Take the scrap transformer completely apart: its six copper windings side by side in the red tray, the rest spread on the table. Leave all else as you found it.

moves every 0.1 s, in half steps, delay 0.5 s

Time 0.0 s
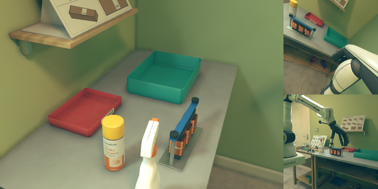C531 R651597450500600500419500558136t521485675i530648677m506649678r482650673l460647646e669491342

hold
R500498500
Ri501500500m501500500r500485502l500497502
Ri503500500m502500500r501441491l502469509
Rm503500500r502417458l509424494
Ri502501500r503433425l510416454
Rr502472437l506450436
Rr501496469l501488453
Rr501500493l500502480
Rr500500497l501501494
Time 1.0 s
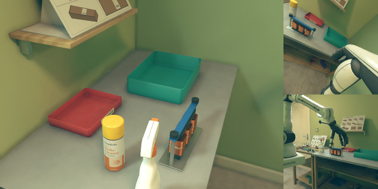C531 R651597450500600500419500558136t521485675i532648677m507649678r483604669l462623654e669491342

Rl501500497 B504502503
Rl501500498 B514506512
B527513524
B539519535
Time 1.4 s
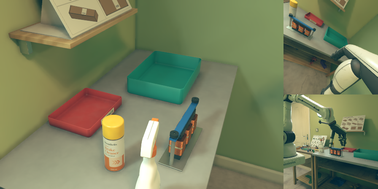C531 R651597450500600500419500558136t521484675i533648677m509649678r486557596l469555588e669491342

B547523542
B552526546
B551526546
B549525545
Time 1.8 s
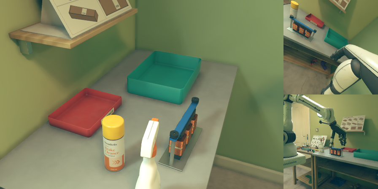C531 R641597450499600500417499555136t521484675i533648677m509649678r486557594l470555585e662491342

B543521539
B534516531
B521510519
B508504508
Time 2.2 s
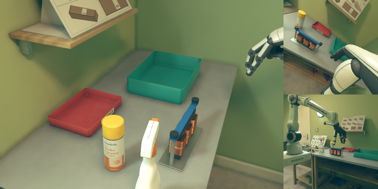C531 R600597447500600500410500543136t521484675i533648677m509649678r486557594l470555585e636491343

hold
hold
hold
hold
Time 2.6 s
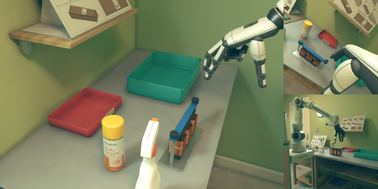C531 R572597441501600500406501535136t521484675i533648677m509649678r486557594l470555585e618491341

hold
R500500498
hold
hold
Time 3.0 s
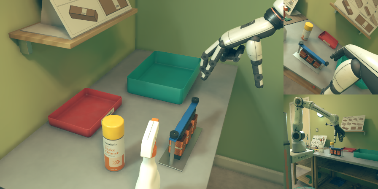C531 R572597441500600500406500535136t521484675i533648677m509649678r486557594l470555585e618491341

R498500500500502500500i501499500
R491504504500510500500t500506502i501494501m500494500
R480510508500522500500t500511501i500489500m500488500
R464518513502540500500t500511501m500488500
R455524519504552501500t500511500i500496498m500488500
R457522517503548503500t500511500i500494499m500488500
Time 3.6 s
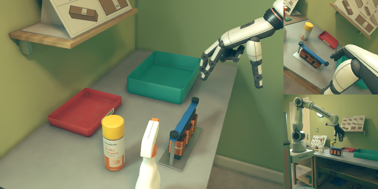C531 R572597441500600500406500535136t521484675i533647677m509649678r486557594l470555585e618491341

R469518511504536501500t500511500i500489500m500488500
R473516510504532501500t500511500i500488500m500488500
R473514510502530500500t500511500i500488500m500488500
R474512508502528500500t500510500i500488500m500488500
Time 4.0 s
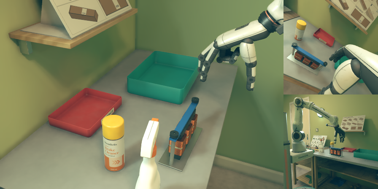C531 R566600444500600500417500555118t522496677i533635678m509636678r486557594l470555585e617491340

R475512509504526501500t500509500i500488500m500488500
R480512506504522501500t500509500i500488500m500488500
R482510506502518500500t500509500i500488500m500488500
R482510506502518500500t500510500i500488500m500488500
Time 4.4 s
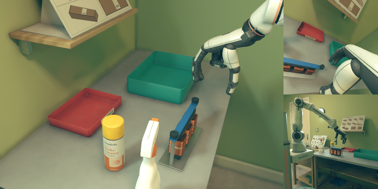C531 R560604446500600501433499574093t522509677i533624678m509622678r486557594l470555585e617491340

R482512506502520500500t500510500i500495500m500495500
R482514506502520502500t500511500i500495500m500496500
R487524505502516502500t500504499i500496499m500496499l500500499
R491532502502510500500t501519495i499487497m500488496r500501497l500501497
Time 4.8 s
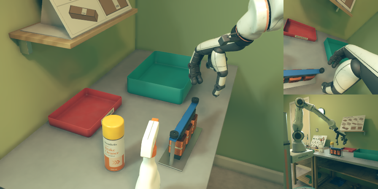C531 R554607449499600502451498587061t522523677i533606678m509604678r486557594l470555585e615491343

R496522501t500503500i500499500m501500500r500501500l500501500
Rt501513497i500496499m500496498r500500499l501500499
Rt499493502i501505501m500506502r500500502l501500501
hold
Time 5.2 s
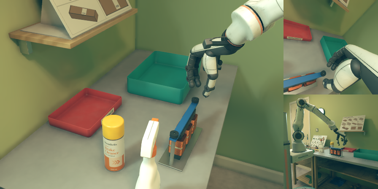C531 R550611450499600503463497593039t522535677i533596678m509595678r486557594l470555585e612491346

R502500498t499492502l500500501
Ri500501501
R500510502
R497526503498500500500t500501500
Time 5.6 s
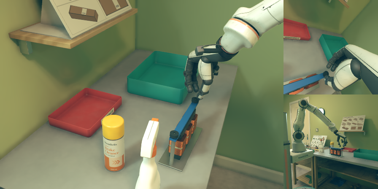C531 R549614451499600503466497594021t522547674i533590677m509589676r486557592l470556584e610492348

R497536503t500505500i500495500m500495500
R500532502i500494500
R500522500t500504500i500494500m500495500
Rt500503500i500494500m500495500
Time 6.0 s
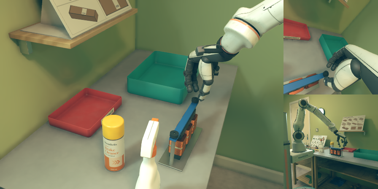C531 R550615451499600503466496594034t521539676i534594678m509594678r486557594l469556585e610492348

Rt500503500i500494500m500495500
Rt500504500i500494500m500495500
Rt500505500i500499500m500500499
Rt501504499i499496499m500497499
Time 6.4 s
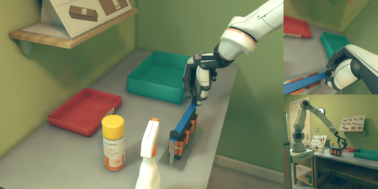C531 R549622452499600502466498594025t521543676i534589678m509590678r486557594l469556585e607493353

Rt501512496i498492497m500493497r500500497l501500497
Rt502520494i498488496m499489496r500500496
R500500498500496500500t502515496i498491497m499492497r500500496l501501496
R501500496500492500500r500500496l501501496
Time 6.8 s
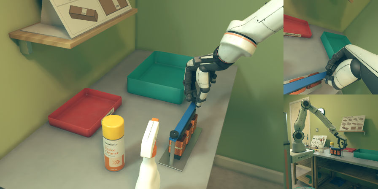C531 R549622452499600502466497594018t521545677i534584679m509586678r486557594l469556585e607493353

R502500498500490500500r500500496
R502500498500488500500t502516495i499491497m500491496r500501496l501501497
R502500498500488502500t502519494i498489496m500490496r500501496l500501497
R502500498500490502500t502521493m500489495r500501496l500501497
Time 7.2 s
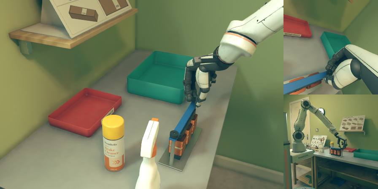C531 R549622452499600502466498594015t521547676i534582678m509585678r486557591l470556582e607493353

R502500498500488500500t501518494m500490496r500501496l500501497
R502500498500488500500t501520493i498489496l500501497
R502498500500488500500r499502498
R502498500500488500500r499502498
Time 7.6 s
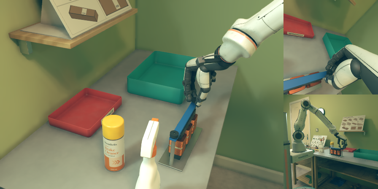C531 R549622452499600502458498591015t522547676i534582678m509585678r486558586l470557577e608493353

R502500498500488500500
R502498500500488500500
R502498500500484500500
R502498500500478500500
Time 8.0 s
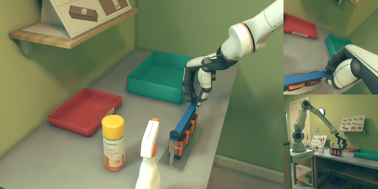C531 R549622451498600502451497587015t522547676i534582678m509585678r486559581l469559573e608493354

R502498500500476500500
R502498500500476502500
R500498500500474502500
R500498500500468502500t498519494r500501499l500500499
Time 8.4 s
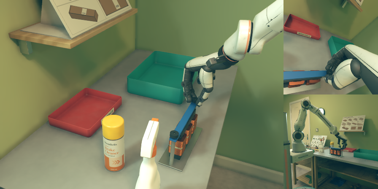C531 R549622452499600502443498582015t522547676i534582678m509585678r486560580l469559573e609494355

R498498498500450502500t497517495i498490497m500493497
R498498498500446502500t496519494i497488496m500492496
R498498498498468502500t496521493
Rt495520493i497486495m501494497
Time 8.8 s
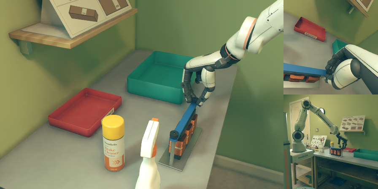C531 R549622452498600502429497570015t524547676i534583678m509584678r486560580l469559573e609494358

R497498493498498502500
R497498493
hold
Rt498512496i498492497m500497498
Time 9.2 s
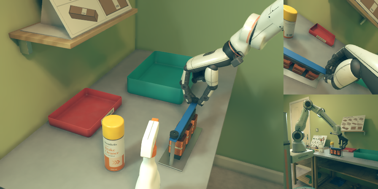C531 R550622452497600502410497544014t524547676i535584679m508581677r486561579l468559572e609496364

Rt500502500i499499500m500499500
Rt500499500i500501500m500501500
Rt500499500i500501500m500502500
Rt500499500i500502500m500503500
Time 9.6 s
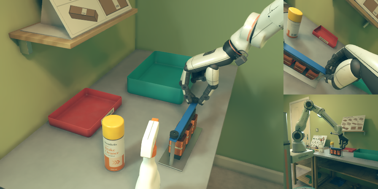C531 R550622452497600502410497543014t523547676i535584678m508581677r486561579l468559572e609496364

Rt500498500i500503500m501504500
Rt500497500i500503500m501505501
Rt500498499m500502500
Ri500502500m500502500r500499501l500499501
Rt499501500i499503499m500502500r500498506l501498505
R500498500i499502500m501503501r500498505l502496506
R499496504r500498509l501498507
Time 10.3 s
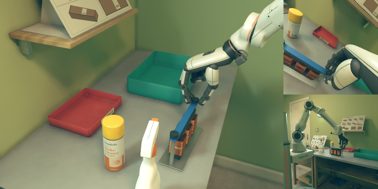C531 R549622452497600501410497543020t523544677i535587679m508584677r486561579l468559572e609496364

R497494514i499499500
R495496530r500499506l501500503
R502498535l501500502
R522498519t499504500r500500502l501500503
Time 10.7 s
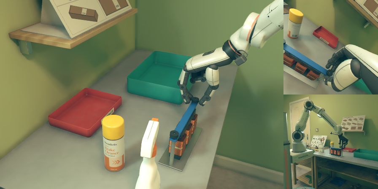C531 R549622452497600501410497543025t522542676i535590678m508588677r486559583l469557575e609496364

R526498483t500503500
R501496439t500501500r500500501
R471498428l500500501
R458500460500500498500
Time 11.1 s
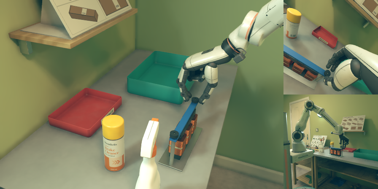C531 R548622456497600501410497543029t522540677i534590678m509589678r486557591l470555581e608498368

R470502504t500499500
R504498530
R524498538
R519498545t498501500
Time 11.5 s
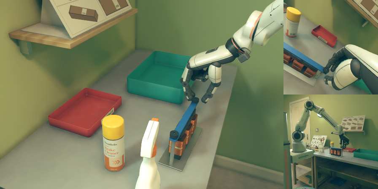C531 R550621450496600501410496543026t521544677i534591678m509591679r486557593l470555584e609495361

R509498541
R522500519t498505499
R526498483
R499496440t500501500r500500501
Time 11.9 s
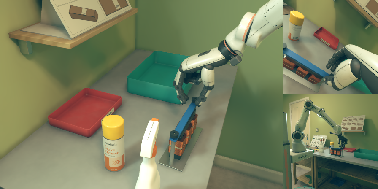C531 R547622451498600501410497543027t524541677i534590678m509590678r486557593l470555584e608496365

R471498428t501499500
R459500462
R471500502
R504498530
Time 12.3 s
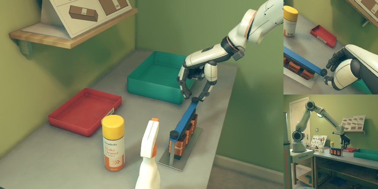C531 R551622457497600501410497543025t521543677i534590678m509590678r486557593l470555584e609497367

R524500538
R517498545
R509498541t497503500
R522500519
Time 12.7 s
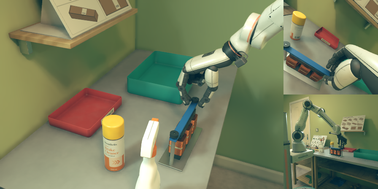C531 R546622448497600501410497543026t521543676i534590678m509590678r486557594l470555584e608496362

R528498484t499504500
R501496441t500501500
R471498428t501499500
R458500460
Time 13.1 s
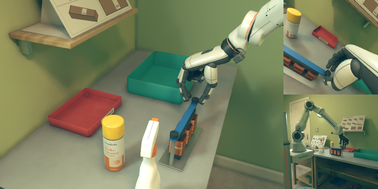C531 R548622456497600501410497543029t522539677i534590678m509590678r486557594l470555584e608498368

R470500504
R504498530
R524500538
R516498547
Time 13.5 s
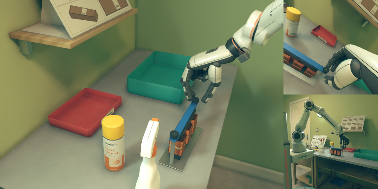C531 R550622450497600501410497543026t521544677i534591678m509591679r486557594l470555584e609495361

R509498543t497502499
R522500519t497505499
R528498484
R501496439t500501500
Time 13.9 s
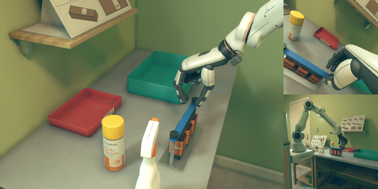C531 R547622451498600501410497543027t523542677i534590678m509590678r486557594l470555584e608496364

R471498426
R457500462t501499500
R470500504
R504498530
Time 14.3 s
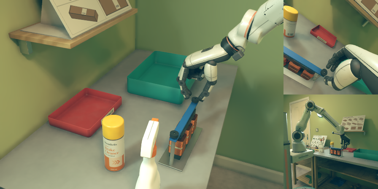C531 R551622457497600500410497543025t520543677i534590678m509590678r486557594l470555584e609497367

R524500538
R516498547t499501500
R509498541
R524500520t498505499
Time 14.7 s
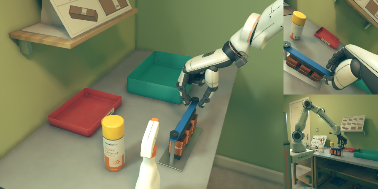C531 R546622448497600501410497543025t521543677i534590678m509590678r486557594l470555584e608496362

R528498484
R501496441t500501500
R469498428t501500500
R458500460t501499500
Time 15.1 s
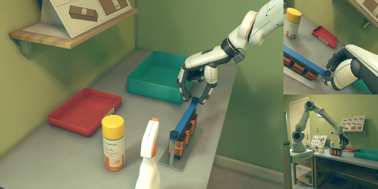C531 R548622456497600501410497543029t522539677i534590678m509590678r486557594l470555584e608498368

R471500502
R504498530
R524500538
R517498545
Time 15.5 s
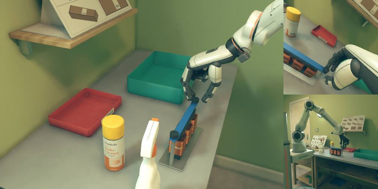C531 R550622450497600501410497543026t521544677i534591678m509591679r486557594l470555584e609495361

R509498541t497502500
R522500519t498504499
R528498484t499503499
R501496441t500501500
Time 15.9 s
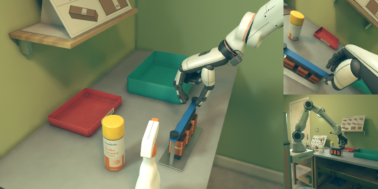C531 R547622451498600501410497543027t523542677i534590678m509590678r486557594l470555584e608496365

R471498428
R458500460
R469500501t501500500
R504498530
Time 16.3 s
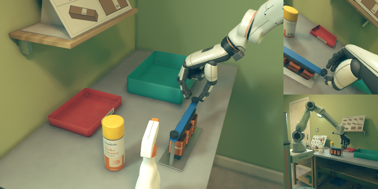C531 R551622457497600501410497543025t521543677i534590678m509590678r486557594l470555584e609497367

R526500539
R516498547
R507498541t497502499
R522500519
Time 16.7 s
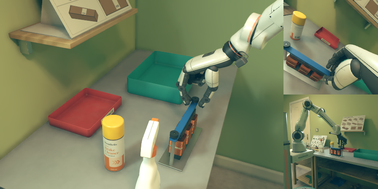C531 R546622448497600501410497543025t521543677i534590678m509590678r486557594l470555584e608496362

R528498484t499503499
R501496441t500501500
R471498428
R458500460t501499500
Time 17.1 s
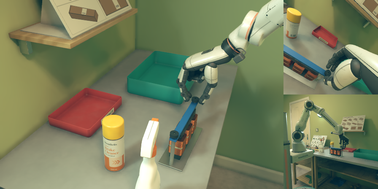C531 R548622456497600501410497543029t522540677i534590678m509590678r486557594l470555584e608498368

R471500502
R506498528
R529500527
R523498515
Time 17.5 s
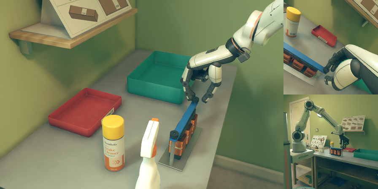C531 R550621450497600501410497543026t521544676i534591679m509592679r486557594l470555584e610495361

Rt499501500
hold
hold
hold
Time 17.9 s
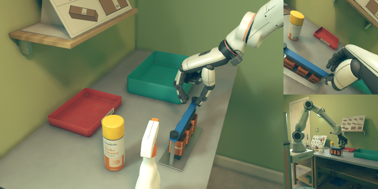C531 R548622451498600501410497543026t522542676i534590678m509590678r486557594l470555584e609496364

hold
hold
hold
R498498500
R495496505
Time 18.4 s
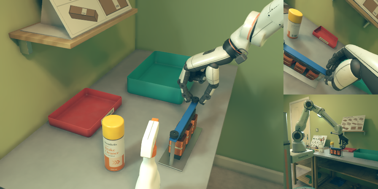C531 R549622452497600501410497543025t521543676i534590678m509590678r486557594l470555584e609496364

R493498523
R496498536
R515500524
R530498496t500504500
R511498451
R478498425
R460500448t500499500
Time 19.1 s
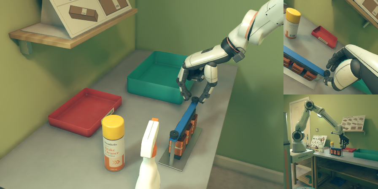C531 R548621456497600501410497543029t521540677i534590678m509590678r486557594l470555584e608498367

R463500492t500499500
R493500523500500500500
R523500536
R523498544
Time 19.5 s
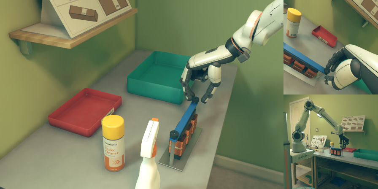C531 R550621451497600501410497543026t521544677i534591679m509590678r486557594l470555584e610496365

R510498547t497502499
R517500526t498505499
R530498496t499505499
R511498451t500502500
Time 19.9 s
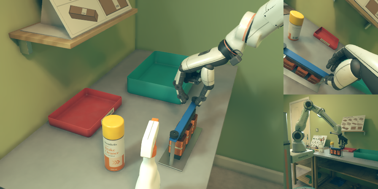C531 R546621450498600501410497543027t523542677i534590678m509590678r486557594l470555584e608496362

R478498423t501500500
R460500448t501499500
R463500492
R495498523
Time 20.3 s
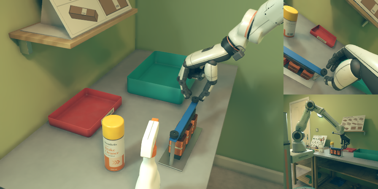C531 R551621457497600501410497543025t521543677i534590678m509590678r486557594l470555584e609497367

R528498531t500502500i500498500m500498500
R530500521t500504499i500497499m500498499r500500499
R513502507t500510498i500496499m500496499r500500496l501501497
R502502498t501513497i499494499m500494498r500500496l501501496
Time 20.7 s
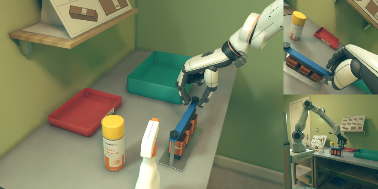C531 R545621448497600502410497543025t521543677i534590678m509590678r486557594l470555584e608495361

Rt501514496i499494498m500494498r500500496
Rr500500496l501501496
R500498498500494500500i499493498m500496498r500500496
R498498500500462500500t501512497r500501496l500501497
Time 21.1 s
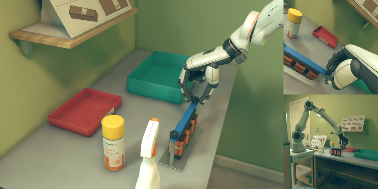C531 R549622452497600501410497543020t522546676i534587677m509587677r486557593l470556583e609496364

R498496500500434500500r500501496l500501497
R500492500500448502500r499501496l500501497
R500484500498480502500i499494498r499501496l500501497
R500474498
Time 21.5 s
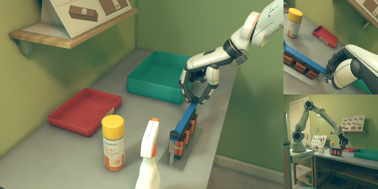C531 R550622452497600501409497541015t521549676i534586677m509584677r486557587l470557578e609496364

R498470498r500502498l500501498
R500480500
hold
R500500498t502512496m499496499r499502499
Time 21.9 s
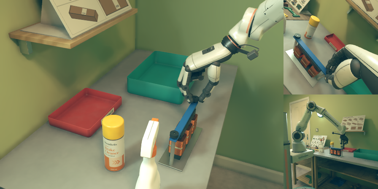C531 R550620452497600501400497509015t521548676i534585678m509584676r486558582l469559574e608499372

hold
hold
hold
R481500492500506500500
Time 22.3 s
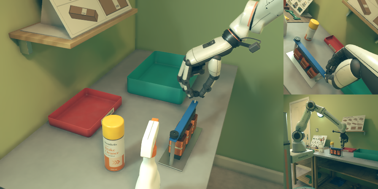C531 R549616452497600500400497509015t521548676i534586678m509584676r486560580l469560572e609499370

R461502483500512500500
R430504472502518500500
R408508463502524500500
R395522458502528498500
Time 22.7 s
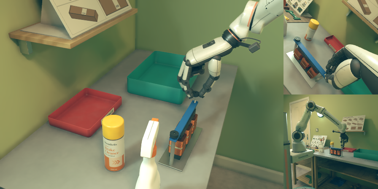C531 R549616452497600500400497509015t521549675i534586678m508585677r485561580l469560572e609499370

R399536459502528500500
R418552465502522502500
R440564474503516503500
R457572482503512503500
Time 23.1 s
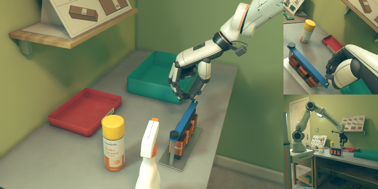C531 R535618447497600500403497522015t521549675i534586678m508584677r485561580l469560572e605498366

R472578488502508500500
R485576493502506500500
R495568495
R500550498
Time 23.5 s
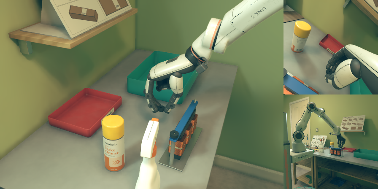C531 R517629440498600501408497539015t521549675i534586678m508584677r485561580l469560572e596500367

R502530500
R502514500
R502508498t502511497i498492497
hold
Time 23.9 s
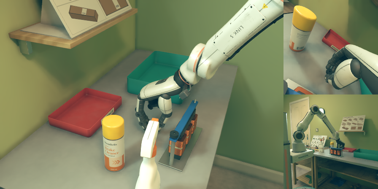C531 R512645438498600501410498543015t521549675i534586678m508584677r485561580l469560572e588505373

hold
R502504500
R502500500t501508498i499494498m500497499
Rt500503500i500498500m500499500
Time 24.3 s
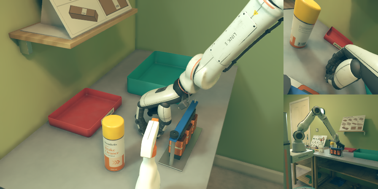C531 R512649438497600502410497543015t522549675i534586678m508584677r485561580l469560572e587507375

Rt500499500i500501500m500501500
R502500498t500499500i500501500m500501500
Rt500498500i500501500m500502500
Rt500497500i500501500
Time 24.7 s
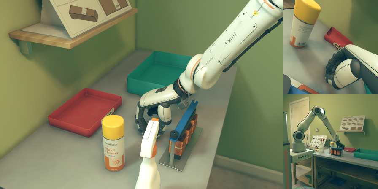C531 R512649438498600502410497543015t522549675i533587677m508584677r485561580l469560572e587507375

Rm500502500
Rt500497500i499501499
hold
Rt500497501r501500500l499500500
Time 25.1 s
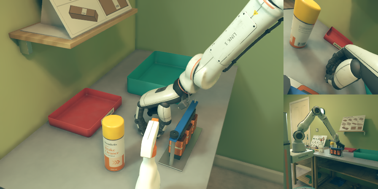C531 R512649438497600502410497543018t522548675i534589678m508586677r485561580l469560572e587507375

Ri500499500
Rm500499500
Rt500497500
Rr499500500l501500500
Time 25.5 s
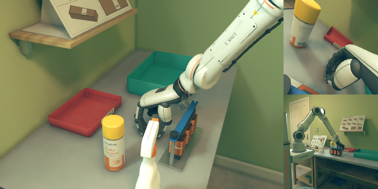C531 R512649438497600502410497543021t522547675i533590677m508588677r485561580l469560572e587507375

R502488498
R502468498t499496501i500501501m500501500
R504436491500502502500t500495501i501504501m500505500r500499502l501499502
R509412477500504500500t500496501m500506500r500497509l502496505
R516404456500508500500i500503500r500499507l502497509
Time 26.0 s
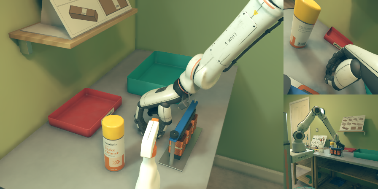C531 R512649438497600502410497543021t522546675i533589677m508588677r486561580l468560572e587507375

R524412440500514500500t500498501m501502501r500499503l500499505
R528428430498516500500i500501500r500500503l500500503
R527452436498514498500l500500502
R523466442498512498500r500500503
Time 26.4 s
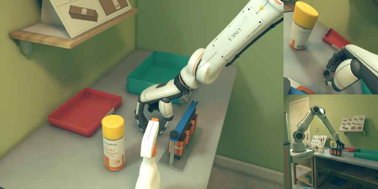C531 R513640437497600502410496544028t521541676i534592678m508591677r486560581l468559574e593501367

R523470444498510500500r500500503l501500502
R522474449498510500500r500500503l501500502
R521478451498510498500r500499502
R518478455498508498500r500499502l501499501
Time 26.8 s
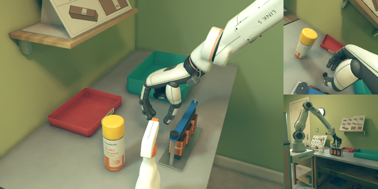C531 R518622425496600503415496552034t521539677i533594678m509594678r486558588l469556581e605493349

R518480457498508500500
R514500466498506500500
R510518475498504498500
R503518486498502498500
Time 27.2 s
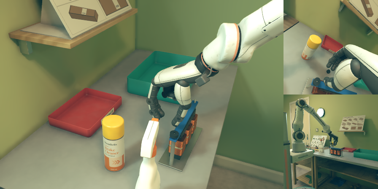C531 R523616413497600503420496560034t521539677i534594678m509594678r486558592l470556584e615491338

R501506496
hold
hold
hold
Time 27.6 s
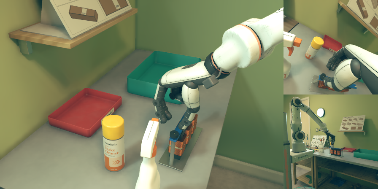C531 R526614405497600503423496564034t521539677i534594678m509594678r486557594l470555584e620490333

hold
hold
R502500502
hold
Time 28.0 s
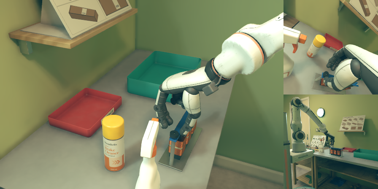C531 R527616404498600502424497565034t521539677i534594678m509594678r486557594l470555584e620490333

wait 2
R500502498500496500500
R500504498500490500500
R500506500500486500500
R500506500500486500500
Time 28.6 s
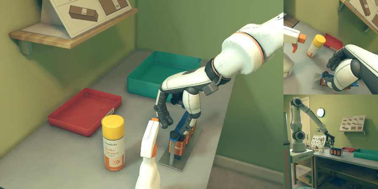C531 R527616404498600502424497564034t521539677i534594678m509594678r486557594l470555584e620490333

R500510500500484500500
R500512500498484500500
R500510498498484502500t500502500i500499500m500498500
R500512500500488502500t500506500i500495500m500494500
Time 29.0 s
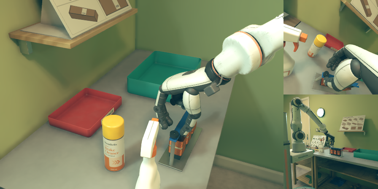C531 R527617404498600502421497561034t521539677i534594678m509594678r486557594l470555584e619490334

R500520500
R500516500500498500500t500505500i500495500m500494500
Rt500505500i500495500m500494500
Rt500500499i500495500m500494500
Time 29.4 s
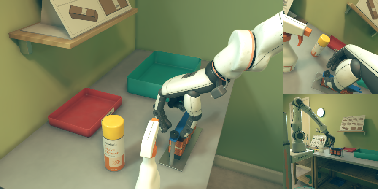C531 R526619404498600501414498551034t521539677i534594678m509594678r486557594l470555584e617490336

Rt500500499i500495500m500499499
Ri500495500
Ri500494500
R502500498t500505499i499498499m500495499
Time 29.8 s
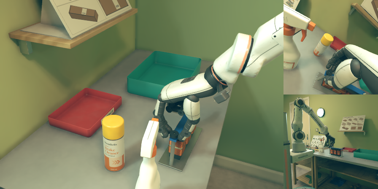C531 R526622404497600501412497547021t521545677i534588678m509587678r486557594l470555584e615491338

Rt501513497i498495498m499492498r500500496l500501497
Rt502518495i498493496m499490496l501500496
Rt502519494i498491496m499489495r500500496l501501496
R502500500500484500500t502519494i498490496r500500496l501501496
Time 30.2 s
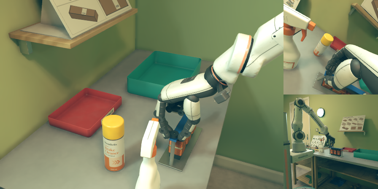C531 R526622404497600501412497547019t521544676i534583679m509586678r486557594l470555584e615491338

R502500500500464500500t502519494m500489495r500500496
R500498500500450500500r500501496l500501497
R500498500500442500500t501520494r500501496l500501497
R500498500498436502500r500501496l500501497
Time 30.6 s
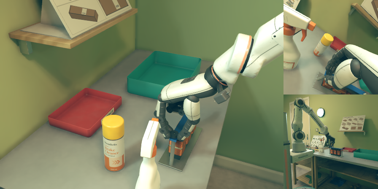C531 R526622404497600501412497547015t522546676i533582678m509584678r486557590l470555581e615491338

R500498500498434502500
R500500502498440502500r499501497l500501497
R500498502498464500500
hold
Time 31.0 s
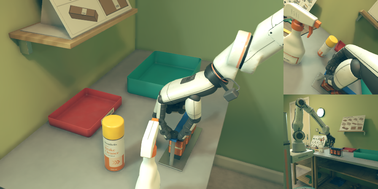C531 R526622404497600502402497521015t522546676i533582677m509584678r486558585l470557577e611491344

R500498500r500502499l500501499
hold
Rt500514496i499493498m499492497
Rt500504499i500498499m500498499r500499500l500499500
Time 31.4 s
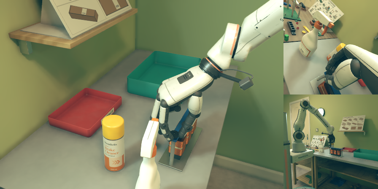C531 R526622404497600500403497476015t522546676i533582677m509584678r486559581l469558573e605493353

Rt500499500i500501500m500501500
Rt500499500i500501500m500501500
Rt500499500i499502500m500502500
Rt500498500i500502500m500502500
Rt500498500i500503500m500503500
Ri500502500m500502500
R500500498500504500500i500503500m500502500r500499503l501498503
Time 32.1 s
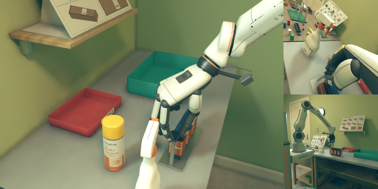C531 R526622404497600500403497475019t522544677i533583678m509586678r486559580l468559572e605494353

R502496498500526500500t500501500i500503500r500498509l502498508
R502492500500548500500l501499506
R502494500500556500500t499501500r500499504l501499503
R502498498502552500500i500501500r500500503l500500502
R498498498502532500500r500500503l500500502
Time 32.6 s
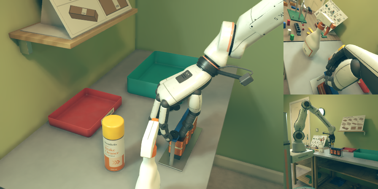C531 R526622404497600500403497475024t522542677i533586678m509589678r486559580l468558572e605494353

R493498505r500500503l500500502
R485498523r500500503l501500502
R488500536r500500503l501500502
R510498529t500505499l500500502
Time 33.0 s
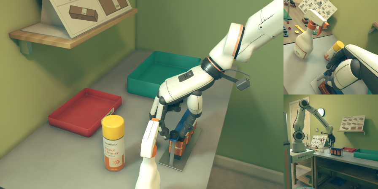C531 R526622404497600499400497508025t522543677i533589678m509589678r486557588l469556579e611491344

R530498503l500500502
R521498451l500499502
R497498421
R474500443t500499500
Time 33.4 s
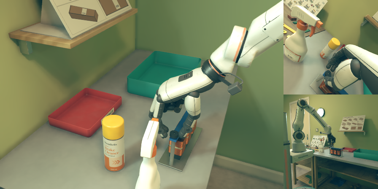C531 R524621407497600500402497517030t521538677i533590678m509589678r486557592l470556582e609492346

R468502489t500499500
R488500526
R513500542
R508498549
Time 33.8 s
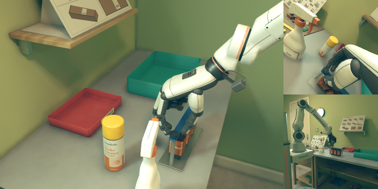C531 R528621403497600500402497517026t521544676i533591678m509590678r486557594l469555585e613491341

R496498546t497502500
R512498529t497505499
R530498503t499506499
R521498453t500502500
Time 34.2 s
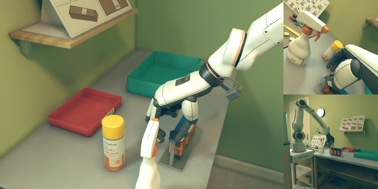C531 R524622402497600501402497517027t523542677i533590678m509590678r486557594l469555585e611491343

R495498423t501500500
R474500443
R469500485
R488500526
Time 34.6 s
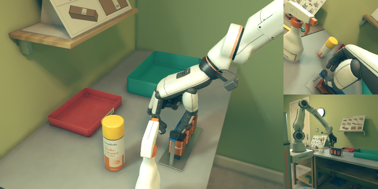C531 R525621409497600500402497517027t521542677i533590678m509590678r486557594l469555585e609492347

R513500542
R508498549
R496498546t497502500
R510500529
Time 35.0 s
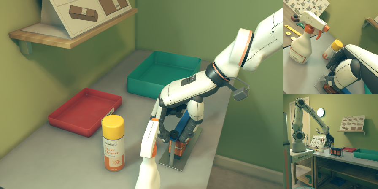C531 R524621399497600501402497517025t521543676i533590678m509590678r486557594l469555585e612491341

R531498501t499505499
R521498453
R497498423t501500500
R474500443t501499500
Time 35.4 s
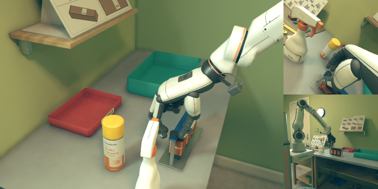C531 R525621407497600500402497517030t522538677i533590678m509590678r486557594l469555585e609492346

R468500489
R488500526
R513500542
R508498549
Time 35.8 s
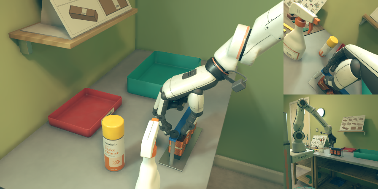C531 R528621403497600500402497517025t520544676i533591678m509590678r486557594l469555585e613491341

R496498546t497502500
R511498531t497505499
R531498501t499506499
R521498451t500502500
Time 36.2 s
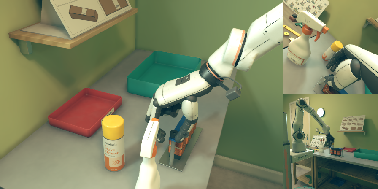C531 R524622402498600500402497517026t523542677i533590678m509590678r486557594l469555585e611491343

R495498423t501500500
R473502445i500498500
R466502486
R488498526
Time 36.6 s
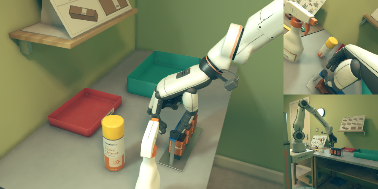C531 R526621410497600500402497517026t520543677i533590678m509590678r486557594l469555585e610492346

R513498542
R510498547
R496500546
R510498531t497504499
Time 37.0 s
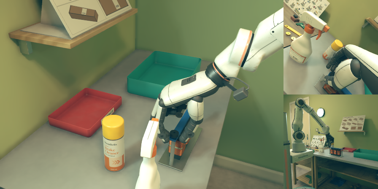C531 R524622399497600501402497517025t521544677i533590678m509590678r486557594l469555585e612491341

R528498502t499506499
R521498453t499502500
R497498423t501500500
R473500445
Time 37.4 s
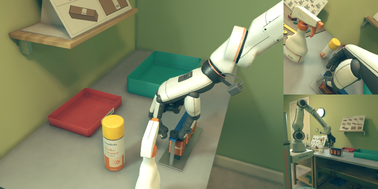C531 R525621406497600500402497517029t523539677i533590678m509590678r486557594l469555585e610491345

R468502487
R490500526
R513498542
R508498547
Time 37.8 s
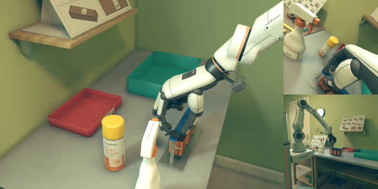C531 R528621403497600500402497517025t520544677i533591678m509590678r486557594l469555585e613491341

R496498546t497502500
R510498531t497505499
R528498502t499506499
R521498451t500502500
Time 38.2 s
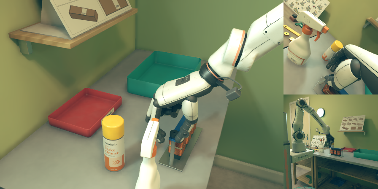C531 R524622402497600500402497517026t523542677i533590678m509590678r486557594l469555585e611491343

R497498423t501500500
R474502443t501499500
R468502487
R488500526
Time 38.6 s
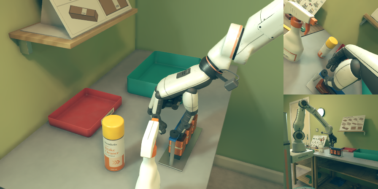C531 R526621410497600500402497517025t521543677i533590678m509590678r486557594l469555585e610492346

R513498542
R508498547
R496498546t497502500
R510498531t497505499
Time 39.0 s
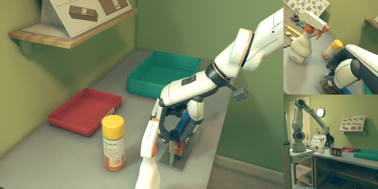C531 R524621399497600501402497517025t521544677i533590678m509590678r486557594l469555585e612491341

R530498503t498506499
R521498453t500502500
R497498423t501500500
R474500443t501499500
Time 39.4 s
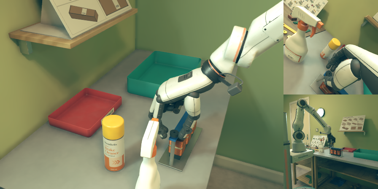C531 R525622407497600500402497517030t523538678i533590678m509590678r486557594l469555585e609492346

R468500487
R490500525
R518500537
R521498527
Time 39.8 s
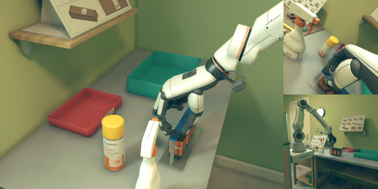C531 R528621403497600500402497517025t520544677i533591678m509590678r486557594l469555585e613491341

hold
R502500500
hold
hold
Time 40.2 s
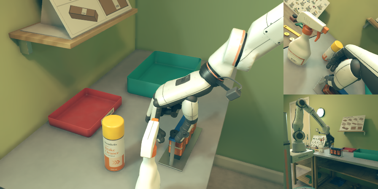C531 R524622402498600501402497517026t522542677i533590678m509590678r486557594l469555585e611491343

R500498500
R495498505
R489500522
R490500537
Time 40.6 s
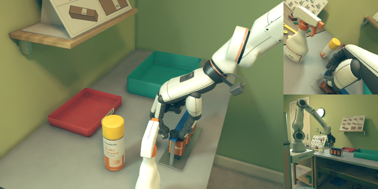C531 R526621404497600500402497517026t521543677i533590678m509590678r486557594l469555585e611491343

R510498529
R529498500t501504499
R521498451t500501500
R497498423
R473500445
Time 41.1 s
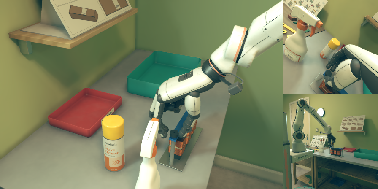C531 R525621407497600501402497517029t521540677i533590678m509590678r486557594l469555585e609492346

R468502487500500500500
R488500526
R513500542
R508498547
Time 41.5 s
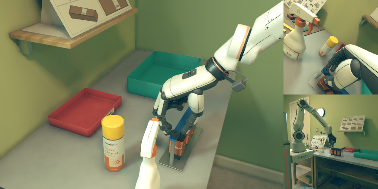C531 R528621403497600500402497517026t521543677i533591678m509591679r486557594l469555585e613491341

R496498546
R510498529t500504499
R529498500
R523498452
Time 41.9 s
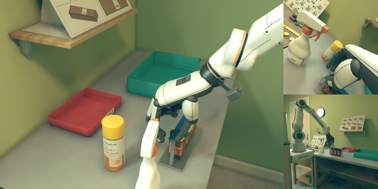C531 R524622402497600501402497517027t522542677i533590678m509590678r486557594l469555585e611491343

R497500421
R474502443t500499500
R468502487
R492498527
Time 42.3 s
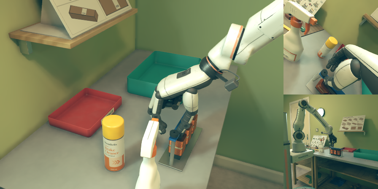C531 R526621410497600500402497517025t521543677i533590678m509590678r486557594l469555585e610492345

R518500537i500499500m500499500
R521500525t500504499i500497499m500497499r500500499l501500499
R510502508t500510498i500495499m499495498r500500496l501501496
Rt501513497i499494499m499494498r500500496
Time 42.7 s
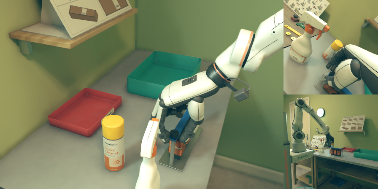C531 R525621399497600501402497518025t521543677i533590678m509590678r486557594l469555585e612491341

R500500498t501512497i499495499m500495498r500500496l501501496
Rt501512496i499495498m500494498r500500496l501501496
R500500500500490500500t501512497i499495498r500500496
R498498500500456500500r500501496l500501497
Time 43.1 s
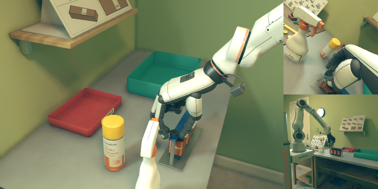C531 R527622404496600501402496517022t521544676i533588678m509588678r486557593l470555584e611491343

R498496500500434500500r499501496l500501497
R500490500498452500500t502513496i500496499r499501496l500501497
R500482500r499501496l500501497
R500474500
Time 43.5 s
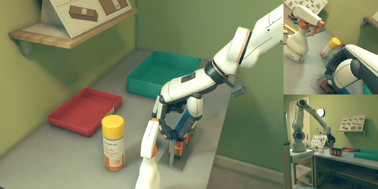C531 R527622404497600501401497516016t521548675i533585677m509586677r486557587l470557578e611491344

R500472500i499495499m500494498r500502498l500501498
R500482500
hold
Rt502511497i499494498r499502499
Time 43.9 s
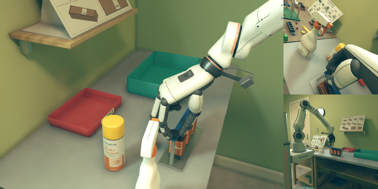C531 R527621404497600500402497482016t521547676i533585677m509585677r486558582l470558575e607493350

hold
R500496500
R490486506500504500500
R478484518500512500500
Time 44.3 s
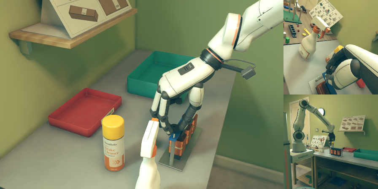C531 R527616404497600500402497483016t521549675i534586678m509586677r486559580l469559572e609492348

R453512537500522500500
R433548551502530500500
R426574555502534500500
R433580553502532502500
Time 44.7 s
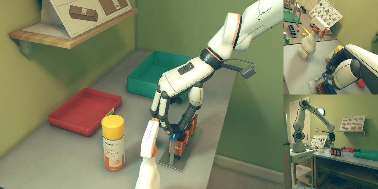C531 R526616404497600499401497483016t521548675i534585678m509585677r485561579l469560572e609492348

R452582539503524503500
R470582524503516503500
R485578513503510503500
R492570507
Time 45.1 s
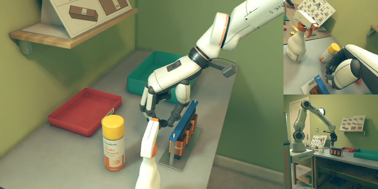C531 R515621413498600500400498501016t521548675i534585678m509585677r485561579l469560572e599496357

R500548502
R502528498
R502514498
R502506498
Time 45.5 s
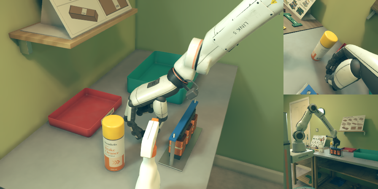C531 R505639421498600499401498517016t521548675i534585678m509585677r485561579l469560572e588503368

R502506498
hold
hold
R500502498
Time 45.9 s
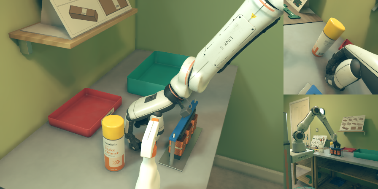C531 R504649421497600500402497518016t521548675i534585677m509585677r485561579l469560572e584507372

R500498498t501509498i499496499m500496499
Rt500503499i500499499m500499499
Rt500499500i500501500m500501500
Ri500501500
Rt500498500i500502500m500501500
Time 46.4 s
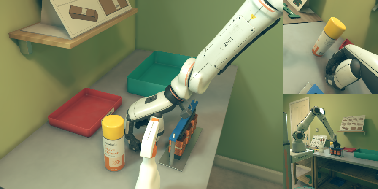C531 R504649421497600501402497518015t521548675i534585678m509585677r485561579l469560572e584507372

Rt500498500i500502500m500502500
Rt501498500
Rt501498500
Rt501498500
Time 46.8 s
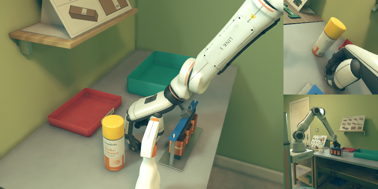C531 R504649421497600501402497517018t521547676i534587678m509587678r485561579l469560572e584507372

Rt500498500r501500500l499500500
hold
hold
hold
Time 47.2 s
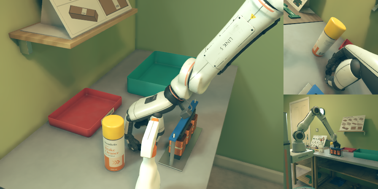C531 R504649421497600501402497517022t521545675i534589678m509589678r485561579l469560572e584507372

Rr499500500l501500500
R502498498
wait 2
Rt500501500
hold
R502494500
R502478500i500501500m500501500r500499502l501500502
R502456498t500498501i500502500m500502500r500499505l502496504
R504424499500502500500r500499505l501498504
R510400500t500498501r500498509l501498507
R534394505500508500500l501499506
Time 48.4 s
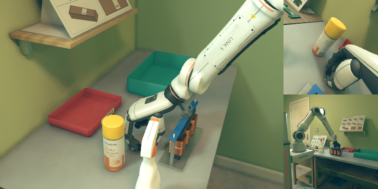C531 R504649421497600501402497517023t521545675i534589678m509589678r486561579l468560572e585506372

R559406511500512500500r500501505l501500503
R584428517500518502500t500499500r500500503l500500502
R602450519500522502500l500500503
R609470518500524500500
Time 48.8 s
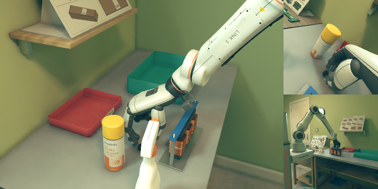C531 R505637421496600501402496518026t521543676i534591678m509591678r486559585l469557577e592500364

R602484519498522498500r500499501
R569508513498514498500l501500501
R536526506498506498500
R514524501
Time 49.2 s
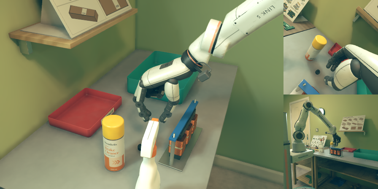C531 R519619424495600502404494529027t521542676i534591678m509591678r486558592l469556582e606493352

R504510501500502498500
hold
hold
R502514500500500498500
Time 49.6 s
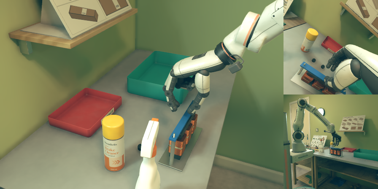C531 R537617428494600502409493541028t521542676i534591678m509591678r486557593l470556585e612492347

R504528501
R502530500
R502522500
R502512500
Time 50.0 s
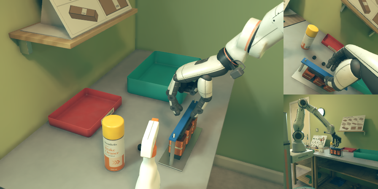C531 R538619428495600502410494542028t521542676i534591678m509591678r486557594l470556585e612492347

R500504498500500500500
R500498498
Rt500502500i500498500m500498500
Rt500504500i500496500m500495500
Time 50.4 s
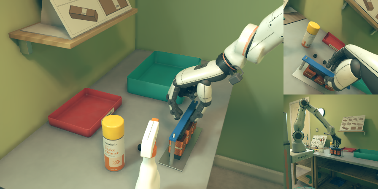C531 R538625428495600502409495542028t521542676i534591678m509591678r486557594l470556585e609493351

Rt500504500
Rt500504500i499501500m500501500
Rt501505499i499498500m500498499l500500499
Rt502517495i498492498m499492497r500501496l500500497
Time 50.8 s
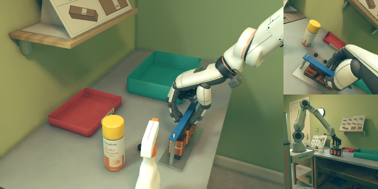C531 R538626428496600502409495542028t521542676i534591678m509591678r486557594l470556585e609493352

Rt503526490i498486495m499486494r500500496l501500496
Rt503528490i498486495m499485494r500500496l501501496
Rt503528490i498485495r500500496l501501496
R500498500r500500496l501501497
R500496500r500501496l501501497
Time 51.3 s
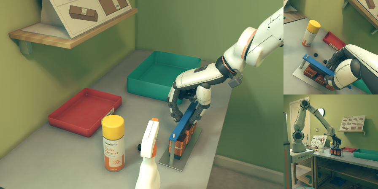C531 R538625428496600502409495542022t521545677i534589678m509589678r486557593l470556584e609493351

R500496500r500501496l500501497
R500498500t502524492i499490497m500490496r500501496l500501497
R500498500t502525491r499501497l500501497
Ri498489496m500489495r499501497
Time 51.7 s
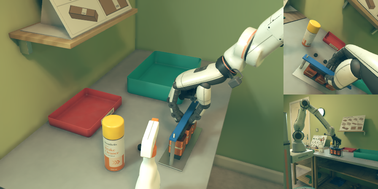C531 R538625428495600502409495542019t521547676i533587677m509587677r486557587l470557579e609493351

R500496498t502527490i498488496r499502498l500501498
hold
R500494500
hold
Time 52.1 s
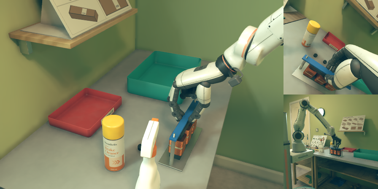C531 R538625428496600502409495542015t522548676i533585677m509584677r486558582l470558575e610493351

R500492500r500501499
R500492498
hold
hold
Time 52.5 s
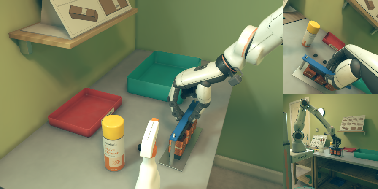C531 R538624428496600502409495542015t522549676i534585677m509585677r486560580l469559573e610492351

hold
R502488500
R502476500
R500458500
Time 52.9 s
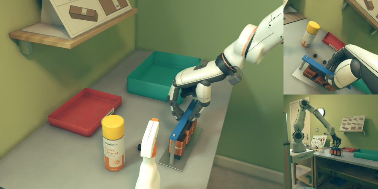C531 R538623428496600502409495542015t522549675i534585677m510585677r486561580l469559572e610492350

R500446498
R500446498
R500456500
R500476500
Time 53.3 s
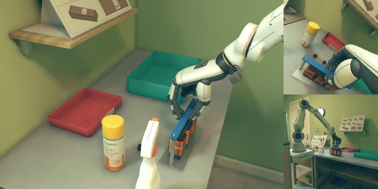C531 R538621428495600502409495542015t522549675i534585677m510585677r486561579l469559572e611492349

hold
hold
Rt501526490i498489496
R502496502
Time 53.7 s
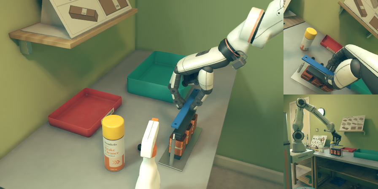C531 R538611428495600503410495542015t522549675i534585677m510585677r486561579l469559572e614491342

R504500519500502500500
R507506543500504500500
R509512568500508500500
R512516585500510500500
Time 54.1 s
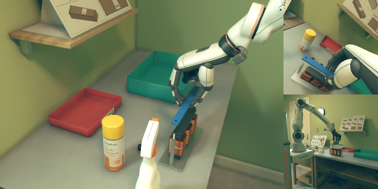C531 R538610428496600502409495542015t522549675i534585677m510585677r486561579l469559572e614491342

R513516589500510500500
R516516594502510500500
R518516592504512501500
R525516592504512501500
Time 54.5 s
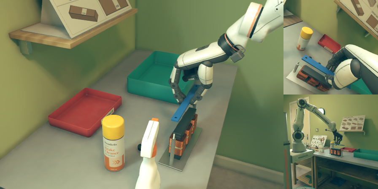C531 R539612437496600502411495545015t521549675i534585677m510585677r486561579l469559572e612492349

R531516589502512500500
R538516586502512500500
R545516582504512501500
R550516577504512501500
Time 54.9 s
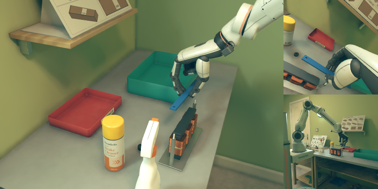C531 R542616457496600502415496552015t521549675i534585677m510585677r486561579l469559572e607496364

R558516572502512500500
R564516570502512500500
R565516566504512501500
R566520564504510499500
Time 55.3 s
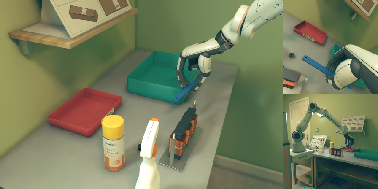C531 R550621476496600502419496559015t521549675i534585677m510585677r486561579l469559572e607502377

R560532554502508498500
R553542547502508498500
R538552533502508500500
R524554520
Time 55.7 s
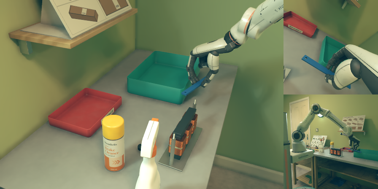C531 R563626492495600502425495566015t521549675i534585677m510585677r486561579l469559572e610508387

R514558509502502498500
R507556506502502498500
R500542498
R501526496t501519494i499491497m499490496
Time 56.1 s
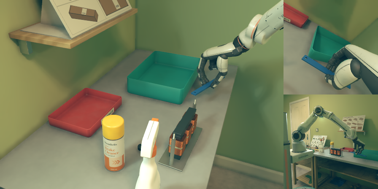C531 R575635503496600503429495570015t521549675i534585677m510585677r486561579l469559572e613516396

R500508498t500507498i500497499m500497499
Rt500499500i500501500m500501500
Rt500499500i500501500m500501500
Rt500498500i499501500m500501500
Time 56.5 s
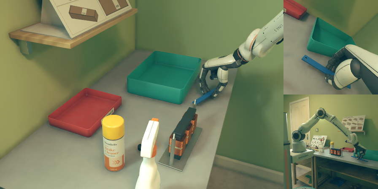C531 R577648505496600503430495571015t521549675i534585677m510585677r486561579l469559572e613522402

Rt500497500i500502500m500502500
hold
Ri500501500
Rt499497501
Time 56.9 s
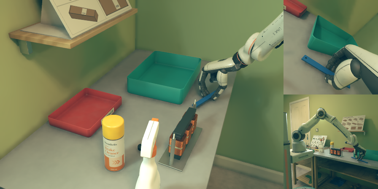C531 R577649505496600503430495571017t521548675i534586677m510587677r486561579l469559572e613522402

Rt499496501
hold
Rr501500500l499500500
Rt500496501
R499498496t500493501i500503500m500503500r500500501l500500501
R498482491t500487501i500507500m500506500r499496504l501500504
R492464482500498500500t500487501m500506500r499497509l501498505
R477452454500494500500t500495501r500499506l502497508
R462456424500490500500t500501500m499502500r500500504l501498505
R453460408500488500500t501503500i500501500r500500503
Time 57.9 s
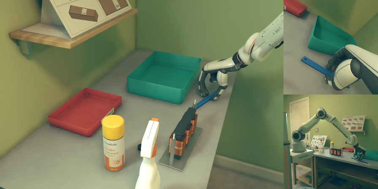C531 R577649505496600503430495571021t521546675i534588677m510589677r487561580l468559572e613522402

R450462403498486500500r500500503l500500502
R450464403498486500500r500500503l500500502
R450464403498486500500r500500503l500500502
R451464399496486499500r500500503
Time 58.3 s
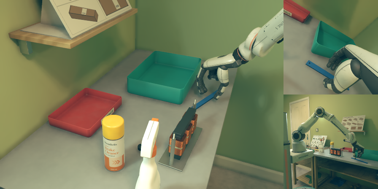C531 R572641495496600504427494568039t521534677i534595677m509596677r486558588l469556581e612514394

R450464401496486499500l501499501
R449462398498486500500l501499501
R450462401498486500500
R450464401496486499500
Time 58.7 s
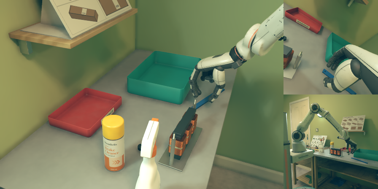C531 R561633474496600504420495560038t521536676i534596677m509596678r486557592l469556583e609503379

R450464401496486499500
R452466405496488499500
R454472412498488502500
R470498440498492502500
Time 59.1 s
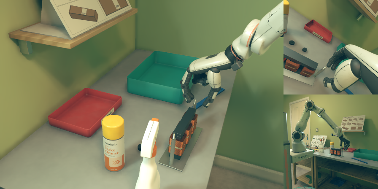C531 R550625453497600504415495552038t521536676i534596677m509596678r486557594l470556584e609496363

R486520470496496501500
R494520490
hold
R500498500500500500500
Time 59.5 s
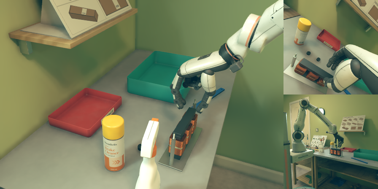C531 R540618432497600503410496544038t521536676i534596677m509596678r486557594l470556584e611492348

hold
hold
R500514500500498500500
R500528498t500502500i500499500m500498500
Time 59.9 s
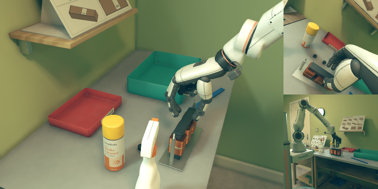C531 R538621428497600501410497543038t522536676i534596677m509596678r486557594l470556584e610492349

R500530498500498500500t500504500i500497500m500496500
R500520498t500504500m500496500
R502510498t500504500i500497500m500496500
Rt500503500i500497500
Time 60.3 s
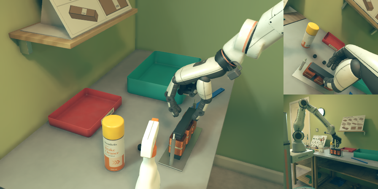C531 R538622428497600501409497542038t522536676i534596677m509596678r486557594l470556584e610492350

hold
Rt500504499i500499500m500498500r500500499
Rt499501500r500499500
Rt499503500i500497500m500496500r500500501
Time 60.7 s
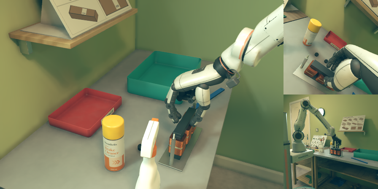C531 R538627428497600501409497541030t522541676i534593677m509592678r486557594l470556584e608493353

Rt500498500m500496500
Rt500498500i500497500m500501500
Rt501507499i500499500m500498499r500500499
Rt501518496i499495498m500493497r500500496l500501497
Rt502525493i498491497m500489496l501501496
R500498500i498489496m499489495r500500496
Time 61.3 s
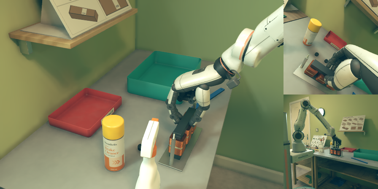C531 R538627428497600501409497541024t521544676i534589678m509588678r486557594l470555584e608493353

R500486500t502523492i498488496m499488495r500500496l501501497
R500472500r500500496l501501497
R500462500i499489497r500500496l500501497
R500460500t502522493r500501496l500501497
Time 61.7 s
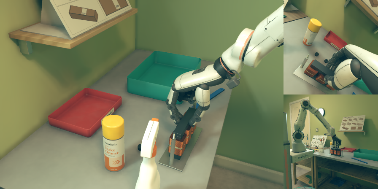C531 R538627428497600501409497541022t522545676i534589678m509588678r486557593l470556583e608493353

R500472500
Rr499501496l500501497
hold
Rr499501497l500501497
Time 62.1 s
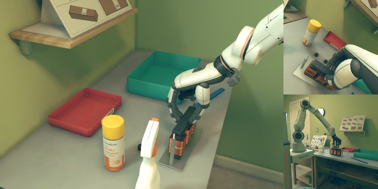C531 R538624428497600501409497541020t522546676i533588677m509587677r486557587l470557578e610492350

hold
Rr500502498
R499490504
R495476513
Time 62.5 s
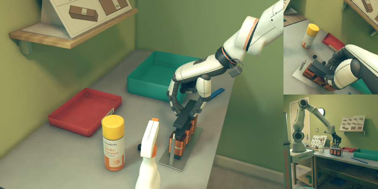C531 R538620428497600501409497541020t522546676i534588678m509587677r486558582l470559574e611492348

R485480538
R474506570
R465530593500502502500
R461536600
R462542596
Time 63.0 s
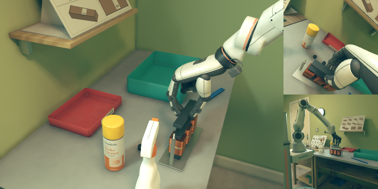C531 R537619429497600501409497541020t522546676i534588678m509587677r486560579l469560572e611492348

R464552588
R472562570
R481566549
R490568528504502501500
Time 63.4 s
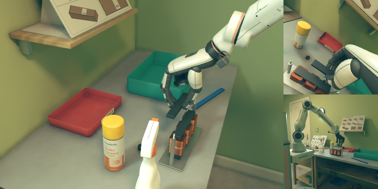C531 R531621445497600500409497542020t522546676i534588678m509587677r486560579l469560572e603498365

R495562513
R497550503
R500532500
R500514498t500511497i499494498m500494498
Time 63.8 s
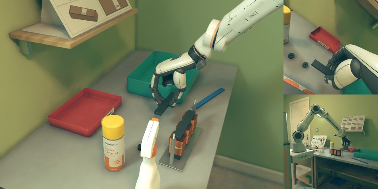C531 R524634462498600500409498542020t522546676i534588678m509587677r486560579l469560572e594509382

R500504498t499500500i500499500m500499500
Rt500499500i500501500m500501500
Rt500498500i500502500m500501499
Rt500498500i500502500m500502499
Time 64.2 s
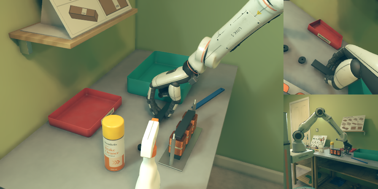C531 R523648466498600500409498542020t522546676i534588678m509587677r486560579l469560572e591515389

Rt500497500i500503500m500503500
Rt500496500i500501500
hold
Rt500496501
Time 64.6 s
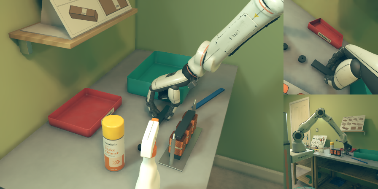C531 R522649466497600501410497543023t522545676i534589678m509589678r486560579l469560572e591515389

Rt500496501
Rt500495501r501500500l499500500
hold
hold
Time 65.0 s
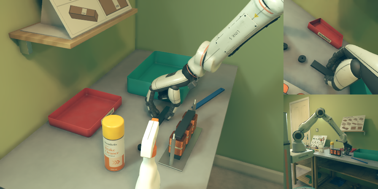C531 R522649466497600501410497543028t522543676i534592678m509592678r486560579l469560572e591515389

R503482497
R506458493t500493501i500503500m500503500r499499502l501500502
R508428481t500496500i500504500m500504500l502498505
R514410464t500499500r499498508l502497507
R524408440l500499504
R533422417r500499504l501497505
R538442404498498500500r500500503l501498504
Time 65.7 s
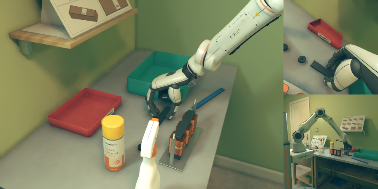C531 R523645465497600501410497543033t522538677i534592678m509593678r487560580l468559573e592513387

R542454397r500500503l501499504
R542462395r500500503
R535474405r500500503l500500502
R525498432r500500503
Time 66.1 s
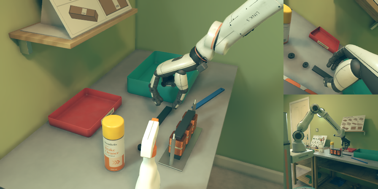C531 R528627454496600502410496543038t522537677i534596678m509596678r486557588l469556580e600501371

R515522462
R505522487
hold
hold
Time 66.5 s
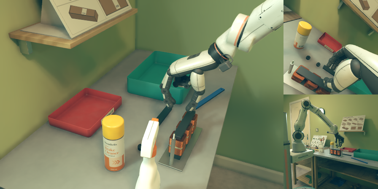C531 R536618433496600503410495542038t522537677i534596678m509596678r486557592l469555584e610492350

hold
R502520498
R502538498500498498500t500503500i500498500m500498500
R502540498t500505500i500496500m500496500
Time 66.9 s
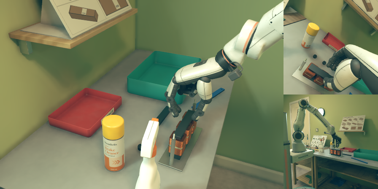C531 R538621428497600502409496542038t522537677i534596678m509596678r486557593l469555584e611492349

R500530498500500500500i500496500m500496500
R500518498t499500500i500499500m500499500
Rt500506498i499498499m500498499r500500499l501501499
Rt501514496i499494498m500495498r500500496l501501497
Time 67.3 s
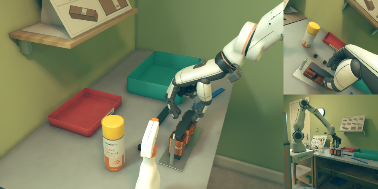C531 R538625428497600501409497541036t522537677i534595678m509595678r486557593l469555584e609493352

Rt502522493i499490497m500491497l501501496
Rt502520494i499491498m499491498r500500496l501501496
R502498498i499490498r500500496l501501496
R502488498t502520494r500500496
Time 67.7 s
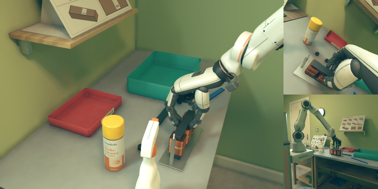C531 R538629428497600501409497541028t522542676i533591677m509591677r486557593l470555584e607493354

R500476498t502520494i498489497m500491497r500501496l500501497
R500462500i498488496m500490496r500501496l500501497
R500460500
R500472500t502520494m500490496r499501496l500501497
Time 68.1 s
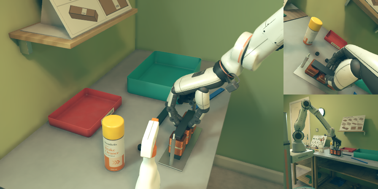C531 R538629428497600501409497541021t522546675i533590677m508589676r486557588l470557579e608493354

hold
R500496500
Rr500502499l500501499
R500496502
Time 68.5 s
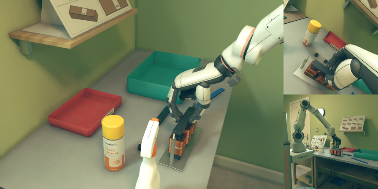C531 R538623428497600501409497541020t522547675i533589677m509589677r486558583l470558575e610492350

R484498507
R464502514
R439508527
R418512539
R404514546
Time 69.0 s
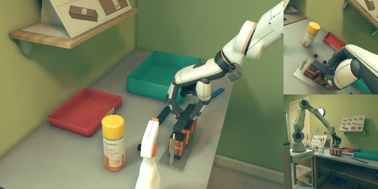C531 R538622428497600501409497541020t522547676i533589677m509589677r486560580l469559573e610492350

R401516548502502502500
R404526544
R414540538
R436552529
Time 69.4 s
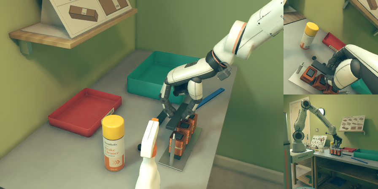C531 R528624432498600501409498541020t522547676i533589677m509589677r486560580l469560572e603495358

R459558519
R479560510503502503500
R491556504
R498540502
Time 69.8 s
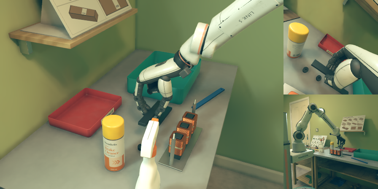C531 R509629441498600500409499542020t522547676i533589677m509589677r486560580l469560572e592501368

R500524500t502516495i499492498m499492497
Rt501505498i500497499m500497499
Rt500499500i500501500m500501500
Rt500499500i500501500m500501500
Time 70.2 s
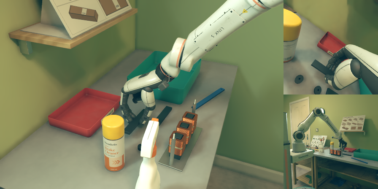C531 R499644446498600500409498542020t522547676i533589677m509589677r486560580l469560572e581512379

R502500498t500498501i500502500m500502500
Rt500498500
hold
Ri500499500
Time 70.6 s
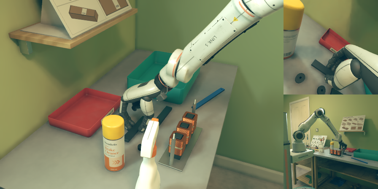C531 R498649446498600501410497543022t522546675i534590677m509589677r486560580l469560572e580514380

Rt500497501
hold
hold
R502478498t500497501
R505452495t500494501i500501500m500502500
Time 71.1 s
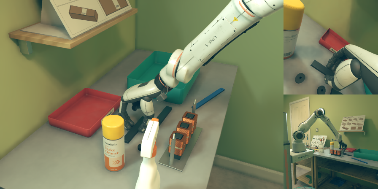C531 R498649446497600501410497543025t522545675i534591678m509592677r486560580l469560572e580514380

R518422484502500502500t500490500i500508500m500508500r500498506l500500503
R536410465t500486500i500514500m500513500r500498505l501497507
R557416445501500504500r500496506l502495506
R575440429501498504500t500494500r500499507l501498506
R586460417501498504500
R587474415501498504500m500501500r500501505l500500504
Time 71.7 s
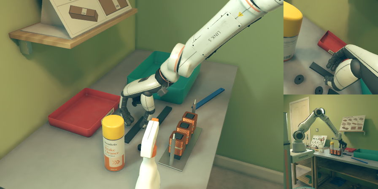C531 R499642446497600502410497543030t522541676i534592678m509593677r486560580l469560573e582511378

R589482413499498504500
R583486420499500504500r500500502
R557508445
R532530468498498500500l501500501
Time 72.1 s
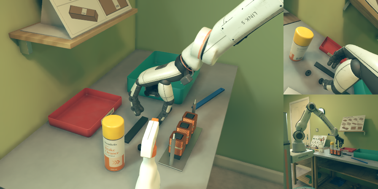C531 R514625431492600504410491542055t522528676i534605678m509605677r486557590l470556582e599496358

R511528488
hold
hold
hold
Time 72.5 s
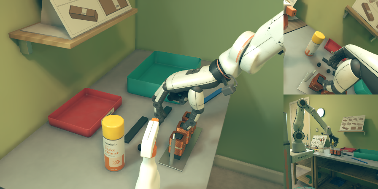C531 R530622416488599506410486542056t522528676i534605678m509606677r486557593l470555584e613491343

R500520500500500498500
R498538500t500502500i500498500m500498500
R498540498498500498500t500504500i500496500m500496500
R500528498m500496500
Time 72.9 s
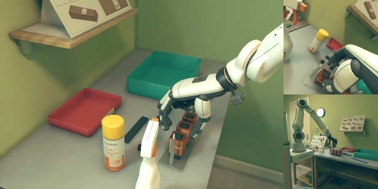C531 R532626414488599505410487541056t522528676i534605678m509606677r486557594l470555585e612491344

R502514500t500503500i500496500m500496500
Rt500501500i500501500m499500500
Rt500508499i499497500m500497499r500500498l500500498
R500498498t500512498i499494499m500495499r500500496l500500496
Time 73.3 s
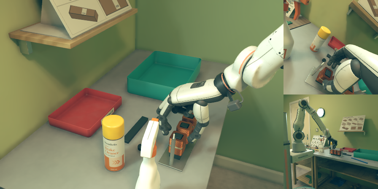C531 R531632414490599505410489541052t522530676i534603678m509604677r486557594l470555585e608492349

Rt501517497i499491499m500492498r500500496l501500496
Rt501517496i499491498m500491498r500500496l501501496
R500492500t502519495i499489498m500490497r500500496l501501496
R500482500m499489497r500500496
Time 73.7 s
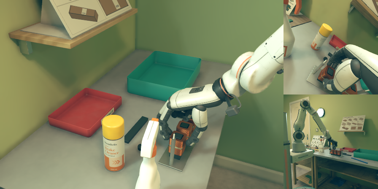C531 R531634414490599505410489541046t522534676i533601678m509601677r486557593l470555584e607493351

R500468500t502519495r500501496l500501497
R500458500r499501496l500501497
R500460500
R500470500t501520495r499501497l500501497
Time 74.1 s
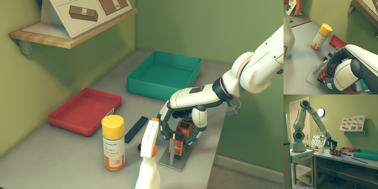C531 R531634414490599505410489541040t522537676i533598678m509598677r486557587l470556579e607493350

hold
R502494500
Rm500491497r500502499l500501499
hold
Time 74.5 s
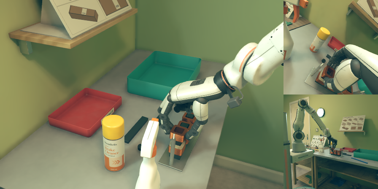C531 R531626414490599505410489541039t522537676i533598678m508598677r486558583l470558575e611491344

hold
Rr500502499
R498498500
hold
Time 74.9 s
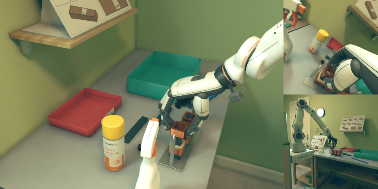C531 R532624414490599505410489541039t522537676i533598678m509598677r486559580l469559573e612491343

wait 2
R488482506502500502500
R472470514
R440482530502500502500
R410508544501498504500
R394520552503498507500
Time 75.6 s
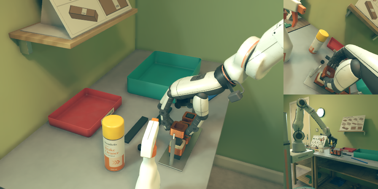C531 R531624414490599505410489541039t522537676i533598678m509598677r486561579l469559572e612491343

R391518556504500509500
R389516555504500509500
R389516555504498509500
R391516556506498510500
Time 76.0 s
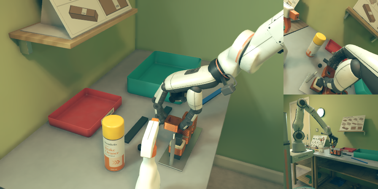C531 R521621419488599505410487541039t522537676i533598678m509598677r486561579l469559572e606493350

R391514556506500510500
R389514555506500510500
R391512556506500510500
R391514556506500510500
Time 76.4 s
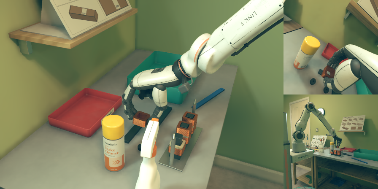C531 R497627431484599506410483540039t522537676i533598678m509598677r486561579l469559572e590501365

R400510552504500509500
R421506540504500509500
R449500527
R474494515
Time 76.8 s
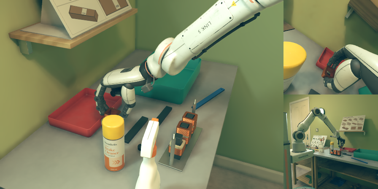C531 R473632443480598508410478538039t522537676i533598678m509598677r486561579l469559572e575514375

R492492507503500505500
hold
hold
R503510507498500498500
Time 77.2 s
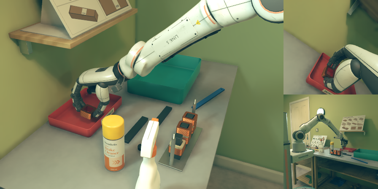C531 R454635452476597510411474537039t522537676i533598678m509598677r486561579l469559572e565526381

R502524511497500493500
R500530508494500488500
R497524503495500487500
R498524502495500487500
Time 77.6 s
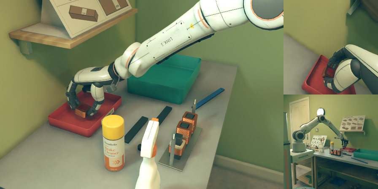C531 R451635453474596511411472537039t522537676i533598678m509598677r486561579l469559572e565527381

R498524502496500489500
R500522502497500493500
R502516498t501510498i500495499m500495499
R502506498t500499500i500499500m500499500
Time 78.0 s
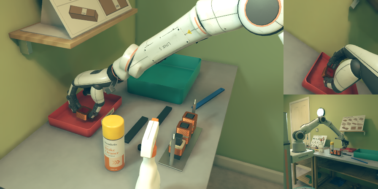C531 R452641455481598508410480538039t522537676i533598678m509598677r486561579l469559572e562532384

Ri500501500m500501500
Rt500498500i500501500m500501500
Rt500498500i500502500m500502500
Rm500501499
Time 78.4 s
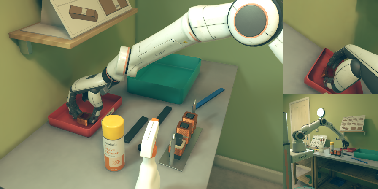C531 R451647455488599504408487538040t522537676i533598678m509598677r486561579l469559572e560537385

hold
Rt500497501
hold
hold
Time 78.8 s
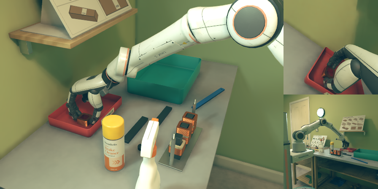C531 R451647455488599505408487538044t522535676i533601678m509601678r486561579l469559572e560537385

R505482497503500505500t500496500
R510460494506500512500t500494500i500502499m500502500
R521444490505500513500t500497500i500502500
R530440486505500513500t500498500r500497504l501498504
R535442481505500513500r500496505l500498504
R558448470i500501500m500501501r500497509l501497508
R586456456500502502500r500499507l500499505
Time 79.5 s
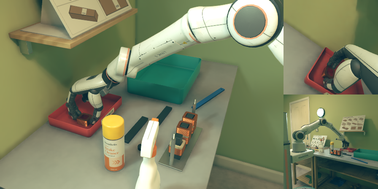C531 R452644455486599506409484538047t522532676i533601678m509601677r486561579l469559572e562533384

R605468443497502495500r500500506l500500504
R612482439494500490500l501500502
R610492438492500488500r500500503l501500502
R610494438493500486500l501500502
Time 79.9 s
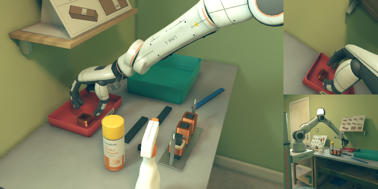C531 R458632452475596511411473537052t522530676i533603678m509603677r486558584l469557576e570520379

R610494440493500486500r500500502l500500502
R610494440493500486500
R612494439493500486500l500499501
R612492439493500486500
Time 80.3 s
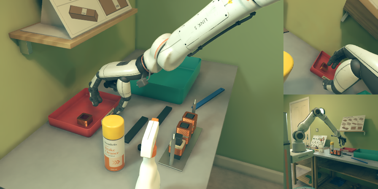C531 R480625441478597510411476539053t522530676i534604678m509604678r486557591l469556582e585505369

R610494440491500486500
R605498443491500486500
R581514457494500488500
R544530475496500491500
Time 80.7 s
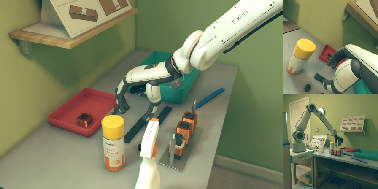C531 R504623429486599507410484540053t522530676i534604678m509604678r486557594l469556584e599496357

R516530491
R505516497
hold
hold
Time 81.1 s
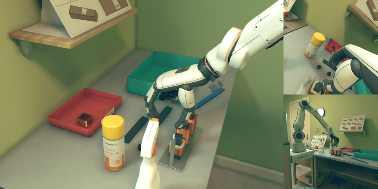C531 R527622416494600503409493541053t522529676i534604678m509604678r486557594l469555584e611491344

R502514500
R502530500
R502542498
R502546498t500501501i500497500m500497500
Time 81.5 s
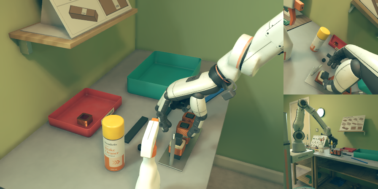C531 R531626414496600502409496542053t522530676i534604678m509604678r486557594l469555584e610492345

R502540498500500500500t500504501i500495500m500495500
R502524500t500504500i500495500m500495500
R502508500t500501500i500499500m500499500
Rt500506499i500498500m500497499r500500499l501500499
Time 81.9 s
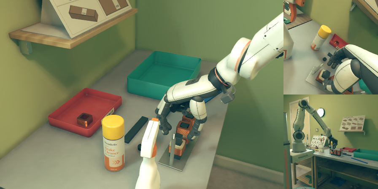C531 R531631414497600501409497542053t522530676i534604678m509604678r486557594l469555584e607493349

Rt500506499i500497499r500500497l501501497
Rt500507499i500496499m500496499r500500496l501501496
Rr500500496
Rr500501497l500500498
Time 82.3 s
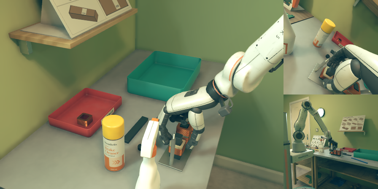C531 R531638414497600501409497542045t522533677i534599678m509599678r486557594l469555584e604494354

R500494498t500505499i500497500m500496499r499501497
R500486500t500506499i499496500r499501497l500501498
R500470500t500507498i499495499m500495499
R500454500t501509498r500501498l500501498
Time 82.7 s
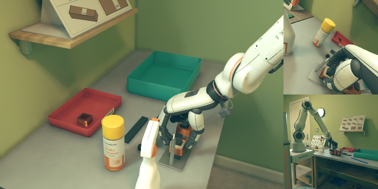C531 R531638414497600501409497542039t522537676i534598678m509598677r486557590l470556581e604494354

R500450500t501510498i500495499m500494499r500501498
R500458500t501511498i500495499r500501498l501500498
R502476500t501512498i499494499m499494498r500501498l501500498
Rt501513497i499493499m499493498r500501498
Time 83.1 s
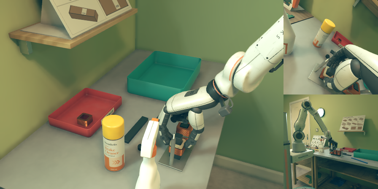C531 R531636414497600501409497542038t522538676i533597678m509597677r486558587l469557578e606493352

Rt501514497m499492498r500501498l500501498
Rt501516496i499492498m500492497r500501498
R498496500500498500500
R493484505500496500500t501518496i499491498m500491497r499501498l500501499
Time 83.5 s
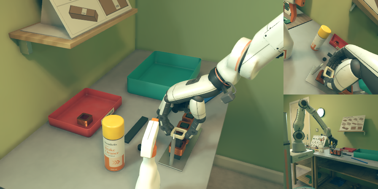C531 R531627414497600502409496542037t522538676i534596678m509596678r486559584l469558576e610492346

R483474513500492500500
R459488530498482500500
R434514547498472500500
R416530557500466500500
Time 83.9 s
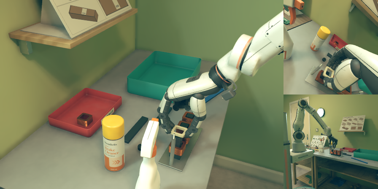C531 R531627414497600501409497541036t522538676i533596678m509595678r486560582l469559574e610492346

R407534557500462502500
R403536542499460504500
R396536524501460504500
R395534501501462504500
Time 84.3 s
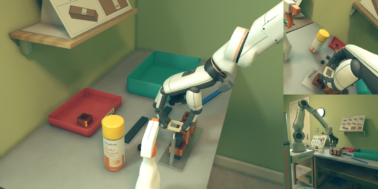C531 R525624419498600501405498532036t522538676i533596678m509595678r485561581l469559573e604494354

R395532483501462504500
R395532473501462504500
R405532468501468504500
R430540474499476504500
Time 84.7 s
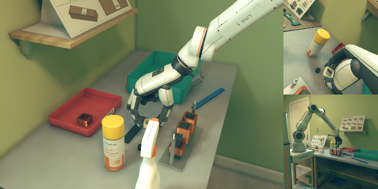C531 R504632429499600499400499503036t522538676i533596678m509595678r485561581l469559573e587506373

R458546485499486504500
R483538494
R495524497t501514497i499494499m500493498r500500499l500500499
Rt500505499i500498499m500498499l500500499
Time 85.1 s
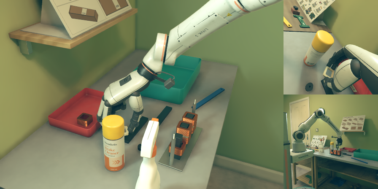C531 R482640426499600499403499475036t522538676i533596678m509595678r485561581l469559573e572519380

R502504498t500499500i500501500m500501500r500500501l500500501
Ri500501500m500501500r500500501l500500501
Rt500498500i500501500m500501500
Rt500497500i500502500m500502500
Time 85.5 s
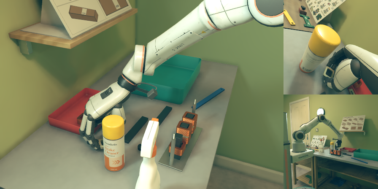C531 R474648423499600498406498466036t522538676i533596678m509595678r485561581l469559573e567526383

Rt500496500i500503500m500503500l501500500
Rt500495501
Rt500494501i500501500m500501500
Ri500499500
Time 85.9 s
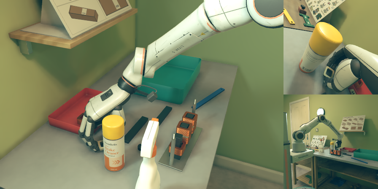C531 R473649423498600498406497466039t522537676i533598678m509598678r485561581l468560574e566526383

Rt500494501
Rt500493501
hold
R504500499t500493501
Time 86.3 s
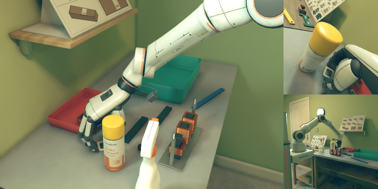C531 R473649423498600498406497466043t522536676i534601678m509601678r485561581l468560573e566526383

R506482499
R514458503500502502500t500492501i500503500m500502500r500499501l501499501
R538434513502512502500t500496500i500506500m500505500r500500504l500499502
R569430522502524502500t500499500i500505500r500500506l501497505
R596442528499534504500r500499506l501499504
R613458527499540504500r500500505l502497505
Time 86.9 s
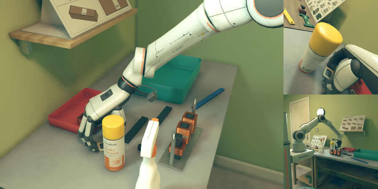C531 R474648423498600498406497466049t522529677i534600678m509601678r485561581l468560573e567526382

R620466512499542504500r500500503l501498504
R619466492499542504500r500500503l501498504
R616466468500544502500r500499502
R610468447500542500500r500499502l500500502
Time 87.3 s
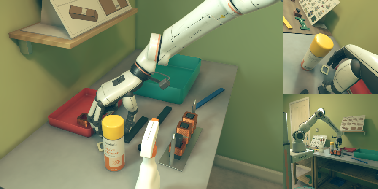C531 R487634427495600500402495482058t522526677i534605678m509606678r486560587l469557578e579512377

R600472436500540500500l500501502
R586480437500534500500r500499501
R558504453500522498500r500499501
R530526476498510498500r500499501
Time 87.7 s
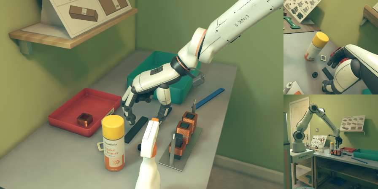C531 R512627427490599501402489515057t522527677i534605678m509606678r486559591l470554583e597498364

R510526490498504498500
R502510498
hold
hold
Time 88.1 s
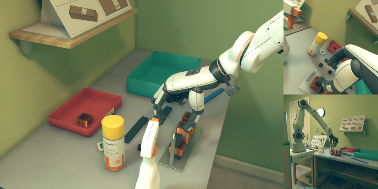C531 R530623415488599505409487539057t522527677i534605678m509606678r486558593l469555585e612491344

R500518498
R500538498
R500556498
R500560500t500504500i500497500m500497500
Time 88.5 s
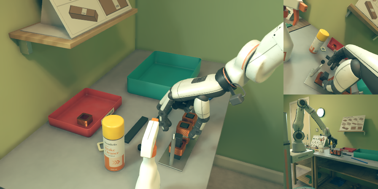C531 R531626414489599505410488541057t522527677i534605678m509606678r486557594l469555585e611491345

R502552498500498500500t500507500i500495500m500495500
R502532500i500495500m500495500
R502514500t500504499i500498500l501500499
R500504498t500511498i500495499m499495499r500500497l501501497
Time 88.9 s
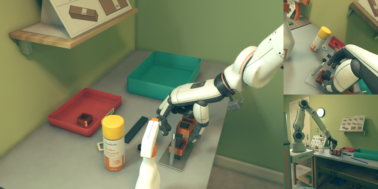C531 R531633414489599504409488541057t522527677i534605678m509606678r486557594l469555585e607493350

R500500498t499500500i500499500m500499500r500500501l501500500
Rr500500501l500500501
Rt501506499i500496500m500496499r500500499l500500499
Rt502516496i499492498m500492497r500500496l500500496
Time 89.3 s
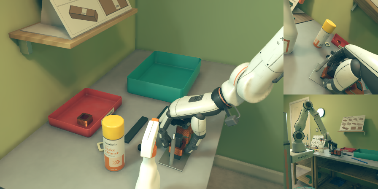C531 R531641414489599504409488540045t522534677i534600678m509600678r486557594l470555585e603495357

Rt502522494i499489497m499489496r500500496l501501496
R502496498r500500496l501501496
R502482500t501521495i499489498m499489497r500500496l501501497
R500466500m500489497r500501496l501501497
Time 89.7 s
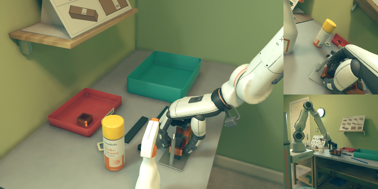C531 R531642414489599504409488540043t521535677i534599678m509599678r486557593l470556584e603495357

R500444500r500501496l500501497
R500430500r500501496l500501497
R500430500
R500448500r499501497l500501497
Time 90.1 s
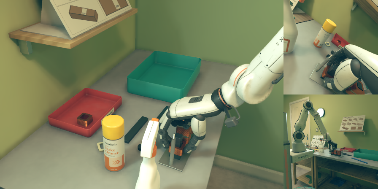C531 R531641414489599504409488540040t521537676i534598678m509598677r486557587l470557579e603495356

R500472500
R500492500r499502498l500501498
hold
hold
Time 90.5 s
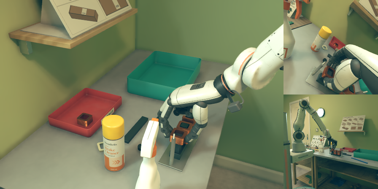C531 R531628414489599505409488540039t521537676i534598678m509598678r486558583l470558575e610492346

R493482505r500502499
R482468516
R455480537502500502500
R430504556503500505500
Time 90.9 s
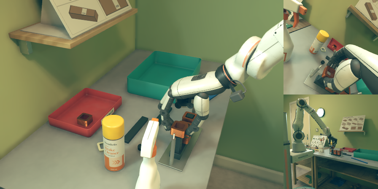C531 R531624414489599504409488540039t521537676i534598678m509598678r485560580l469559572e612491343

R415516569503500505500
R412518573503500507500
R410516572505500507500
R412516573505500507500
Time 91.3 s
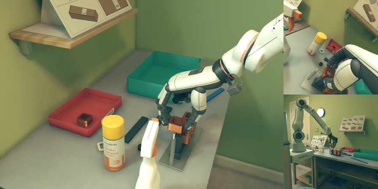C531 R526620418489599505409488540039t521537676i534598678m509597678r486561579l469559572e611491345

R413514571504500509500
R410514574506500510500
R412512573506500510500
R412512573
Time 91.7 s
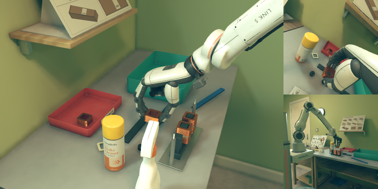C531 R507625433486599506409485539039t521537676i534598678m509597678r486561579l469559572e597498362

R410514572504500509500
R410514572506500510500
R414512571506500510500
R422508563
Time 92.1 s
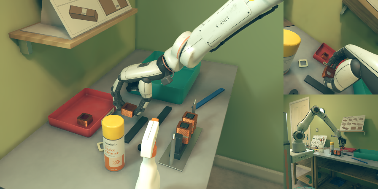C531 R488629449482598507410480538039t521537676i534598678m509597678r486561579l469559572e584509375

R442506549505502507500
R462502531505502507500
R480496514
hold
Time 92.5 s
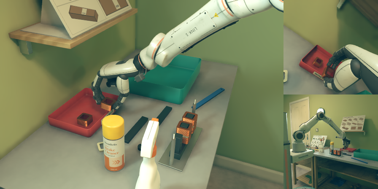C531 R468634464478597509410477537039t521537676i534598678m509597678r486561579l469559572e572524386

hold
hold
hold
R502496498502500500500
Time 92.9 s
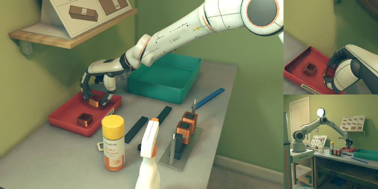C531 R459636472476597510411474537039t521537676i534598678m509597678r486561579l469559572e567533390

R500504498500500498500
R498518498499498496500
R497530497496498491500
R496534499493498484500
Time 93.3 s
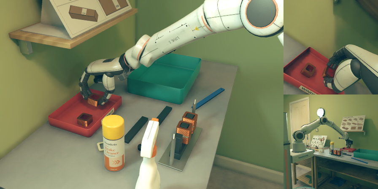C531 R459635472475596510411473537039t521537676i534598678m509597678r486561579l469559572e567533390

R496532501494500482500
R500528500497502487500
R502520498t502516496i499492498m500492498
R502510498500500500500t501505499i500497499m500497499
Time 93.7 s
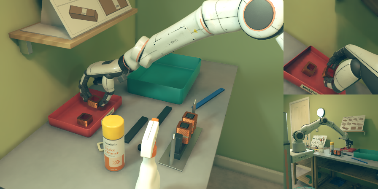C531 R459640472479597509410477537039t521537676i534598678m509597678r486561579l469559572e566536391

Rt500499500i500501500m500501500
Rt500499500i500501500m500501500
Rt500498500i500501500m500501500
Rt500497500i500502500m500502500
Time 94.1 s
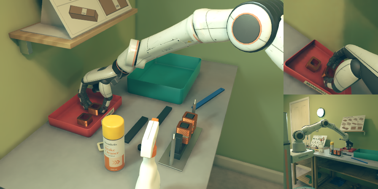C531 R458647472488599505408487538040t521536676i534598678m509598678r486561579l469559572e563543393

R502502498t500496500i500502500m500502499
Rt500495501
hold
Rt499495501i500499500m500500501
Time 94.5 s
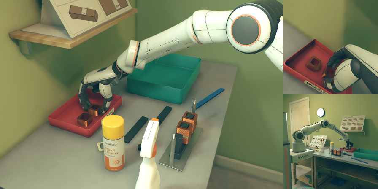C531 R458647472488599505408487538043t521536676i534600678m509600678r486561579l469559572e563543393

hold
Rm500499500r501500500l499500500
Rt499495500
R503500497
R505482497503500505500r499500500l501500500
R510460494506500512500t500493500i500503500m500503500r499499502l501500502
R523438487507500516500i500504500m500504500r499497506l501498505
R537430480506500518500t501499500r500498504l502496506
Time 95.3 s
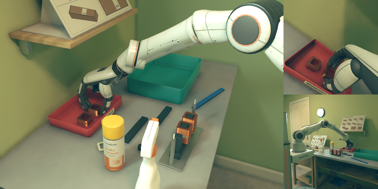C531 R458647472488599505408487538047t521533676i534601678m509601678r487561579l468559572e563543393

R553432473505500515500r500498508l501499505
R577446456502500509500m499501500r500499507l500501505
R599464444500500500500r500499507l500500504
R608478438497500495500r500500503l500500502
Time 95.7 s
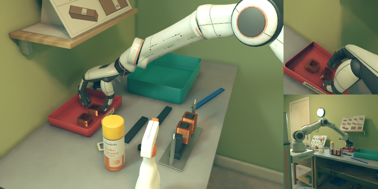C531 R460639471481598509410479537057t521525676i534604678m510604678r486560582l468559574e566535391

R611486435494500490500r500499502l501499502
R611492435494500490500
R613492433494500490500r500500501
R611492435492500488500l501499501
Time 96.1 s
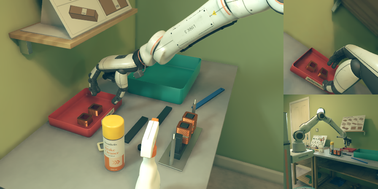C531 R475627463474596513412471537057t521527676i534605678m509606678r486558591l469557581e578517382

R611492435492498488500
R611492435494498490500
R611492435494500490500
R604492439492500488500
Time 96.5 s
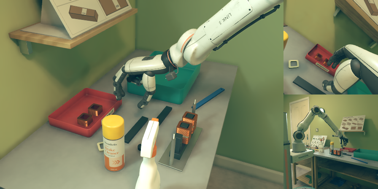C531 R499624450478597511411475539057t521527676i534605678m509606678r486557593l469556583e592503371

R589502448
R559522466495500493500
R529534482
R508522493
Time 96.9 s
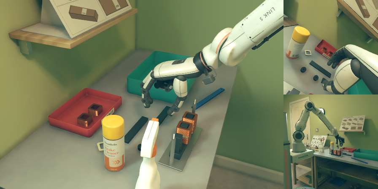C531 R524622436483598509410481540057t521527676i534605678m509606678r486557594l470555584e605495357

hold
hold
R500518498497496497500
R500534498497494497500t500502500i500497500m500498500
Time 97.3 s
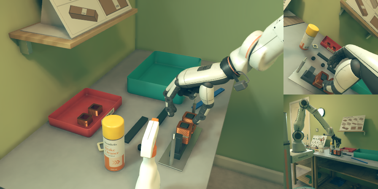C531 R537625428487599507410485541057t521527676i534605678m509606678r486557594l470555584e610493351

R500536498t500505500i500494500m500495500
R500528498
R502516498500500500500t500504500m500496500
Rt500499500m501500500
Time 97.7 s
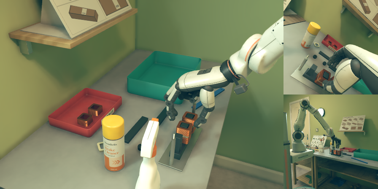C531 R538627428489599505409488540057t521527676i534605678m509606678r486557594l470555584e609493353

Rt500505499i499497499m500498499r500500499l500500499
Rt500501500i500497500m500498500r499500500l500500501
Rt500503500i499500500m500496500r500500501l500500501
Rt500498501i500501500
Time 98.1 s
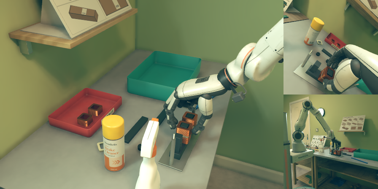C531 R538634428489599504408489538047t521532676i534599678m509600678r486557594l470555584e607495359

Rt500503500i500497500m500499500r500500499
Rt501511498i500493499m500496499r500500496l501501497
Rt502520495i499489497m500492497l501501496
R500498498t502520495i498489497m500491497r500500496
R500490498t501521495i498487497m499489497r500500496l501501496
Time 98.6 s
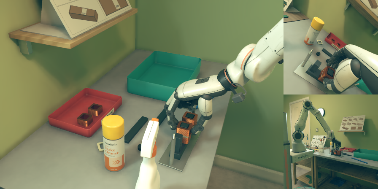C531 R538634428489599504408489538043t521534676i533599678m509598678r486557594l470555585e607495358

R500480500r500500496
R500468500r500501496l501501497
R500458500t502521495i499488497r500501496l500501497
R500460500
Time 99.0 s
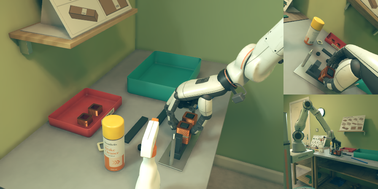C531 R538634428489599504408489538040t522536676i534597678m509598677r486557591l470556582e607495359

R500472500r500501496l500501497
R500484498
Rr499501497l500501497
hold
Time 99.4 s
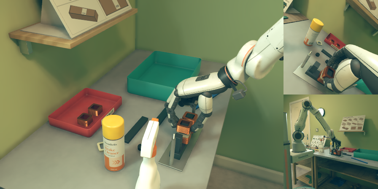C531 R538629428489599504408489538039t521535676i533596678m509596678r486558586l470558577e609493354

Rr499502498
R500496502
R494482507
R482470516
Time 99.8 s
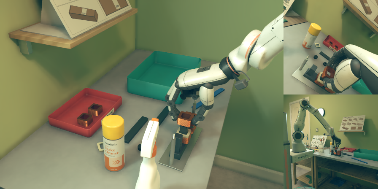C531 R538624428489599504408489538039t521535676i534596678m509596678r486558581l470559574e610492351

R455480537502500502500
R430504558501500504500
R414518571503500507500
R412518575505500507500
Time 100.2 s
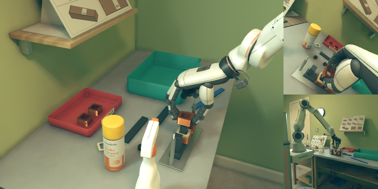C531 R537623428489599504408489538039t521535676i534596678m509596678r486560579l469559572e610492351

R412516575505500507500
R412516573505500507500
R412514573505500507500
R412514575506500510500
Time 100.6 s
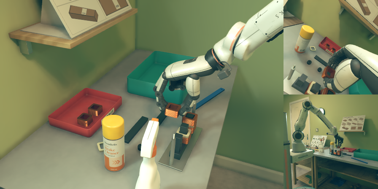C531 R523623440487599504408487538039t521535676i534596678m509596678r486560579l469559572e603496362

R411514576506502510500
R412516573506502510500
R410514574
R412514575506500510500
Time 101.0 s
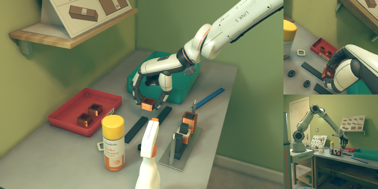C531 R504627456484599505409484537039t521535676i534596678m509596678r486560579l469559572e591506377

R414512573506500510500
R422512567506502510500
R440506548
R462502531
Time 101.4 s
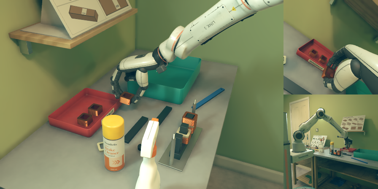C531 R484632472480598507410479537039t521535676i534596678m509596678r486560579l469559572e580521389

R480496516505500505500
hold
hold
hold
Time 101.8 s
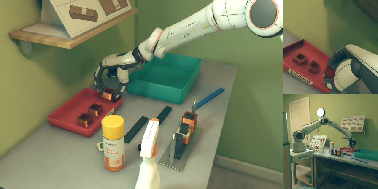C531 R468636486477597508410476537039t521535676i534596678m509596678r486560579l469559572e571539397

hold
hold
R500494498
hold
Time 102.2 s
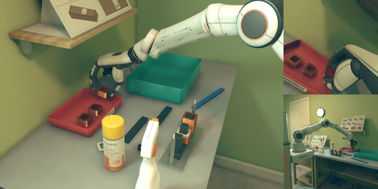C531 R465636488475596510411473536039t521535676i534596678m509596678r486560579l469559572e570542398

R502494498
hold
hold
hold
R501510496499500496500
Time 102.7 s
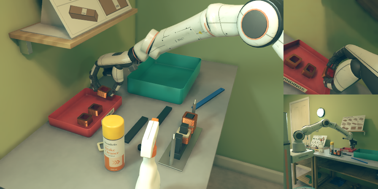C531 R465635488475596510411473536039t521535676i534596678m509596678r486560579l469559572e570542398

R499526496496500491500
R497538497493500484500
R496540499492500480500
R500534500495500485500
R502524500t501516496i499491498m500493497r500501500
R502508498t500505499i500497499m500498499
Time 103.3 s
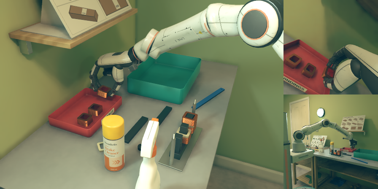C531 R465637488477597509410475537039t521535676i534596678m509596678r486560579l469559572e569544399

R500502498500500500500t500499500i500501500m500501500r500499500
Ri500501500m500501500r500499500
Rt500498500i500501500m500501500
Rt500497500i500502500m500502500
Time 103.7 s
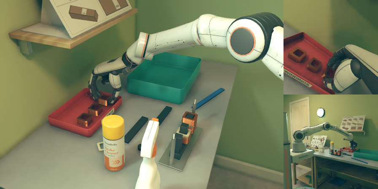C531 R465647488489599504408488538039t521535676i534596678m509596678r486560579l469559572e566553401

Rt500496500i500502500m500502500
hold
Rt500496501
hold
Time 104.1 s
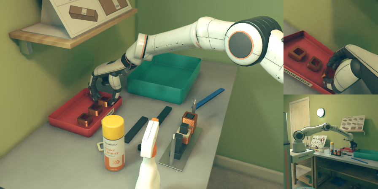C531 R465647488489599504408488538043t521534676i534598678m509599678r486560580l469559572e566554401

Rt500496501
Rl499500500
Rt500496500
R503500497
R505484495503500505500t500496500
R508464493506500512500t500494501i500503500m500503500r500500502l501500502
R520432486508500518500t500497501r501497504l501498505
R537418471508500520500t500501500r500498508l502497507
R559424454505500513500m500501500r500499506l501499504
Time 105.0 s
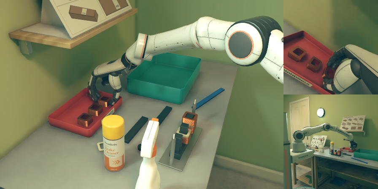C531 R465647488489599504408488538048t521531676i534601678m509601678r486560580l468559572e566554401

R576444435r500500504l502498504
R584468425497500497500t500501500r500500503l501498504
R587484423494500490500r500500503
R589490424492498488500r499500503l500500503
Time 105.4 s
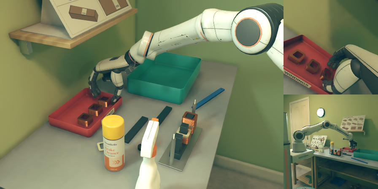C531 R467637486479597509410477537056t521526677i534603678m509603678r487557583l468558576e572537397

R587490423492498488500r499500503
R589492422492498488500r500500503
R589492422492498488500
R587490421493498486500r500500501
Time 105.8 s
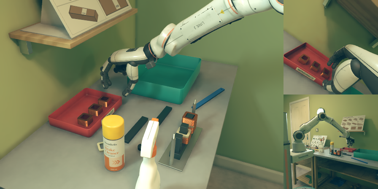C531 R484626473476596511411473538054t521528677i534603678m509604678r486557590l470555582e583516385

R588490419493498486500
R587492423492500488500
R589494424492500488500
R584494427492498488500
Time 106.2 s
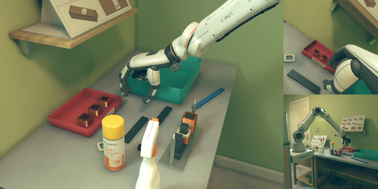C531 R503624457483598508410481538054t521529677i534603678m509604678r486557593l470555584e593504374

R576500433492498488500
R553516454
R525530479495500493500
R508524493
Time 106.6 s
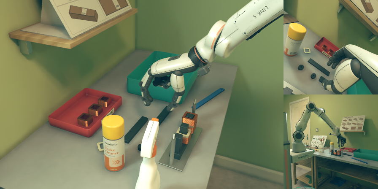C531 R523622440490599505409489539054t521529677i534603678m509604678r486557594l470555584e604495359

R500508498
hold
hold
hold
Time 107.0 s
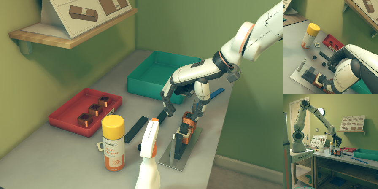C531 R537624428495600503408495539054t521529677i534603678m509604678r486557594l470555584e609493352

hold
hold
R500500500
hold
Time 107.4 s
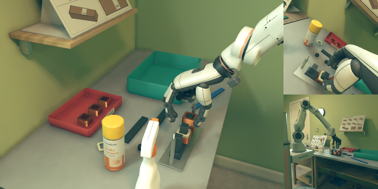C531 R537626428497600501408497539054t521529677i534603678m509604678r486557594l470555584e608493353

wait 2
R502514498500498502500
R502530498500496502500
R502544500
R502548500t500503500i500497500m500497500
R502538498t500505500i500495500m500495500
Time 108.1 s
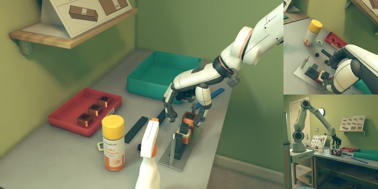C531 R537626428497600501408497539054t521529677i534603678m509604678r486557594l470555584e608493353

R500524498t500505500i500495500m500495500
R500510498t499500500i500499500m500499500
Rt500504499i499497499m500498499r500500499
Rt501511498i499494499m500495499r500500496l501501497
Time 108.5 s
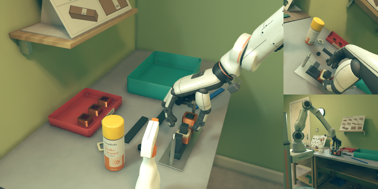C531 R537634428497600501407497537053t521529677i534603678m509604678r486557594l470555584e605495360

Rt501512498m500494499r500500496l501501496
Rt500508498m500497499r500500496
Rt500510498i499494499m500496499r500500496l501501497
R500496500t501511498m500495499r500500496l500501497
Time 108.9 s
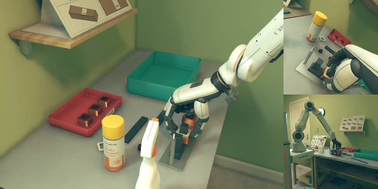C531 R537638428497600501407497537045t521533677i534599678m509599678r486557594l470555584e604496362

R500486500i499493499r500501496l500501497
R500468500t501513497i500492498m500494498r500501497l500501497
R500454500t501515497m500493498r500501497l500501497
R500452500t501516497i499491498r500501497
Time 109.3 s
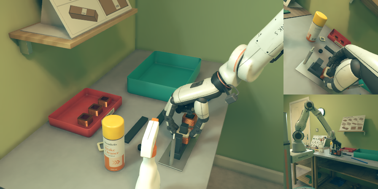C531 R537638428497600501407496537038t522537676i533596678m509596677r486557589l470556580e604496362

R500458500500498500500t501517496m499493498r499501498l500501498
R500474500t501518496r499502498l500501498
hold
Rt502518496r500502498
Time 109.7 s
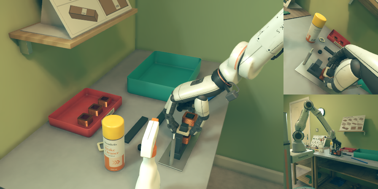C531 R537634428496600501407496537036t521537676i534595678m509595677r486558584l469558576e606494358

hold
R502496498
R504476501
R507456508
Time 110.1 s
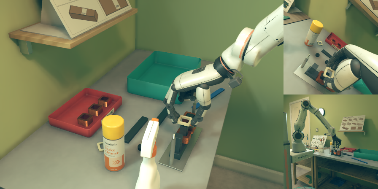C531 R537626428496600501407496537036t521538676i533595678m509595677r486559581l469559573e608493354

R526442532500502500500
R546440559
R563456584500504500500
R573480594
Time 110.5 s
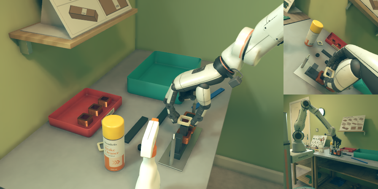C531 R538626428497600501407496537036t521538676i533595678m509595678r486561580l469559573e609493353

R578502599498504498500
R575520597498504498500
R572536592500504498500
R569550587502504498500
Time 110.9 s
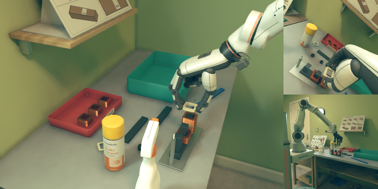C531 R544614437496600502407496538036t521538676i533595678m509595678r486561580l469559573e612492352

R564564580502504498500
R556576570
R540578550
R526580532504502499500
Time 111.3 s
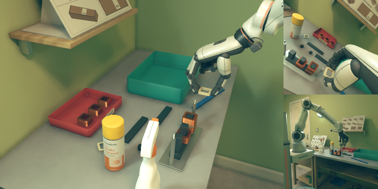C531 R561616458497600500408497540036t521538676i533595678m509595678r486561580l469559573e613497367

R515578518
R508572508
R502552500
R500530498t501513497i499492498m500494498
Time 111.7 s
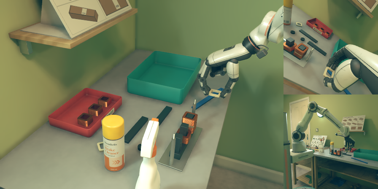C531 R574630475497600500409497542036t521538676i533595678m509595678r486561580l469559573e615507385

R499512496t500504499i500497499m500498499
Rt500499500i500501500m500501500
Rt500499500i500501500m500501500
Rt500498500i500502500m500501500
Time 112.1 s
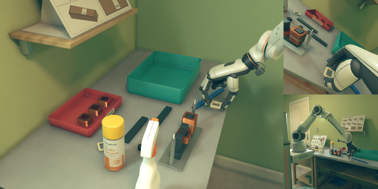C531 R577646479497600501409497542036t521538676i533595678m509595678r486561580l469559573e615514394

Rt500497500i500502500m500502500
Rt500495500i500503500m500503500
hold
Rt501495501m500501500
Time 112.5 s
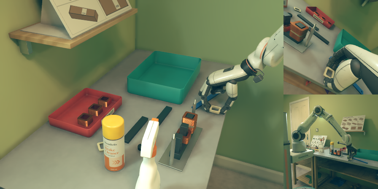C531 R577649479497600502410497542038t521537676i534597678m509597678r486561580l469559573e615514394

Rt501495501
hold
hold
R500478498
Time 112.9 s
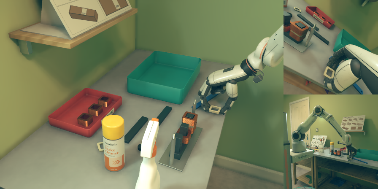C531 R577649479498600502410497542043t521535676i534600678m509600678r486561580l469559573e615514394

R500450498
R497414495t500501500r501499502l500498503
R490394488500500502500t500499500i500503500m500503500r501497509l500497505
R476386468t500497500i500505500m500505500r500499507l501497508
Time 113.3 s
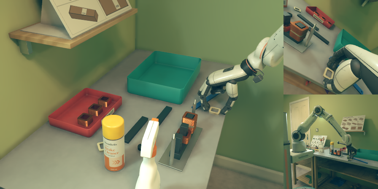C531 R577649479498600502410497542046t521533676i534601678m509600678r486561580l469559573e615514394

R461398446501498504500r499499504
R443420424503498507500r499500503l501501504
R434444409502496509500t500499500m500501500l501500503
R426466399502496509500r500500503
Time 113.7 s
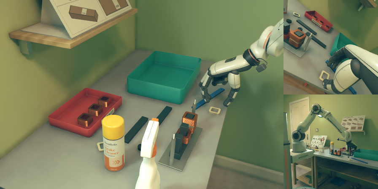C531 R576632478497600502410496543049t522531677i534601678m509601678r487559584l469557576e615507385

R423484397502496509500r500500503l500500502
R423506395502496511500l500500501
R427522398502496511500r500499502
R430534402502496511500
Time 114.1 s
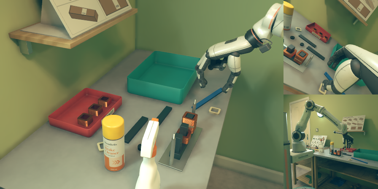C531 R565615463492600505409491541056t522528677i534605678m509605678r486558590l470556582e614497366

R438540412502496509500
R458546439501496506500
R480544471
R494528490
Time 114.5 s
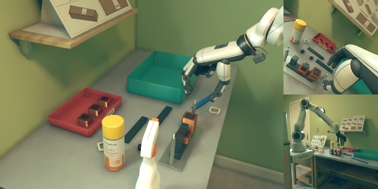C531 R548615441486599507409484539057t521528677i534606678m509606678r486558593l469556584e613492352

hold
R502500498500500502500
hold
hold
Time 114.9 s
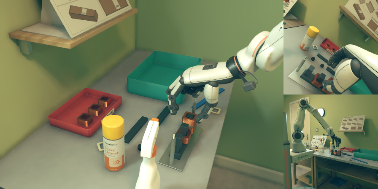C531 R538624428482598508409480537057t522528677i534606678m509606678r486557593l469556584e611493352

R498518500
R498540500500498500500
R498558498
R500562500t500503500i500497500m500497500
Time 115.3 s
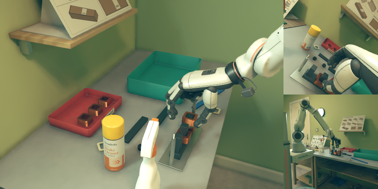C531 R538625428481598508409479537057t522528677i534606678m509606678r486557593l469556584e610493353

R500554498t500505500i500494500m500495500
R500536498m500495500
R500516498t500501500i500499500m500499500
Rt500506499i500497499m500497499r500500499l501500499
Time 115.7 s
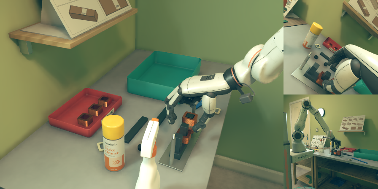C531 R537633428481598508409480536057t522528677i534606678m509606678r486557593l469556584e607495359

Rt501514497i499494498m500494498r500500496l501501496
Rt501515497i499493499m500493498r500500496
Rt501518496i499492499m500493498r500500496l501501496
R500494500t501519496i499491498r500500496l501501497
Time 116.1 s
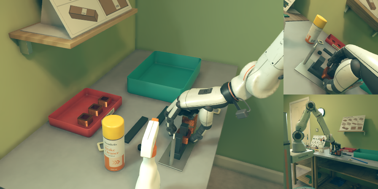C531 R537642428481598508409479536047t522532677i534600678m509601678r486557593l469556584e604498367

R500482500t501521495i499489498m500492498r500501496l501501497
R500466500t501522495m500491498r500501496l500501497
R500444500r500501496l500500497
R500428500r499501496l500501497
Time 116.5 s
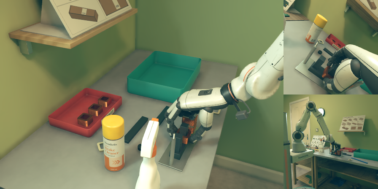C531 R537642428481598508409479536041t522535676i533598678m509597677r486557589l470557580e604498367

R500432500
R500446500r499501497l500501498
R500468500
Rm499492497r500502498
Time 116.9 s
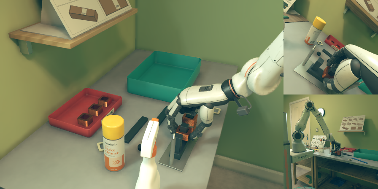C531 R537636428481598508409479536040t522535676i534597678m509596677r486558584l470558576e606496361

hold
hold
R490482508500500502500
R474468517
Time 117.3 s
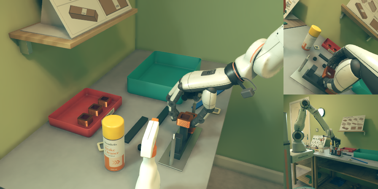C531 R537624428481598508409479536040t521535676i534597678m509596677r485559580l469559573e611493352

R442480538502500502500
R416504555501500504500
R401516566503500507500
R396516569
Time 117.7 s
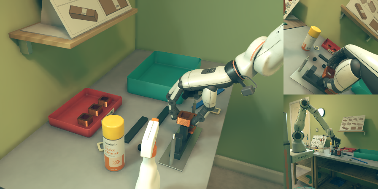C531 R537623428480598508409479536040t521535676i534597678m509597677r486560579l469559573e611493352

R397516567505502507500
R397514567504502509500
R395514569504502509500
R394512571507502508500
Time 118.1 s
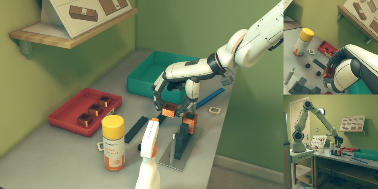C531 R520623439478597508409477536040t521535676i534597678m509597677r486560579l469559573e602497363

R396512569507502508500
R395512569506502510500
R396514569504502509500
R397512567504502509500
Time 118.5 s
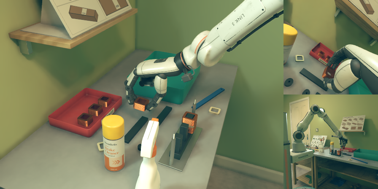C531 R497627454475596508410474536040t521535676i534597678m509597677r486560579l469559573e589507377

R401510566506502510500
R409508560
R430506548507502508500
R451502534
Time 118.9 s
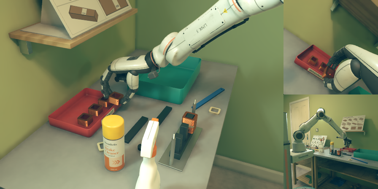C531 R473631469472595510412470536040t521535676i534597678m509597677r486560579l469559573e576523388

R473496519
R490494506503500505500
hold
hold
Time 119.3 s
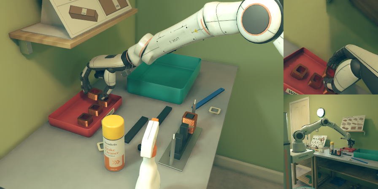C531 R454635482469594511413467536040t521535676i534597678m509597677r486560579l469559573e566542396

R500510500500502498500t503522495r500501500
R498526502498500491500
R496536501495500485500
R496534501494500482500
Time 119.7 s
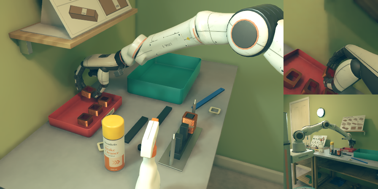C531 R451635484467593513413464535040t521535676i534597678m509597677r486560579l469559573e565546397

R498530500495500485500
R502526500498500491500
R502516500t501511498i499494499m500496499
Rt500499500i500499500m500499500
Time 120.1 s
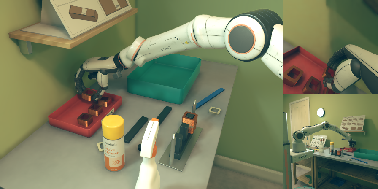C531 R450640485473596511411471536040t522535676i534597678m509596677r486561580l469559573e563552398

Ri500501500m500501500
R501504496500500500500t499498500i500501500m500501500
Rt499497500i500502499m500502499
Rt500496500i500502499m500502499
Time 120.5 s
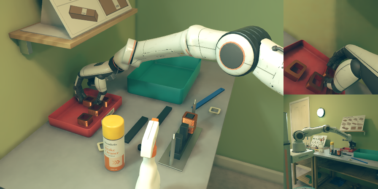C531 R450646485480598508410479537040t522535676i534598678m509597677r486561580l469559573e561559399

R502504498
Rt500495500i500501500m500501500
Rt500495501
Rt500495501
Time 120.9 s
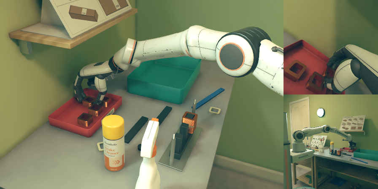C531 R450646485481598508410479537044t522534676i534600678m509599678r486561580l469559573e561560399

Rt500495501
Rt500495501
Rt500494501
R505496495502500502500
R508480493504500509500
R515456489
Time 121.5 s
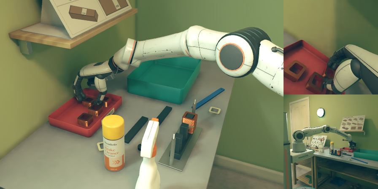C531 R450646485480598508410479537047t522533676i534602678m509601677r486561580l469559573e561560399

R525430481502500502500t499500500
R536442469499500496500t500503499
R546482459496500491500t500504500r500499502l500497503
R544516461t500503500m500500501r501497509l501496505
R531526472m500501501r500498506l500498508
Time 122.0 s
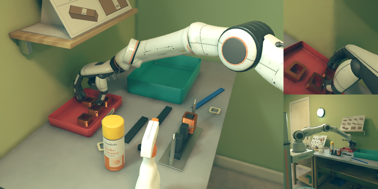C531 R451643484477597510410475537052t522527677i534602678m509601677r486561580l469559573e562556398

R518524484l501499505
R508510493r499500503
Rl501500502
Rr500500503l501500503
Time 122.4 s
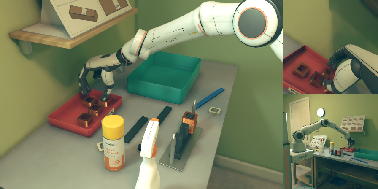C531 R459636477479597509410477537049t522531677i534602678m509601677r486559583l469556576e567538393

Rr500500503
Rr500500503l500500502
hold
R503496497r500499502
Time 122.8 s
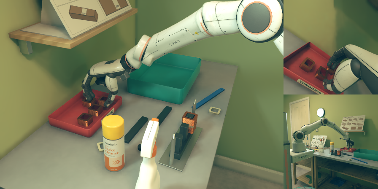C531 R462639475480598508410478537049t522531677i534602678m509602678r486558589l470555581e567537393

hold
hold
hold
hold
Rt500495501i500507502m500503500r500500502
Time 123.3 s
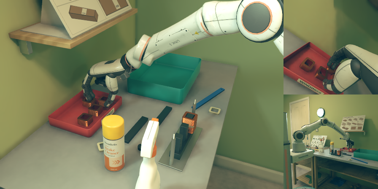C531 R462639475480598508410478537049t522531677i534602678m509602678r486558592l469555584e567537393

Rt499481503i499522504m500515502r500497516l501498505
Rt500466501i497536501m498529502r498510552l501501537
Rt500463497i496534497m497536500r496564574l496534565
R503500497t500470496i497521496m497530498r496589555l489585553
Ri499510497r499572520l490579522
Rt500491498m500507499r500528500l496546496
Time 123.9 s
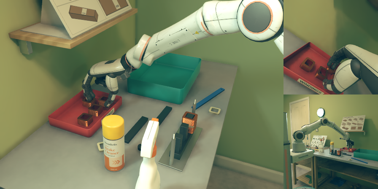C531 R462639475480598508410478537056t521528677i534607679m509604678r486557595l469555585e567537393

Rt500494498r500512498l500515494
Rt501493498l500509495
hold
hold
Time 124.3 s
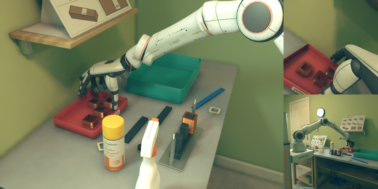C531 R462639475480598508410478537136t521488676i530646678m506645679r482630675l462616656e567537393

R521492490t500508502i500491502m500496500r500495500l500495502
R541484481t500512502i500485502m500490500r500490500l500491504
R570474471t499512501i500485501m500489500r500488500l500489505
R589470460498502498500t499509500i500490500m500489500r500488500l499490503
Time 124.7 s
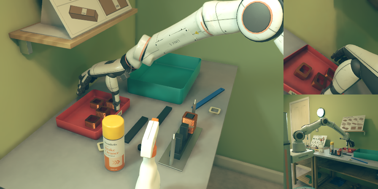C531 R462639475480598508410478537136t521484675i530649677m506649678r482650673l461643648e567537393

R602470455t499506499i500491500m500488500r500488500l499488501
R607468452t500508499i500490500m500488500r500488500l500488500
R605468454t500508500i500490500m500488500r500488500l500489500
R605468454497500497500t500510500i500490500m500488500r500488500l500495500
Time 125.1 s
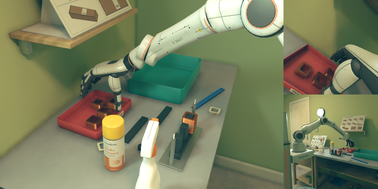C531 R467637473479597509410478537120t522497678i530636679m506641678r482642673l462632653e572528390

R605468452t500510500i500489500m500488500r500488500l500495500
R605468454497500497500t500509500i500489500m500488500r500488500l500497500
R607468452t500509500i500495500m500490500r500495500
R607468452497500497500t500509500i500495500m500495500r500495500l500499500
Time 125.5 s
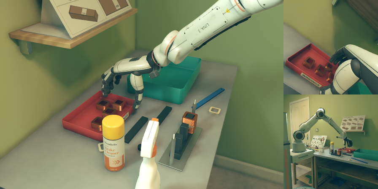C531 R489630464479597510411477538095t521508677i530623678m506626678r482626673l461616655e585512381

R603468453t500501499i500496499
R605472454497502497500t501508499i500492499m500496499
R595496458t500501500i500499500m500499500
R579522466t500509499i500497499m500498499
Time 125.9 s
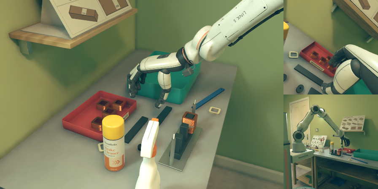C531 R513623454480597510411477539068t521520677i530609679m506610678r482610673l461610655e599500370

R548538480t500499500i500503500m500501500
R518540492
R502526498
hold
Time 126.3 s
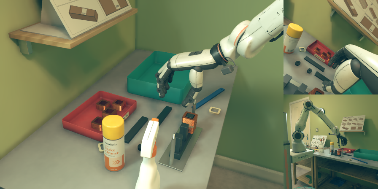C531 R535617444480597510412477541054t522528676i530602678m506605678r482607673l461609655e610494357

hold
hold
R500500498500500498500
hold
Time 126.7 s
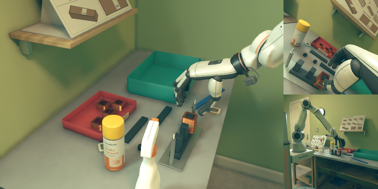C531 R544625441480598509411478541055t522528676i530605678m506605678r482607673l461609655e610494359

R500510500
R500530500
R498542500t500504500i500496500m500496500r500495500l500495500
R498540498
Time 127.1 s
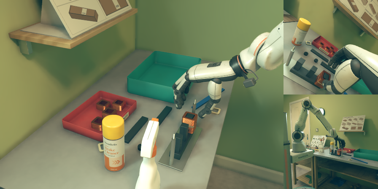C531 R544625441481598509411479541056t522528676i530605678m506606678r482607673l461609655e610494359

R500526498t500504500i500496500m500496500r500495500l500495500
Rt500499500i500501500m500501500r500497500
Rt500505500i500498500m500499500
Rt500501500m500498500
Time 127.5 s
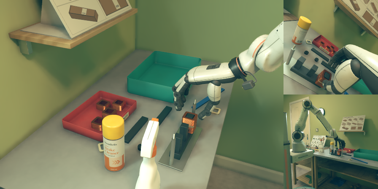C531 R544629441482598509411480541056t522528676i530605678m506605678r482607673l461609655e609496363

Rt500504500i500496500m500496500r500495500l500495500
Rt499498500i500496500m499496500
Ri500500501m499496500
Rt500504500i500499500m499500500r500498500l500498500
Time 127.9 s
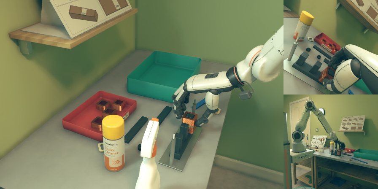C531 R544634441482598509411480541049t522531676i530602678m506602678r482600673l461603655e608497366

Rt501514497i500495498m500499499
Rt502521495i500490497m501496498
R500494500t501521495i500489497m501494498
R500486500i500488497m500493498r500499500l500499500
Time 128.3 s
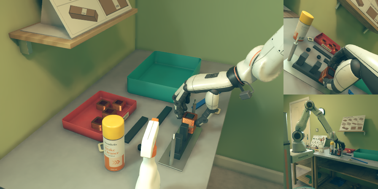C531 R544634441482598509411480541044t521532677i530598678m506598678r482596673l461599655e608497366

R500474500
R500462500t501520495
R500456500
R500462498
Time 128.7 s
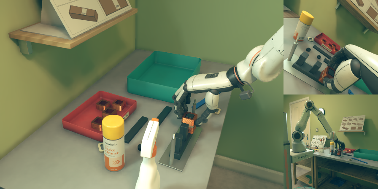C531 R544634441482598509411480541041t522536676i530598678m506598677r482594673l461597655e608497366

R500478498
R500492498
R500496500
hold
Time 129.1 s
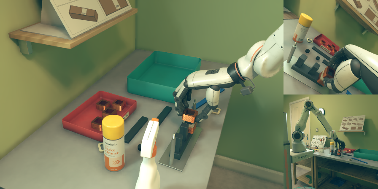C531 R544628441482598509411480541040t521536676i530597677m505598677r482593673l461597655e610495361

hold
hold
hold
R500498500
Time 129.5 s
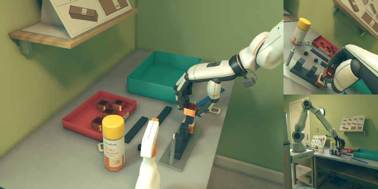C531 R544625441482598509411480541040t521536676i530597677m505598677r482593673l461597655e610494359

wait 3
R487482501
R470468508
R434480518502500502500
R402504525503498505500
R382516531503498507500
R378516532503498507500
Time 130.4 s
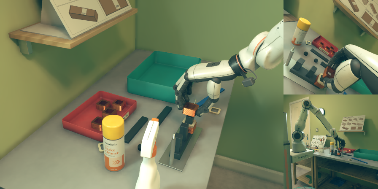C531 R544624441482598509411480541040t521536676i530597677m505598677r482593673l461597655e610494358

R380514531505498507500
R380514531505500507500
R382514531505500507500
R380514533504498509500
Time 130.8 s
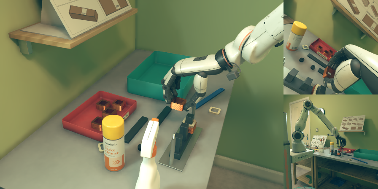C531 R527622445480598509411478540040t521536676i530597677m505598677r482593673l461597655e603498365

R382514531504498509500
R382514531506500510500
R382514531506500510500
R382512533504500509500t502521495i499489498m501493498
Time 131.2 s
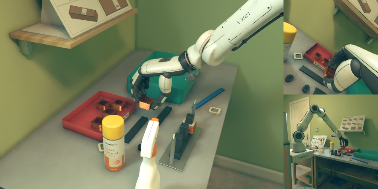C531 R503626452477597510411475539040t521536676i530597677m505598677r482593673l461597655e593504373

R384512534505498507500
R391510531507498508500
R415506524
R445502516505502507500
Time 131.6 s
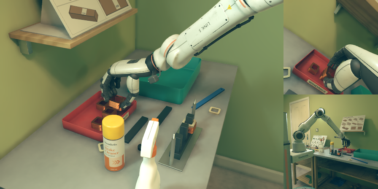C531 R474631460472595511412470537040t521536676i530597677m505598677r482593673l461597655e575520383

R475496509
R491496502
R498494502502500502500
hold
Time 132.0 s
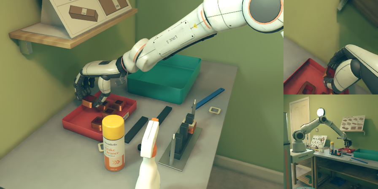C531 R449634466469594512412467535040t522536676i530598678m506598677r482593673l461597655e563536388

hold
R515496495500502500500
R531496489498502498500
R549492484497504493500
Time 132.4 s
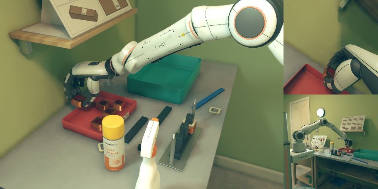C531 R444635468467594513413465535040t522536676i530598678m506598677r482593673l461597655e562538389

R558494480496506491500
R551494481496506491500
R536496486
R520498492497500495500
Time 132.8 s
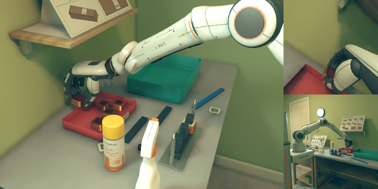C531 R446635467468594514414465536040t522536676i530598678m506598677r482593673l461597655e563536388

R509500496498500498500
hold
hold
R501510496499500496500
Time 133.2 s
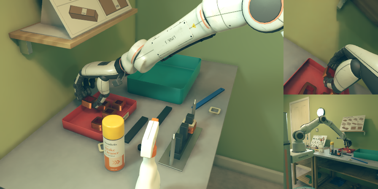C531 R456634464473595512413470540040t522536676i530598678m506598677r482593673l461597655e567528385

R501526496497500493500
R499540496496500491500
R498542498496500491500
R500536498497500493500
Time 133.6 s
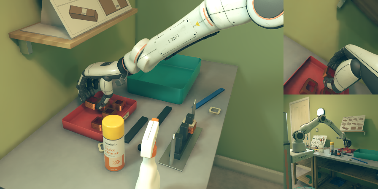C531 R458634463474596512413471540040t522536676i530598678m506598677r482593673l461597655e568528385

R500524498t502515496i500491498m500495498
R500508498t501505499i500497499m500498499
Rt500499500i500501500m500501500l500501500
Rt500499500i500501500m500501500r500502500l500502500
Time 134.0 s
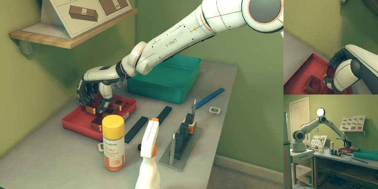C531 R458641463480597509412478541040t522536676i530598678m506598677r482593673l461597655e565532387

Rt500498500i500502500m500502500r500503500l500503500
Rt500497500i500502500m500502500r500503500l500503500
hold
Rt500497500
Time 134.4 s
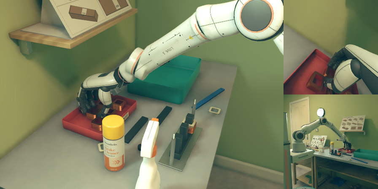C531 R458646463482598508411480541042t522535676i530598678m506599677r482593673l461597655e564534388

Ri500499500m500499500
Rt500497501
Rt500497501
R502496498
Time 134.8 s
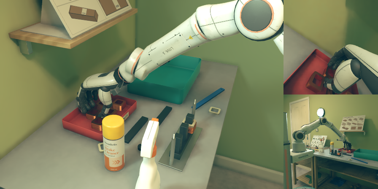C531 R458646463482598509411480541046t522534676i530601678m506601678r482597673l460600655e564534388

R504480499502500502500
R511460496503500507500t500494500i500502500m500502500r500503500l500503500
R539440490505500507500t500497500i500503500m500503500r500508500l500508500
R570434481503500505500m500503500
R596448474498500500500
R609470469495498493500
R615482470494498488500
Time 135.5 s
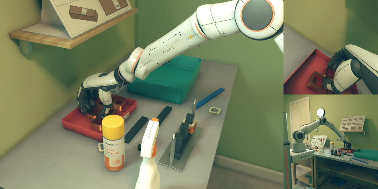C531 R458645463481598509411479541048t521531677i530601678m506600678r482597673l460600655e564533387

R618482469494500488500
R616482468492500488500
R618482467492498488500
R618482469492498488500
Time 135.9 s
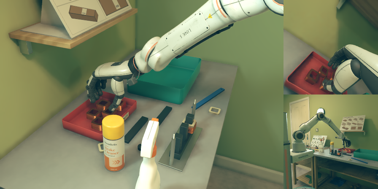C531 R474632459478597511412475541054t521528676i530603678m506604678r482605673l460608655e577516380

R618482467492500488500
R616482468492500488500
R616482468495500487500
R613486470493500486500
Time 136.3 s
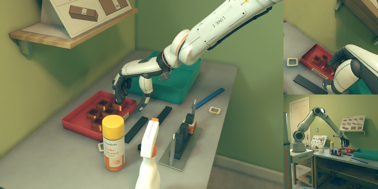C531 R499628453484598508411482541054t521528677i530604678m506604678r482605673l460608655e591504373

R602490474492498488500
R569510483
R539526490
R515524495497500495500
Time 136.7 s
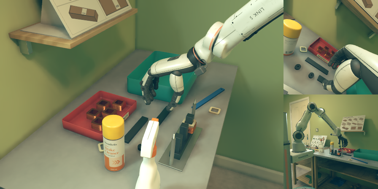C531 R524623446491599505410489542054t521528677i530604678m506604678r482605673l460608655e603497363

hold
hold
R500500498
R500502498
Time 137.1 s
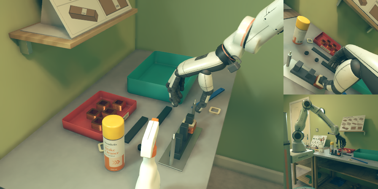C531 R542623441496600502409495542054t521528677i530604678m506604678r482605673l460608655e608495359

R500514498
R502530498
R502544498
R502550498t500504500i500497500m500498500r500497500l501497500
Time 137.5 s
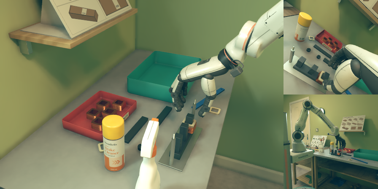C531 R544626441497600501409497542054t521528677i530604678m506604678r482605673l460608655e608495360

R502542498t500506500i500495500m500496500r500495500l501495500
R500526498m500496500r500495500l500495500
R500510498t500499500i499500500m500500501r500497500l500496500
Rt500504499i500498500m500499500
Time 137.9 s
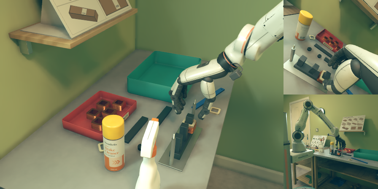C531 R544630441498600501409497542054t521528677i530604678m506604678r482605673l460608655e606496363

Rt500501500m500498500r500499500
Rt500502500i500498500m500499500r500496500l500496500
Rt500507499i500496499m500497499r500495500l500496500
Rt501515497i500493498m500496499
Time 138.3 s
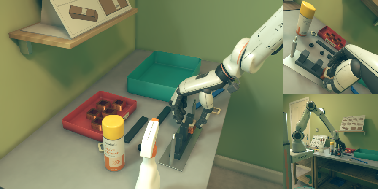C531 R544638441498600501409497542044t522534677i530599678m506600678r482599673l461603655e604498368

Rt501515497i500492498r500499500
Rt501514497i499492498m500495499r500499500l500499500
R500494500t501514497i499491499r500498500l500497500
R500486500t501515496i499490498m500494498
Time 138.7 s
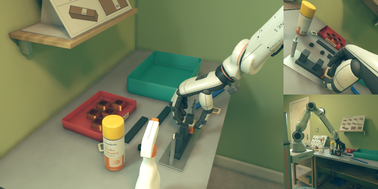C531 R544638441497600501409497542042t521535676i530598678m506599678r482596673l461599655e604498368

R500470500i500489498
R500454500t501516497m500494499r500499500l500499500
R500450500
R500456498
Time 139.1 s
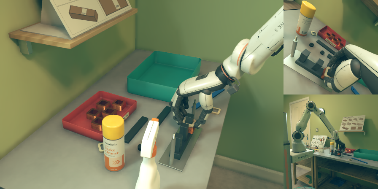C531 R544638441497600501409497542037t521539676i530597677m506597678r482594673l461597655e605498367

R500476498
R500492500
hold
hold
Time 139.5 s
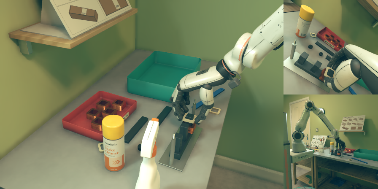C531 R544631441497600501409497542036t521538676i530596678m506597678r482592673l461595655e607496362

R500480498
R502458500
R511434515
R525428534
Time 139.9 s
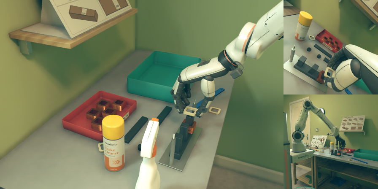C531 R544627441497600501409497542036t521539677i530596678m505597678r482591673l461594655e608495360

R542460561
R556506580
R554546578500502500500
R543562563
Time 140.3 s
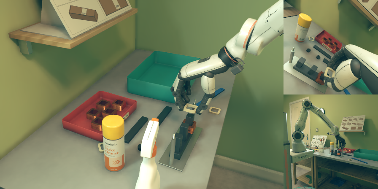C531 R544621441497600501409497542036t521539677i530596678m505597678r482591673l461594655e610494356

R531572544
R519576525
R510578508
R504578501
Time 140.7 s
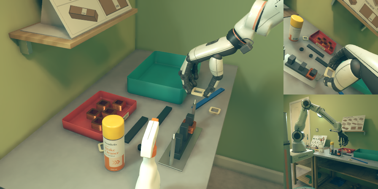C531 R553616455497600501409497542036t521539677i530596678m505597678r482591673l461594655e611496365

R500574498
R500564498
R500544498
R500526498t501512497i500492498m500495498
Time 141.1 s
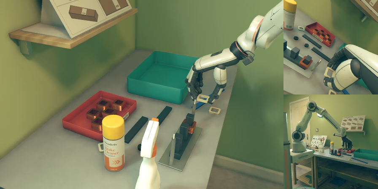C531 R559632464497600501409497542036t521539677i530596678m505597678r482591673l461594655e609503378

R501510496t500504499i500497499m500498499
Rt500499500i500501500m500501500r500501500l500501500
R501502496500500500500i500501500m500501500r500502500l500502500
Rt500498500i500501500m500502500r500503500l500503500
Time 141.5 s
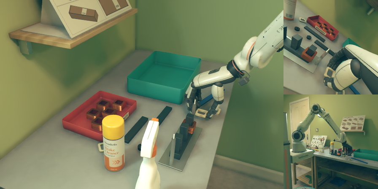C531 R560647464497600501409497542036t521539677i530596678m505597678r482591673l461594655e608508386

Rt500497500i500502500m500502500r500503500l500503500
Rt500494500i500503500m500504500r500504500l500504500
Ri500503500m500503500
Rt500494501i500501500m500501500
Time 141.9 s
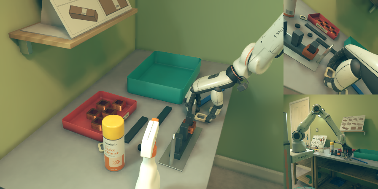C531 R560649464497600502410497543038t521538676i530598678m505598678r482592673l461595655e608509387

Rt500495501i500499500m500499500
Rt500495501
R500502498t501495501
hold
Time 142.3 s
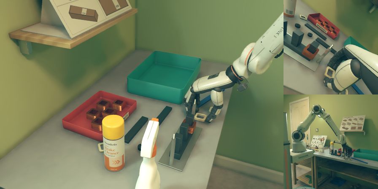C531 R560649464498600502410497543044t521536676i530601678m505602678r482596673l461599655e608509387

Rt500495501
hold
R501500496t500492501i500503500m500502500r500504500l500505500
R499484494t500489501i500505500m500504500r500509500l500509500
R495464487502500502500t500489500
R480442469503500507500t500498500
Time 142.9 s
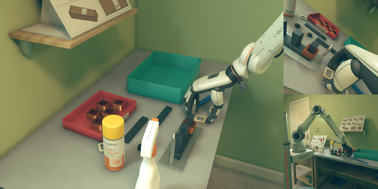C531 R559649464498600501410497543047t522533677i530600678m505602678r482597673l461600655e608509387

R469434448504500509500t500504500
R461428434506500512500t500505500
R458430429505498513500
R458436431505498513500
R461446438503498513500
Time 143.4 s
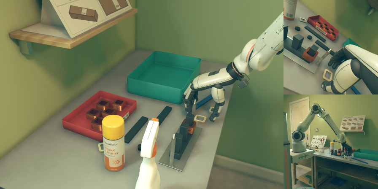C531 R558644462496600502410496543062t521522677i530605678m505605678r482606673l461608655e608507384

R473478455502498509500
R487510477501500506500
R496518491
hold
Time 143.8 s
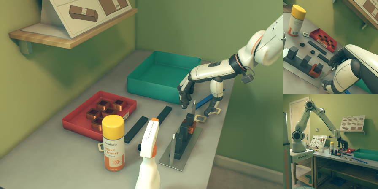C531 R548627447486599508410484542057t522526677i530605678m505605678r482606673l461609655e610496363

hold
hold
R500518498
R500540498498498500500
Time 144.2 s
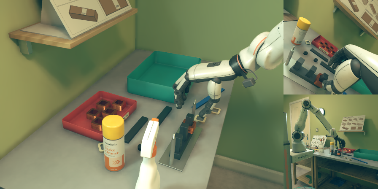C531 R544625441481598510411479541057t522527677i530605678m505605678r482606673l461609655e610494359

R500558498
R500564500t500504500i500497500m500496500r500497500l500497500
R500552498t500507500i500494500m500494500r500495500l500495500
R500534498t500502500i500499500m500499500r500495500l500495500
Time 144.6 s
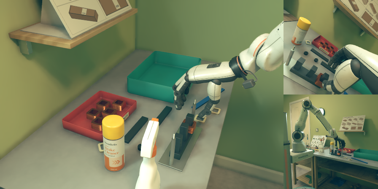C531 R544627441481598509411479541057t522527677i530605678m505605678r482606673l461609655e610495360

R500514498t500507498i500496499m500498499r500497500
Rt500502500i500499500
Rt500509498i500495499m500496499
Rt501516497i499492499m500495499r500495500l500495500
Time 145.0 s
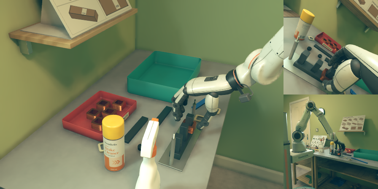C531 R544640441481598508411480541050t522530677i530602678m505602678r482603673l461606655e606499371

Rt501521495i499489498m501494499
R500496498
R500484500t501520495i500488497m500493498r500497500l500497500
R500466500t502520495
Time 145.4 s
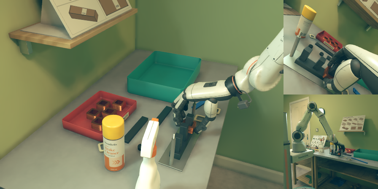C531 R544642441481598508411480541044t522535677i530600678m505600677r482600673l461603655e606500372

R500444500t502521495r500498500
R500428500
R500434500
R500448500
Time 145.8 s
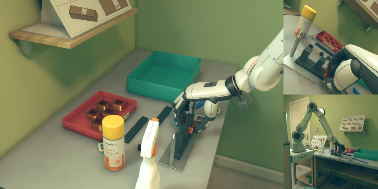C531 R544641440481598508411480541041t522537676i530598678m506599678r482595673l460598655e606500372

R500470500
hold
hold
R490480500
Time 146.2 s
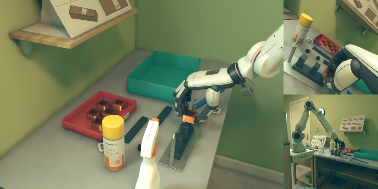C531 R544628441481598508411480541040t522537676i530598678m505598677r482593673l460597655e610495362

R475468501
R442480503502500500500
R409502504502500502500
R390514504502500502500
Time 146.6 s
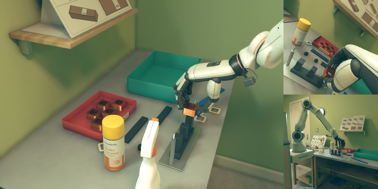C531 R544625441481598508411480541040t522537676i530598678m505598677r482593673l460597655e610494359

R384516505
R386516505503500505500
R386514505
R388514506503500505500
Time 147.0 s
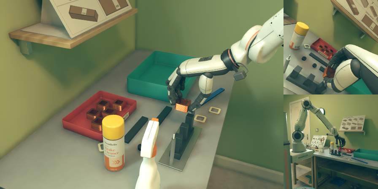C531 R532621441481598508411479541040t522537676i530598678m505598677r482593673l460597655e607495359

R384514507503502505500
R386514505503502505500
R382512506503500507500
R384512507505500507500
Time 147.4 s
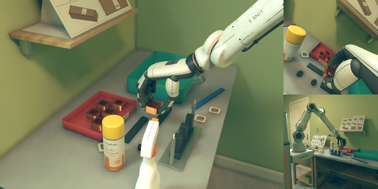C531 R507626443480598509411478540040t522537676i530598678m505598677r482593673l460597655e595500367

R388512508
R392512507503500505500
R396510507503500505500
R425506506
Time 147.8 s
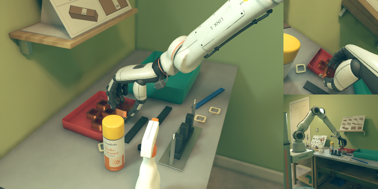C531 R481630444478597509412476541040t522537676i530598678m505598677r482593673l460597655e581509373

R450498505503500505500
R476494505
R491494502
hold
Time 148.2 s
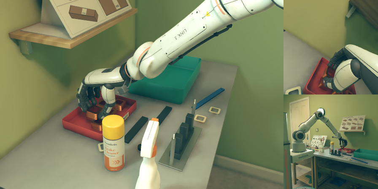C531 R457634446477597510412475541040t522537676i530598678m505598677r482593673l460597655e568520376

hold
hold
hold
hold
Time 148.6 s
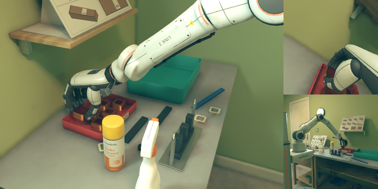C531 R450634446475596511413473540040t522537676i530598678m505598677r482593673l460597655e564524377

R504496501
hold
R502496498
hold
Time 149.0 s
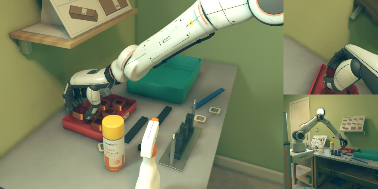C531 R450634446475596512413472540040t522537676i530598678m505598677r482593673l460597655e564524377

hold
R500512498500502498500
R500528498499502496500t500521494m501493498
R500542498495500493500
R500544502496500491500
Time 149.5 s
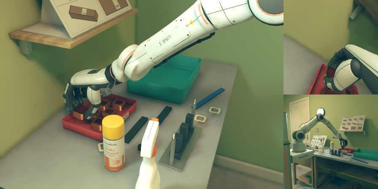C531 R450634447475596512413472540040t522537676i530598678m505598677r482593673l460597655e565524377

R500536502
R500524500t501516496i500491498m500494498
R502510498500500500500t500505499i500497500m500498500
Rt500499500i500501500m500501500l500501500
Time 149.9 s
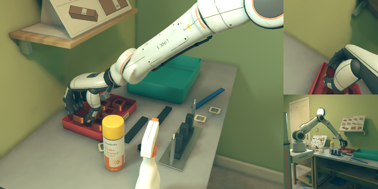C531 R450640446478597510412476541040t521537676i530598678m506599677r482593673l460597655e562527378

Ri500501500m500501500r500502500l500502500
Rt500497500i500501499m500501499r500503500l500503500
Rt500496500i500501499m500502499r500503500l500503500
Ri500501500r500502500
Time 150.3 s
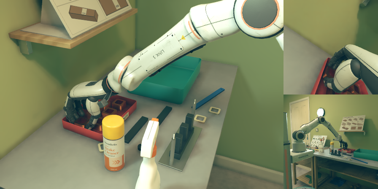C531 R450646446481598509411479542041t521537676i530599678m506599678r482593673l460597655e560530380

Rt500496501
Rt500496501m500499500
Ri500499500
Rt500495501i500498500
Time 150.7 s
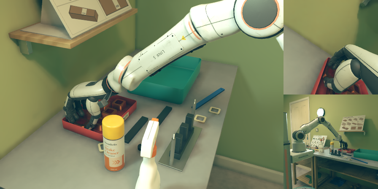C531 R450646446481598509411479542044t521536676i530601678m506602678r482595673l460599655e560530380

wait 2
R504484499502500502500t501495501
R508462500503500507500
R518436504504500509500t500499500r500501500
R531424507504500509500r500506500l500505500
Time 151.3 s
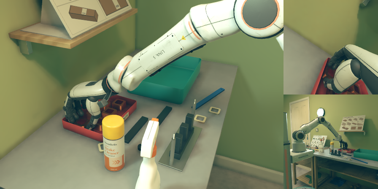C531 R450646446481598509411479542045t521534676i530601678m506602677r482597673l460600655e560530380

R543426512503500507500i500501500m500500501
R556436517t500501500
R567446519500500502500
R575460521500500502500
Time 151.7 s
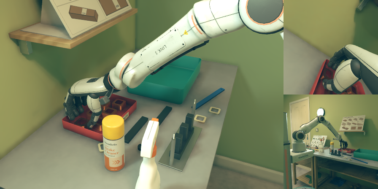C531 R452638447477597511412475541049t522530677i530600678m506602677r482597673l460600655e564525378

R581486522501500504500l501500500
R583512523503500507500
R574542519503500507500
R560562515501500504500
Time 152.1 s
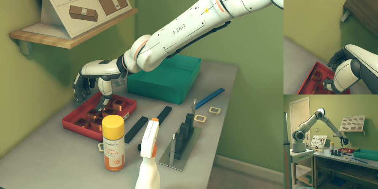C531 R463624451473595513414470541049t522531677i530601678m506602678r482603673l460605655e574515376

R537580508
R516582503500500500500
R504566499
R502544498
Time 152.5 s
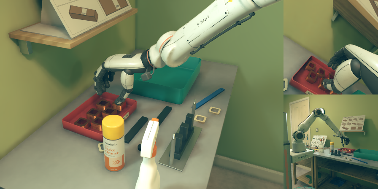C531 R479625456468594515415465540049t522531677i530601678m506602678r482603673l461605655e581511377

R502518498
hold
hold
hold
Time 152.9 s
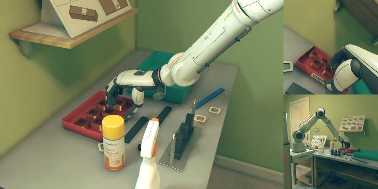C531 R483641458468593515416464540049t522531677i530601678m506602678r482603673l461605655e578518384

hold
hold
R501498496
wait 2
R500496498
hold
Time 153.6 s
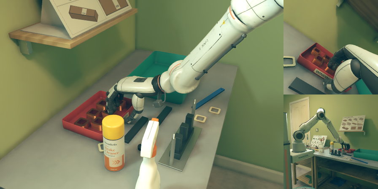C531 R483644458468593515416464540049t522531677i530601678m506602678r482603673l461605655e578519385

hold
R493498503
R487498505
R485498505
R485498505
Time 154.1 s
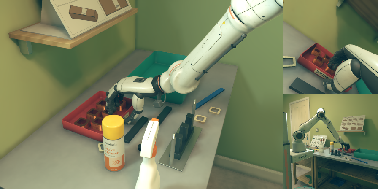C531 R483644457468593515416464540049t522531677i530601678m506602678r482603673l461605655e578519385

R480498508
R475500511
R473500510t500504499
R475498509t500505499
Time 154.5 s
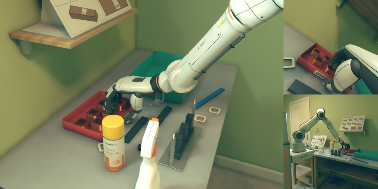C531 R481644458468594515416465540049t521531677i530601678m506602678r482603673l461605655e576520386

R475498509
R475496509t501505499
R475496509
R480498508
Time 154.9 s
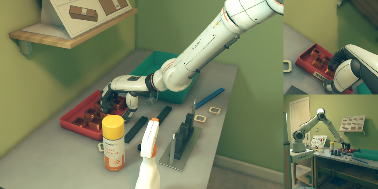C531 R477644460468594515415465540052t521528677i530601678m506602678r482603673l461605655e574523386

R488496506t501505500
hold
hold
hold
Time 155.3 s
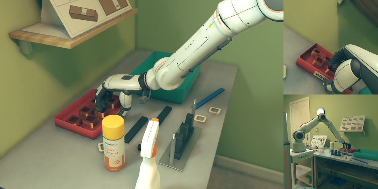C531 R471644462468594515415465540050t521530676i530601678m506602678r482603673l461605655e572526387

R510484494
R518470492502498502500
R523448491
R525434491t499498500
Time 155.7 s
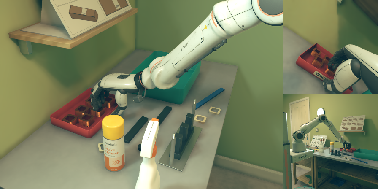C531 R469644463468594515415465540049t522531677i530601678m506602678r482603673l461605655e571527388

R525420489497500495500t499497500
R527416488494500490500
R525430489493500486500
R521448490493500486500
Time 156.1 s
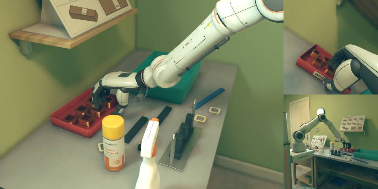C531 R471640462467593516416463539045t522535676i530601678m506602678r482603673l461605655e574522385

R518456492493502486500
R520458492495502487500
R518462494494500488500
R515470495496500491500
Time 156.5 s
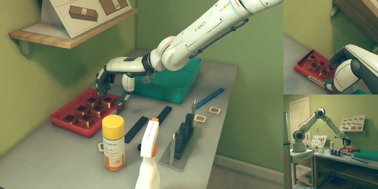C531 R477623460470595514414467540048t521532676i530601678m506602678r482603673l461605655e581512378

R509484496497500493500
hold
R500500498
hold
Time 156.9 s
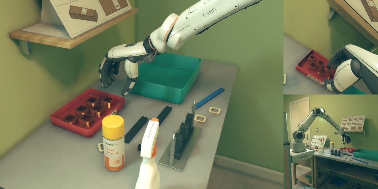C531 R481614458480598509412478542048t521532676i530601678m506602678r482603673l461605655e584508374

hold
hold
hold
hold
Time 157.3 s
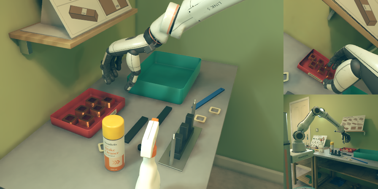C531 R483612458484598508411482543048t521532676i530601678m506602678r482603673l461605655e585507374

hold
hold
hold
hold
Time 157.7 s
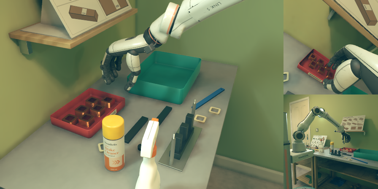C531 R483611458484598508411482542048t521532676i530601678m506602678r482603673l461605655e585507374

hold
hold
hold
hold
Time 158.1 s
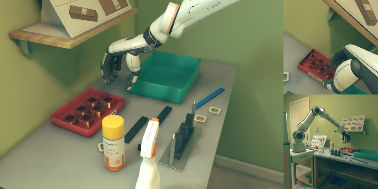C531 R483611458484598508411482542048t521532676i530601678m506602678r482603673l461605655e585507374

done
